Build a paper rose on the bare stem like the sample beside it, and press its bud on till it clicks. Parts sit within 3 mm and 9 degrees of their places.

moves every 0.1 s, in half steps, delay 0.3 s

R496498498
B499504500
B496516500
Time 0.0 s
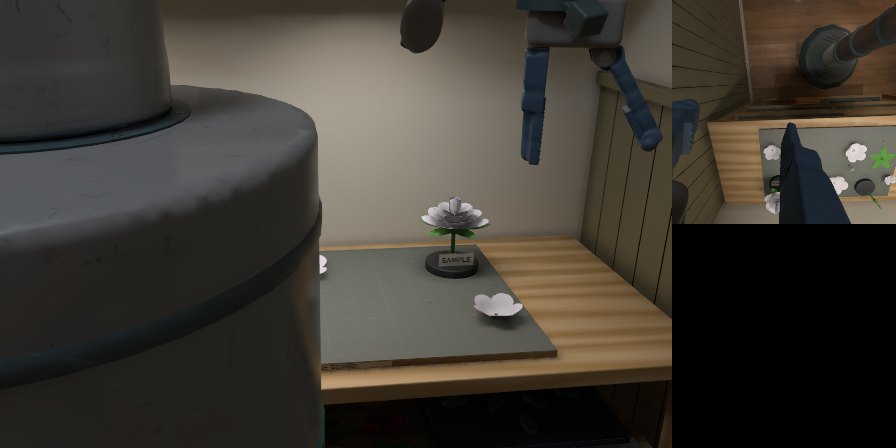C521 R551545412500600500402500522090e511398383

R494496498 B491531500
B487544500
B485552500
B485555500
B486552500
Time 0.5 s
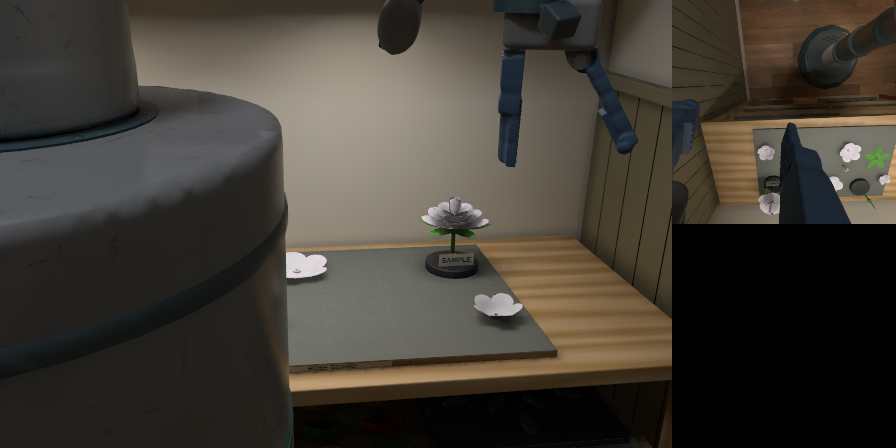C521 R543545411499600500402499522090e504397383

B488544500
B491532500
B495517500
hold
hold
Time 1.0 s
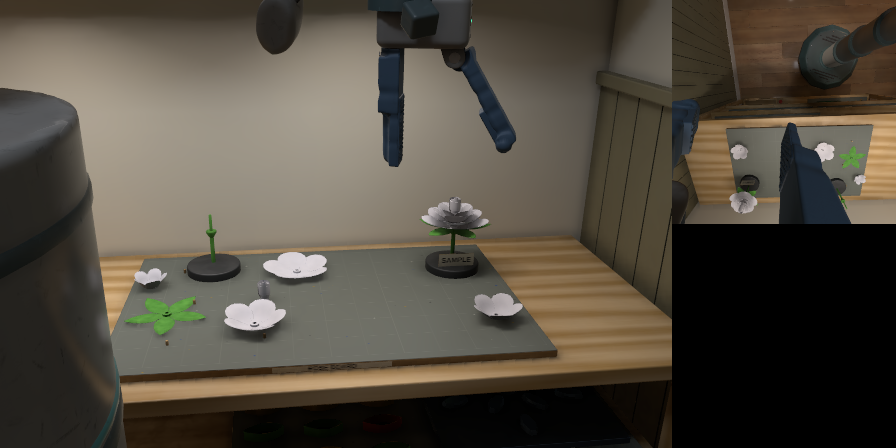C521 R517544410500600500402500522090e477398382

hold
hold
hold
hold
hold
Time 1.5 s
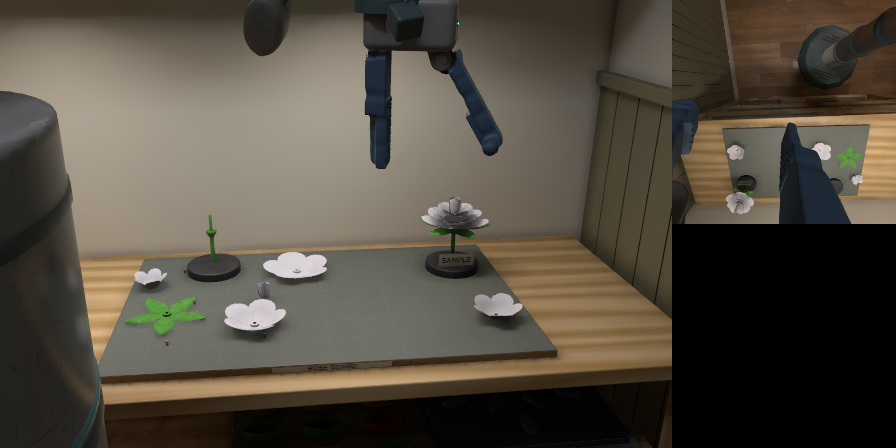C521 R514545410499600500402499522090e472398381

hold
hold
R496496498
Re496504498
hold
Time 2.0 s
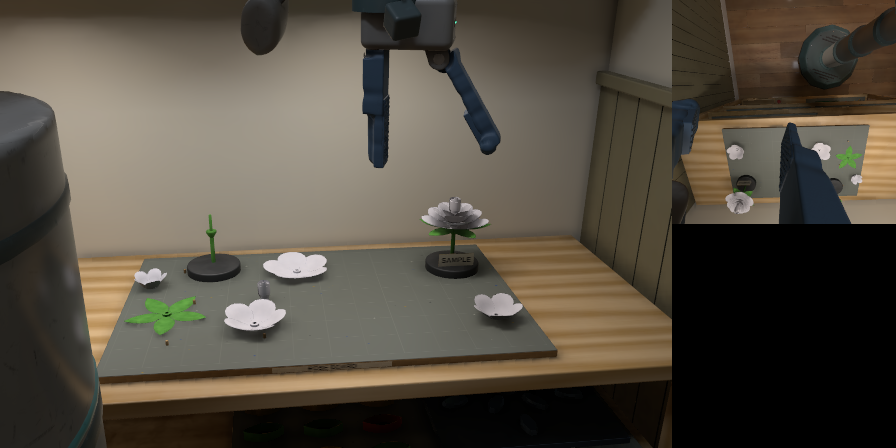C521 R513545410500600500402500522090e472398381

Re493508495
Re492508494
Re490510494
Re490510494
R497496497e488512493
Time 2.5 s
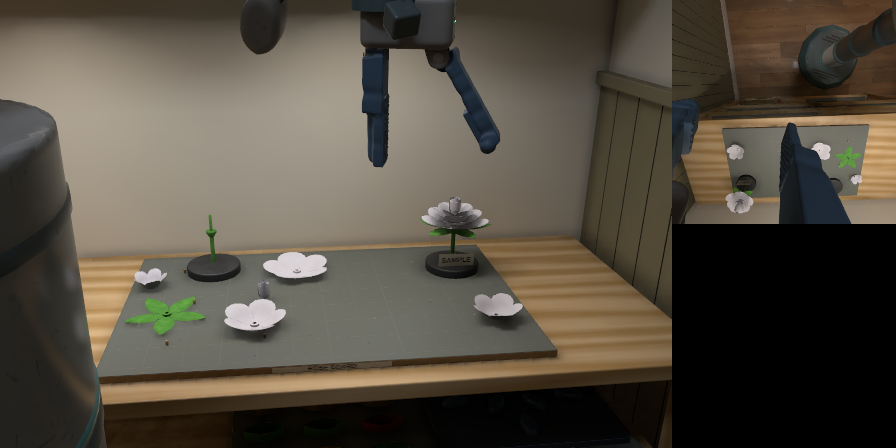C521 R513545410500600500402500522090e471398381

Re487514490
Re487516490
Re485518489
Re483520489
Re481522488
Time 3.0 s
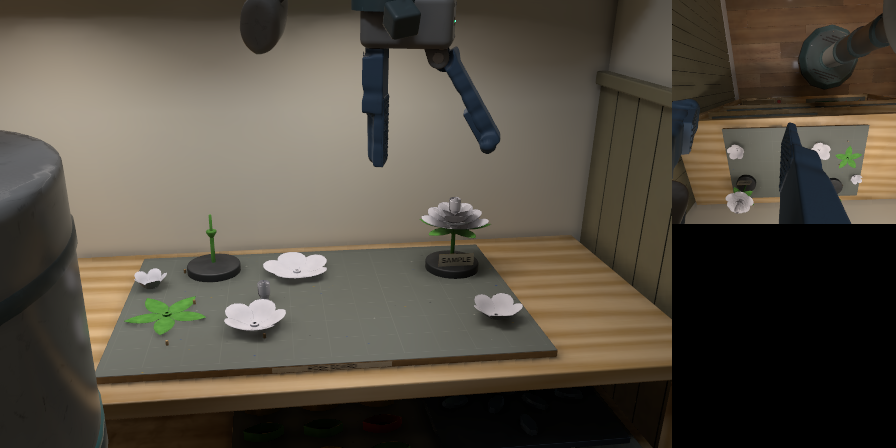C521 R513544409500600500402500522090e468401378

Re481522488
Re481524488
Re479526487
Re477528486
Re477530486
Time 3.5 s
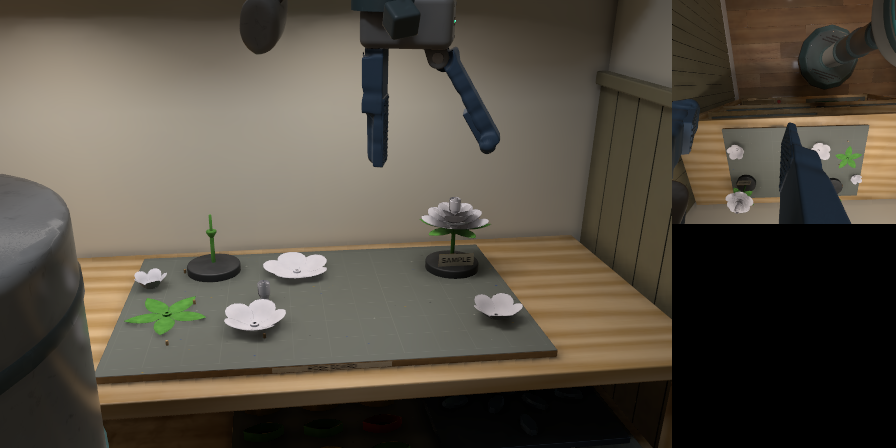C521 R513544409500600500402500522090e463406374

Re477530486
Re479530487
Re481530488
Re481530488
Re481532488
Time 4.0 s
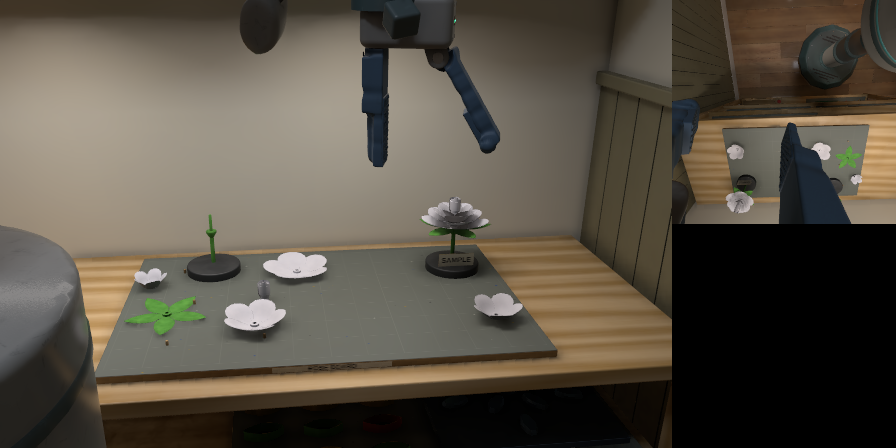C521 R513544409500600500402500522090e456413370

R497498497e481534488
Re481534488
Re483534489
Re483534489
R496498498e485536489
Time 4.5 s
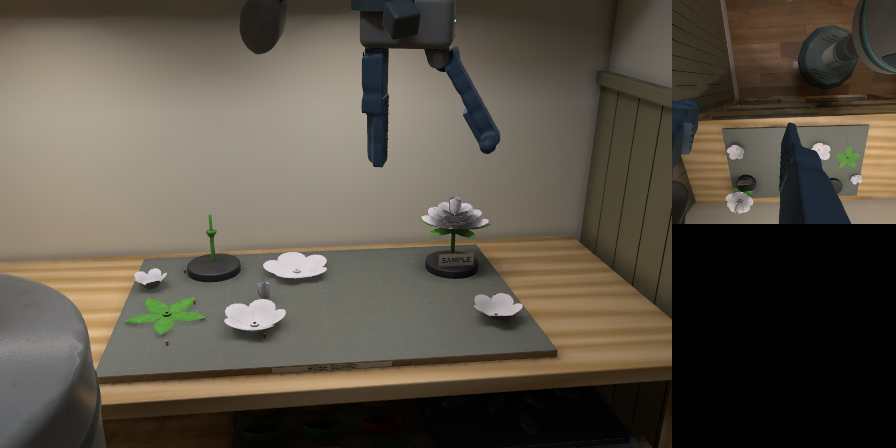C521 R513544409500600500402500521090e451421366

Re485536489
Re484536491
Re486536492
Re486536492
Re488536493
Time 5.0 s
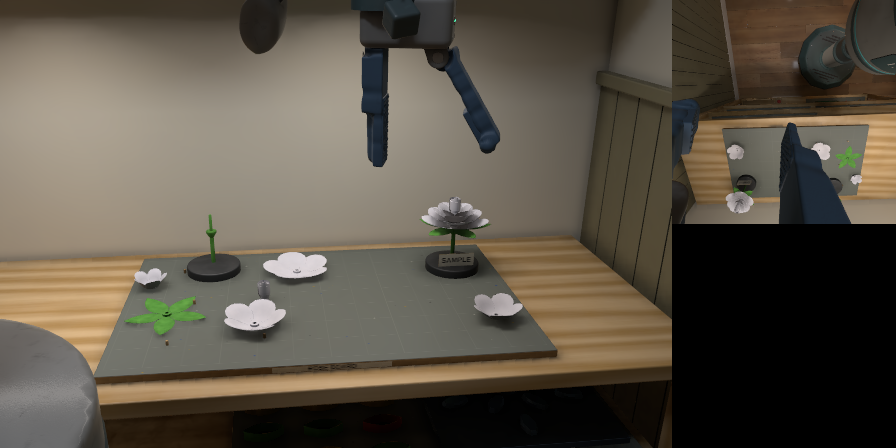C521 R513544410500600500402500521090e446429363

Re488536493
Re488538493
Re488540493
R497500497e490540494
Re490540494
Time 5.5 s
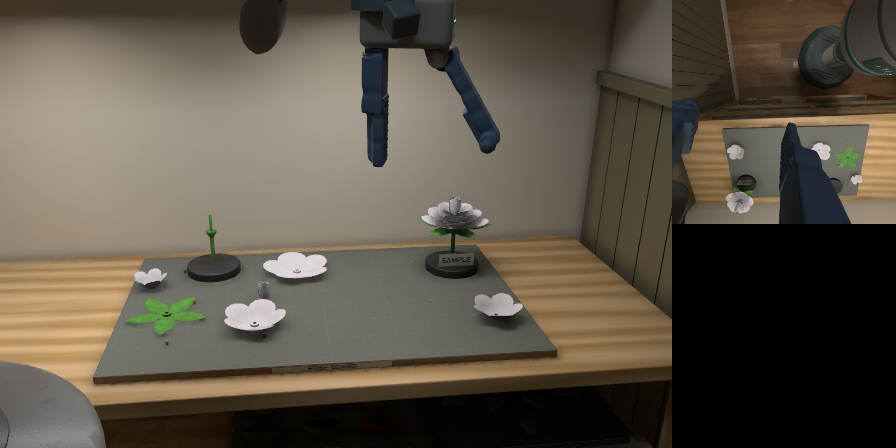C521 R513544410500600500402499521090e442439360

Re492538494
Re493534497
Re494528498
Re496526498
Re498522499
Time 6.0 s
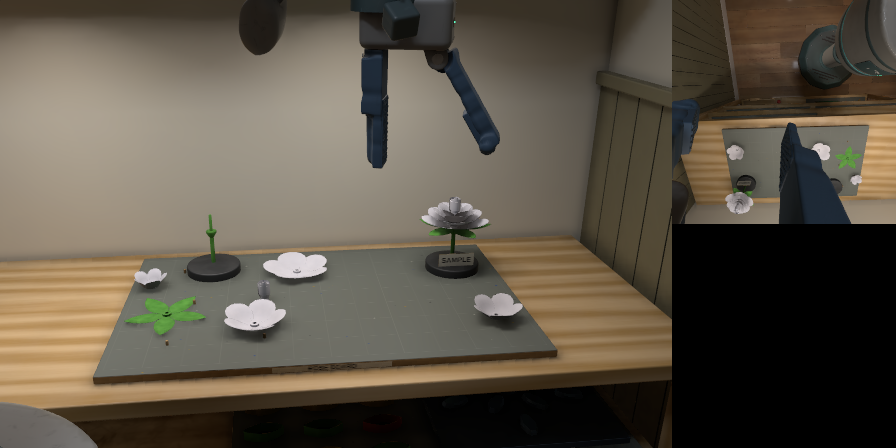C521 R513544409500600500402499521090e438449358

Re498520499
Re498518499
hold
Re500512500
hold
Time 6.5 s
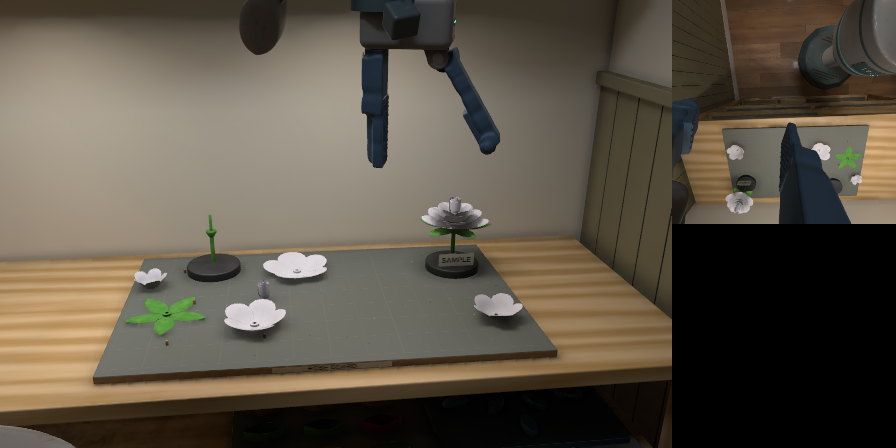C521 R513544409499600500402499521090e437455357

R496500498
hold
hold
R496498500500502500500
R486498507500506500500
R473500519500512500500
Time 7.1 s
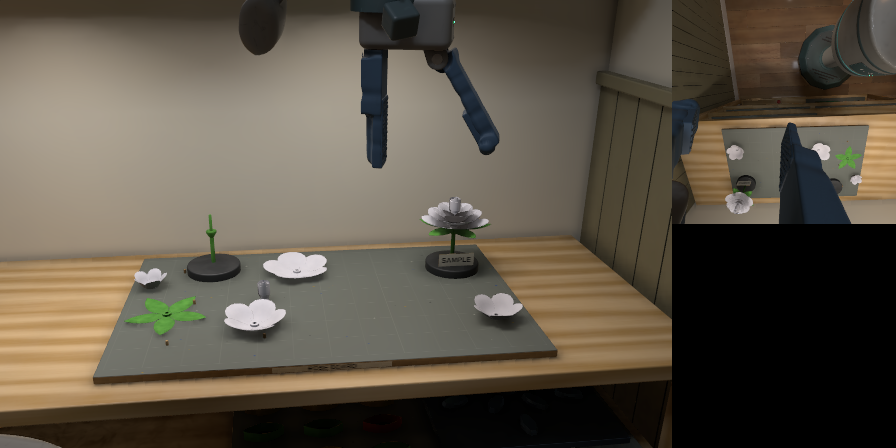C521 R513544409499600500402499521090e436458356

R453510535500520500500
R437522548500528500500
R426532558502532501500
R420536562503536503500
R418540563503536503500
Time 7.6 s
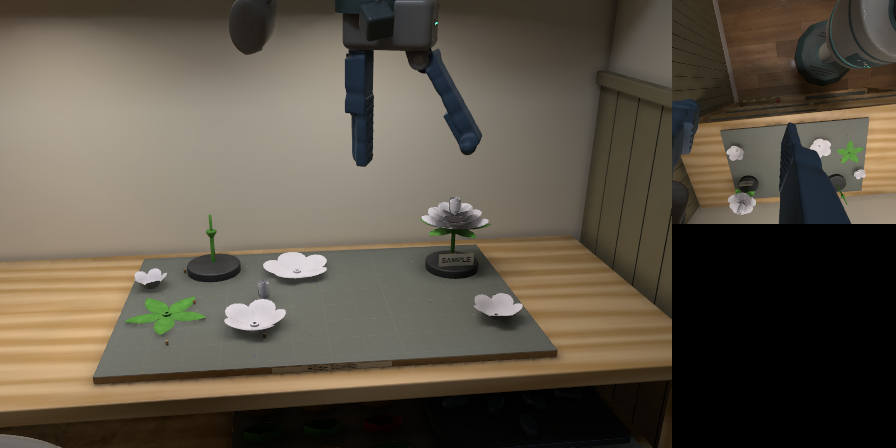C521 R508545414499600500405499530090e435457357

R418544563504536502500
R418546563504536502500
R419548564503536503500
R420550562503536503500
R422550563504536502500
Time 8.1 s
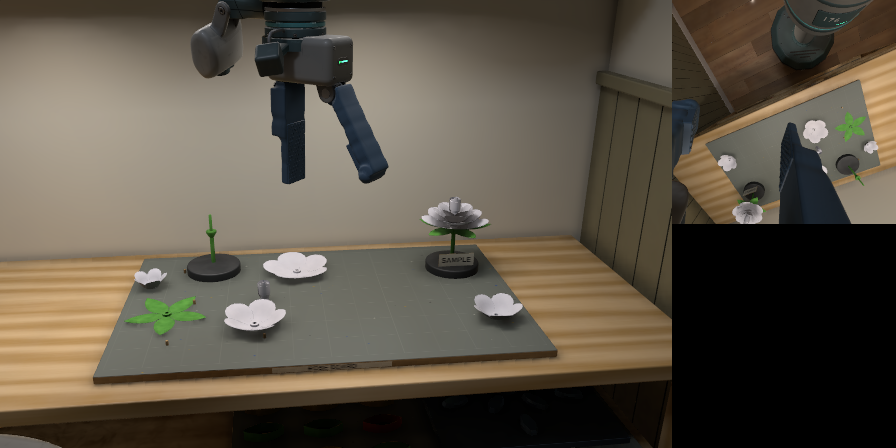C521 R488556430499600501419498559090e432458360

R421552560506534502500
R424556559506534502500
R425558560504534502500
R426562558504532502500
R429564557506532502500
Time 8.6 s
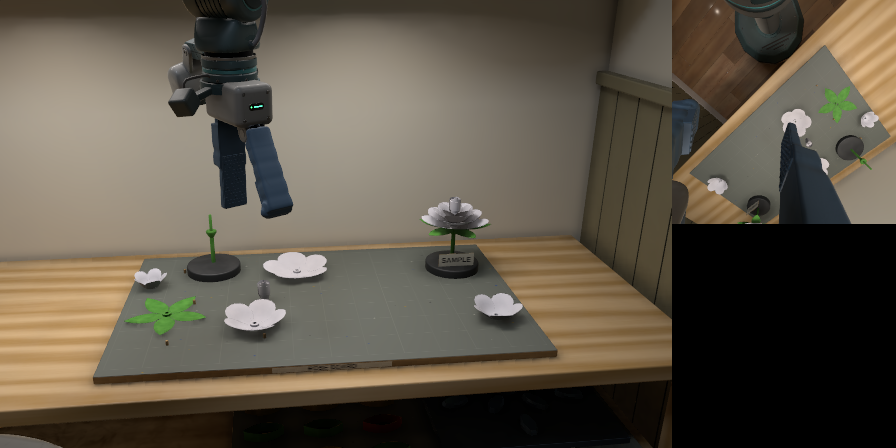C521 R467569447498600502443497582090e431460370

R430568555506532502500
R435572553504530502500
R438578550504526502500
R448580543504522502500
R458580533504520502500
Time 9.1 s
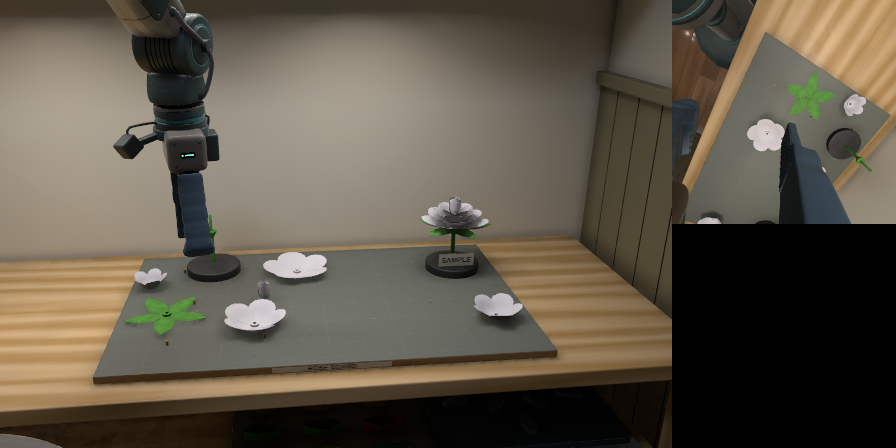C521 R448586463498600505470495595090e429465385

R474570522502514501500
R485556511503506499496
R495536502
R499522497502500501500
R501510498
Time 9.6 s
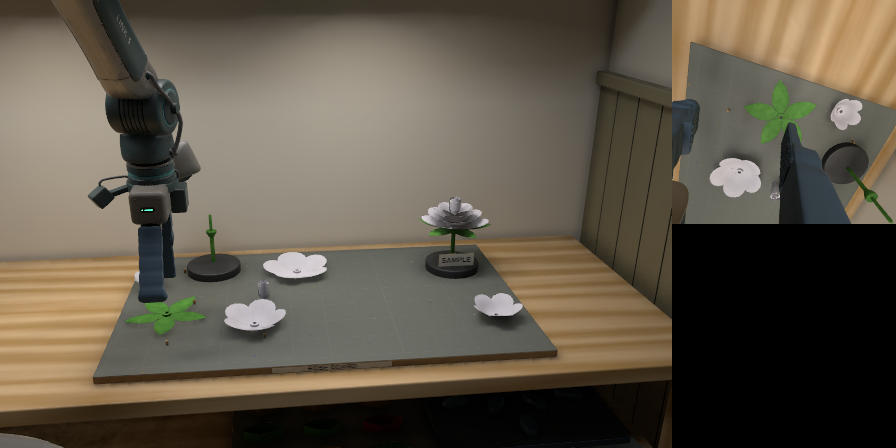C521 R435607473499600506490494599090e427474402

hold
hold
hold
hold
hold
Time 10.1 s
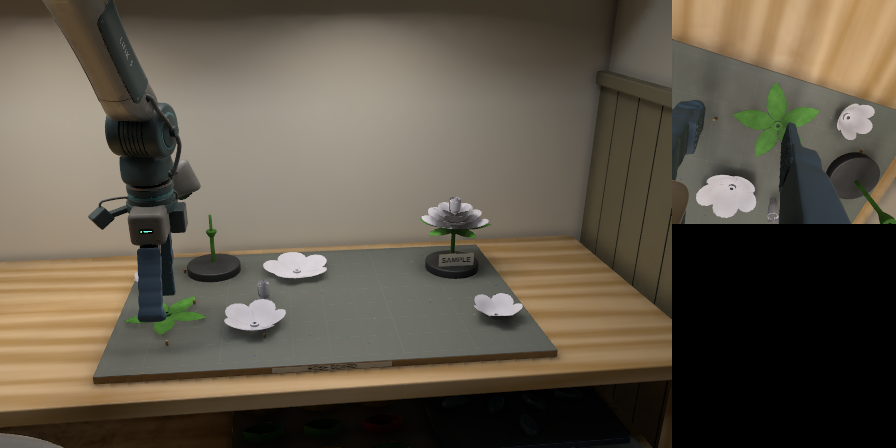C521 R435613474499600507490493599086e427477406

hold
hold
R499496497
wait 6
R503508499
R502520501500498500500
R502528501
R502526501
R503520499
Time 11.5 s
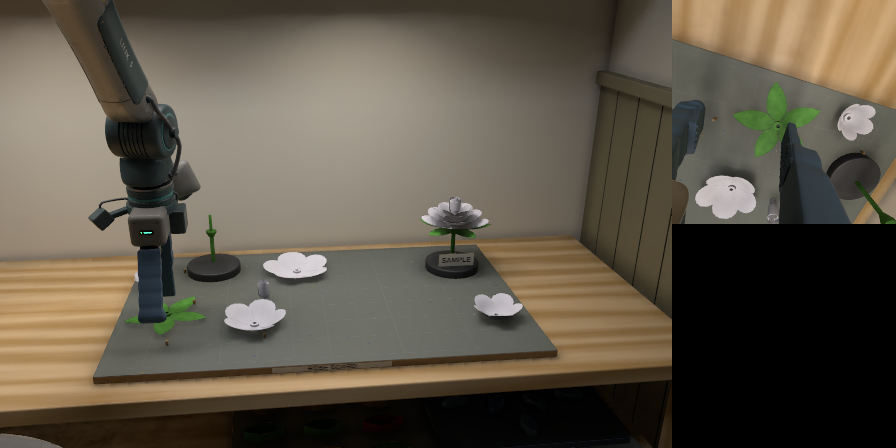C521 R435615473499600507490493599086e427477406

R498514499
R491508496
R482502497
R476502495502508501500
R476502495502518501500
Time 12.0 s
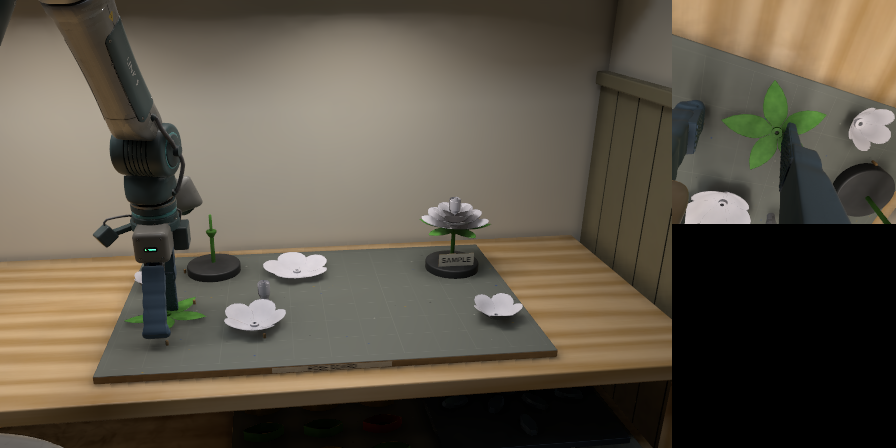C521 R435620474499600507489493599086e427481410

R481502494500524500500
R486502497498526499500
R489502495500526500500
R491502496500528500500
R493502497499528502500
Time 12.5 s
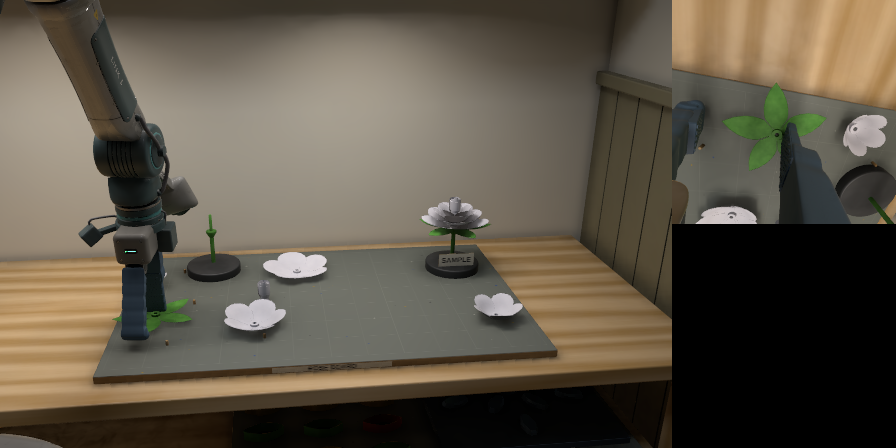C521 R430620473500600508503492600086e425480410

R493502497499526502500
R495502496500524500500
R495502496500524500500
R497502497500524500500
R497502497500524500500
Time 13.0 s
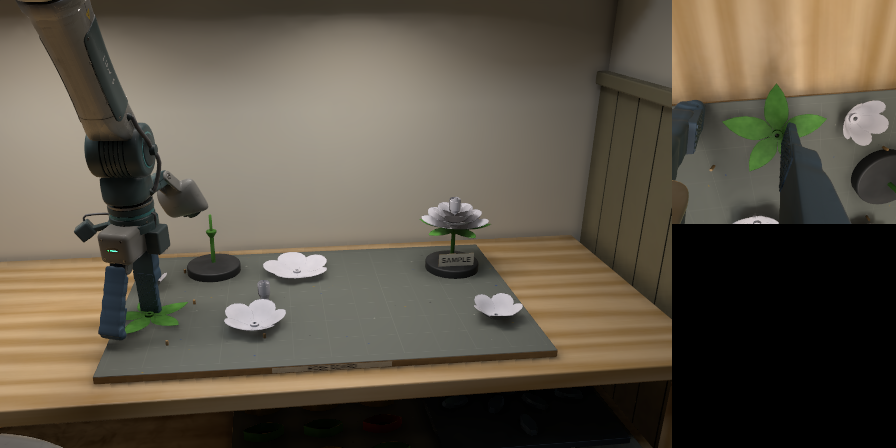C521 R428620473502600507527492596086e423480410

R498502495500526500500
R498502495500528500500
R500502496499530502500
R502502496499530502500
R502502494500532500500
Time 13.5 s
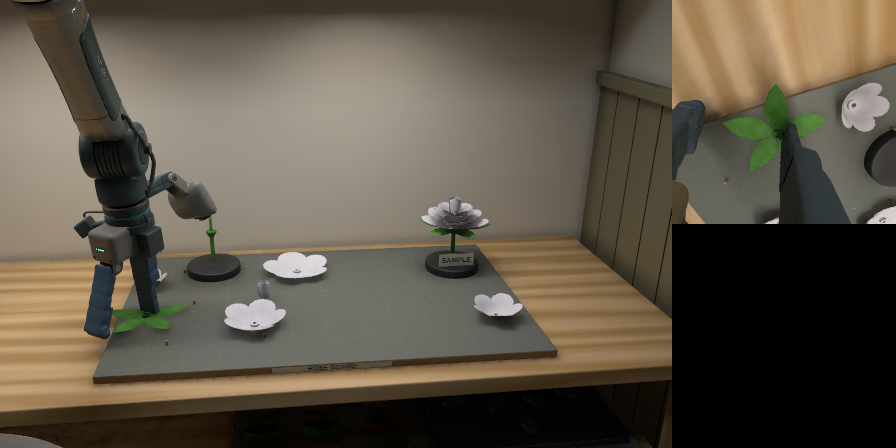C521 R428620473504600507546492589086e422480410

R502502494500532500500
R502502494500530500500
R504502495500528500500
R504502495498522499500
R504502495498516499500
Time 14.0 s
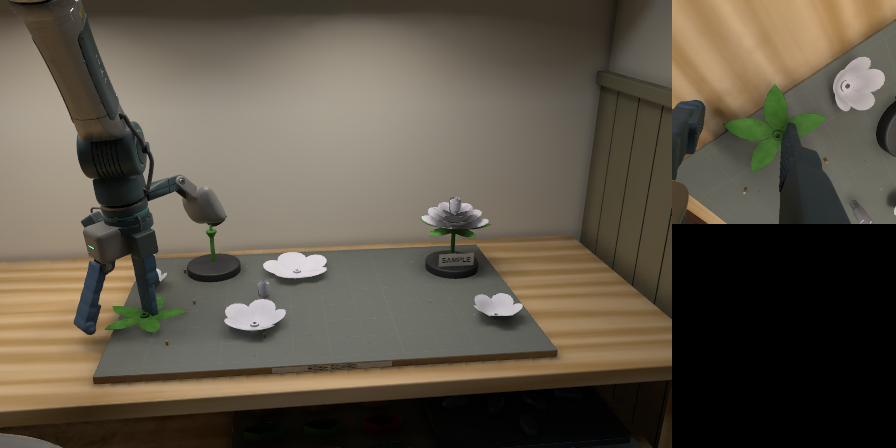C521 R428620473505600506571492570086e421480410

R502502496500508500500
hold
hold
hold
hold
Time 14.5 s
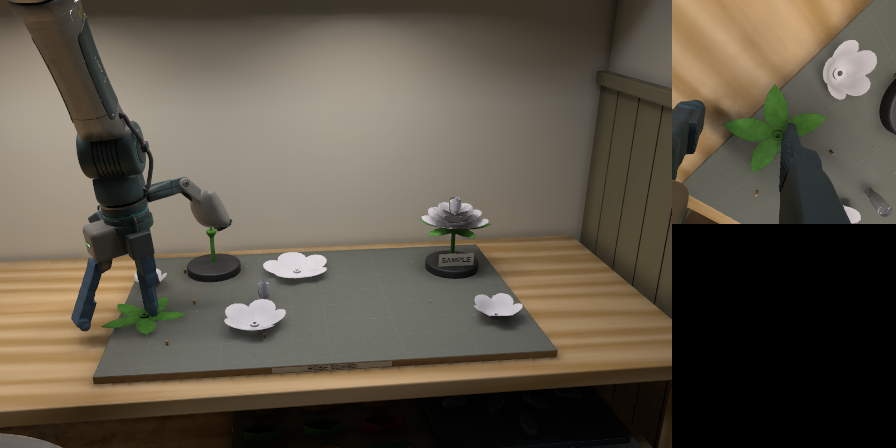C521 R428620472506600505580492559086e421480410

R502496496
R503494497501500498490
R506494496507498488500
R506494496515496480500
R502498496512496486500
R501500498
hold
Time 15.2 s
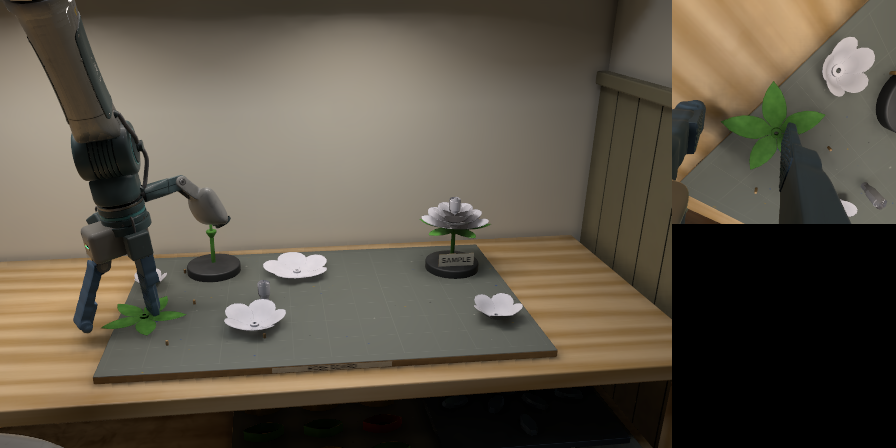C521 R429620472512599508579486559080e420479409

hold
hold
R501498498500500500488
hold
hold
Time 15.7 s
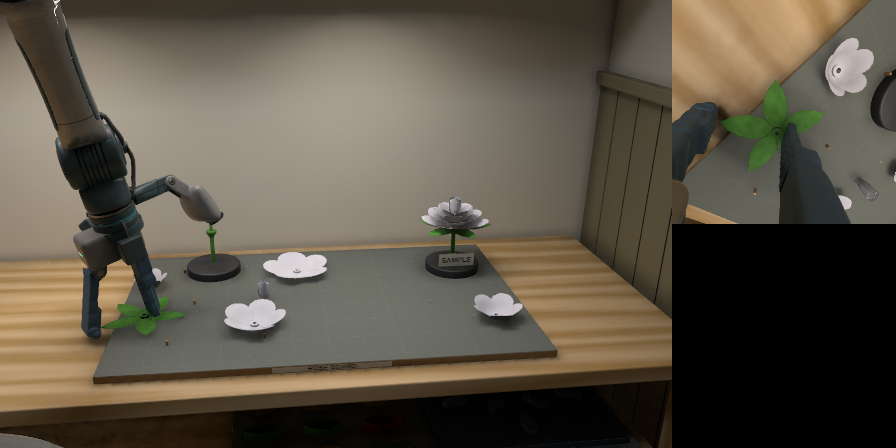C521 R429620472516598512578480560076e418478409

hold
hold
hold
R499482497
R500464500500498500500
R501446503500488500500
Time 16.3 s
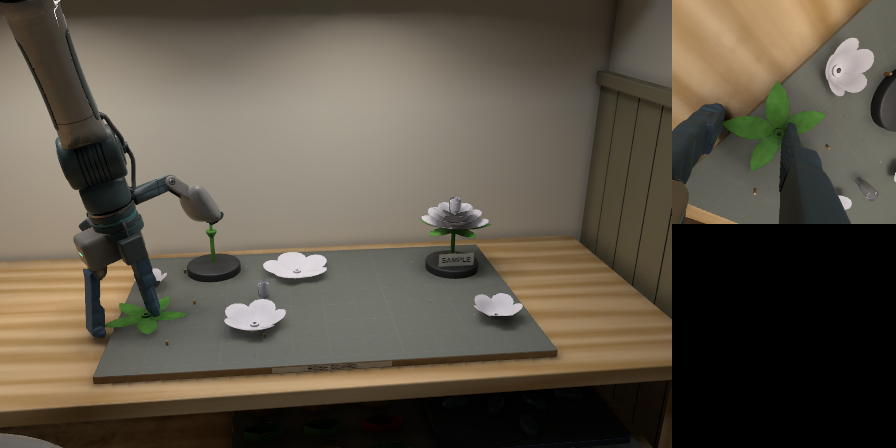C521 R429620472516598512578480560069e419479409

R503440510500476500500
R505446515500468500500
R505456519500464500500
R505466519500462500500
R505470519500462500500
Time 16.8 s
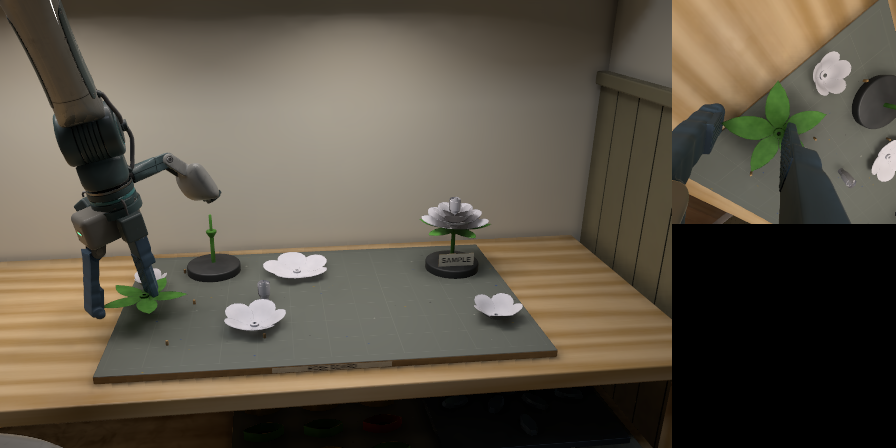C521 R429611473515598513572480566070e419474403

R505474519502462501500
R503476519502462501500
R503478519502462501500
R505478519502462501500
R505482519502462501500
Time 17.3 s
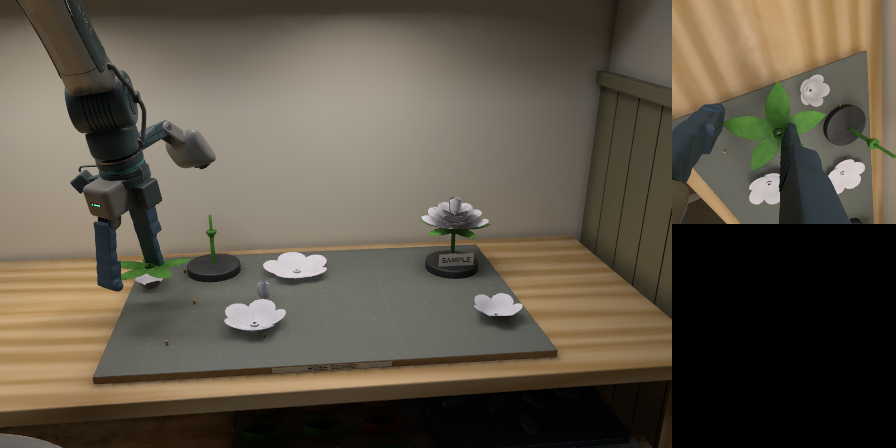C521 R430602479509598517545480587069e421471399

R503482519500462500500
R503484519500462500500
R503484519502462501500
R505486519502462501500
R505486519500462500500
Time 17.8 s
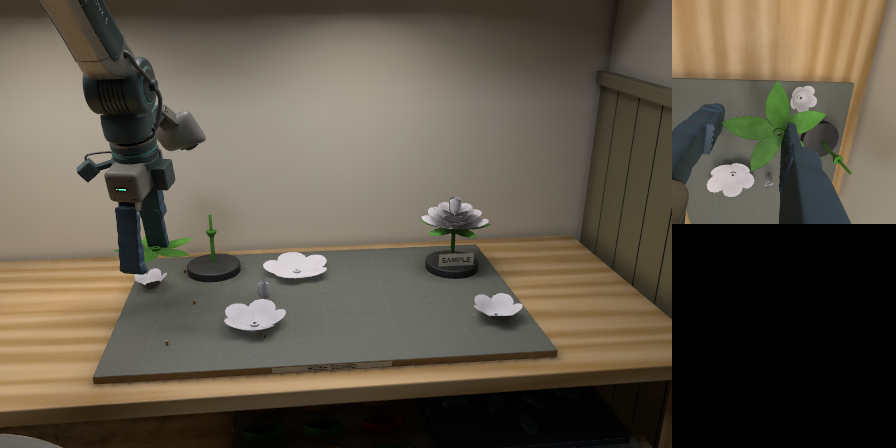C521 R431597484502598520512480597070e423471398

R503486519500462500500
R503486519502462501500
R503488519502462501500
R504488521500462500500
R504490521500462500500
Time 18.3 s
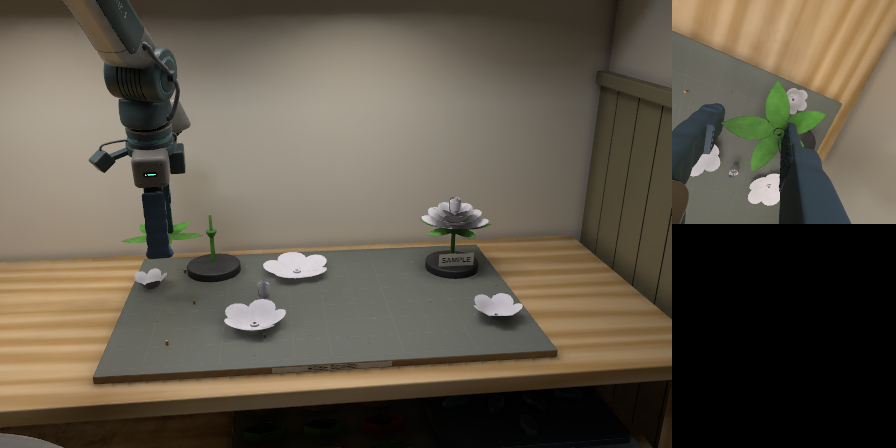C521 R432594490495598520478479595070e426473401

R503490519500462500500
R504488517501462503500
R504490517501462503500
R505492519500462500500
R504492521500462500500
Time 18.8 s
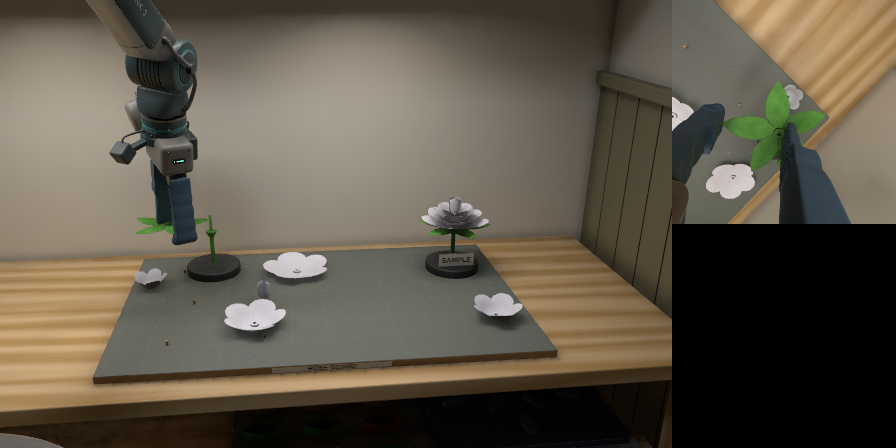C521 R433592496489598518446479581070e428476404

R502492520500462500500
R503490519502462501500
R503492519502462501500
R505492519500462500500
R505494519500462500500
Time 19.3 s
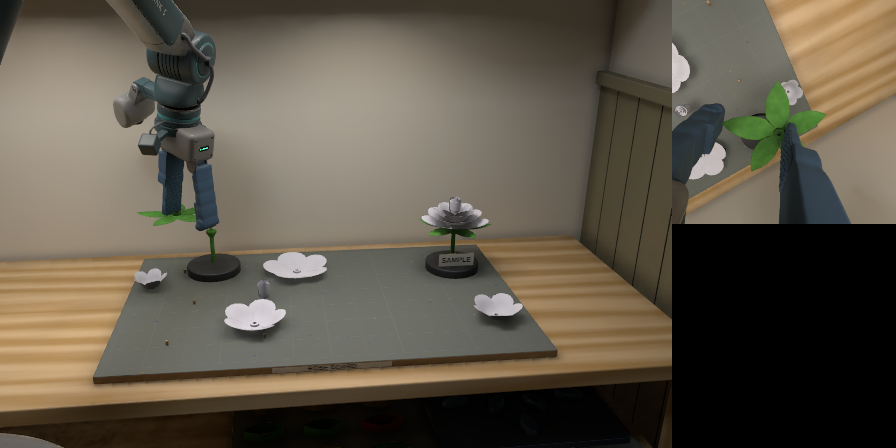C521 R434590501482598512421479557070e430481410

R503494519499462502500
R503496519499462502500
R503498519500462500500
R503498519500464500500
R502498516500466500500
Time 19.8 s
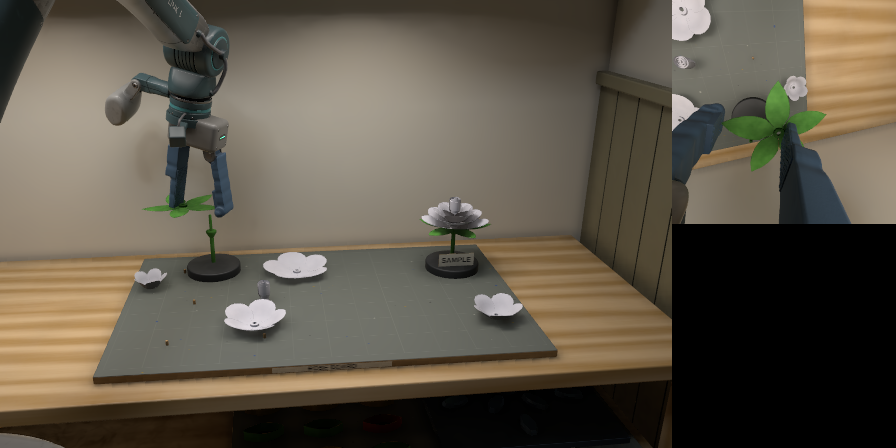C521 R435589507479598506406478526069e432487416

R504502512500472500500
R501504509500480500500
R500508504500490500500
R500510500500496500500
R501506498
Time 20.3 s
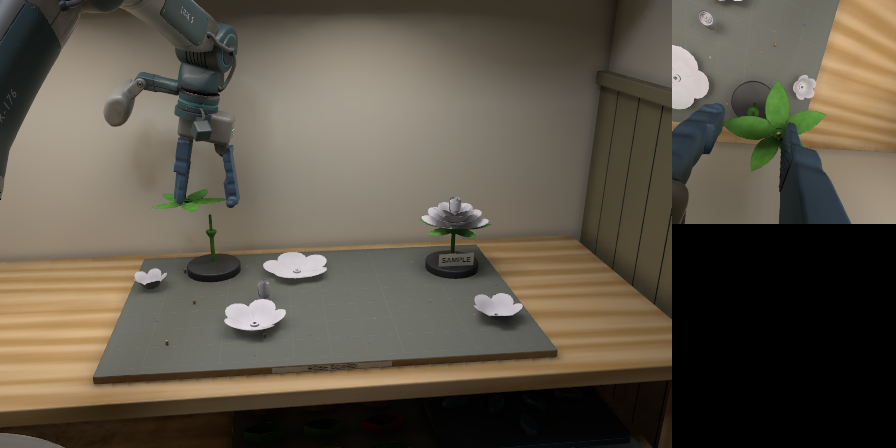C521 R436589512478597499403478495069e433495423

hold
hold
hold
hold
hold
hold
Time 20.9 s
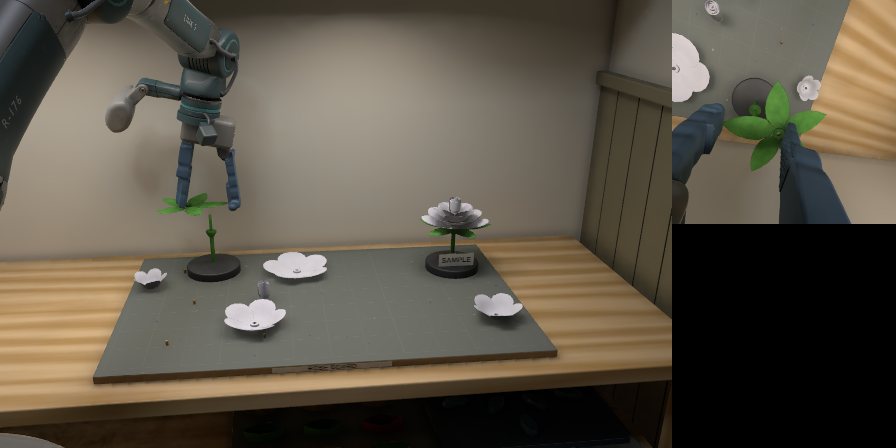C521 R436591513478597497403478490069e434497425

R499498497500498500500
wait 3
R503498497
R508498497
R510498497
R510498496
R510498496
R512498496
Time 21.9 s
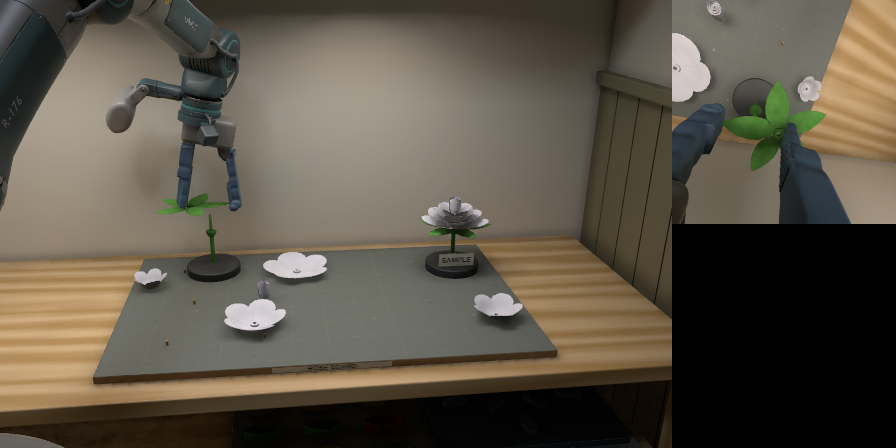C521 R437591512478597497403478489069e434497425

R512498496
R510500496
R510500496
R510500496
R512500496
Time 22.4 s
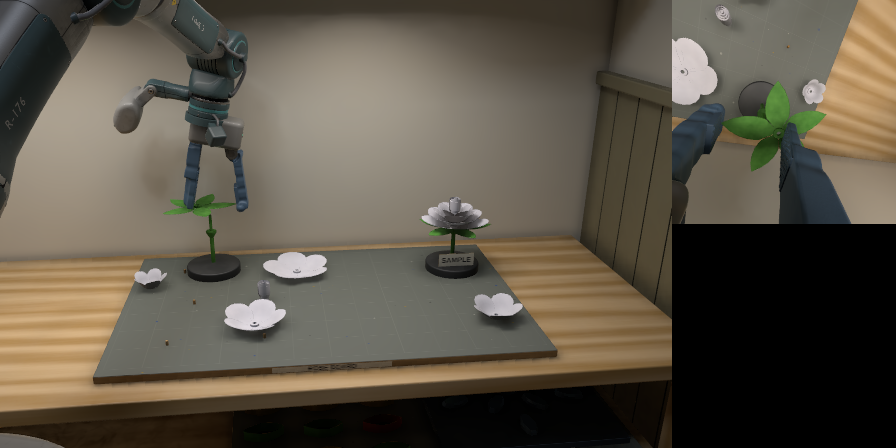C521 R440592512478597497403477489069e435498425

R510500496500498500500
R510500496
R508502497
R506504496
R503506497
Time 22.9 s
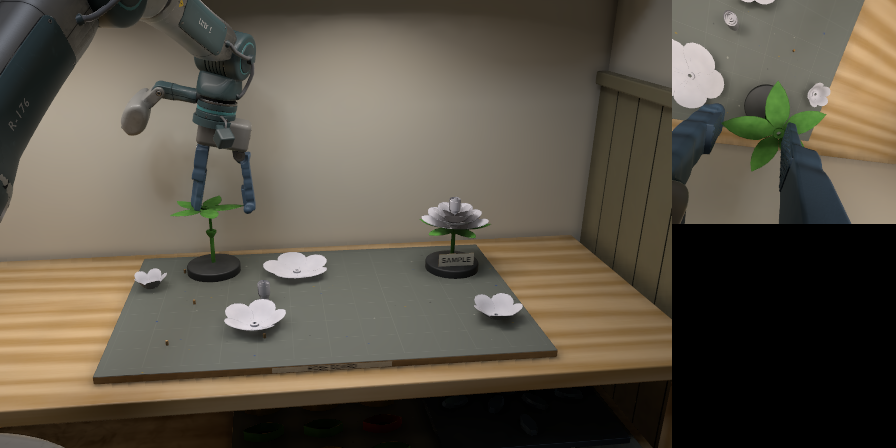C521 R443592512478597497403477489069e437498425

R501506498
R499506497
R499504497
R499504497
R499506497501500498500
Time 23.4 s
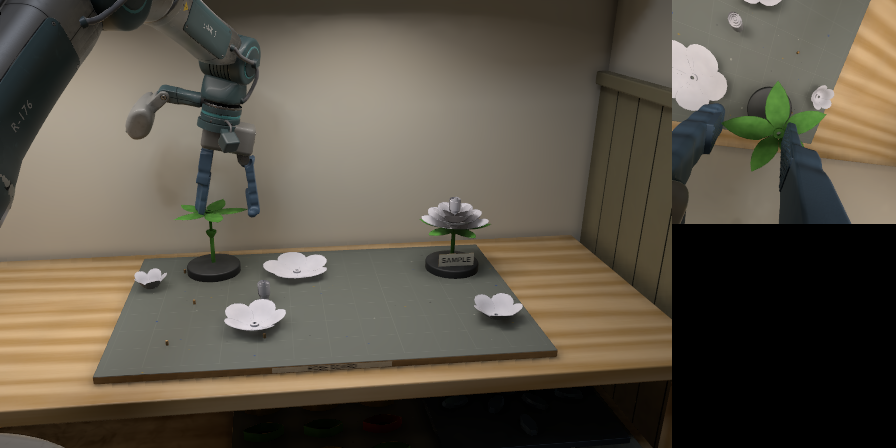C521 R445594511478597497403477488069e438499425

R499510497
R498508499501500498500
R498506499500500496500
R498506499
R498508499502500496500
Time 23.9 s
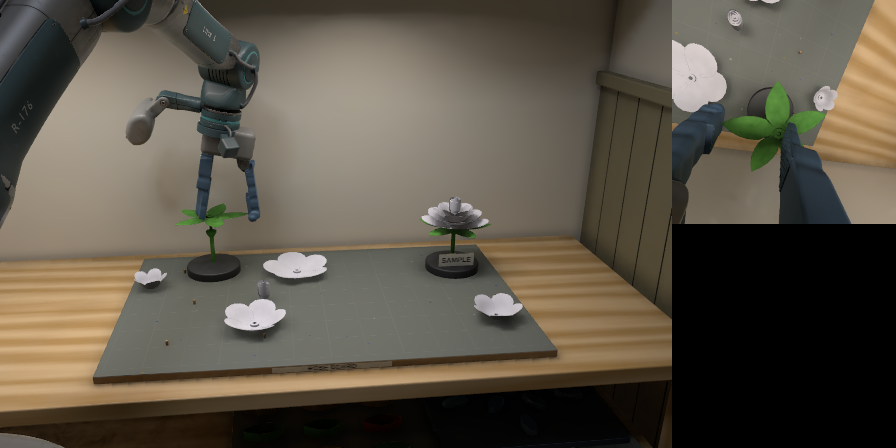C521 R445596511478598497403478488069e438499425

R498508499502500496500
R498508499502500494500
R498508499
R498508499502500496500
R498506499
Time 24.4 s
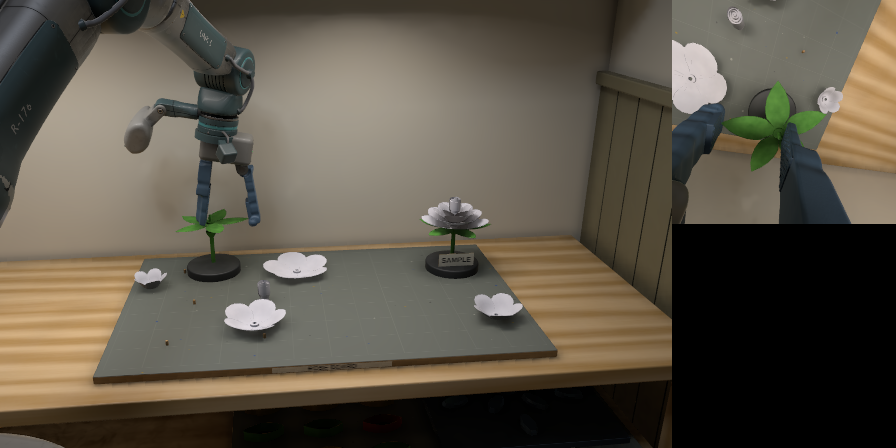C521 R445599511481598497402481488069e437500426

R498502499501500498500
hold
hold
R498498499500500500510
R498498499500500500506
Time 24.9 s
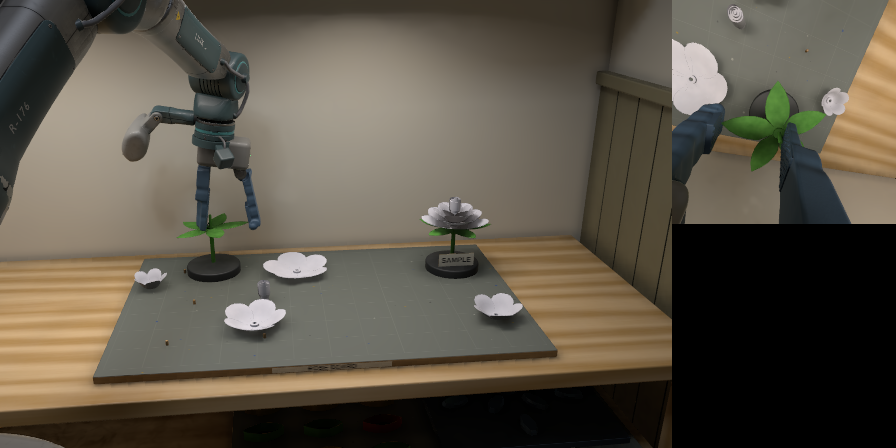C521 R445601511485599497402485488070e436500426

hold
hold
hold
hold
hold
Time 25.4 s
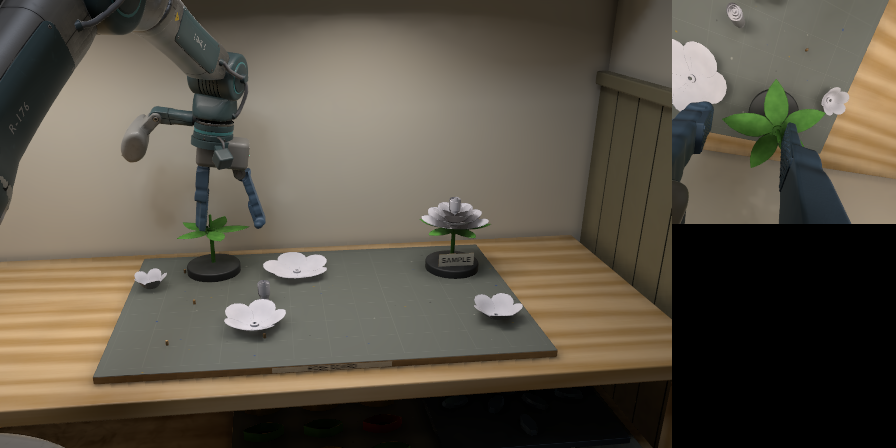C521 R444601511485599497402485488076e436500426

hold
R497494497
R495492496
R494482498
R499470497
R512456496500496500500
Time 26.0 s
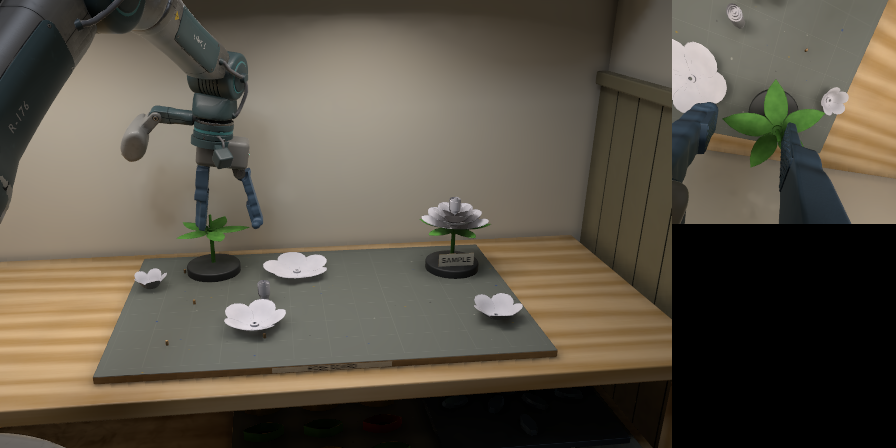C521 R444601511485599497402485488076e436500426

R528452494501490498500
R554468494502480494500
R577490493501470492500
R588512491502466490500
R593524491504466491500
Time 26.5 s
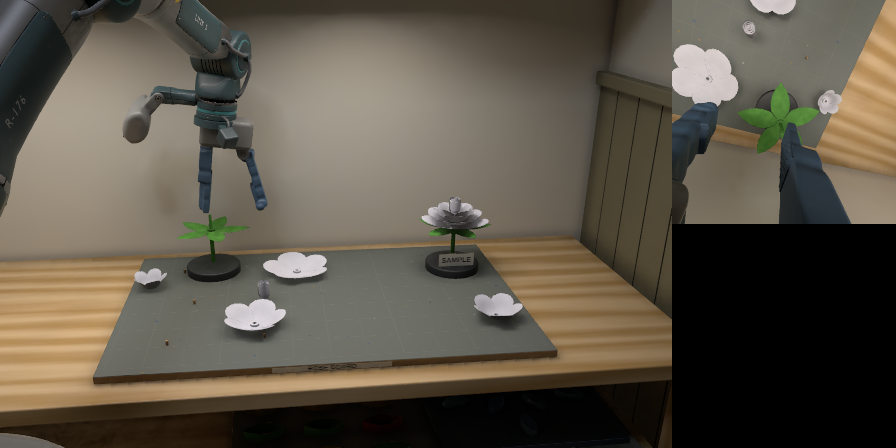C521 R446593511486599497402485485076e436497424

R589534489504468491500
R584546491504470491500
R568556493503474493500
R550562495502480494500
R528554496502488494500
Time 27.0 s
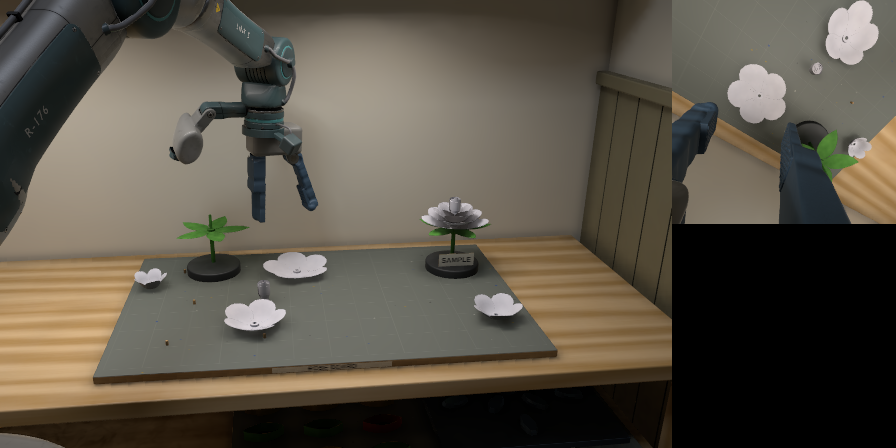C521 R469596509494600497410493457076e444501424

R512542496
R503526497
R501518498
R498506499
hold
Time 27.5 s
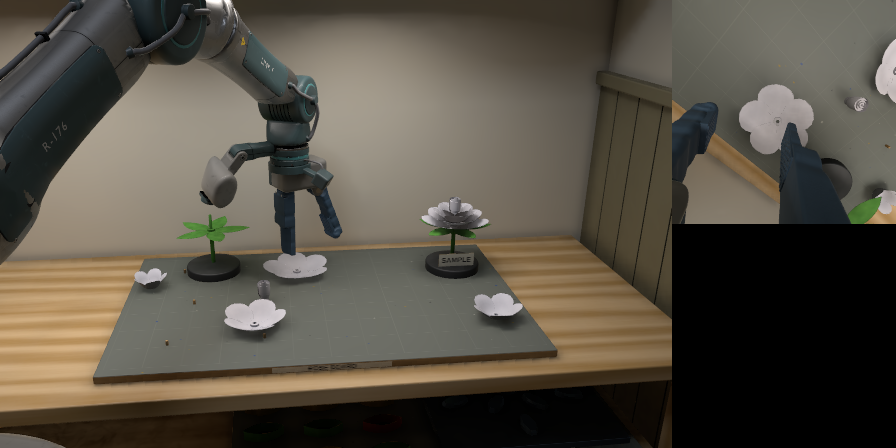C521 R481611508499600499418498443076e450507427

hold
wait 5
R496498498
hold
hold
R499496497
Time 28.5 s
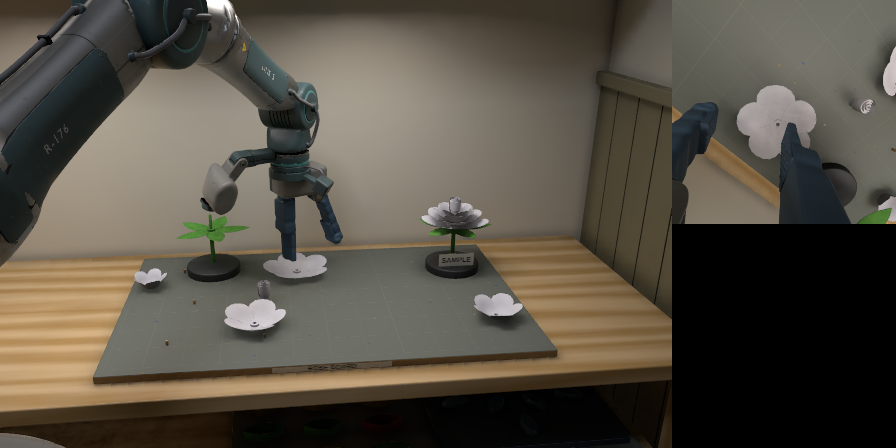C521 R481614508499600499417498444076e450509428

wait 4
R499510497
R498524499
R498530499
R500526500
R499518497
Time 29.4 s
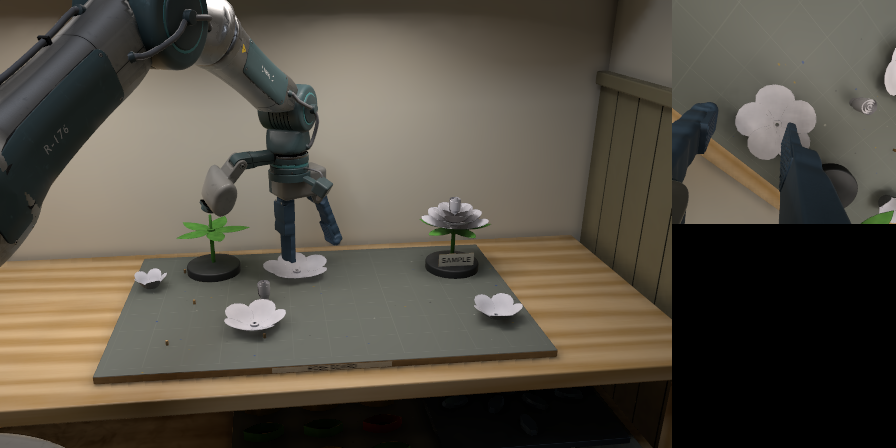C521 R481615508499600499417498444076e450509428

R499510497
hold
R499504497
R499504497499500502479
hold
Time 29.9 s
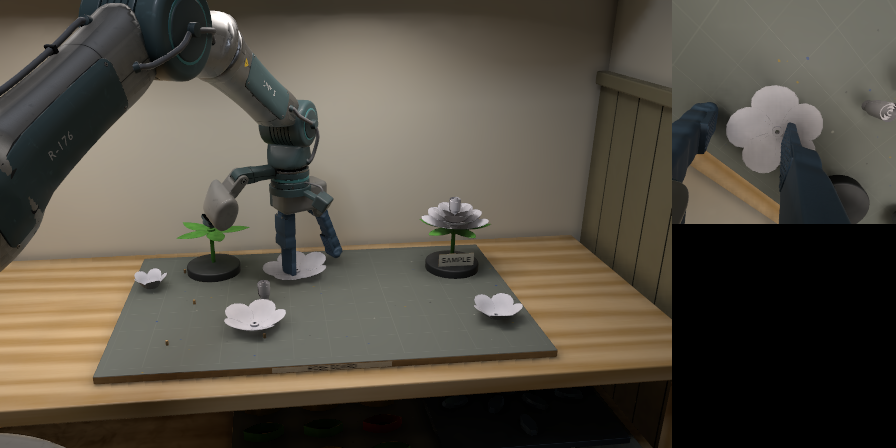C521 R481620508499600499417499444076e451512429

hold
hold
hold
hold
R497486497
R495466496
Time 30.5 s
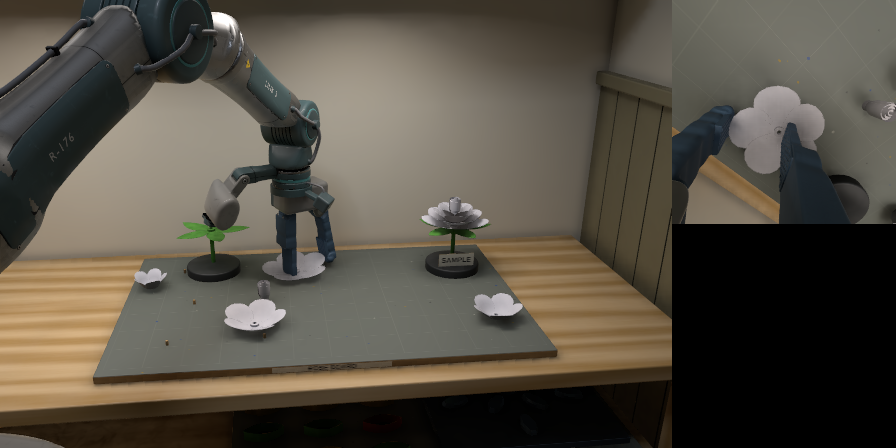C521 R481620509498600499417498444060e451513429

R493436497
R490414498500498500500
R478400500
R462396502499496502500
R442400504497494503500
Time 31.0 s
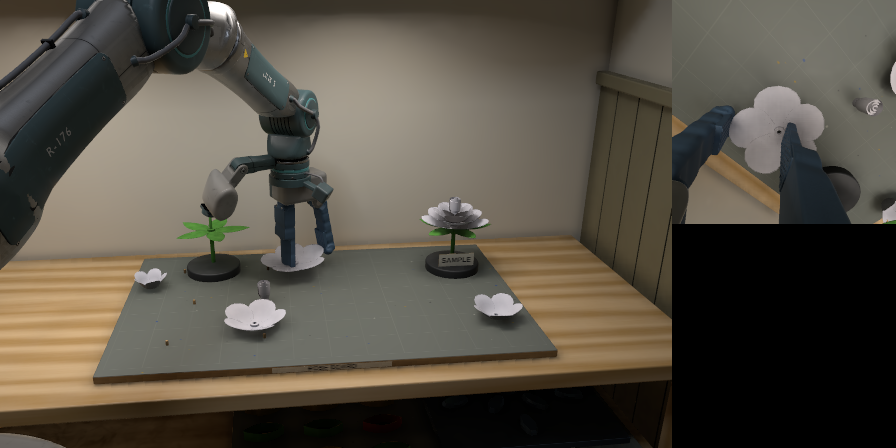C521 R480616508498600499417498444060e450509428

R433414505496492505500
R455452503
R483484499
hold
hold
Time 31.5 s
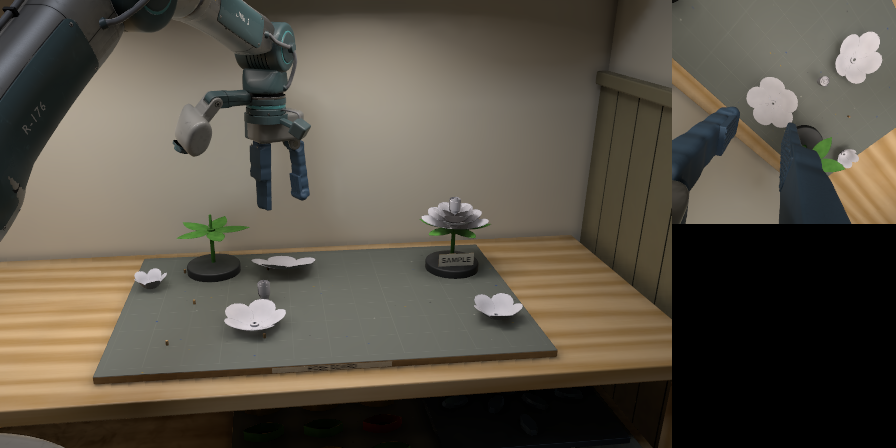C521 R471591509497600498420496441055e444498423

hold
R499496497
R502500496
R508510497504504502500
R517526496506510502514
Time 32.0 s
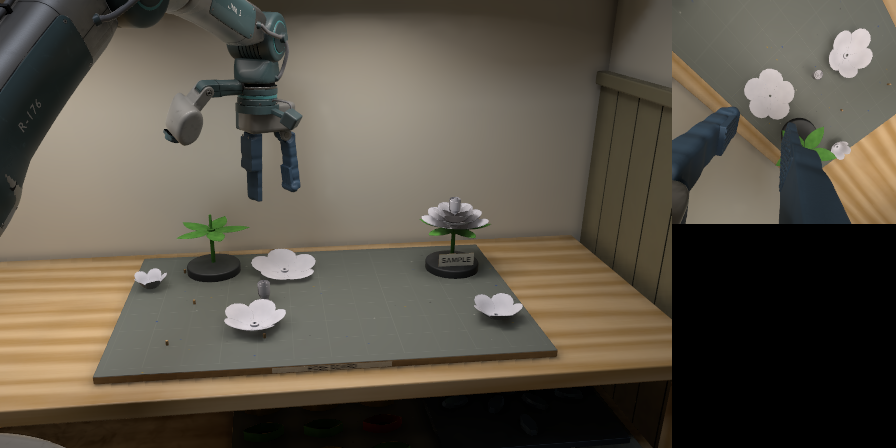C521 R467587510496600497421495439055e443498423

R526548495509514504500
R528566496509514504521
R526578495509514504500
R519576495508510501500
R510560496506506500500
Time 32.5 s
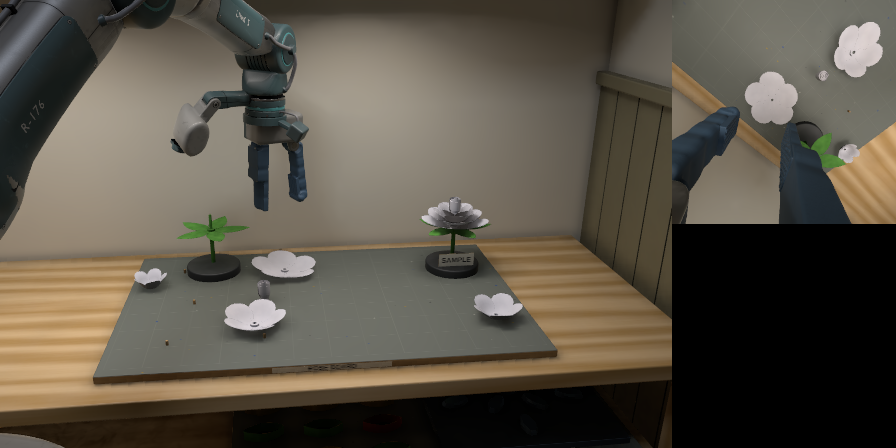C521 R471593510494600501417496444056e445498423

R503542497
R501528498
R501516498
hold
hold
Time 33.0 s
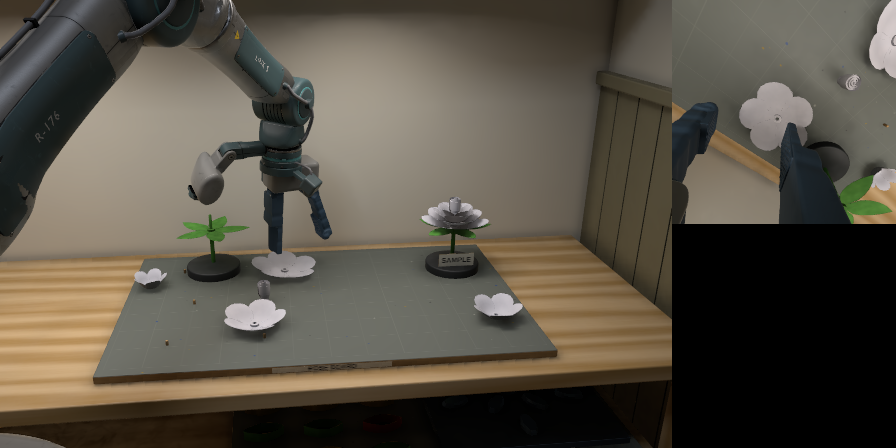C521 R475611509492599507413497451076e449503424

R498498499
R498498499
hold
hold
hold
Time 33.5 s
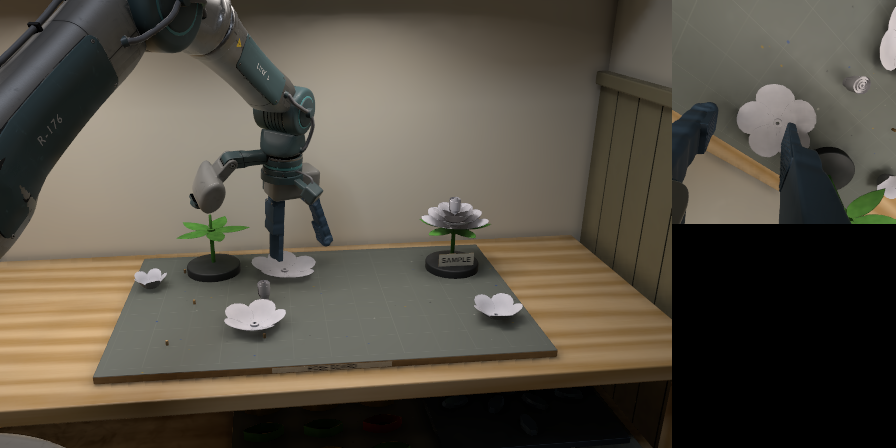C521 R475614509493599507413497451076e450504425

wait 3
R498508499496500500500
R498518499492500503500
R498528499490498503500
R500528500492498503500
R498520499
R499512497498500499500
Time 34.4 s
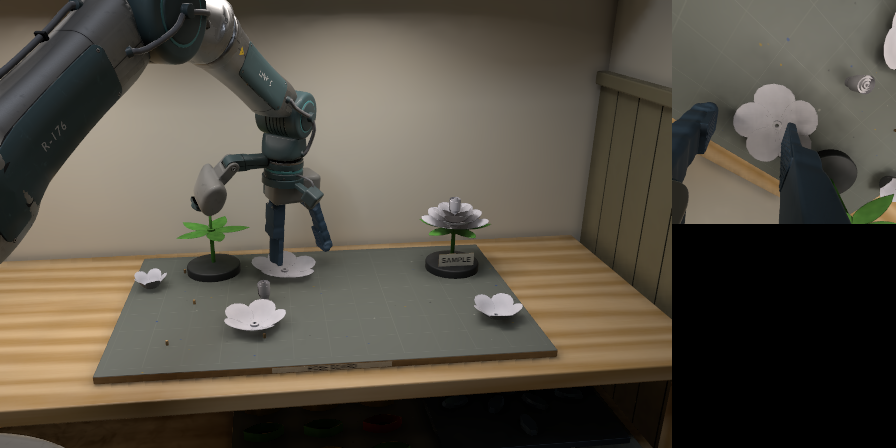C521 R475616509491600503413494451076e450507427

R498506499501500498479
hold
hold
hold
hold
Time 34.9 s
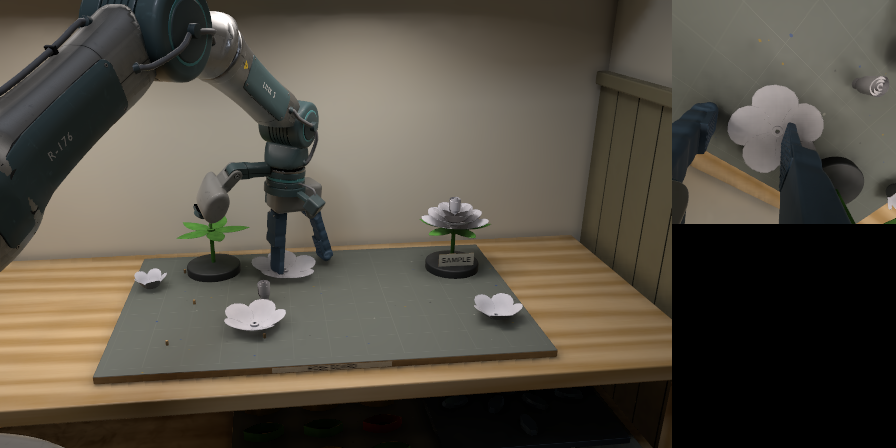C521 R475620509491600500414492450076e451512429

hold
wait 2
R497490497
R500472496
R515444495
R528424494
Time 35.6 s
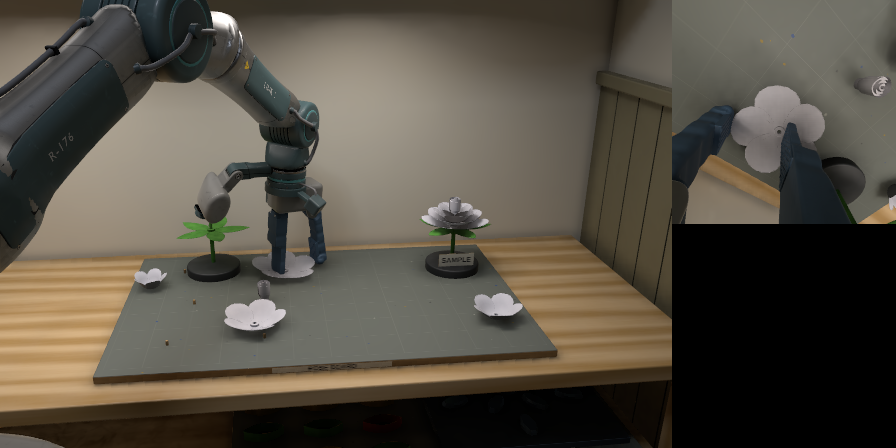C521 R476620510491600501414492450061e451512429

R519408495
R494404500498496499500
R452416502497492497500
R418438505498486495500
R400456506499484493500
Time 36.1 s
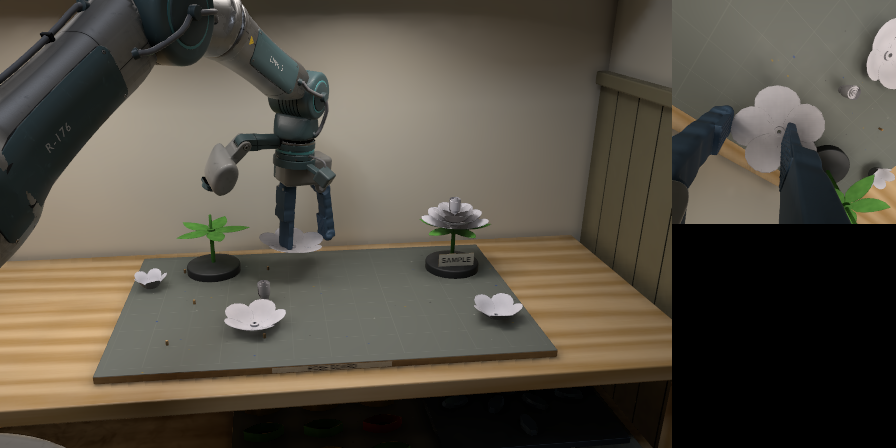C521 R480606509490600501414492450061e452507426

R396466507498484495500
R399476508498484495500
R406482507498484495500
R423494503499488497500
R445502501500492500500
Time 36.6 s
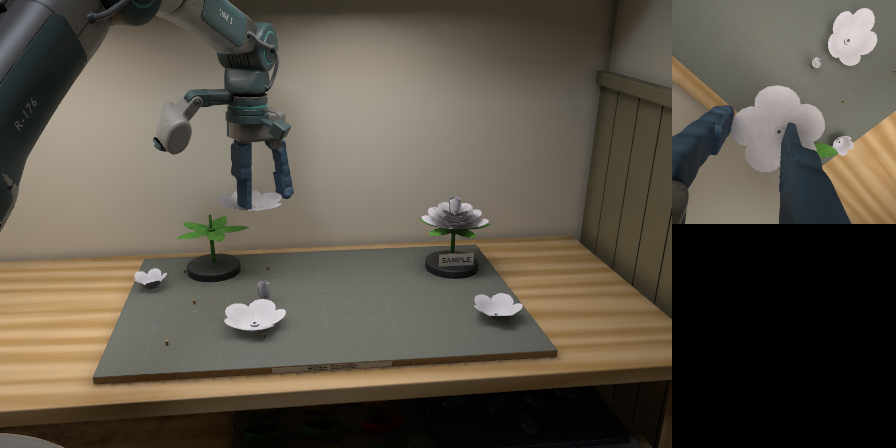C521 R460590511495600498420495441061e439497423

R471510501500496500500
R489512500500498500500
R498508499
R501502498
hold
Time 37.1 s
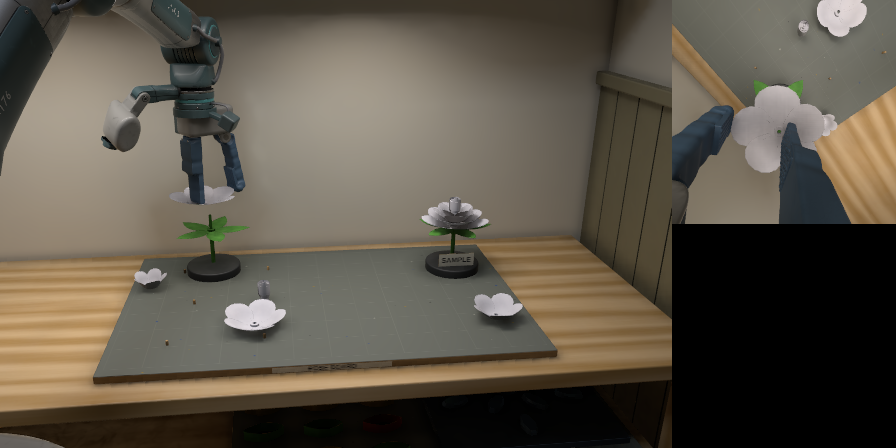C521 R442590513498600497426497433061e430496424

hold
hold
hold
R502498496
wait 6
R502498494
R507498494
R510498491
R510500491501500498500
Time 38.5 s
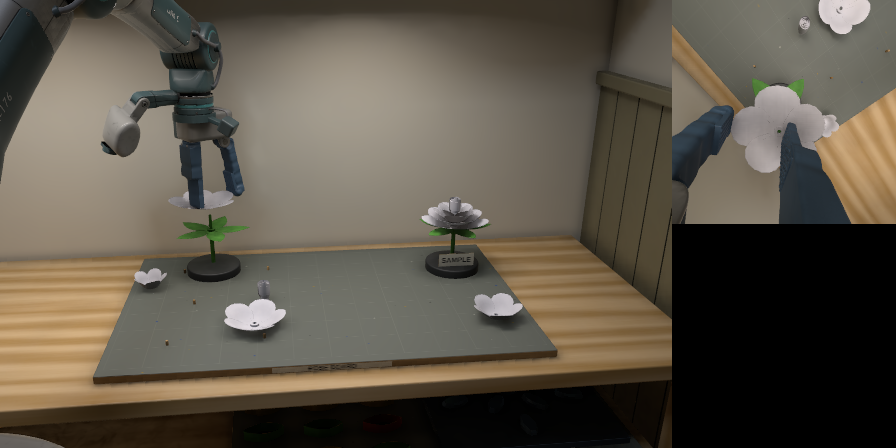C521 R442591513498600497426497433061e430496424

R508502490
R508502492
R507504494
R503508497
R499508497
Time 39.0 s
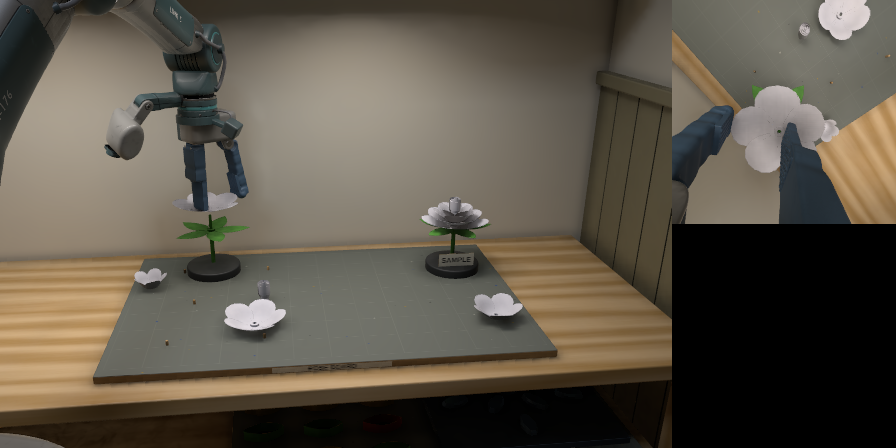C521 R444592511499600497426497433061e431495423

R499506497
R499504497
R499504497502500501500
R501504498
R501506498
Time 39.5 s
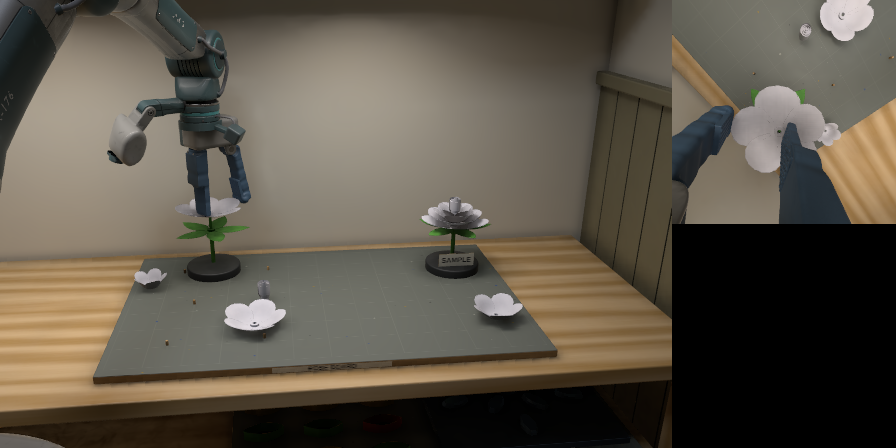C521 R445594511499600497426497433061e431495424

R501508498
R499510497
R499510497
R499510497
R501508498
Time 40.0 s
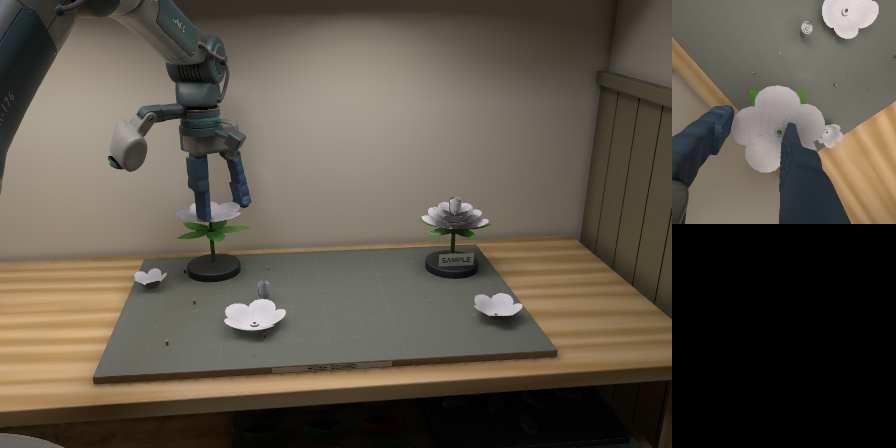C521 R445596511499600498426498433061e431496424

R501508498
R499506497
hold
hold
hold
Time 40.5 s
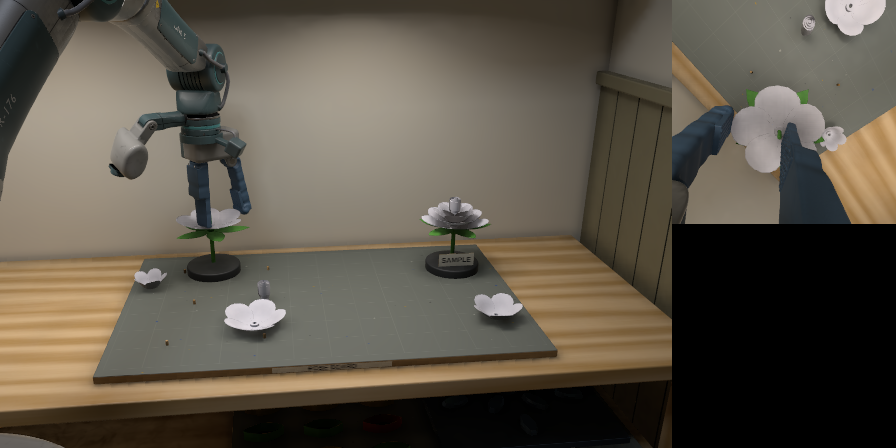C521 R445599511499600498426498433061e432497425

R501498498500500500510
hold
hold
hold
hold
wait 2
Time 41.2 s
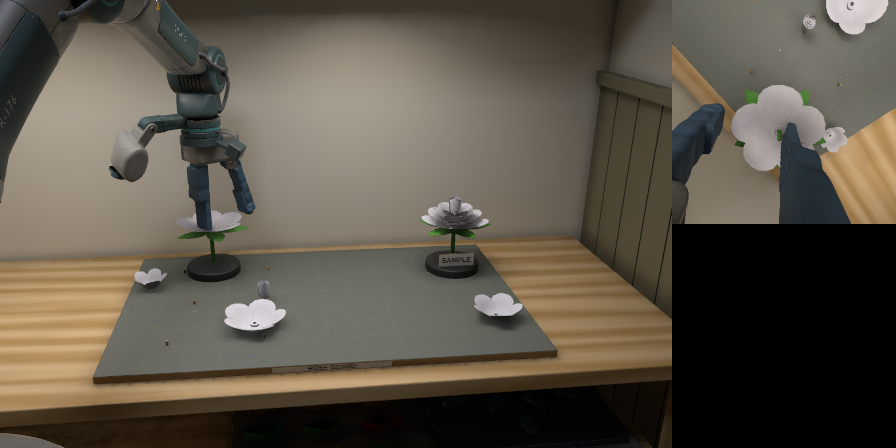C521 R445600511499600498426497433071e432497425

hold
R498494495
R496492494
R496480494
R500470494
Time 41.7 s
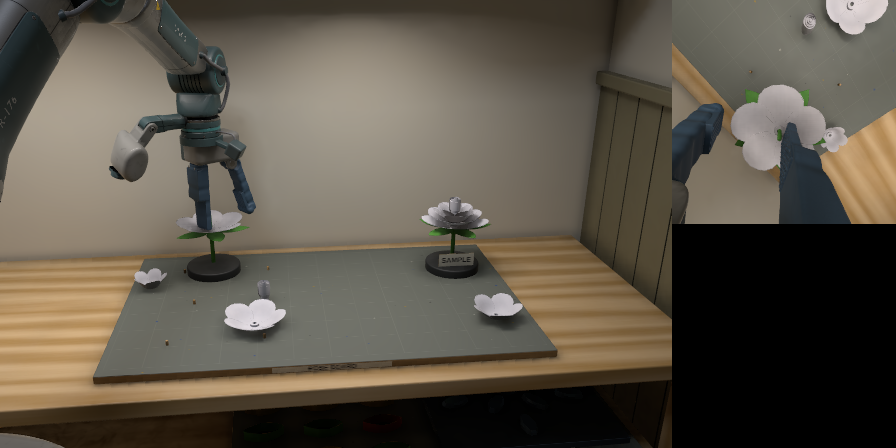C521 R445600511499600498426497433071e432497425

R505460483499506502500
R510462465497514503505
R517478442495524507500
R522498425494530510500
R526510420493534512500
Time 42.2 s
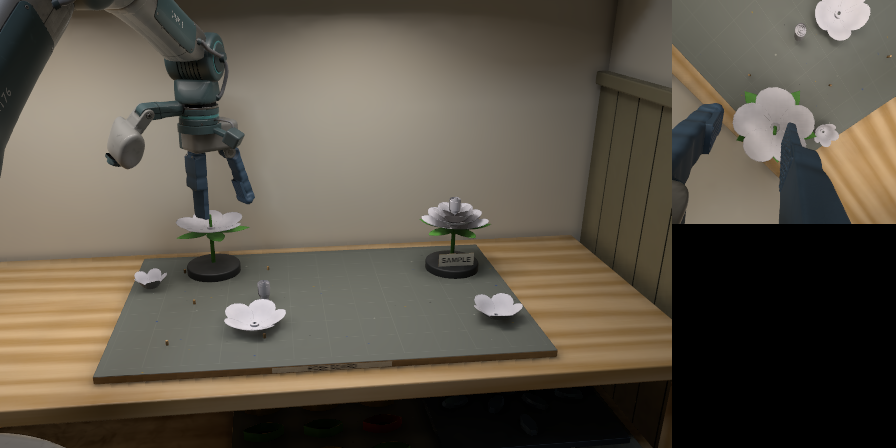C521 R445594508498600497424497435071e431494422

R525514419493534512507
R525518419495534513500
R525522419495534511500
R525526419497534512500
R523532419497534514507
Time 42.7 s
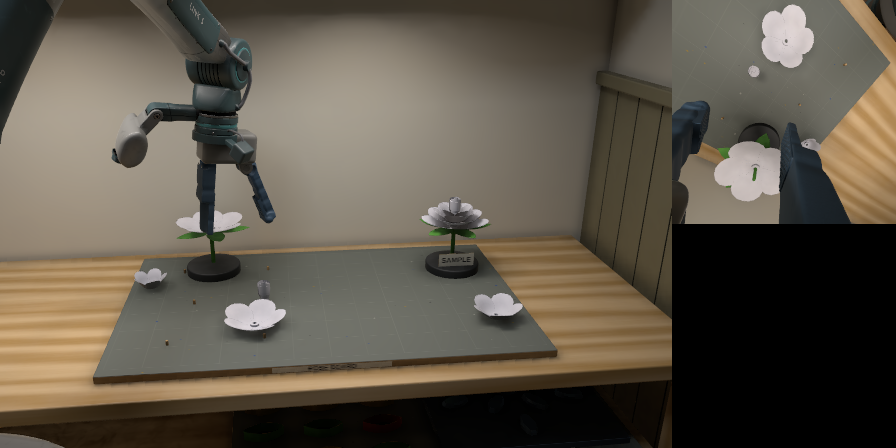C521 R451595489487599494410486460083e436485413

R523536423497532512500
R519540432498528510500
R513538451499520508500
R508536471500512504500
R502528486499504502500
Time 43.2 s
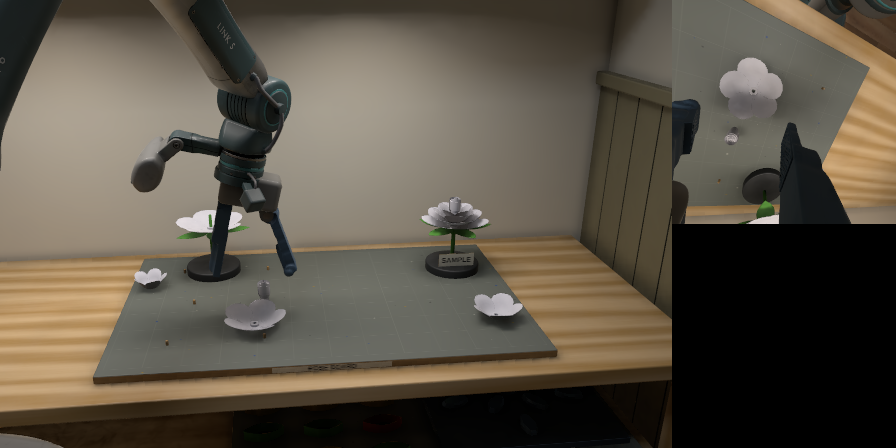C521 R458604469475597497404475489090e444479404

R500518494
R499508497
hold
hold
hold
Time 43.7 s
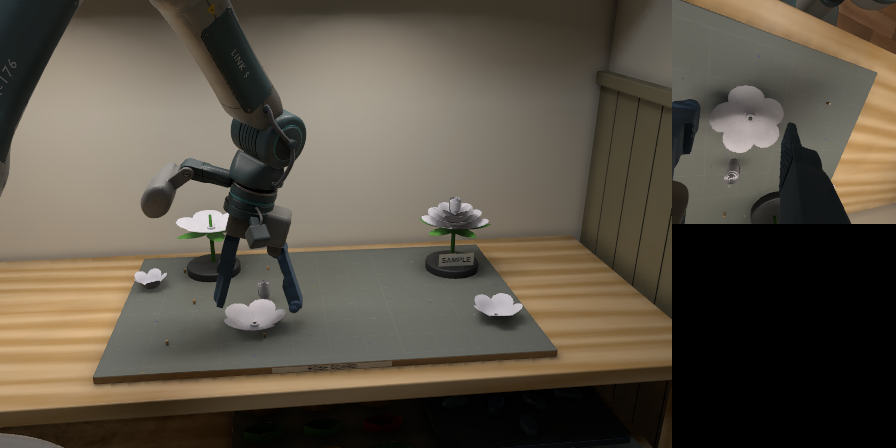C521 R460612463471596499404471497090e448480404

hold
R496498498
R496498500
hold
hold
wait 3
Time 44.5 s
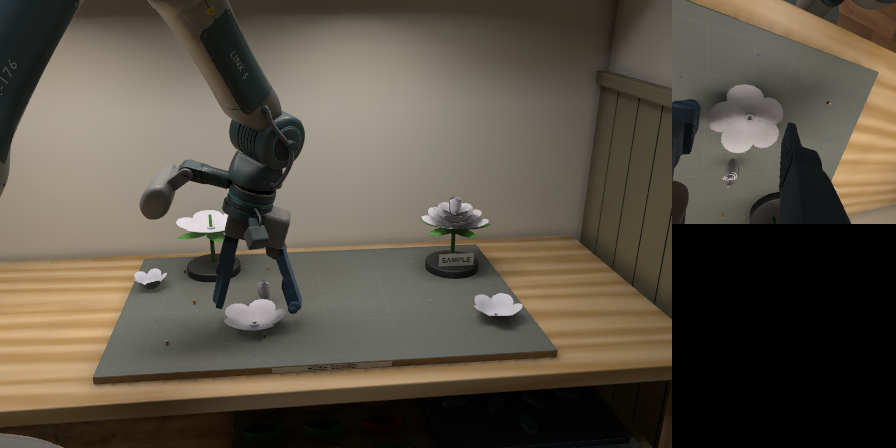C521 R459612463472596499404471497090e448481404

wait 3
R496508500
R496518500
R494520500
R494516500
R494512500
R496508498
R496502498
hold
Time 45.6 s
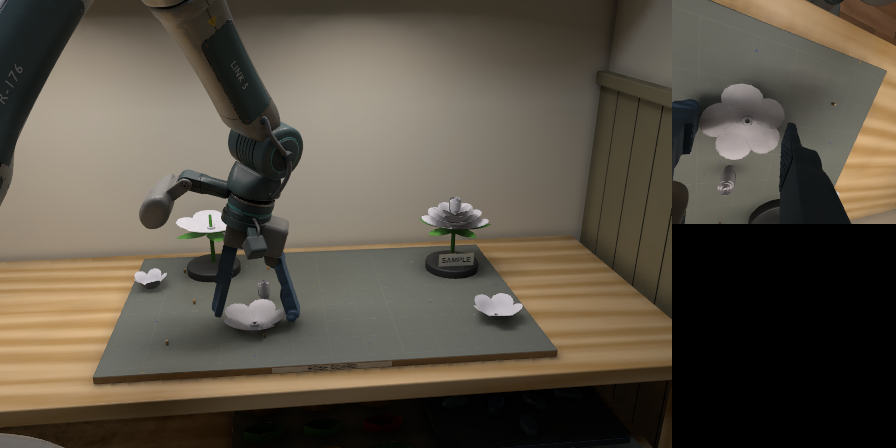C521 R458616464472596499404471497090e449483406

hold
R499498497500500500491
hold
hold
hold
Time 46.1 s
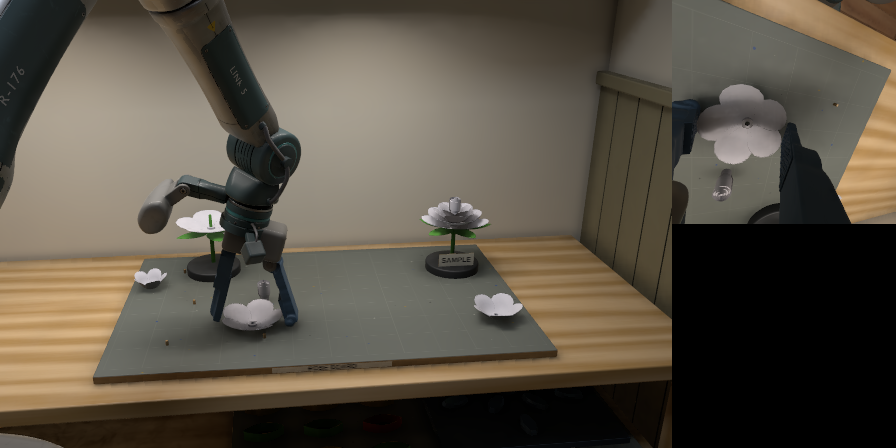C521 R458617464472596499404472497090e449483407

hold
hold
R498482499
R497464503500500500493
R491442516501500498504
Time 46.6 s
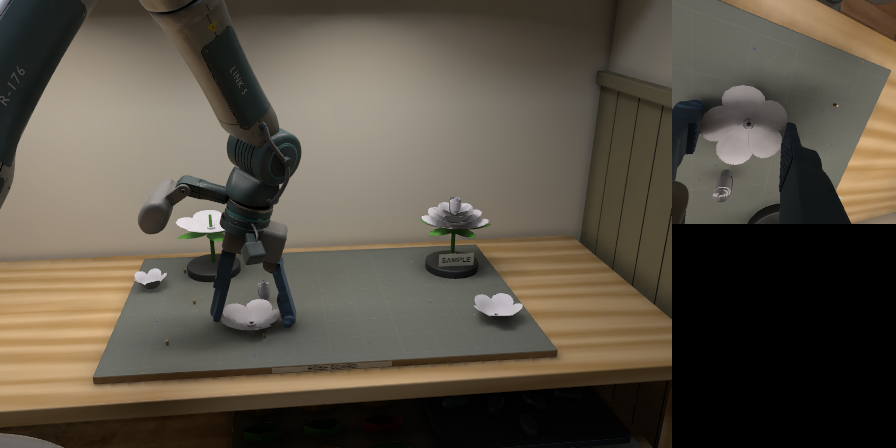C521 R458617463471596499404471497087e449483407

R483432532500498500500
R471428555
R464434572500496500500
R459440585500496500500
R457446588500496500500
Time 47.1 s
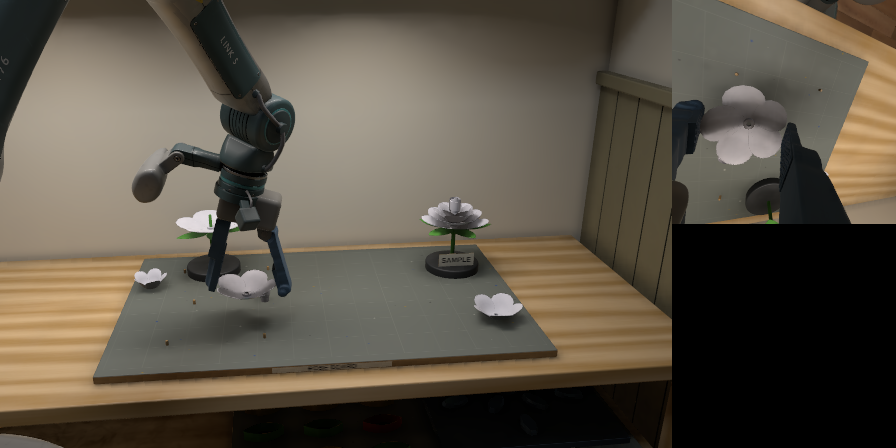C521 R456605468472596499404472496087e445479404

R455452589502496501500
R455458589502496501500
R457464588502496501500
R459472583
R466484568502498501500
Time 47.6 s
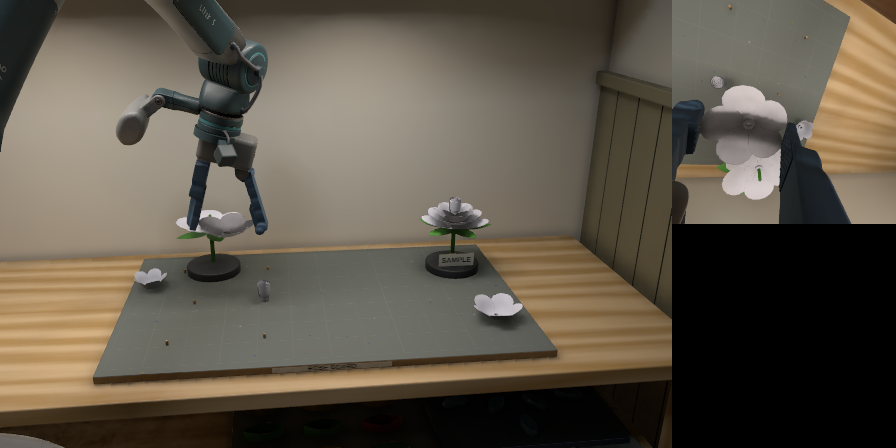C521 R445591492472596497404472493087e439483410

R476494548502498501500
R487504527
R494510510
R499508502
hold
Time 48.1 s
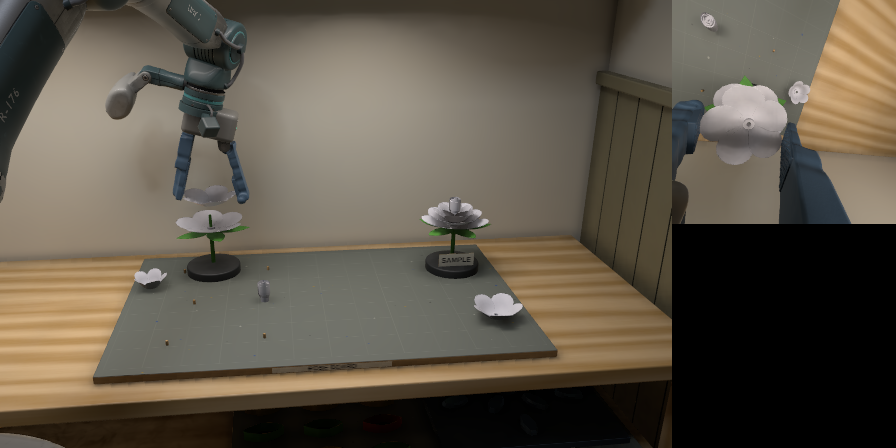C521 R436587510472596497404472490087e435494422

hold
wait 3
R500498496
hold
hold
hold
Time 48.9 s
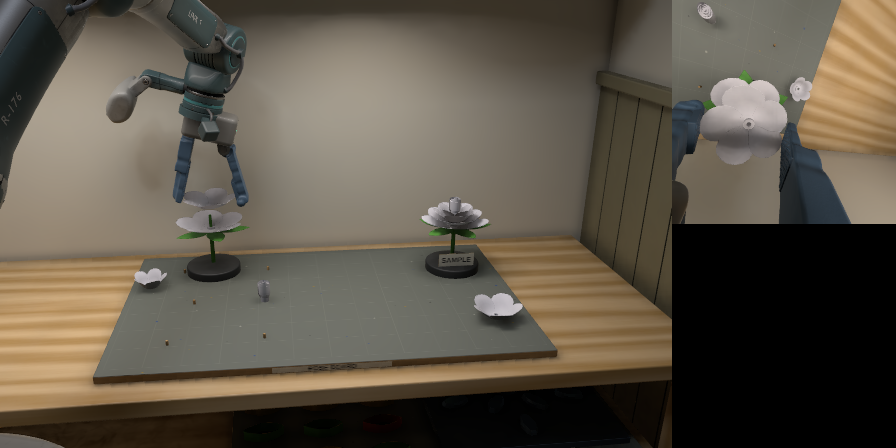C521 R436588511472596497405472490087e435495423

R501498498
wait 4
R500500500500502500500
R500502500500504500500
R500502500500504500500
R500500500500504500500
R500500500
R500502500500504500500
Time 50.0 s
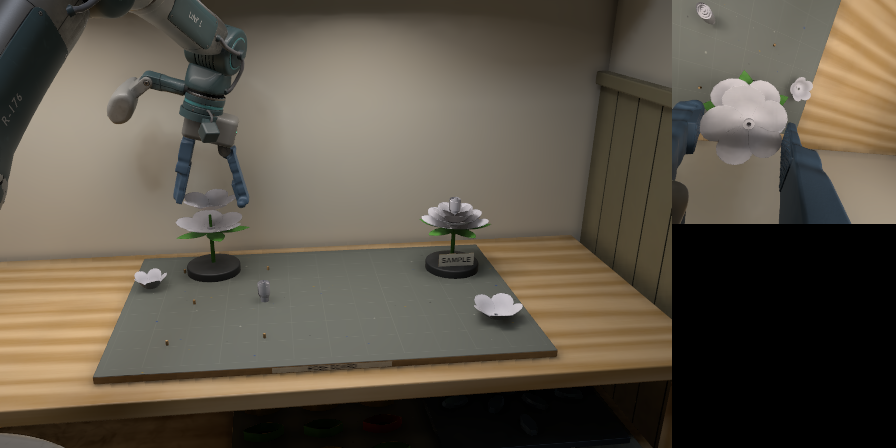C521 R436589511472596497404472491087e435496423

R498502499500504500500
R498504499
R500506500
R500506500
R501504498
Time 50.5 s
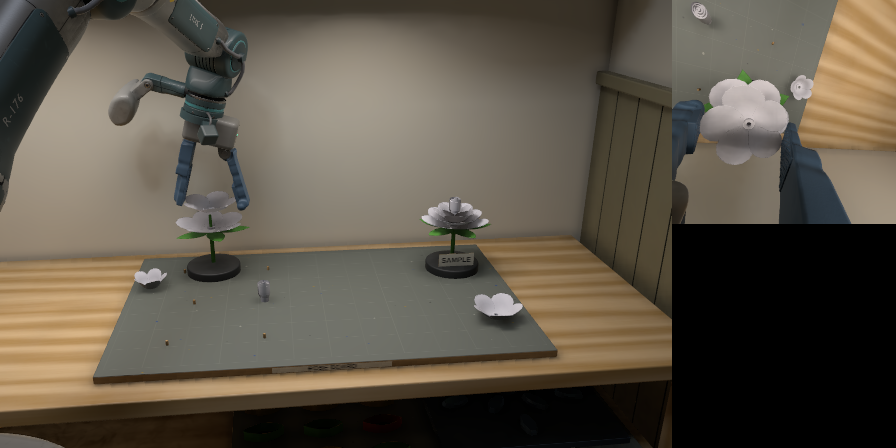C521 R436590511472596498404472495087e435496424

R499504497
R499504497
R499508497498502499500
R501498498500500500500
hold
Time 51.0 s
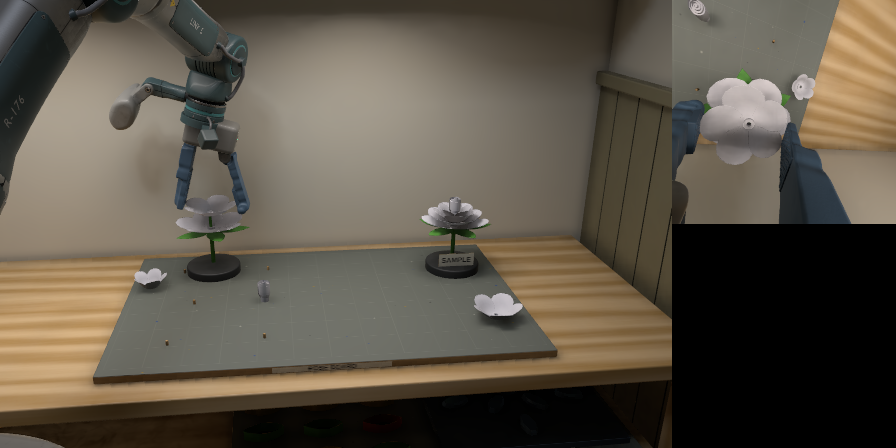C521 R436592512472596498404472495087e435497424

hold
hold
hold
hold
R500488496499502502500
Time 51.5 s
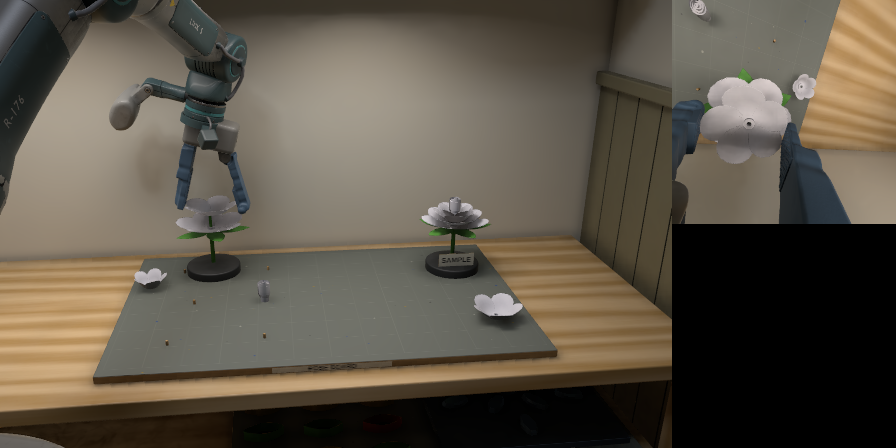C521 R436592512472596498404472495087e435497424

R498478495
R497474497
R497478497498500499500
R499490497
R499502497
R499506497
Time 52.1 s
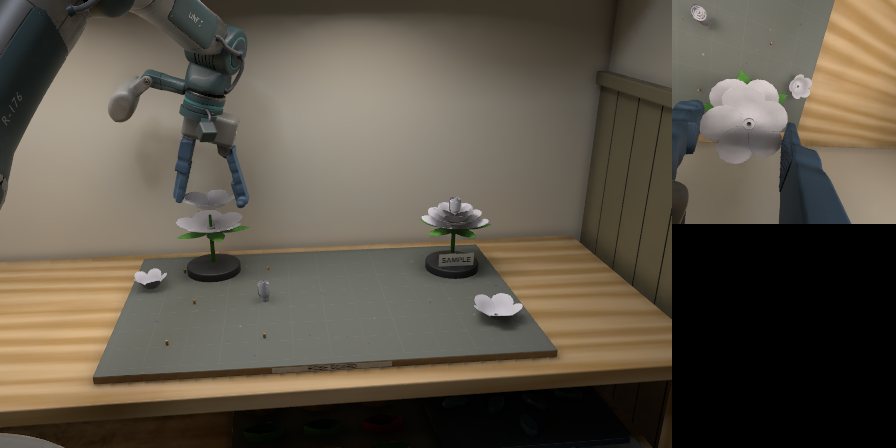C521 R436588511472596498404472496087e435496423

hold
hold
hold
hold
hold
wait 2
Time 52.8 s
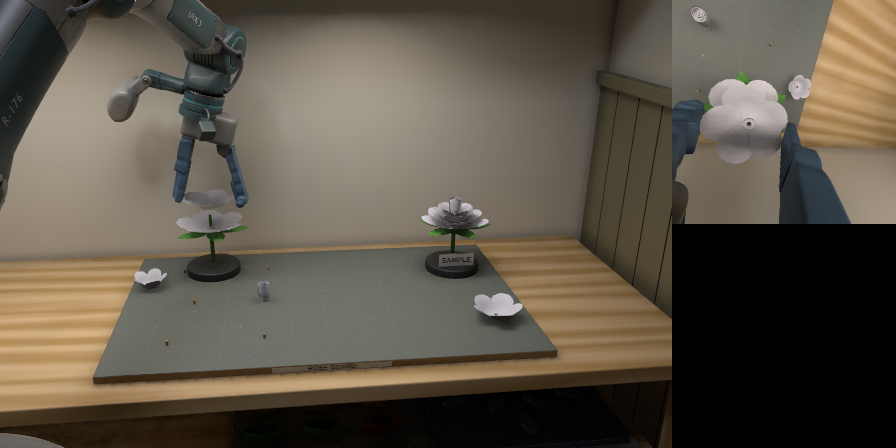C521 R436588511472596497404472496087e435496424

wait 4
R501502498503500499500
R501506498
R499506497503500499500
R498506499503500499500
R498506499503500499500
R499506497
R501504498
R501502498
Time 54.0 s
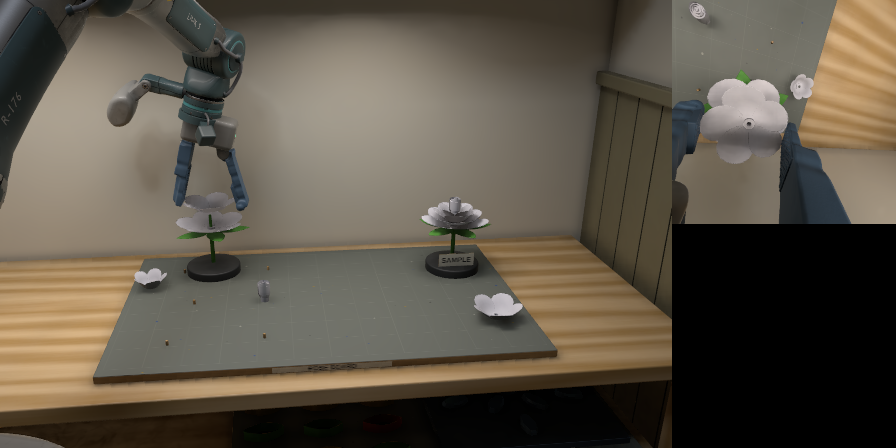C521 R436590511473596499404473495087e435496423

R501504498
R499504497
R499506497
R499508497501500498500
R499508497
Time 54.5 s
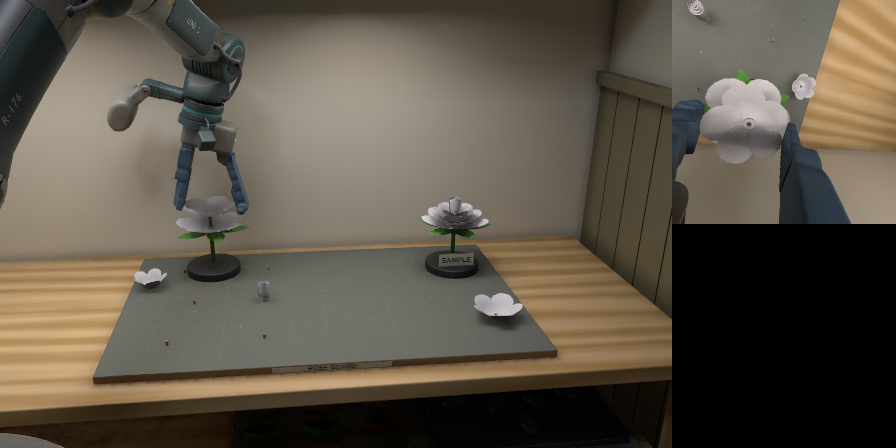C521 R436592511473596500404473495087e435496424

R499508497502500496500
R499508497
R499506497499500497500
hold
hold
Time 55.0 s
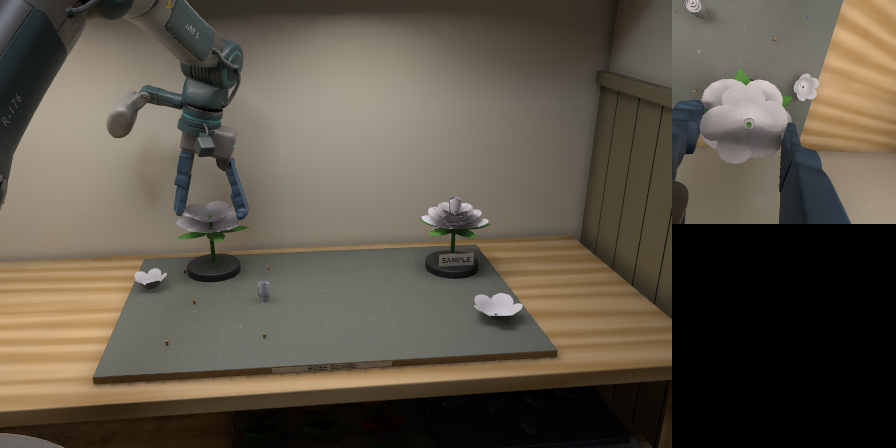C521 R435595511474597500403474495087e434496424

hold
R501496498502500501510
hold
hold
hold
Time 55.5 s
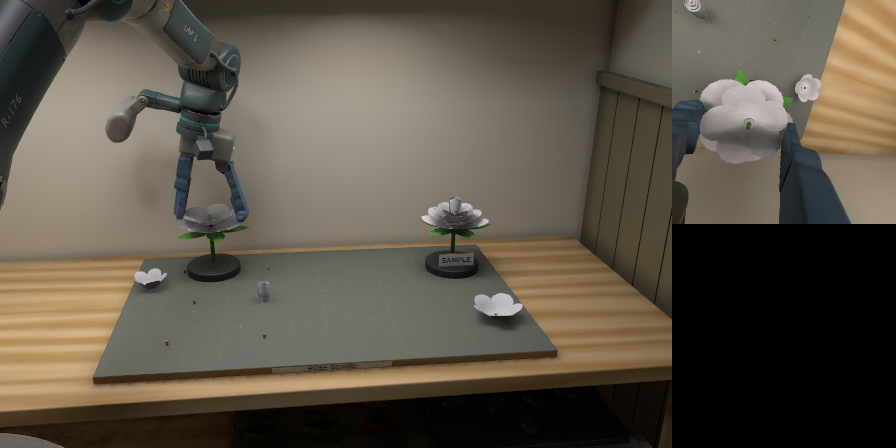C521 R435596511475597500403475495087e434497424

hold
hold
hold
R503482497
R512466496
R538464486501502498500
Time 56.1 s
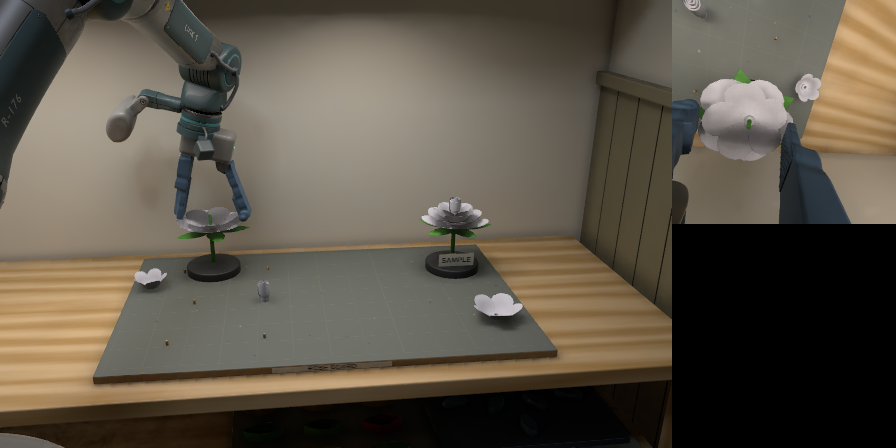C521 R435596511475597500403475495090e434496424

R566474475503506499500
R592486466503508499500
R604498463505508498500
R607504460505510498500
R606504459503510497500
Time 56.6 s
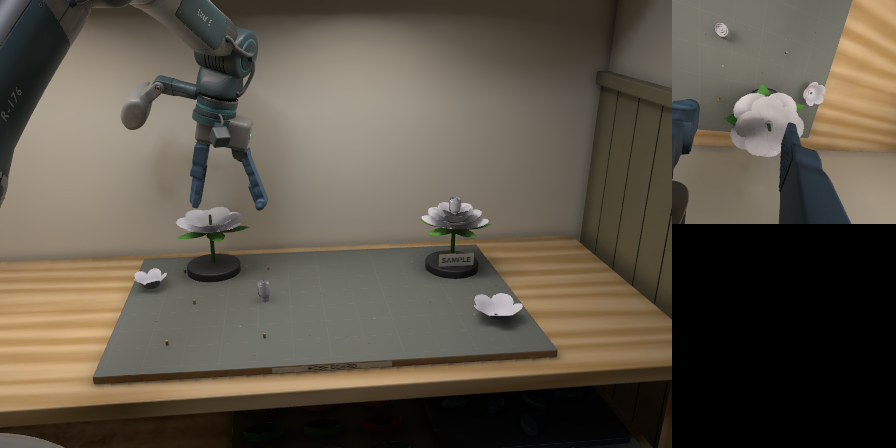C521 R445589508476597502403476498090e437493421

R607506460503510497500
R607508462503510497500
R607510462503510497500
R605510461503508497500
R605512461504508495500
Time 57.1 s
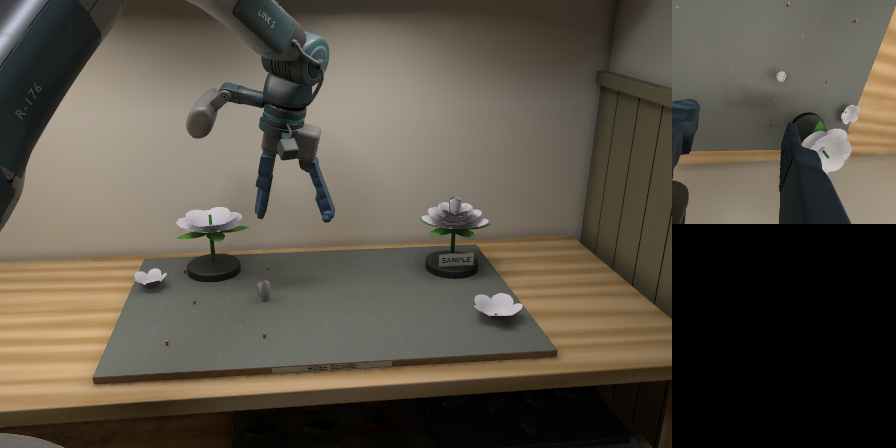C521 R474591498478597508403477505090e450490414

R605512461504510495500
R605514461504510495500
R605514461503510497490
R605516461503510497500
R605518461504510495500
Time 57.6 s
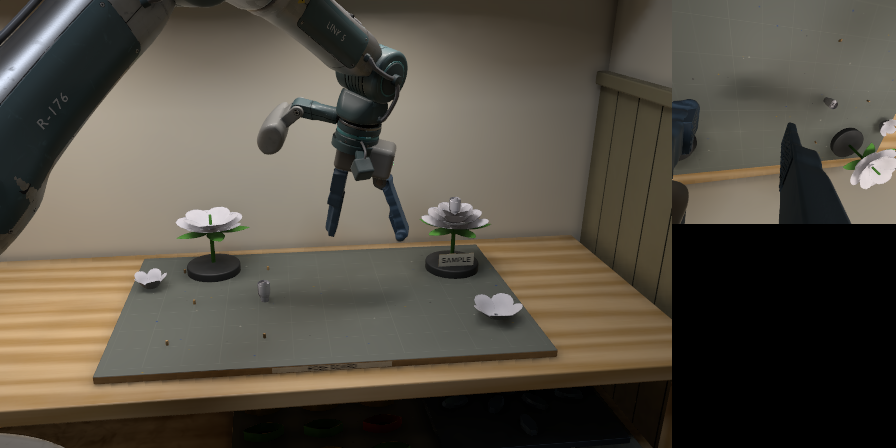C521 R500595489480597513403479512090e463493409

R604520463504510495500
R602522462504508495500
R597528464504508495500
R589530467502508494500
R569530474502508496500
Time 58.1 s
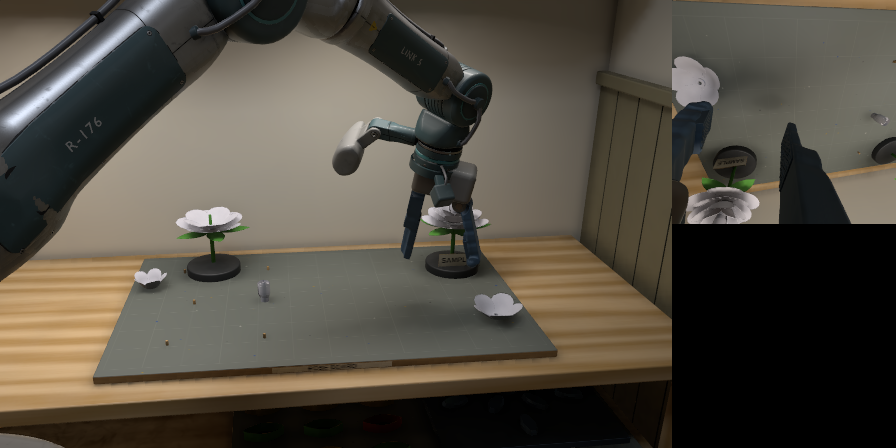C521 R531600479484597518404480520080e477500404

R546530482
R522524489
R506518496501502498500
R499508497
R496502498
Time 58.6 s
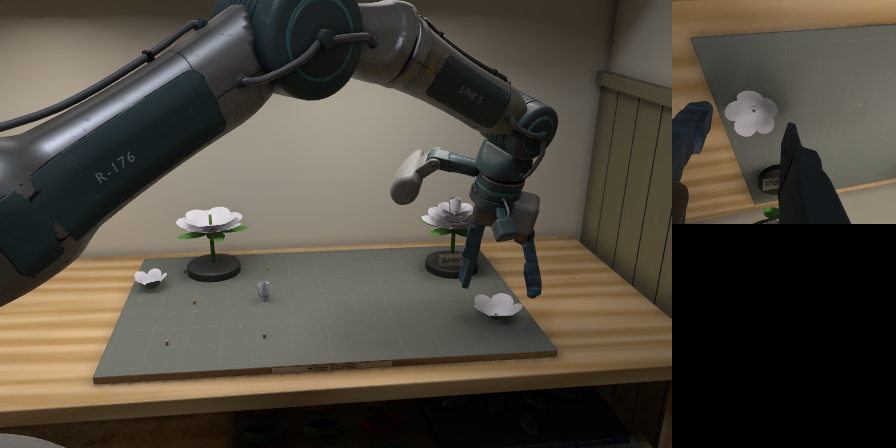C521 R550609472487597521405482525080e489511402

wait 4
R496496498
hold
hold
R496496498
hold
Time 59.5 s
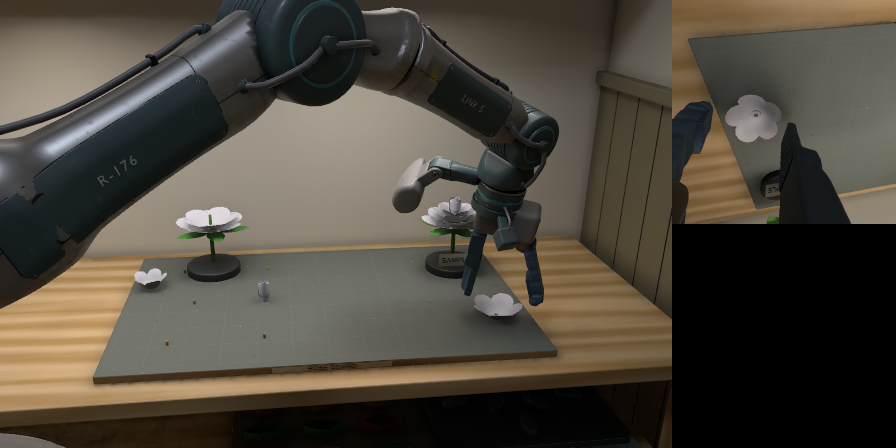C521 R551611472487597521405482526080e489513402

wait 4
R498508499501498498500
R499520502
R499526502
R500522500
R501510498
R503502497
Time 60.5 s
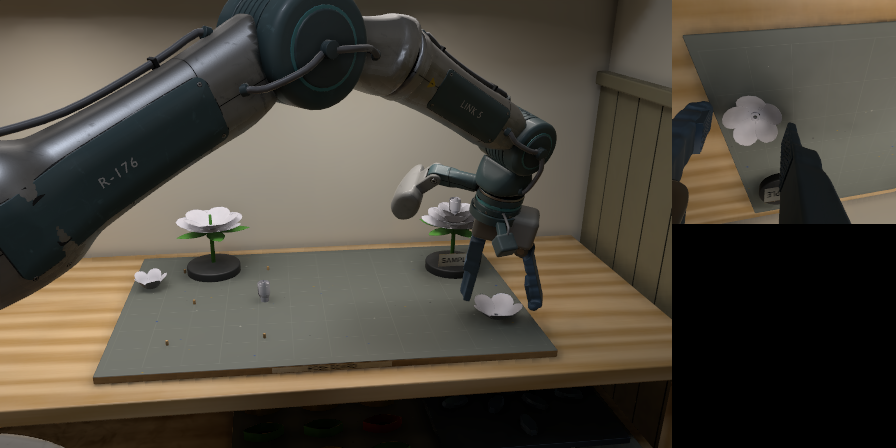C521 R550614472488597521405483525080e490514402

hold
hold
R499496497
R499496497500500500482
hold
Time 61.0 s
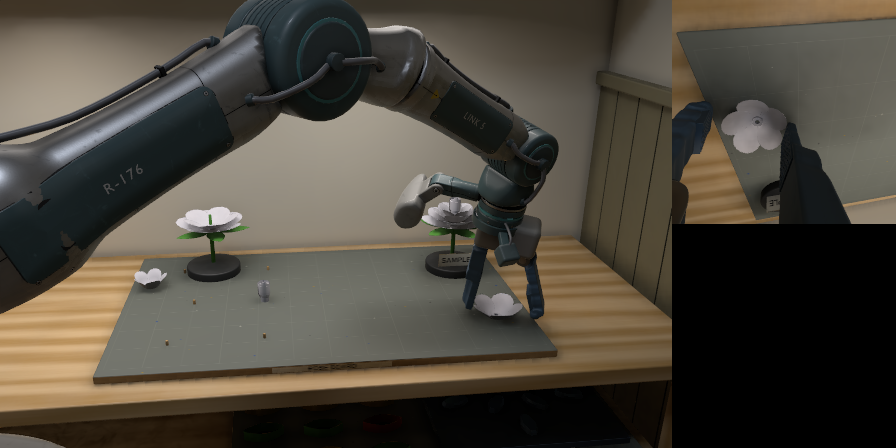C521 R551617472488597521405483525080e491516403

hold
R496496498
hold
hold
hold
hold
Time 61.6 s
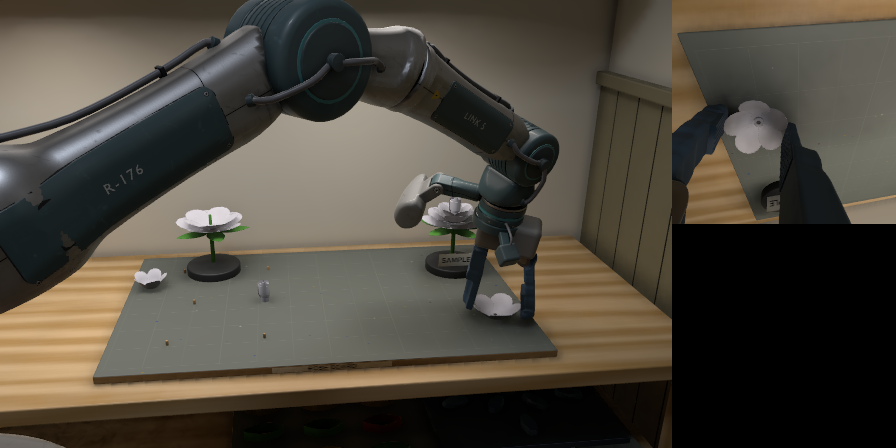C521 R551617472488597521405483525066e491516403

R496480498
R491464501500498500500
R469448507500492500500
R443444513500486500500
R419444523498482499500
R404452528497478501500
R397460529497474501500
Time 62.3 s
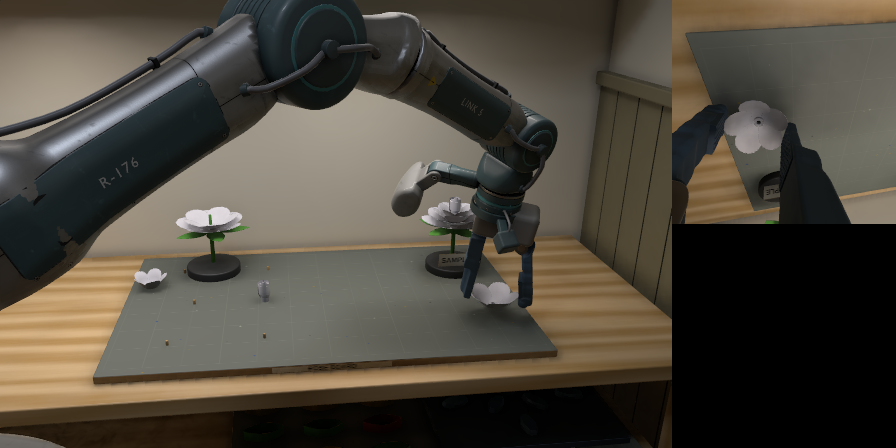C521 R550612472487597521405482524066e489512402

R395464528499474502500
R395466530499476502500
R392470531497476501500
R392472531497474501500
R392472531499474502500
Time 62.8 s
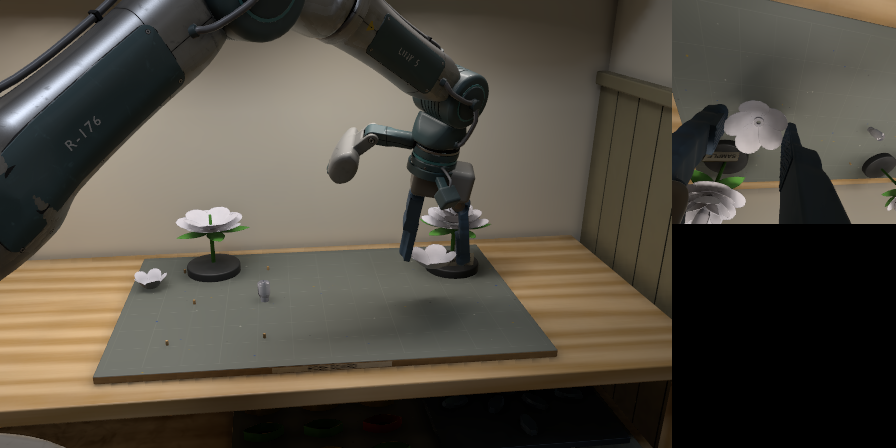C521 R525600480484597517401483503066e475498405

R395474530499474502500
R393476529499474502500
R392478531497474501500
R392478531497474501500
R392480531500474500500
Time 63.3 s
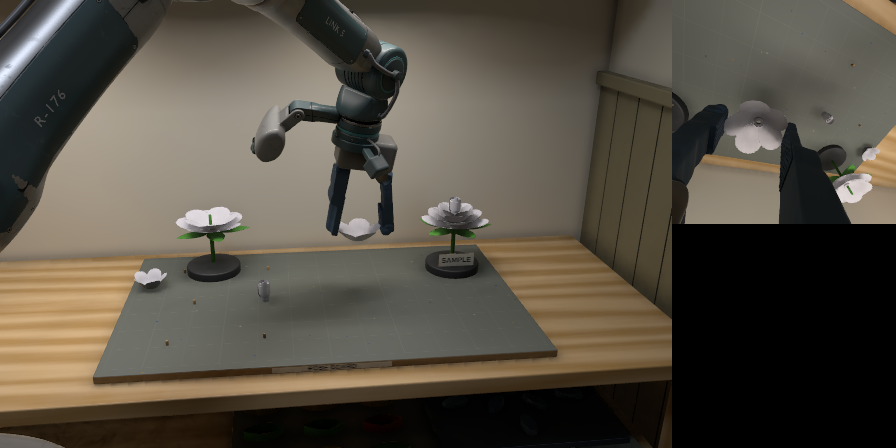C521 R497593489481597511403483480066e461491408

R392482531500474500500
R392484531500476500500
R394484532497476501500
R399486530497476501500
R404490528500476500500
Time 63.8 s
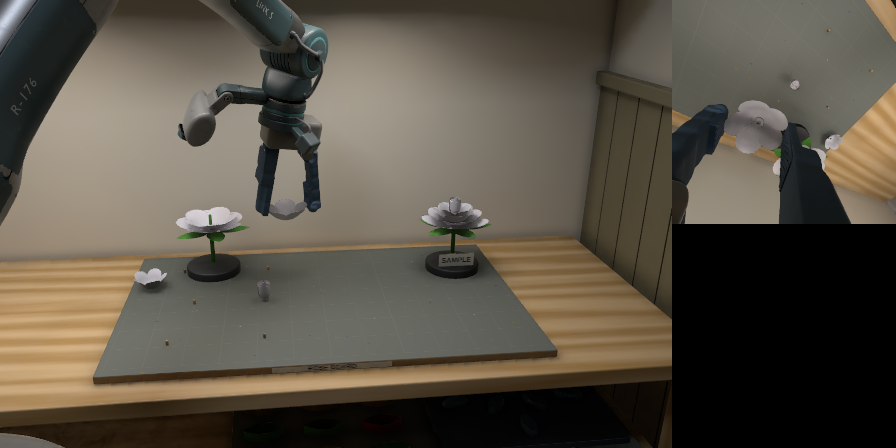C521 R469588498479598505411483458066e448488413

R422496522500480500500
R442500515500486500500
R468508509
R486510503501498503500
hold
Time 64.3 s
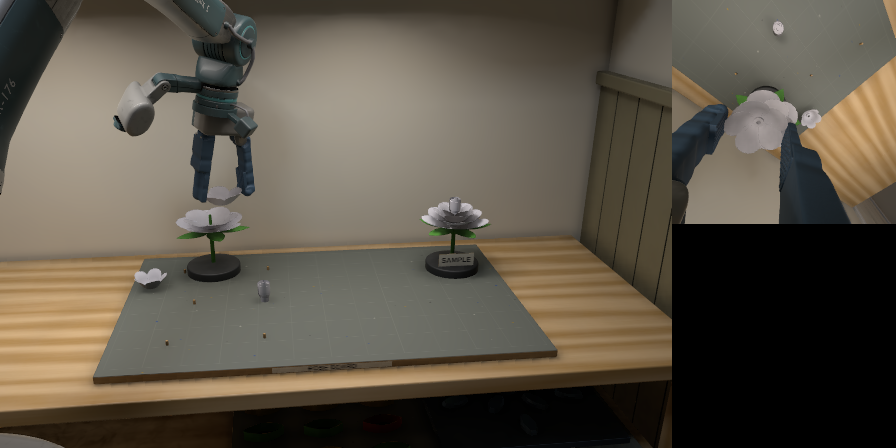C521 R444586506479598499422483440066e436490418

hold
R501498498
hold
hold
hold
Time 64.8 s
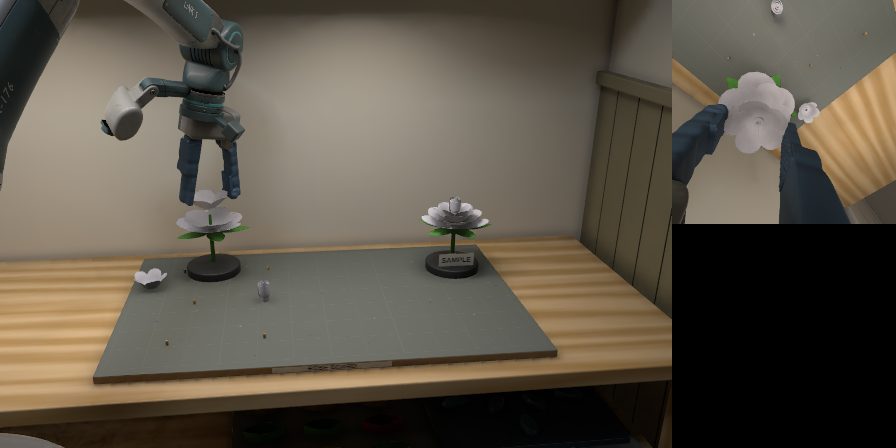C521 R439588507478598498424482438066e434491420

R502498496
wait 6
R501500498
R499504497
R498508499
R498508499
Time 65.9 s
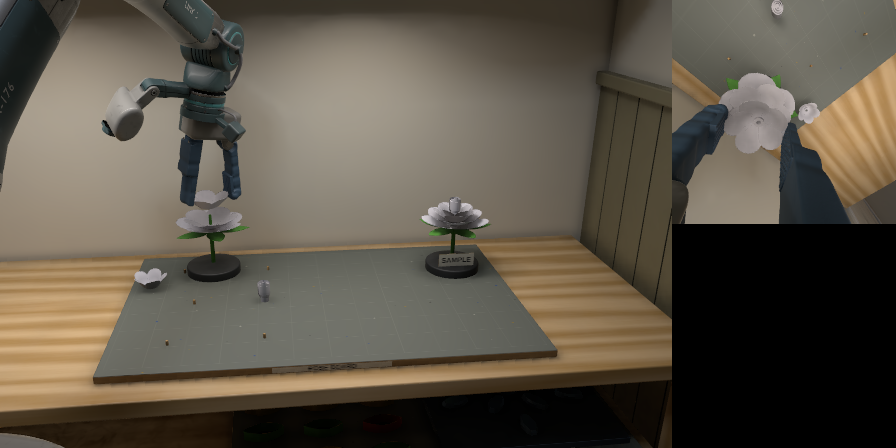C521 R440588507478598498424482438066e435491420

R498508499
R499506497
R501504498
R501504498
R501506498
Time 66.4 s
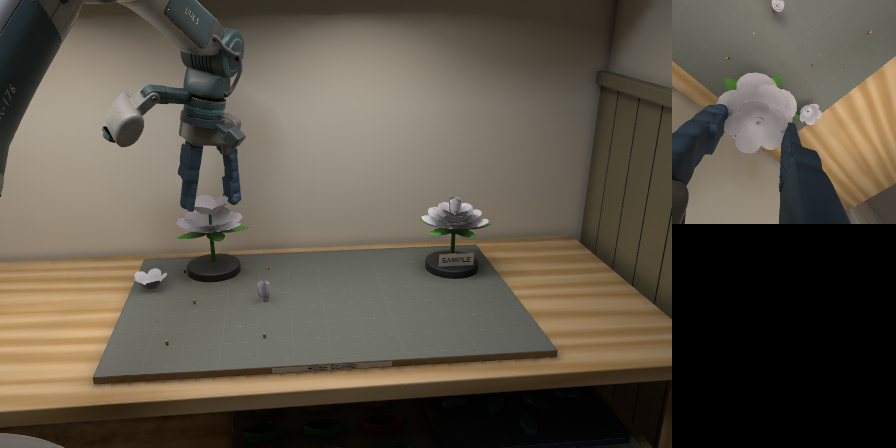C521 R439591507478598498424482438066e435492421

R501498498
hold
hold
hold
hold
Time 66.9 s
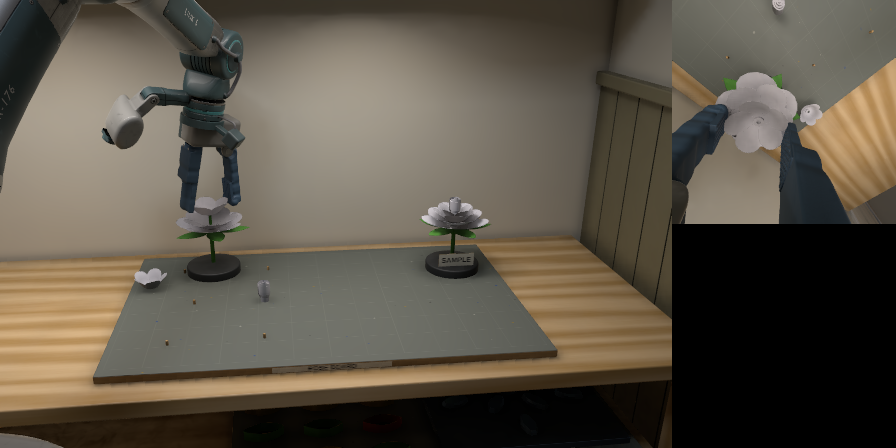C521 R439591507478598498424482438066e435492421

hold
R500488496
R500478496
R502474496503502499500
R502480496
R500494496
R499504497
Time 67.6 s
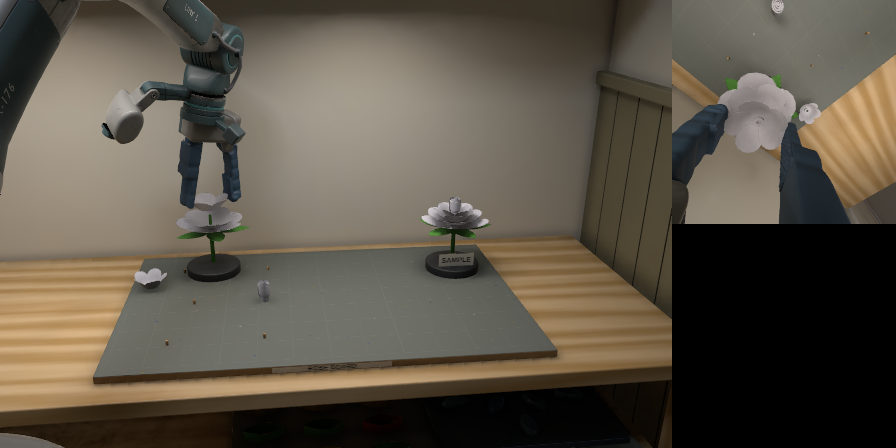C521 R439588507478598499423482438066e435491420

hold
hold
hold
hold
hold
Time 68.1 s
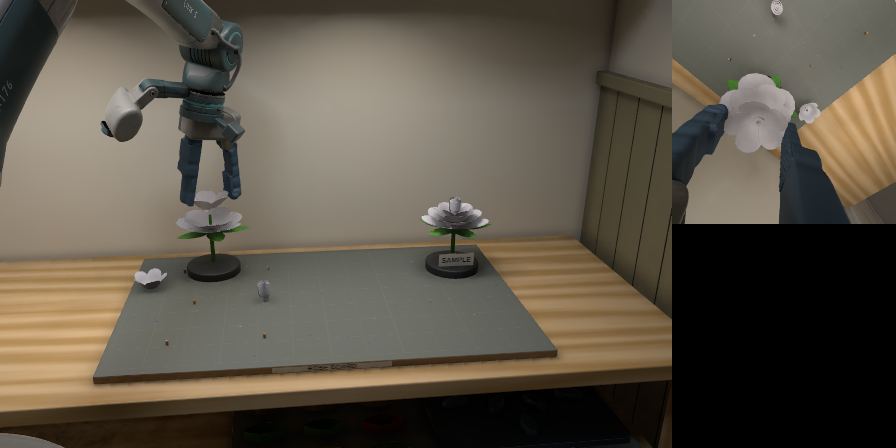C521 R440588507479598499423483439066e434490419

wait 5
R501500498
R500506500502500501500
R498508499
R499510497502500501500
R499508497
R501506498
R501504498
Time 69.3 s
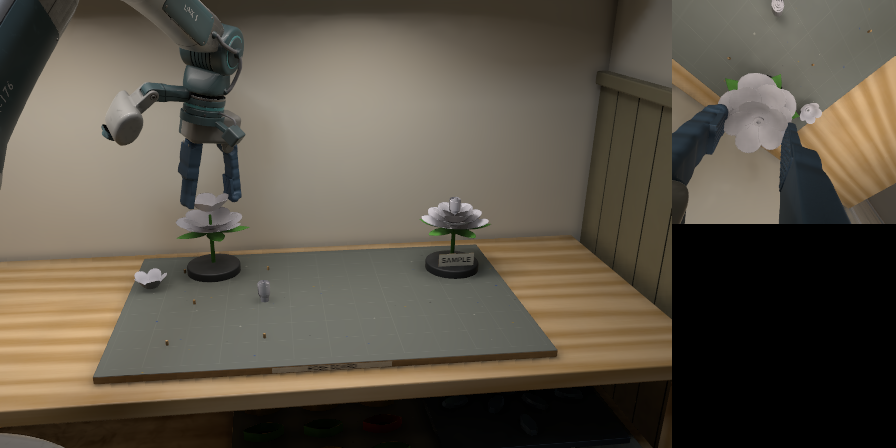C521 R439589507478598500423483439066e435491419

R501504498
R499504497
R499506497
R499508497
R499508497
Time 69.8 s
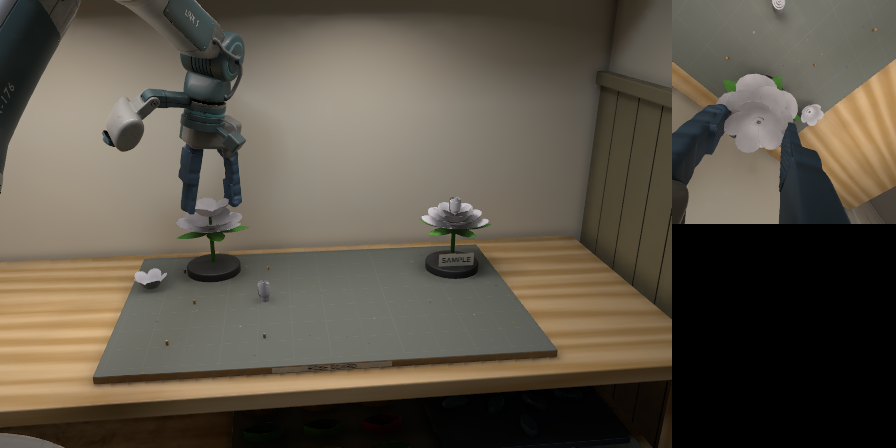C521 R440592507478598501423483439066e435491420

R501506498
hold
hold
hold
R498498499503500499511
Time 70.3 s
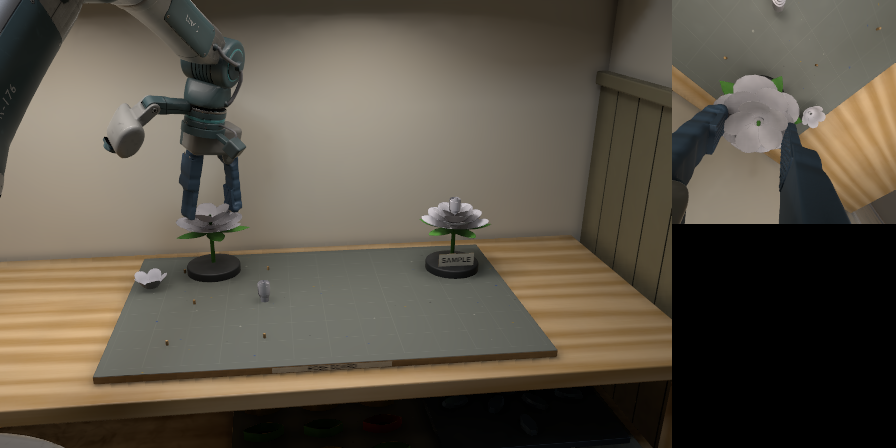C521 R440594507478598501423483438066e435492420

hold
R499496497500500500500
hold
R501498498
hold
hold
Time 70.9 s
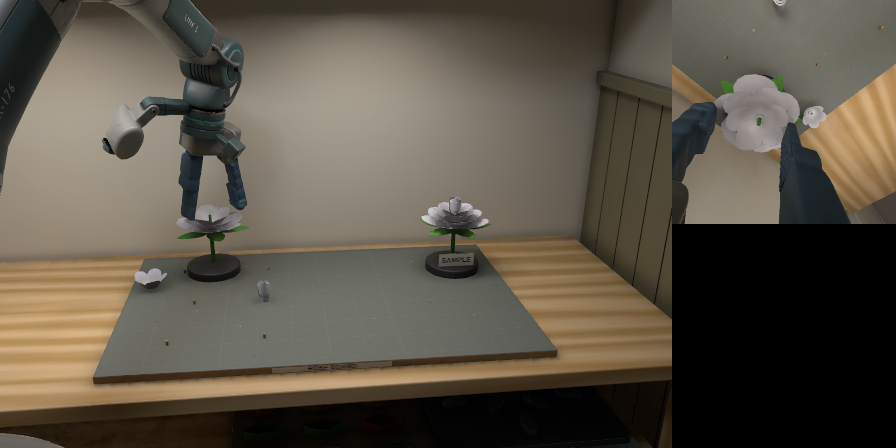C521 R439594507478598501423484438077e435492420

hold
hold
R495484496
R488472497500496500500
R469462502499488497500
R451462508497478497500
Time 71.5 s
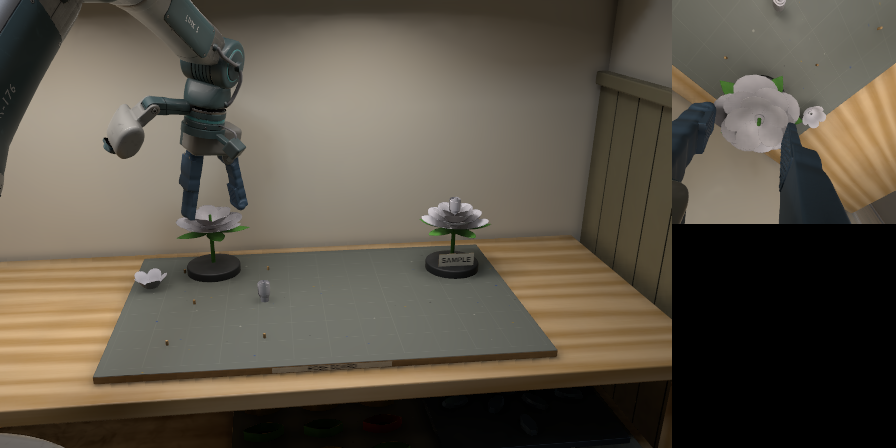C521 R440594507478598501423483438077e435492420

R439462507495470496500
R442468500495466496491
R448474489495466496500
R458482481495464496500
R468490472495464496500
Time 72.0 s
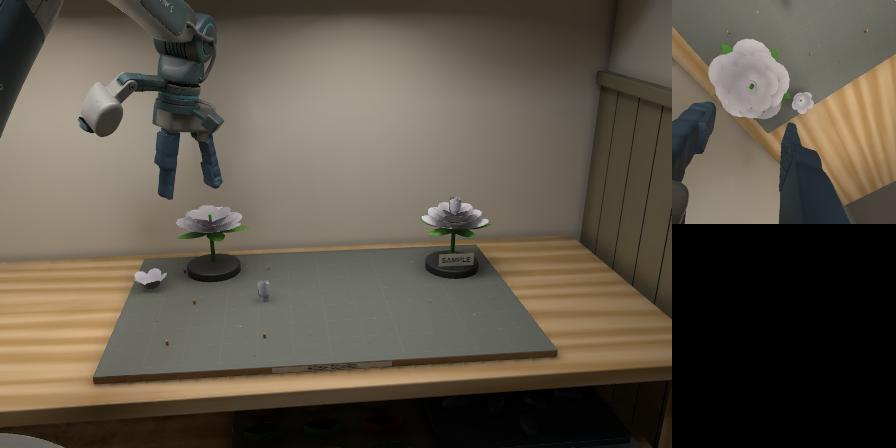C521 R429585508481598495435484426077e430491421

R478500465496464494500
R489514454496464494500
R498530447498466495491
R506554444498468495500
R511572446498472495500
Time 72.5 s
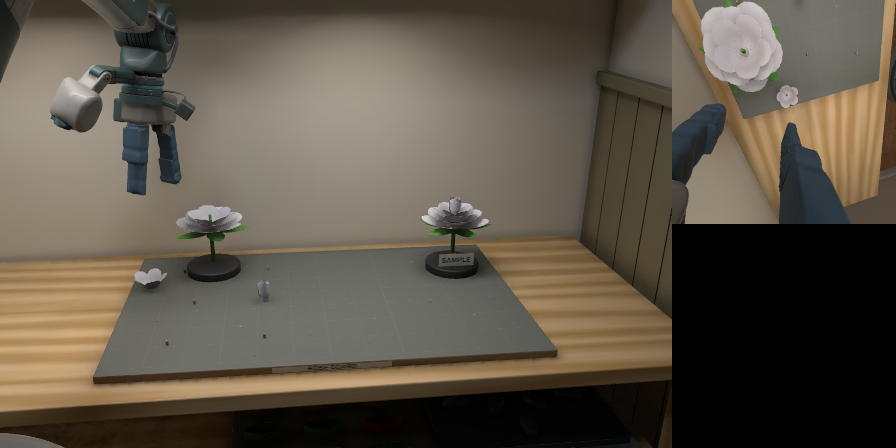C521 R420583502489598487461483409068e423490420

R513584458497482497500
R511582472499490497500
R507566483501494498500
R502546490
R502530494500500500500
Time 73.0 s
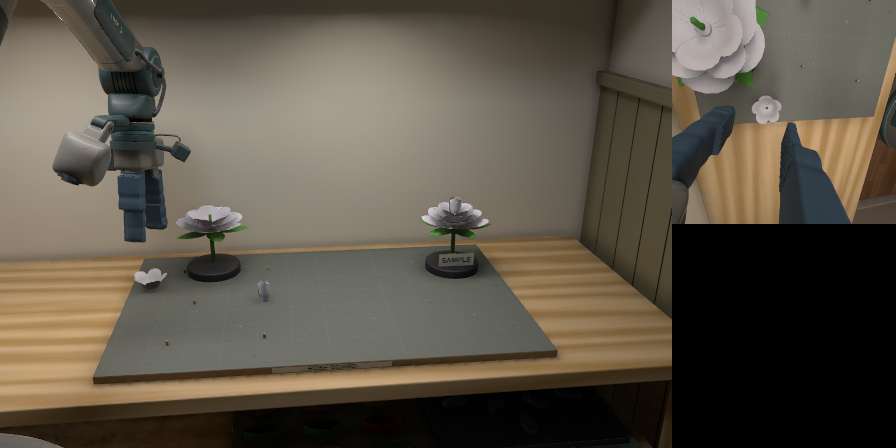C521 R421598491496599483483483403059e421487418

R501520498
hold
R501500498
hold
hold
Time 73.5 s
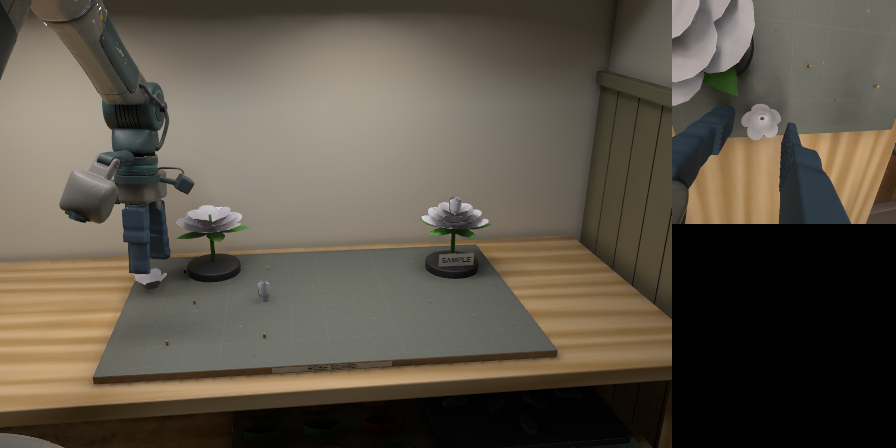C521 R422611489497598483485483403059e421491421

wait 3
R499510497500498500500
R499522497
R499526497500498500500
R501522498
R502512501
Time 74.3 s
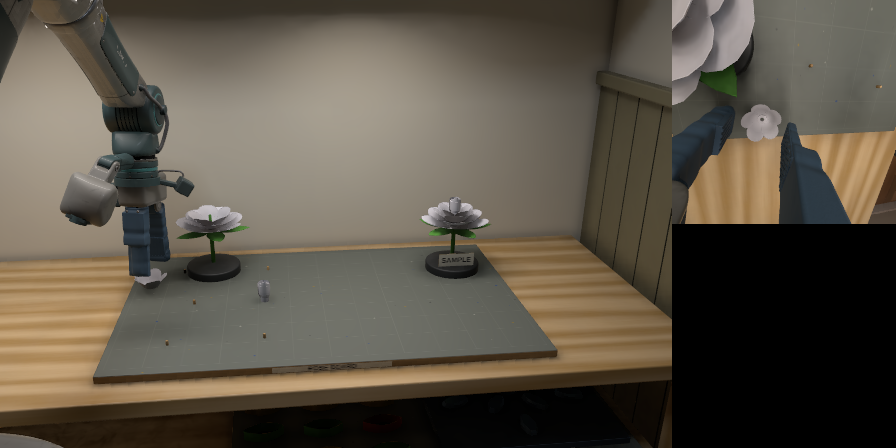C521 R422613488497598483486483403059e421492422

R503504503
R501498503
R500498500
hold
R501498498500500500483
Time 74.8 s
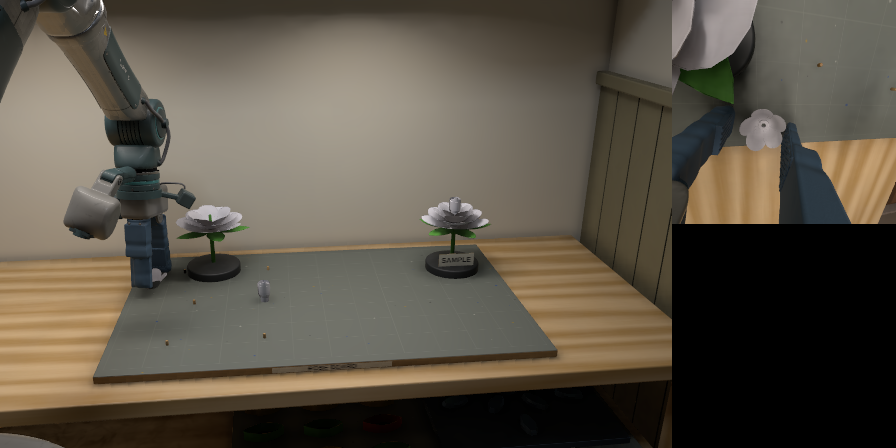C521 R422617489498598483486483403059e421494424

hold
hold
R501496498
hold
R501496498500500500495
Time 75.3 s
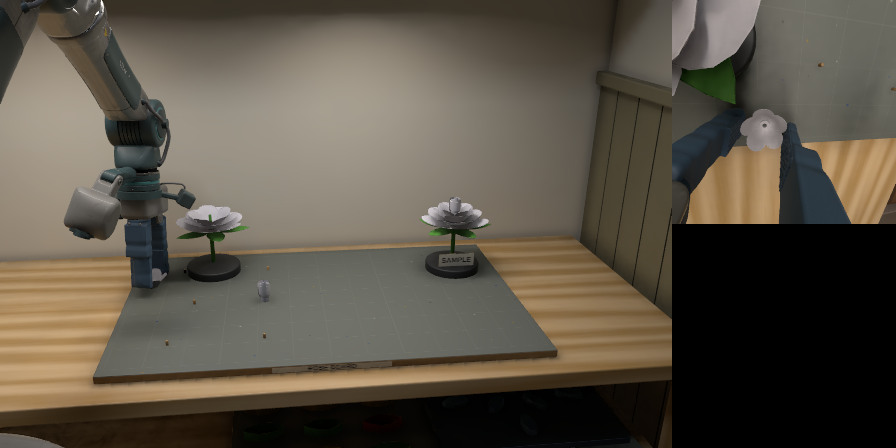C521 R422617489498598483486483403048e421495424

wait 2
R501484498
R501466498
R501442498
R503426497
R508410501500502500500
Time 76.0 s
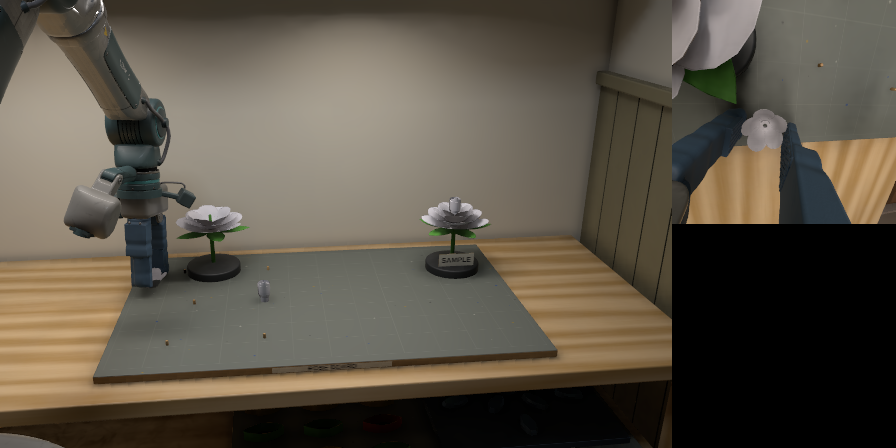C521 R422616489498598483486482403047e421494424

R515400506
R523398514500504500500
R534406523500504500500
R551426534500508500500
R566450545500510500500
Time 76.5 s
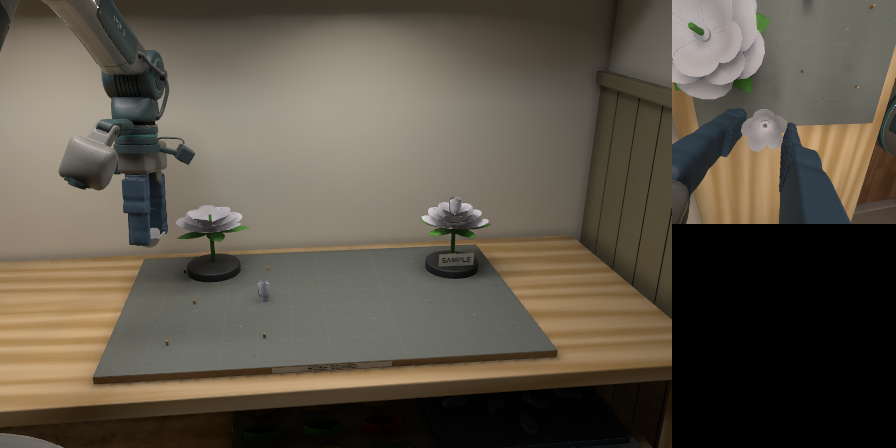C521 R424597490497599483485483403047e421486417

R571486549500510500500
R566516545500510500500
R551532534
R533532520501504498500
R516524509
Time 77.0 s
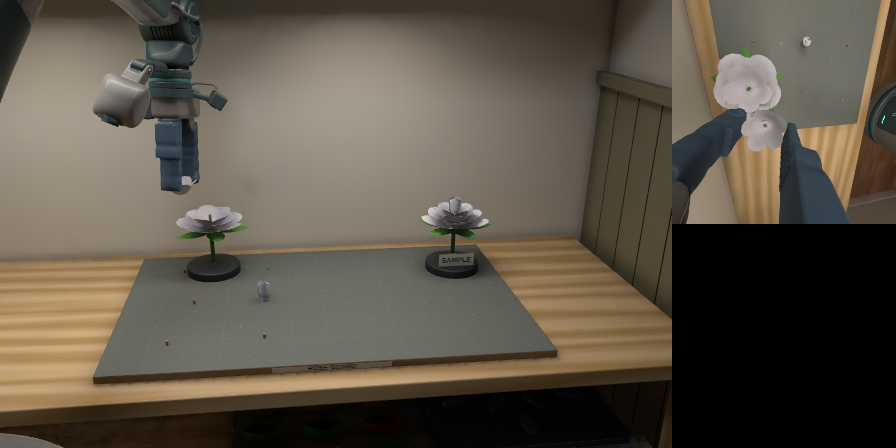C521 R437580500496598483479483404047e428490420

R504518502
hold
hold
hold
R501498498
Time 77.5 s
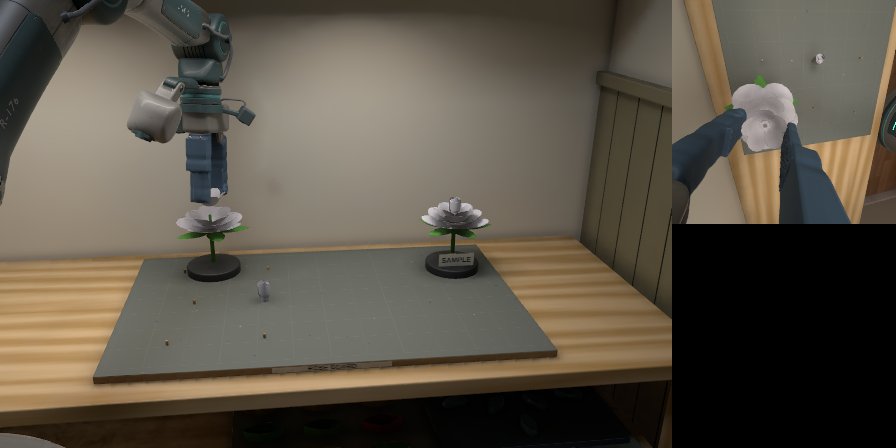C521 R445588506496598483475483405047e432498425

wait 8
R499500497
R499504497500498500500
R501508498
R501508498502498501500
R501506498502498501500
R499506497
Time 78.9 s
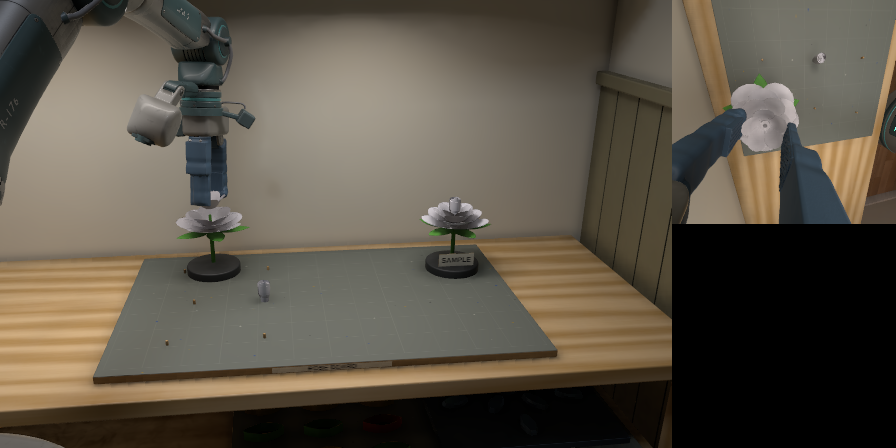C521 R445589506496598483476483405047e432498426

R499506497
R501504498
R502502496
hold
R499500497
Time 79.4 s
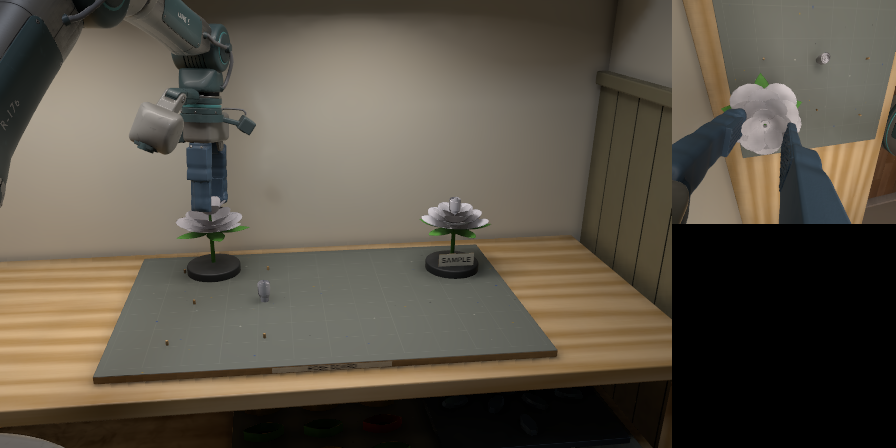C521 R445591506496599484477483404047e432498426

R501500498503500499500
R501500498
R499498497504500500500
R499500497504500500500
hold
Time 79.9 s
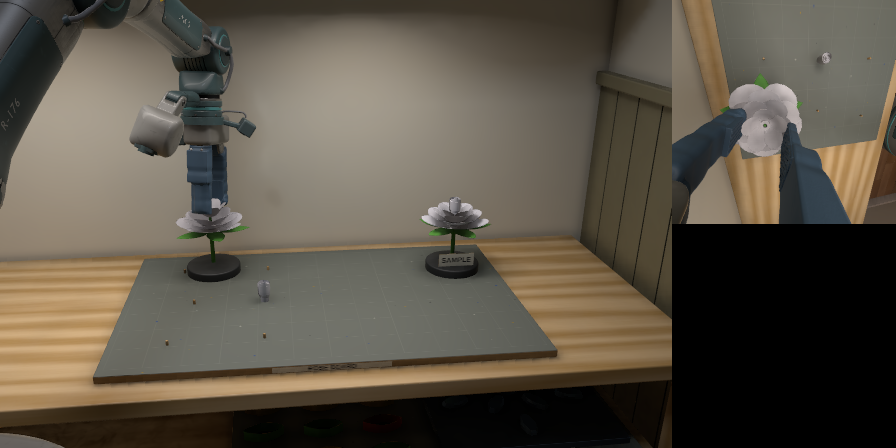C521 R445592506496599484477484404047e432498426

R501500498503500499500
R501500498505500498500
R500500496
R500500496504500500500
hold
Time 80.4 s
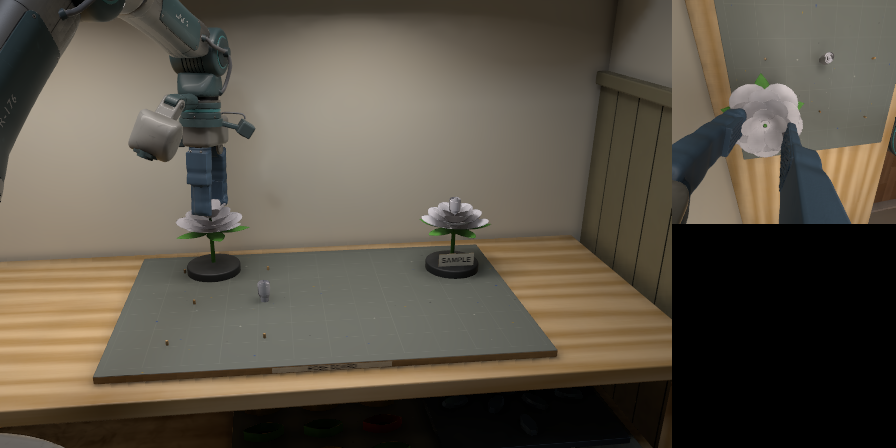C521 R445593506496599487477487404047e432497425

R501498498
hold
hold
R499498497501500498510
R499498497501500498509
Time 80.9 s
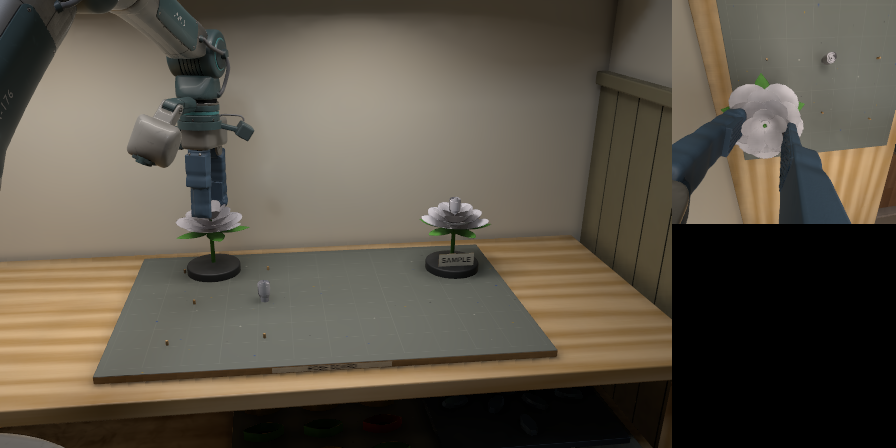C521 R445594505497599490477490403047e432495423

hold
R501496498
hold
hold
hold
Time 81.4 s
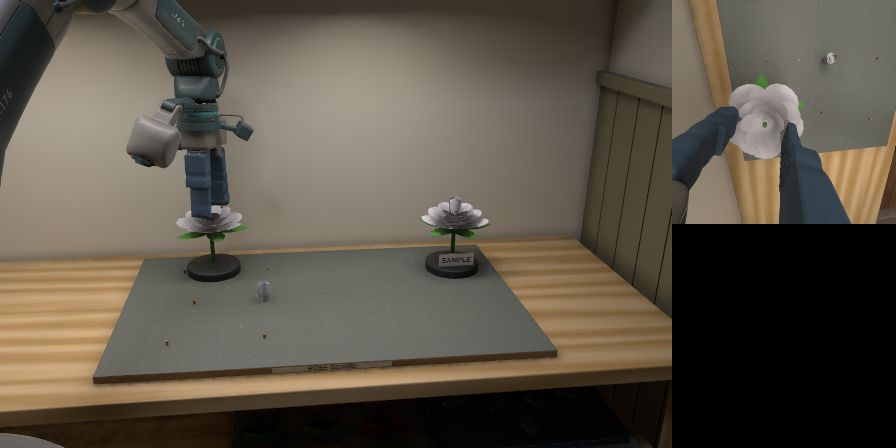C521 R445594505498599490477490403056e431495423

R500484496
R503468488
R518458473497500501500
R540462456
R561482441495498502500
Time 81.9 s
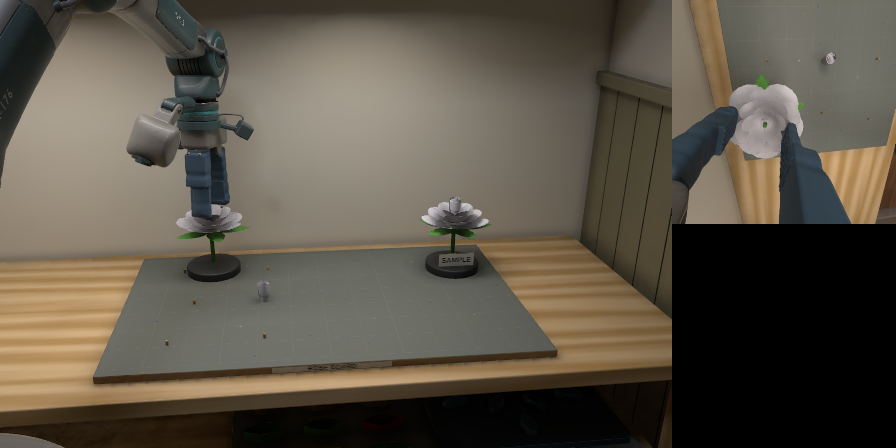C521 R445593505498599490477490403056e431494423

R571506428493498501500
R574532426490498503500
R568546430493500501478
R556560443494500500500
R544566456494498500500
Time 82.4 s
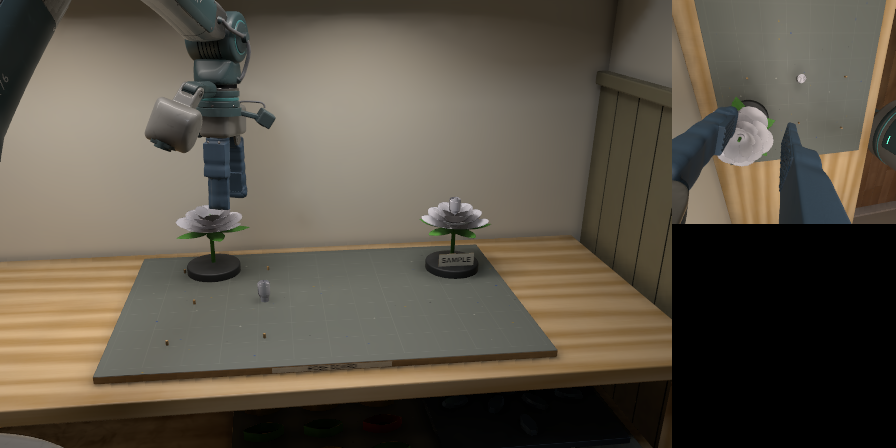C521 R456587493497599487478487403056e436487415

R527562472
R513550484
R503532493
R500520496
hold
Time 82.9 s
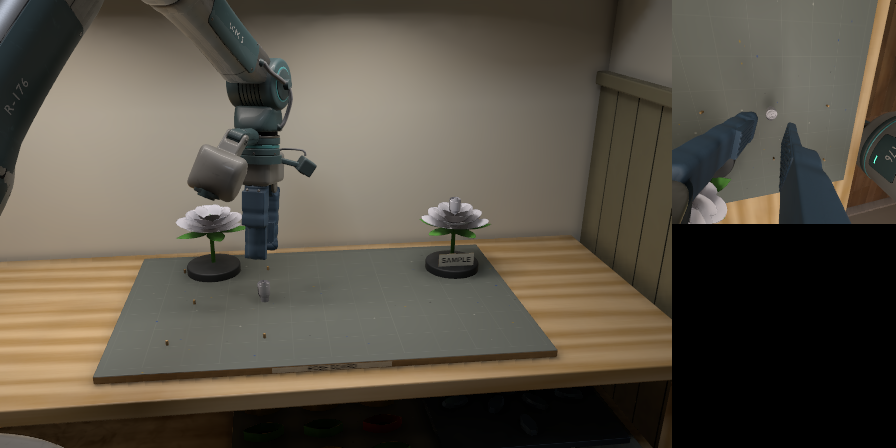C521 R470603480495598482479481404034e444489415

hold
R498498499
hold
hold
hold
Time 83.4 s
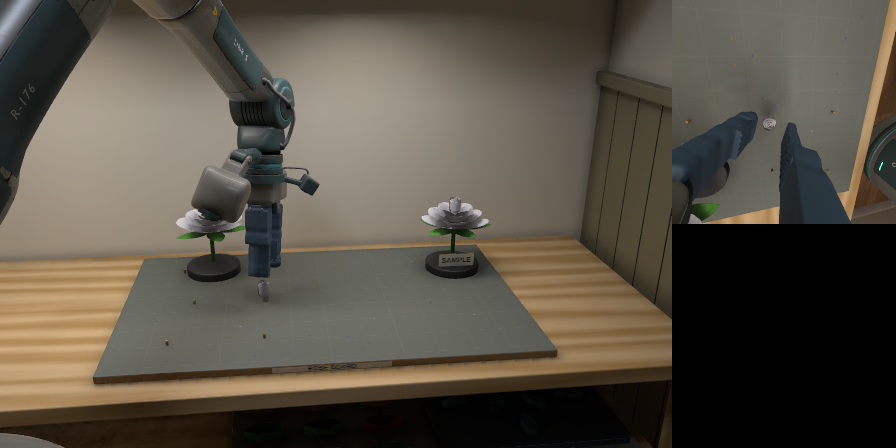C521 R471608479496598482479481404034e445491416

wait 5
R498508499
R497518501
R499524502
R500522500
R499520497
R499518497
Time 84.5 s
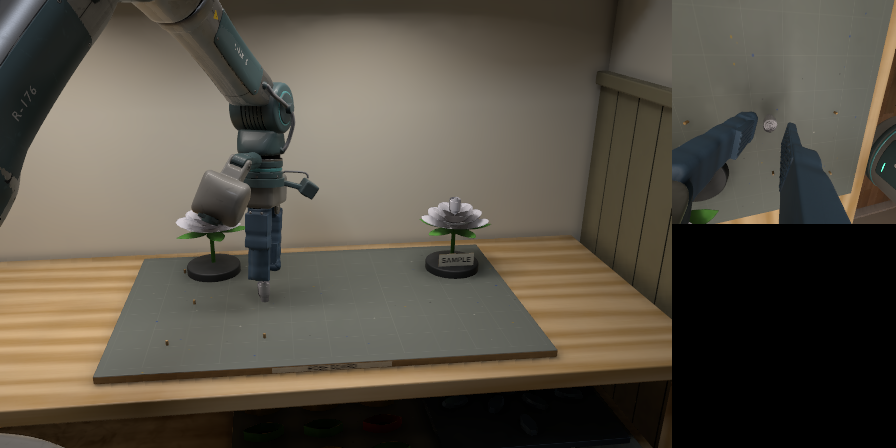C521 R470611480496598481479481404034e446492417

R499512502
R500504504
hold
hold
R499498497500500500478
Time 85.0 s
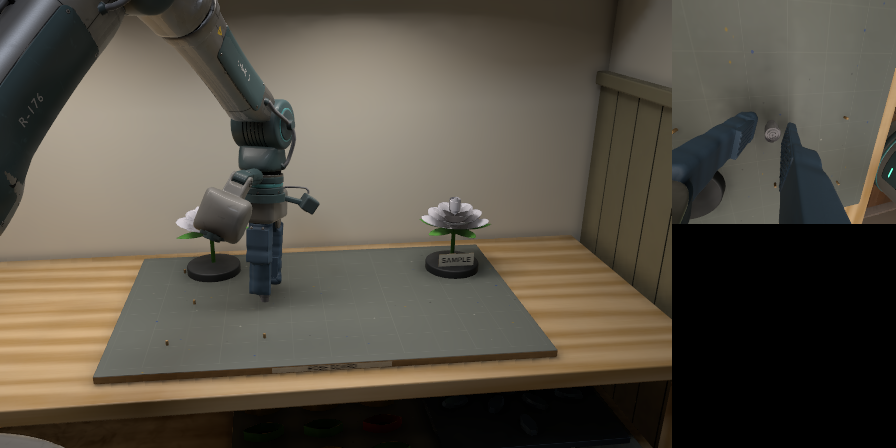C521 R471616480496598481479481404034e446495420

hold
hold
hold
R498496499
hold
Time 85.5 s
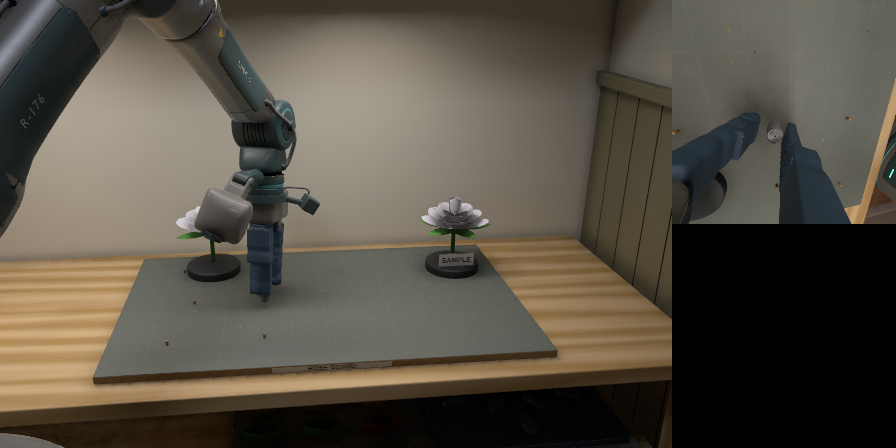C521 R471616480496598481479481404031e446496420

R498498499500500500492
R499498497
hold
R499494497
R498484499
R498468499
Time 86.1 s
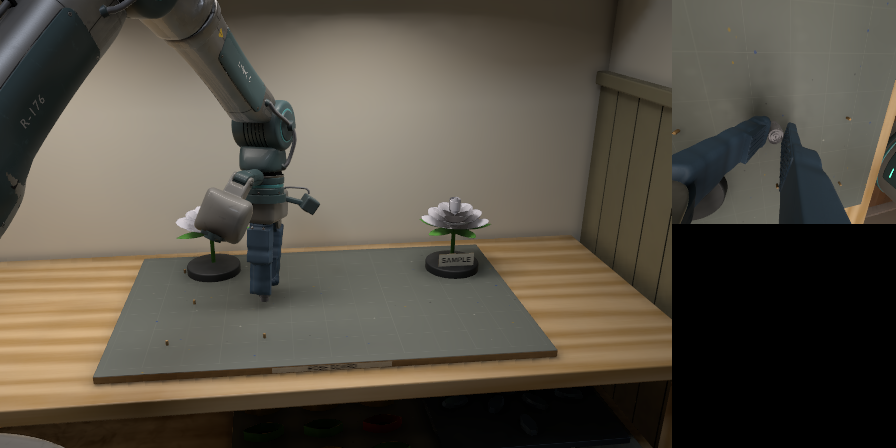C521 R471616481496598481479481404019e446496420

R493448506
R485434515
R471424527
R462422539
R454426548497500501500
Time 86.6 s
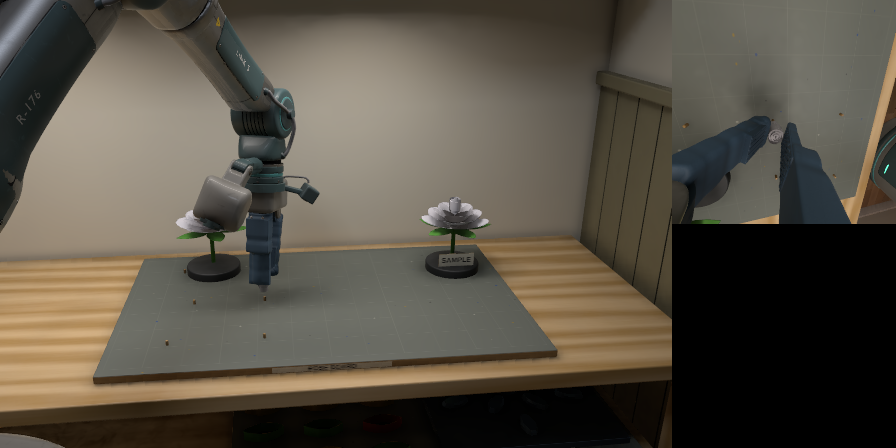C521 R471612481496598481479481404019e445493418

R449432555
R445438560
R443446561498498499500
R444460561
R449478557
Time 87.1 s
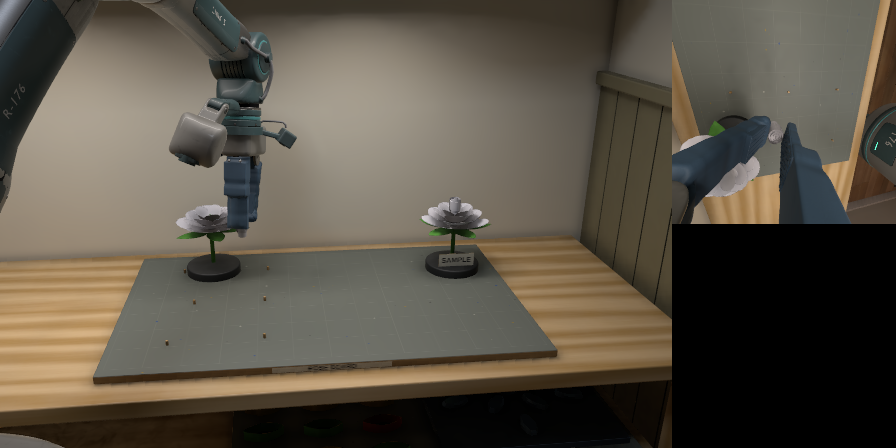C521 R460591492495598480479480404019e439492419

R462500540499500502500
R477516525
R492522510
R497516501
R499508497
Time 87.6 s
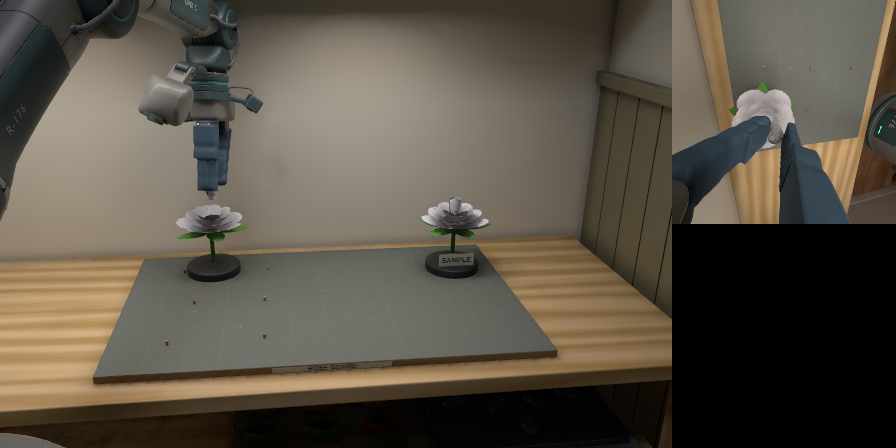C521 R447583507496598479480478404019e433502428

R499502497
hold
hold
hold
hold
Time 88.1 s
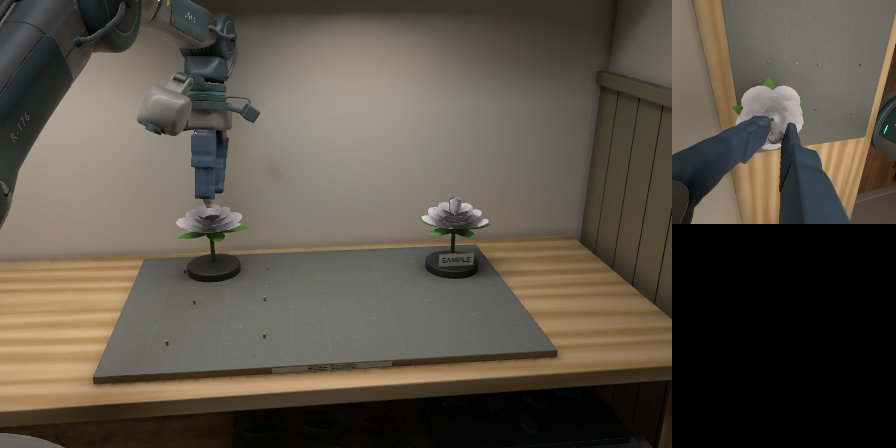C521 R446587509495598479480478404019e433505430

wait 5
R499500497
R499504497
R501508498
R501508498
R502506496
R500506496
R499504497
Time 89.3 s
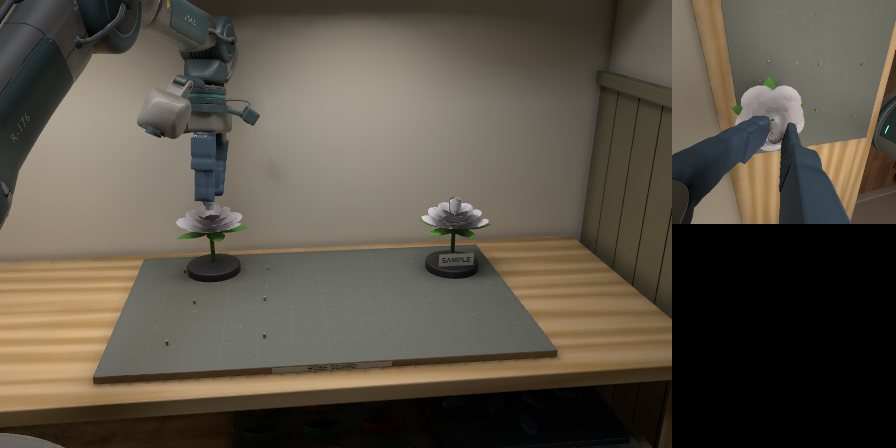C521 R446588509495598479480478404019e433505430

R499504497
R501504498
R501504498
R501504498
hold
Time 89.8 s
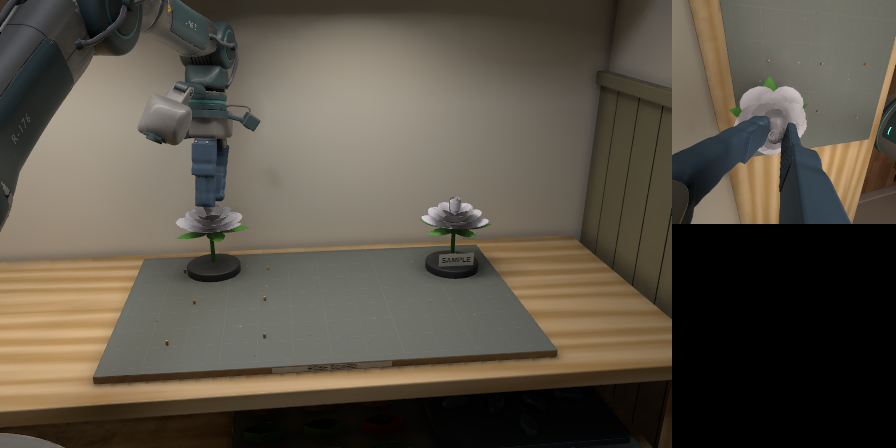C521 R446591509495598479480478404019e433506430

hold
hold
R499502497
R499508497
R499510497
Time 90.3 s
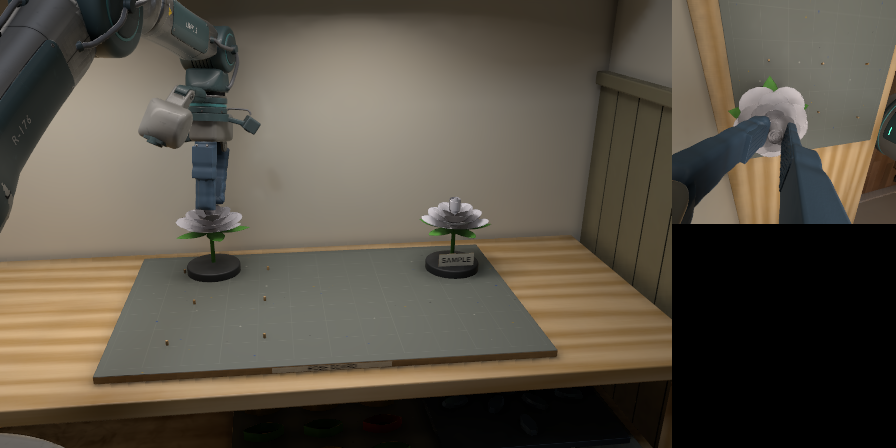C521 R446592509495598478480478404019e433506431

R499514497
hold
hold
hold
R501504498
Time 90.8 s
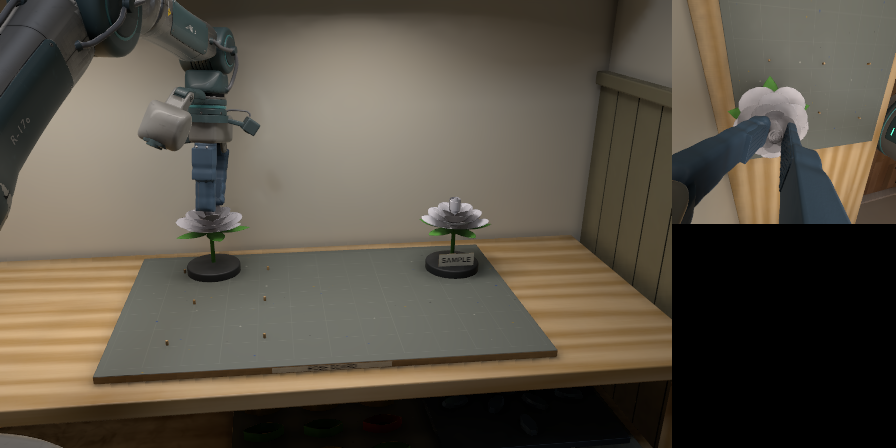C521 R446593509496598479480479404019e433506431

R501496498
R501494498
hold
hold
hold
hold
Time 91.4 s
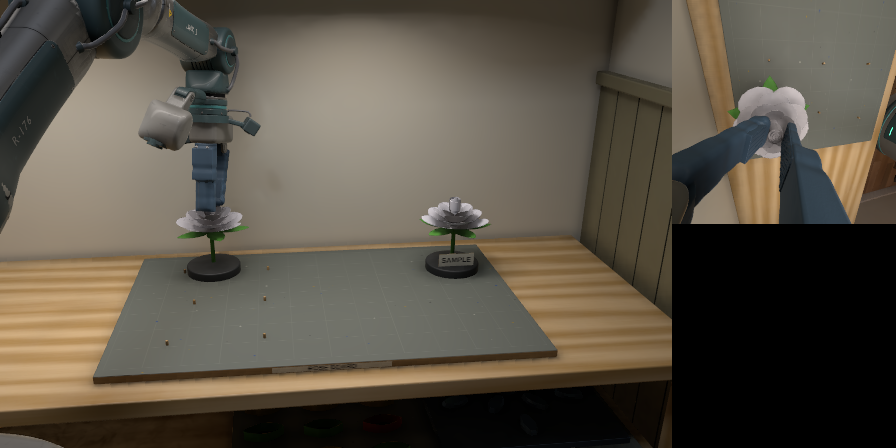C521 R446592509495598478480478404019e433506431

R499494497500500500513
hold
hold
hold
hold
hold
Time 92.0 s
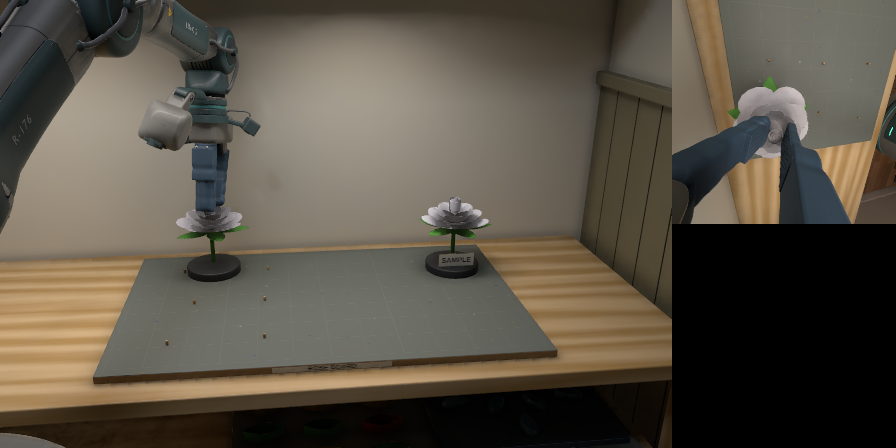C521 R446592509495598478480478404019e433506431

hold
hold
R500498496
R499494493
R499480493
R504462495
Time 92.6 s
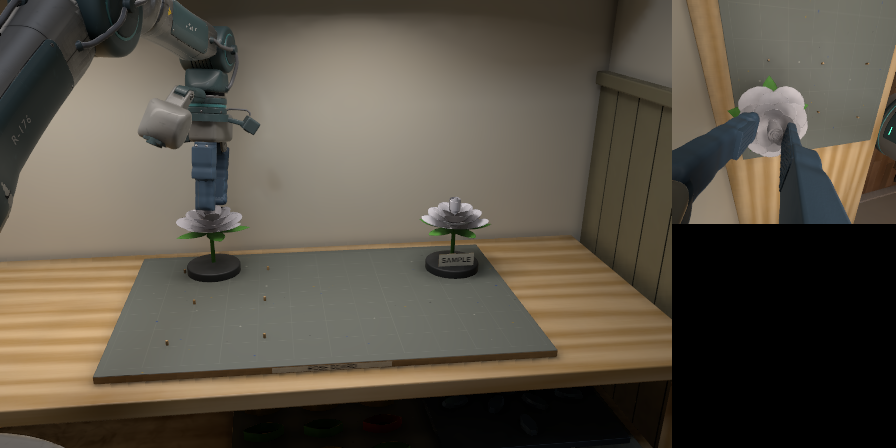C521 R446592509495598478480478404032e433506431

R529450499
R556446499500500500509
R583450498
R597454490500500500521
R599454474
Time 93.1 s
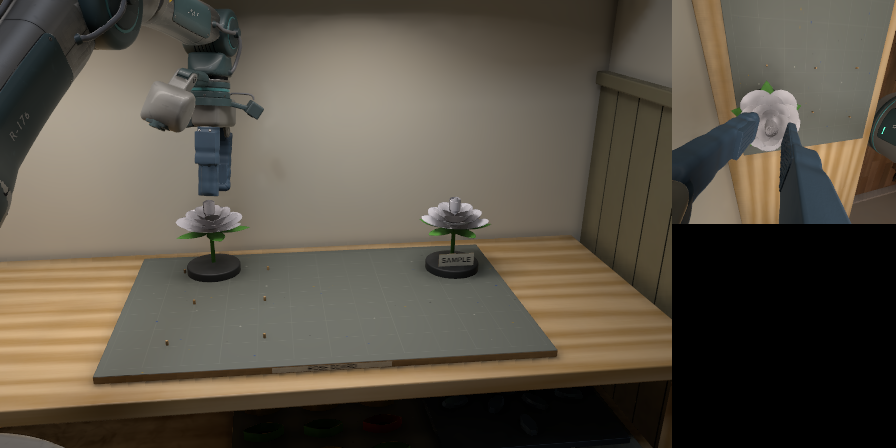C521 R449584508496598479480478404032e434504429

R586454455500500500513
R536456433
R483464415
R440474415
R426486426499500497510
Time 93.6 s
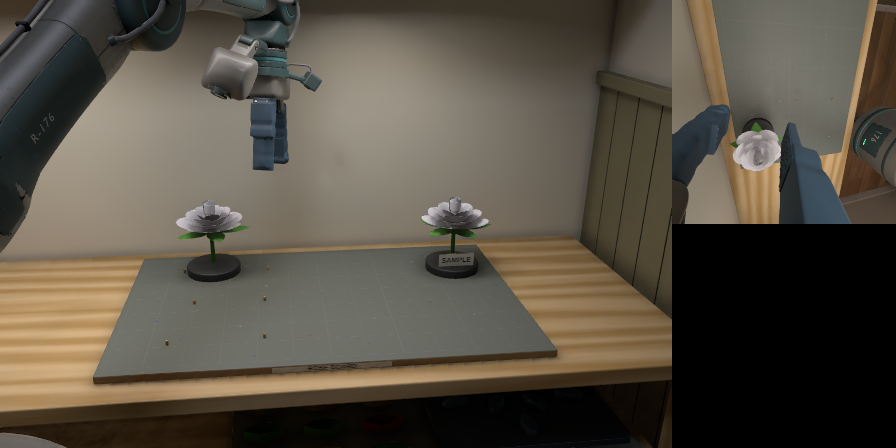C521 R473572502495598479481478404065e445504427

R433498447
R446502463
R464504477499500502500
R478502485
R490500492
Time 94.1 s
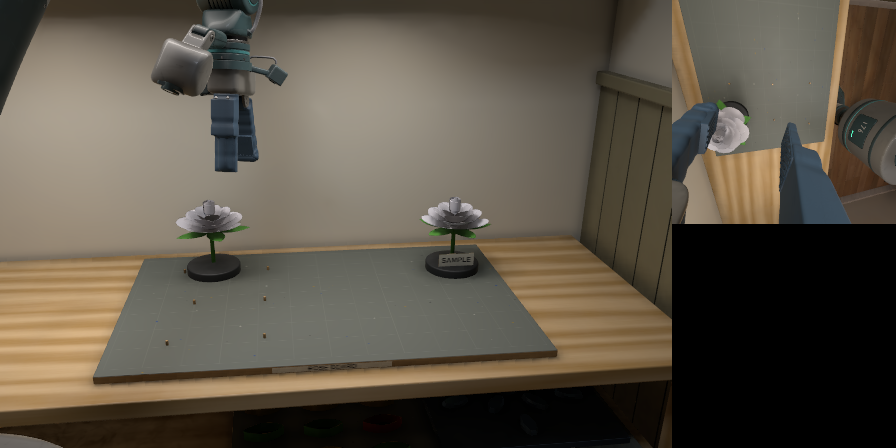C521 R458569484496598479480479404075e437481409

R495498496
hold
hold
hold
hold
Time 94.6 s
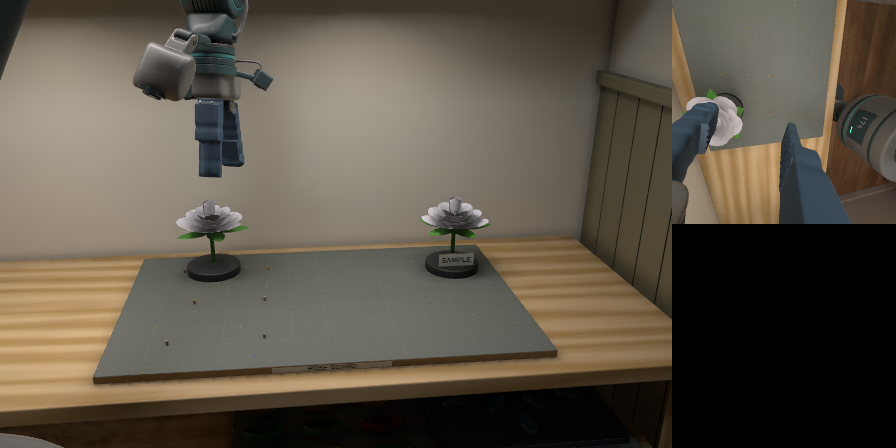C521 R454569482495598479480478404075e434478406

hold
hold
hold
hold
hold
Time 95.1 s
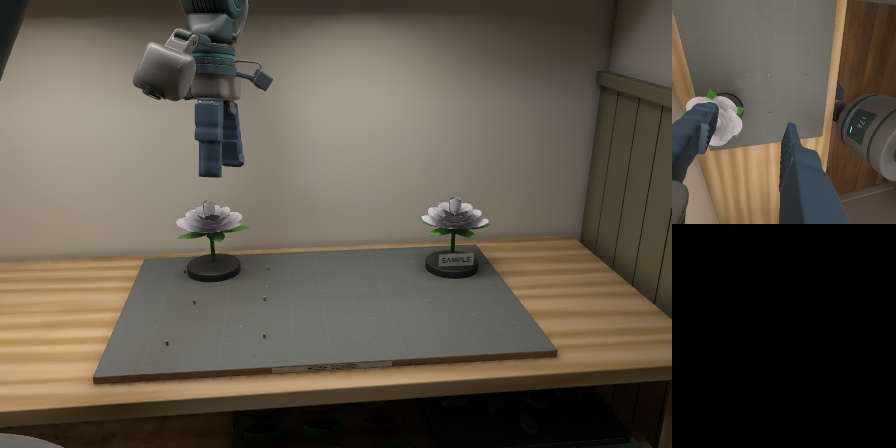C521 R454569482495598479480478404075e434478406

done
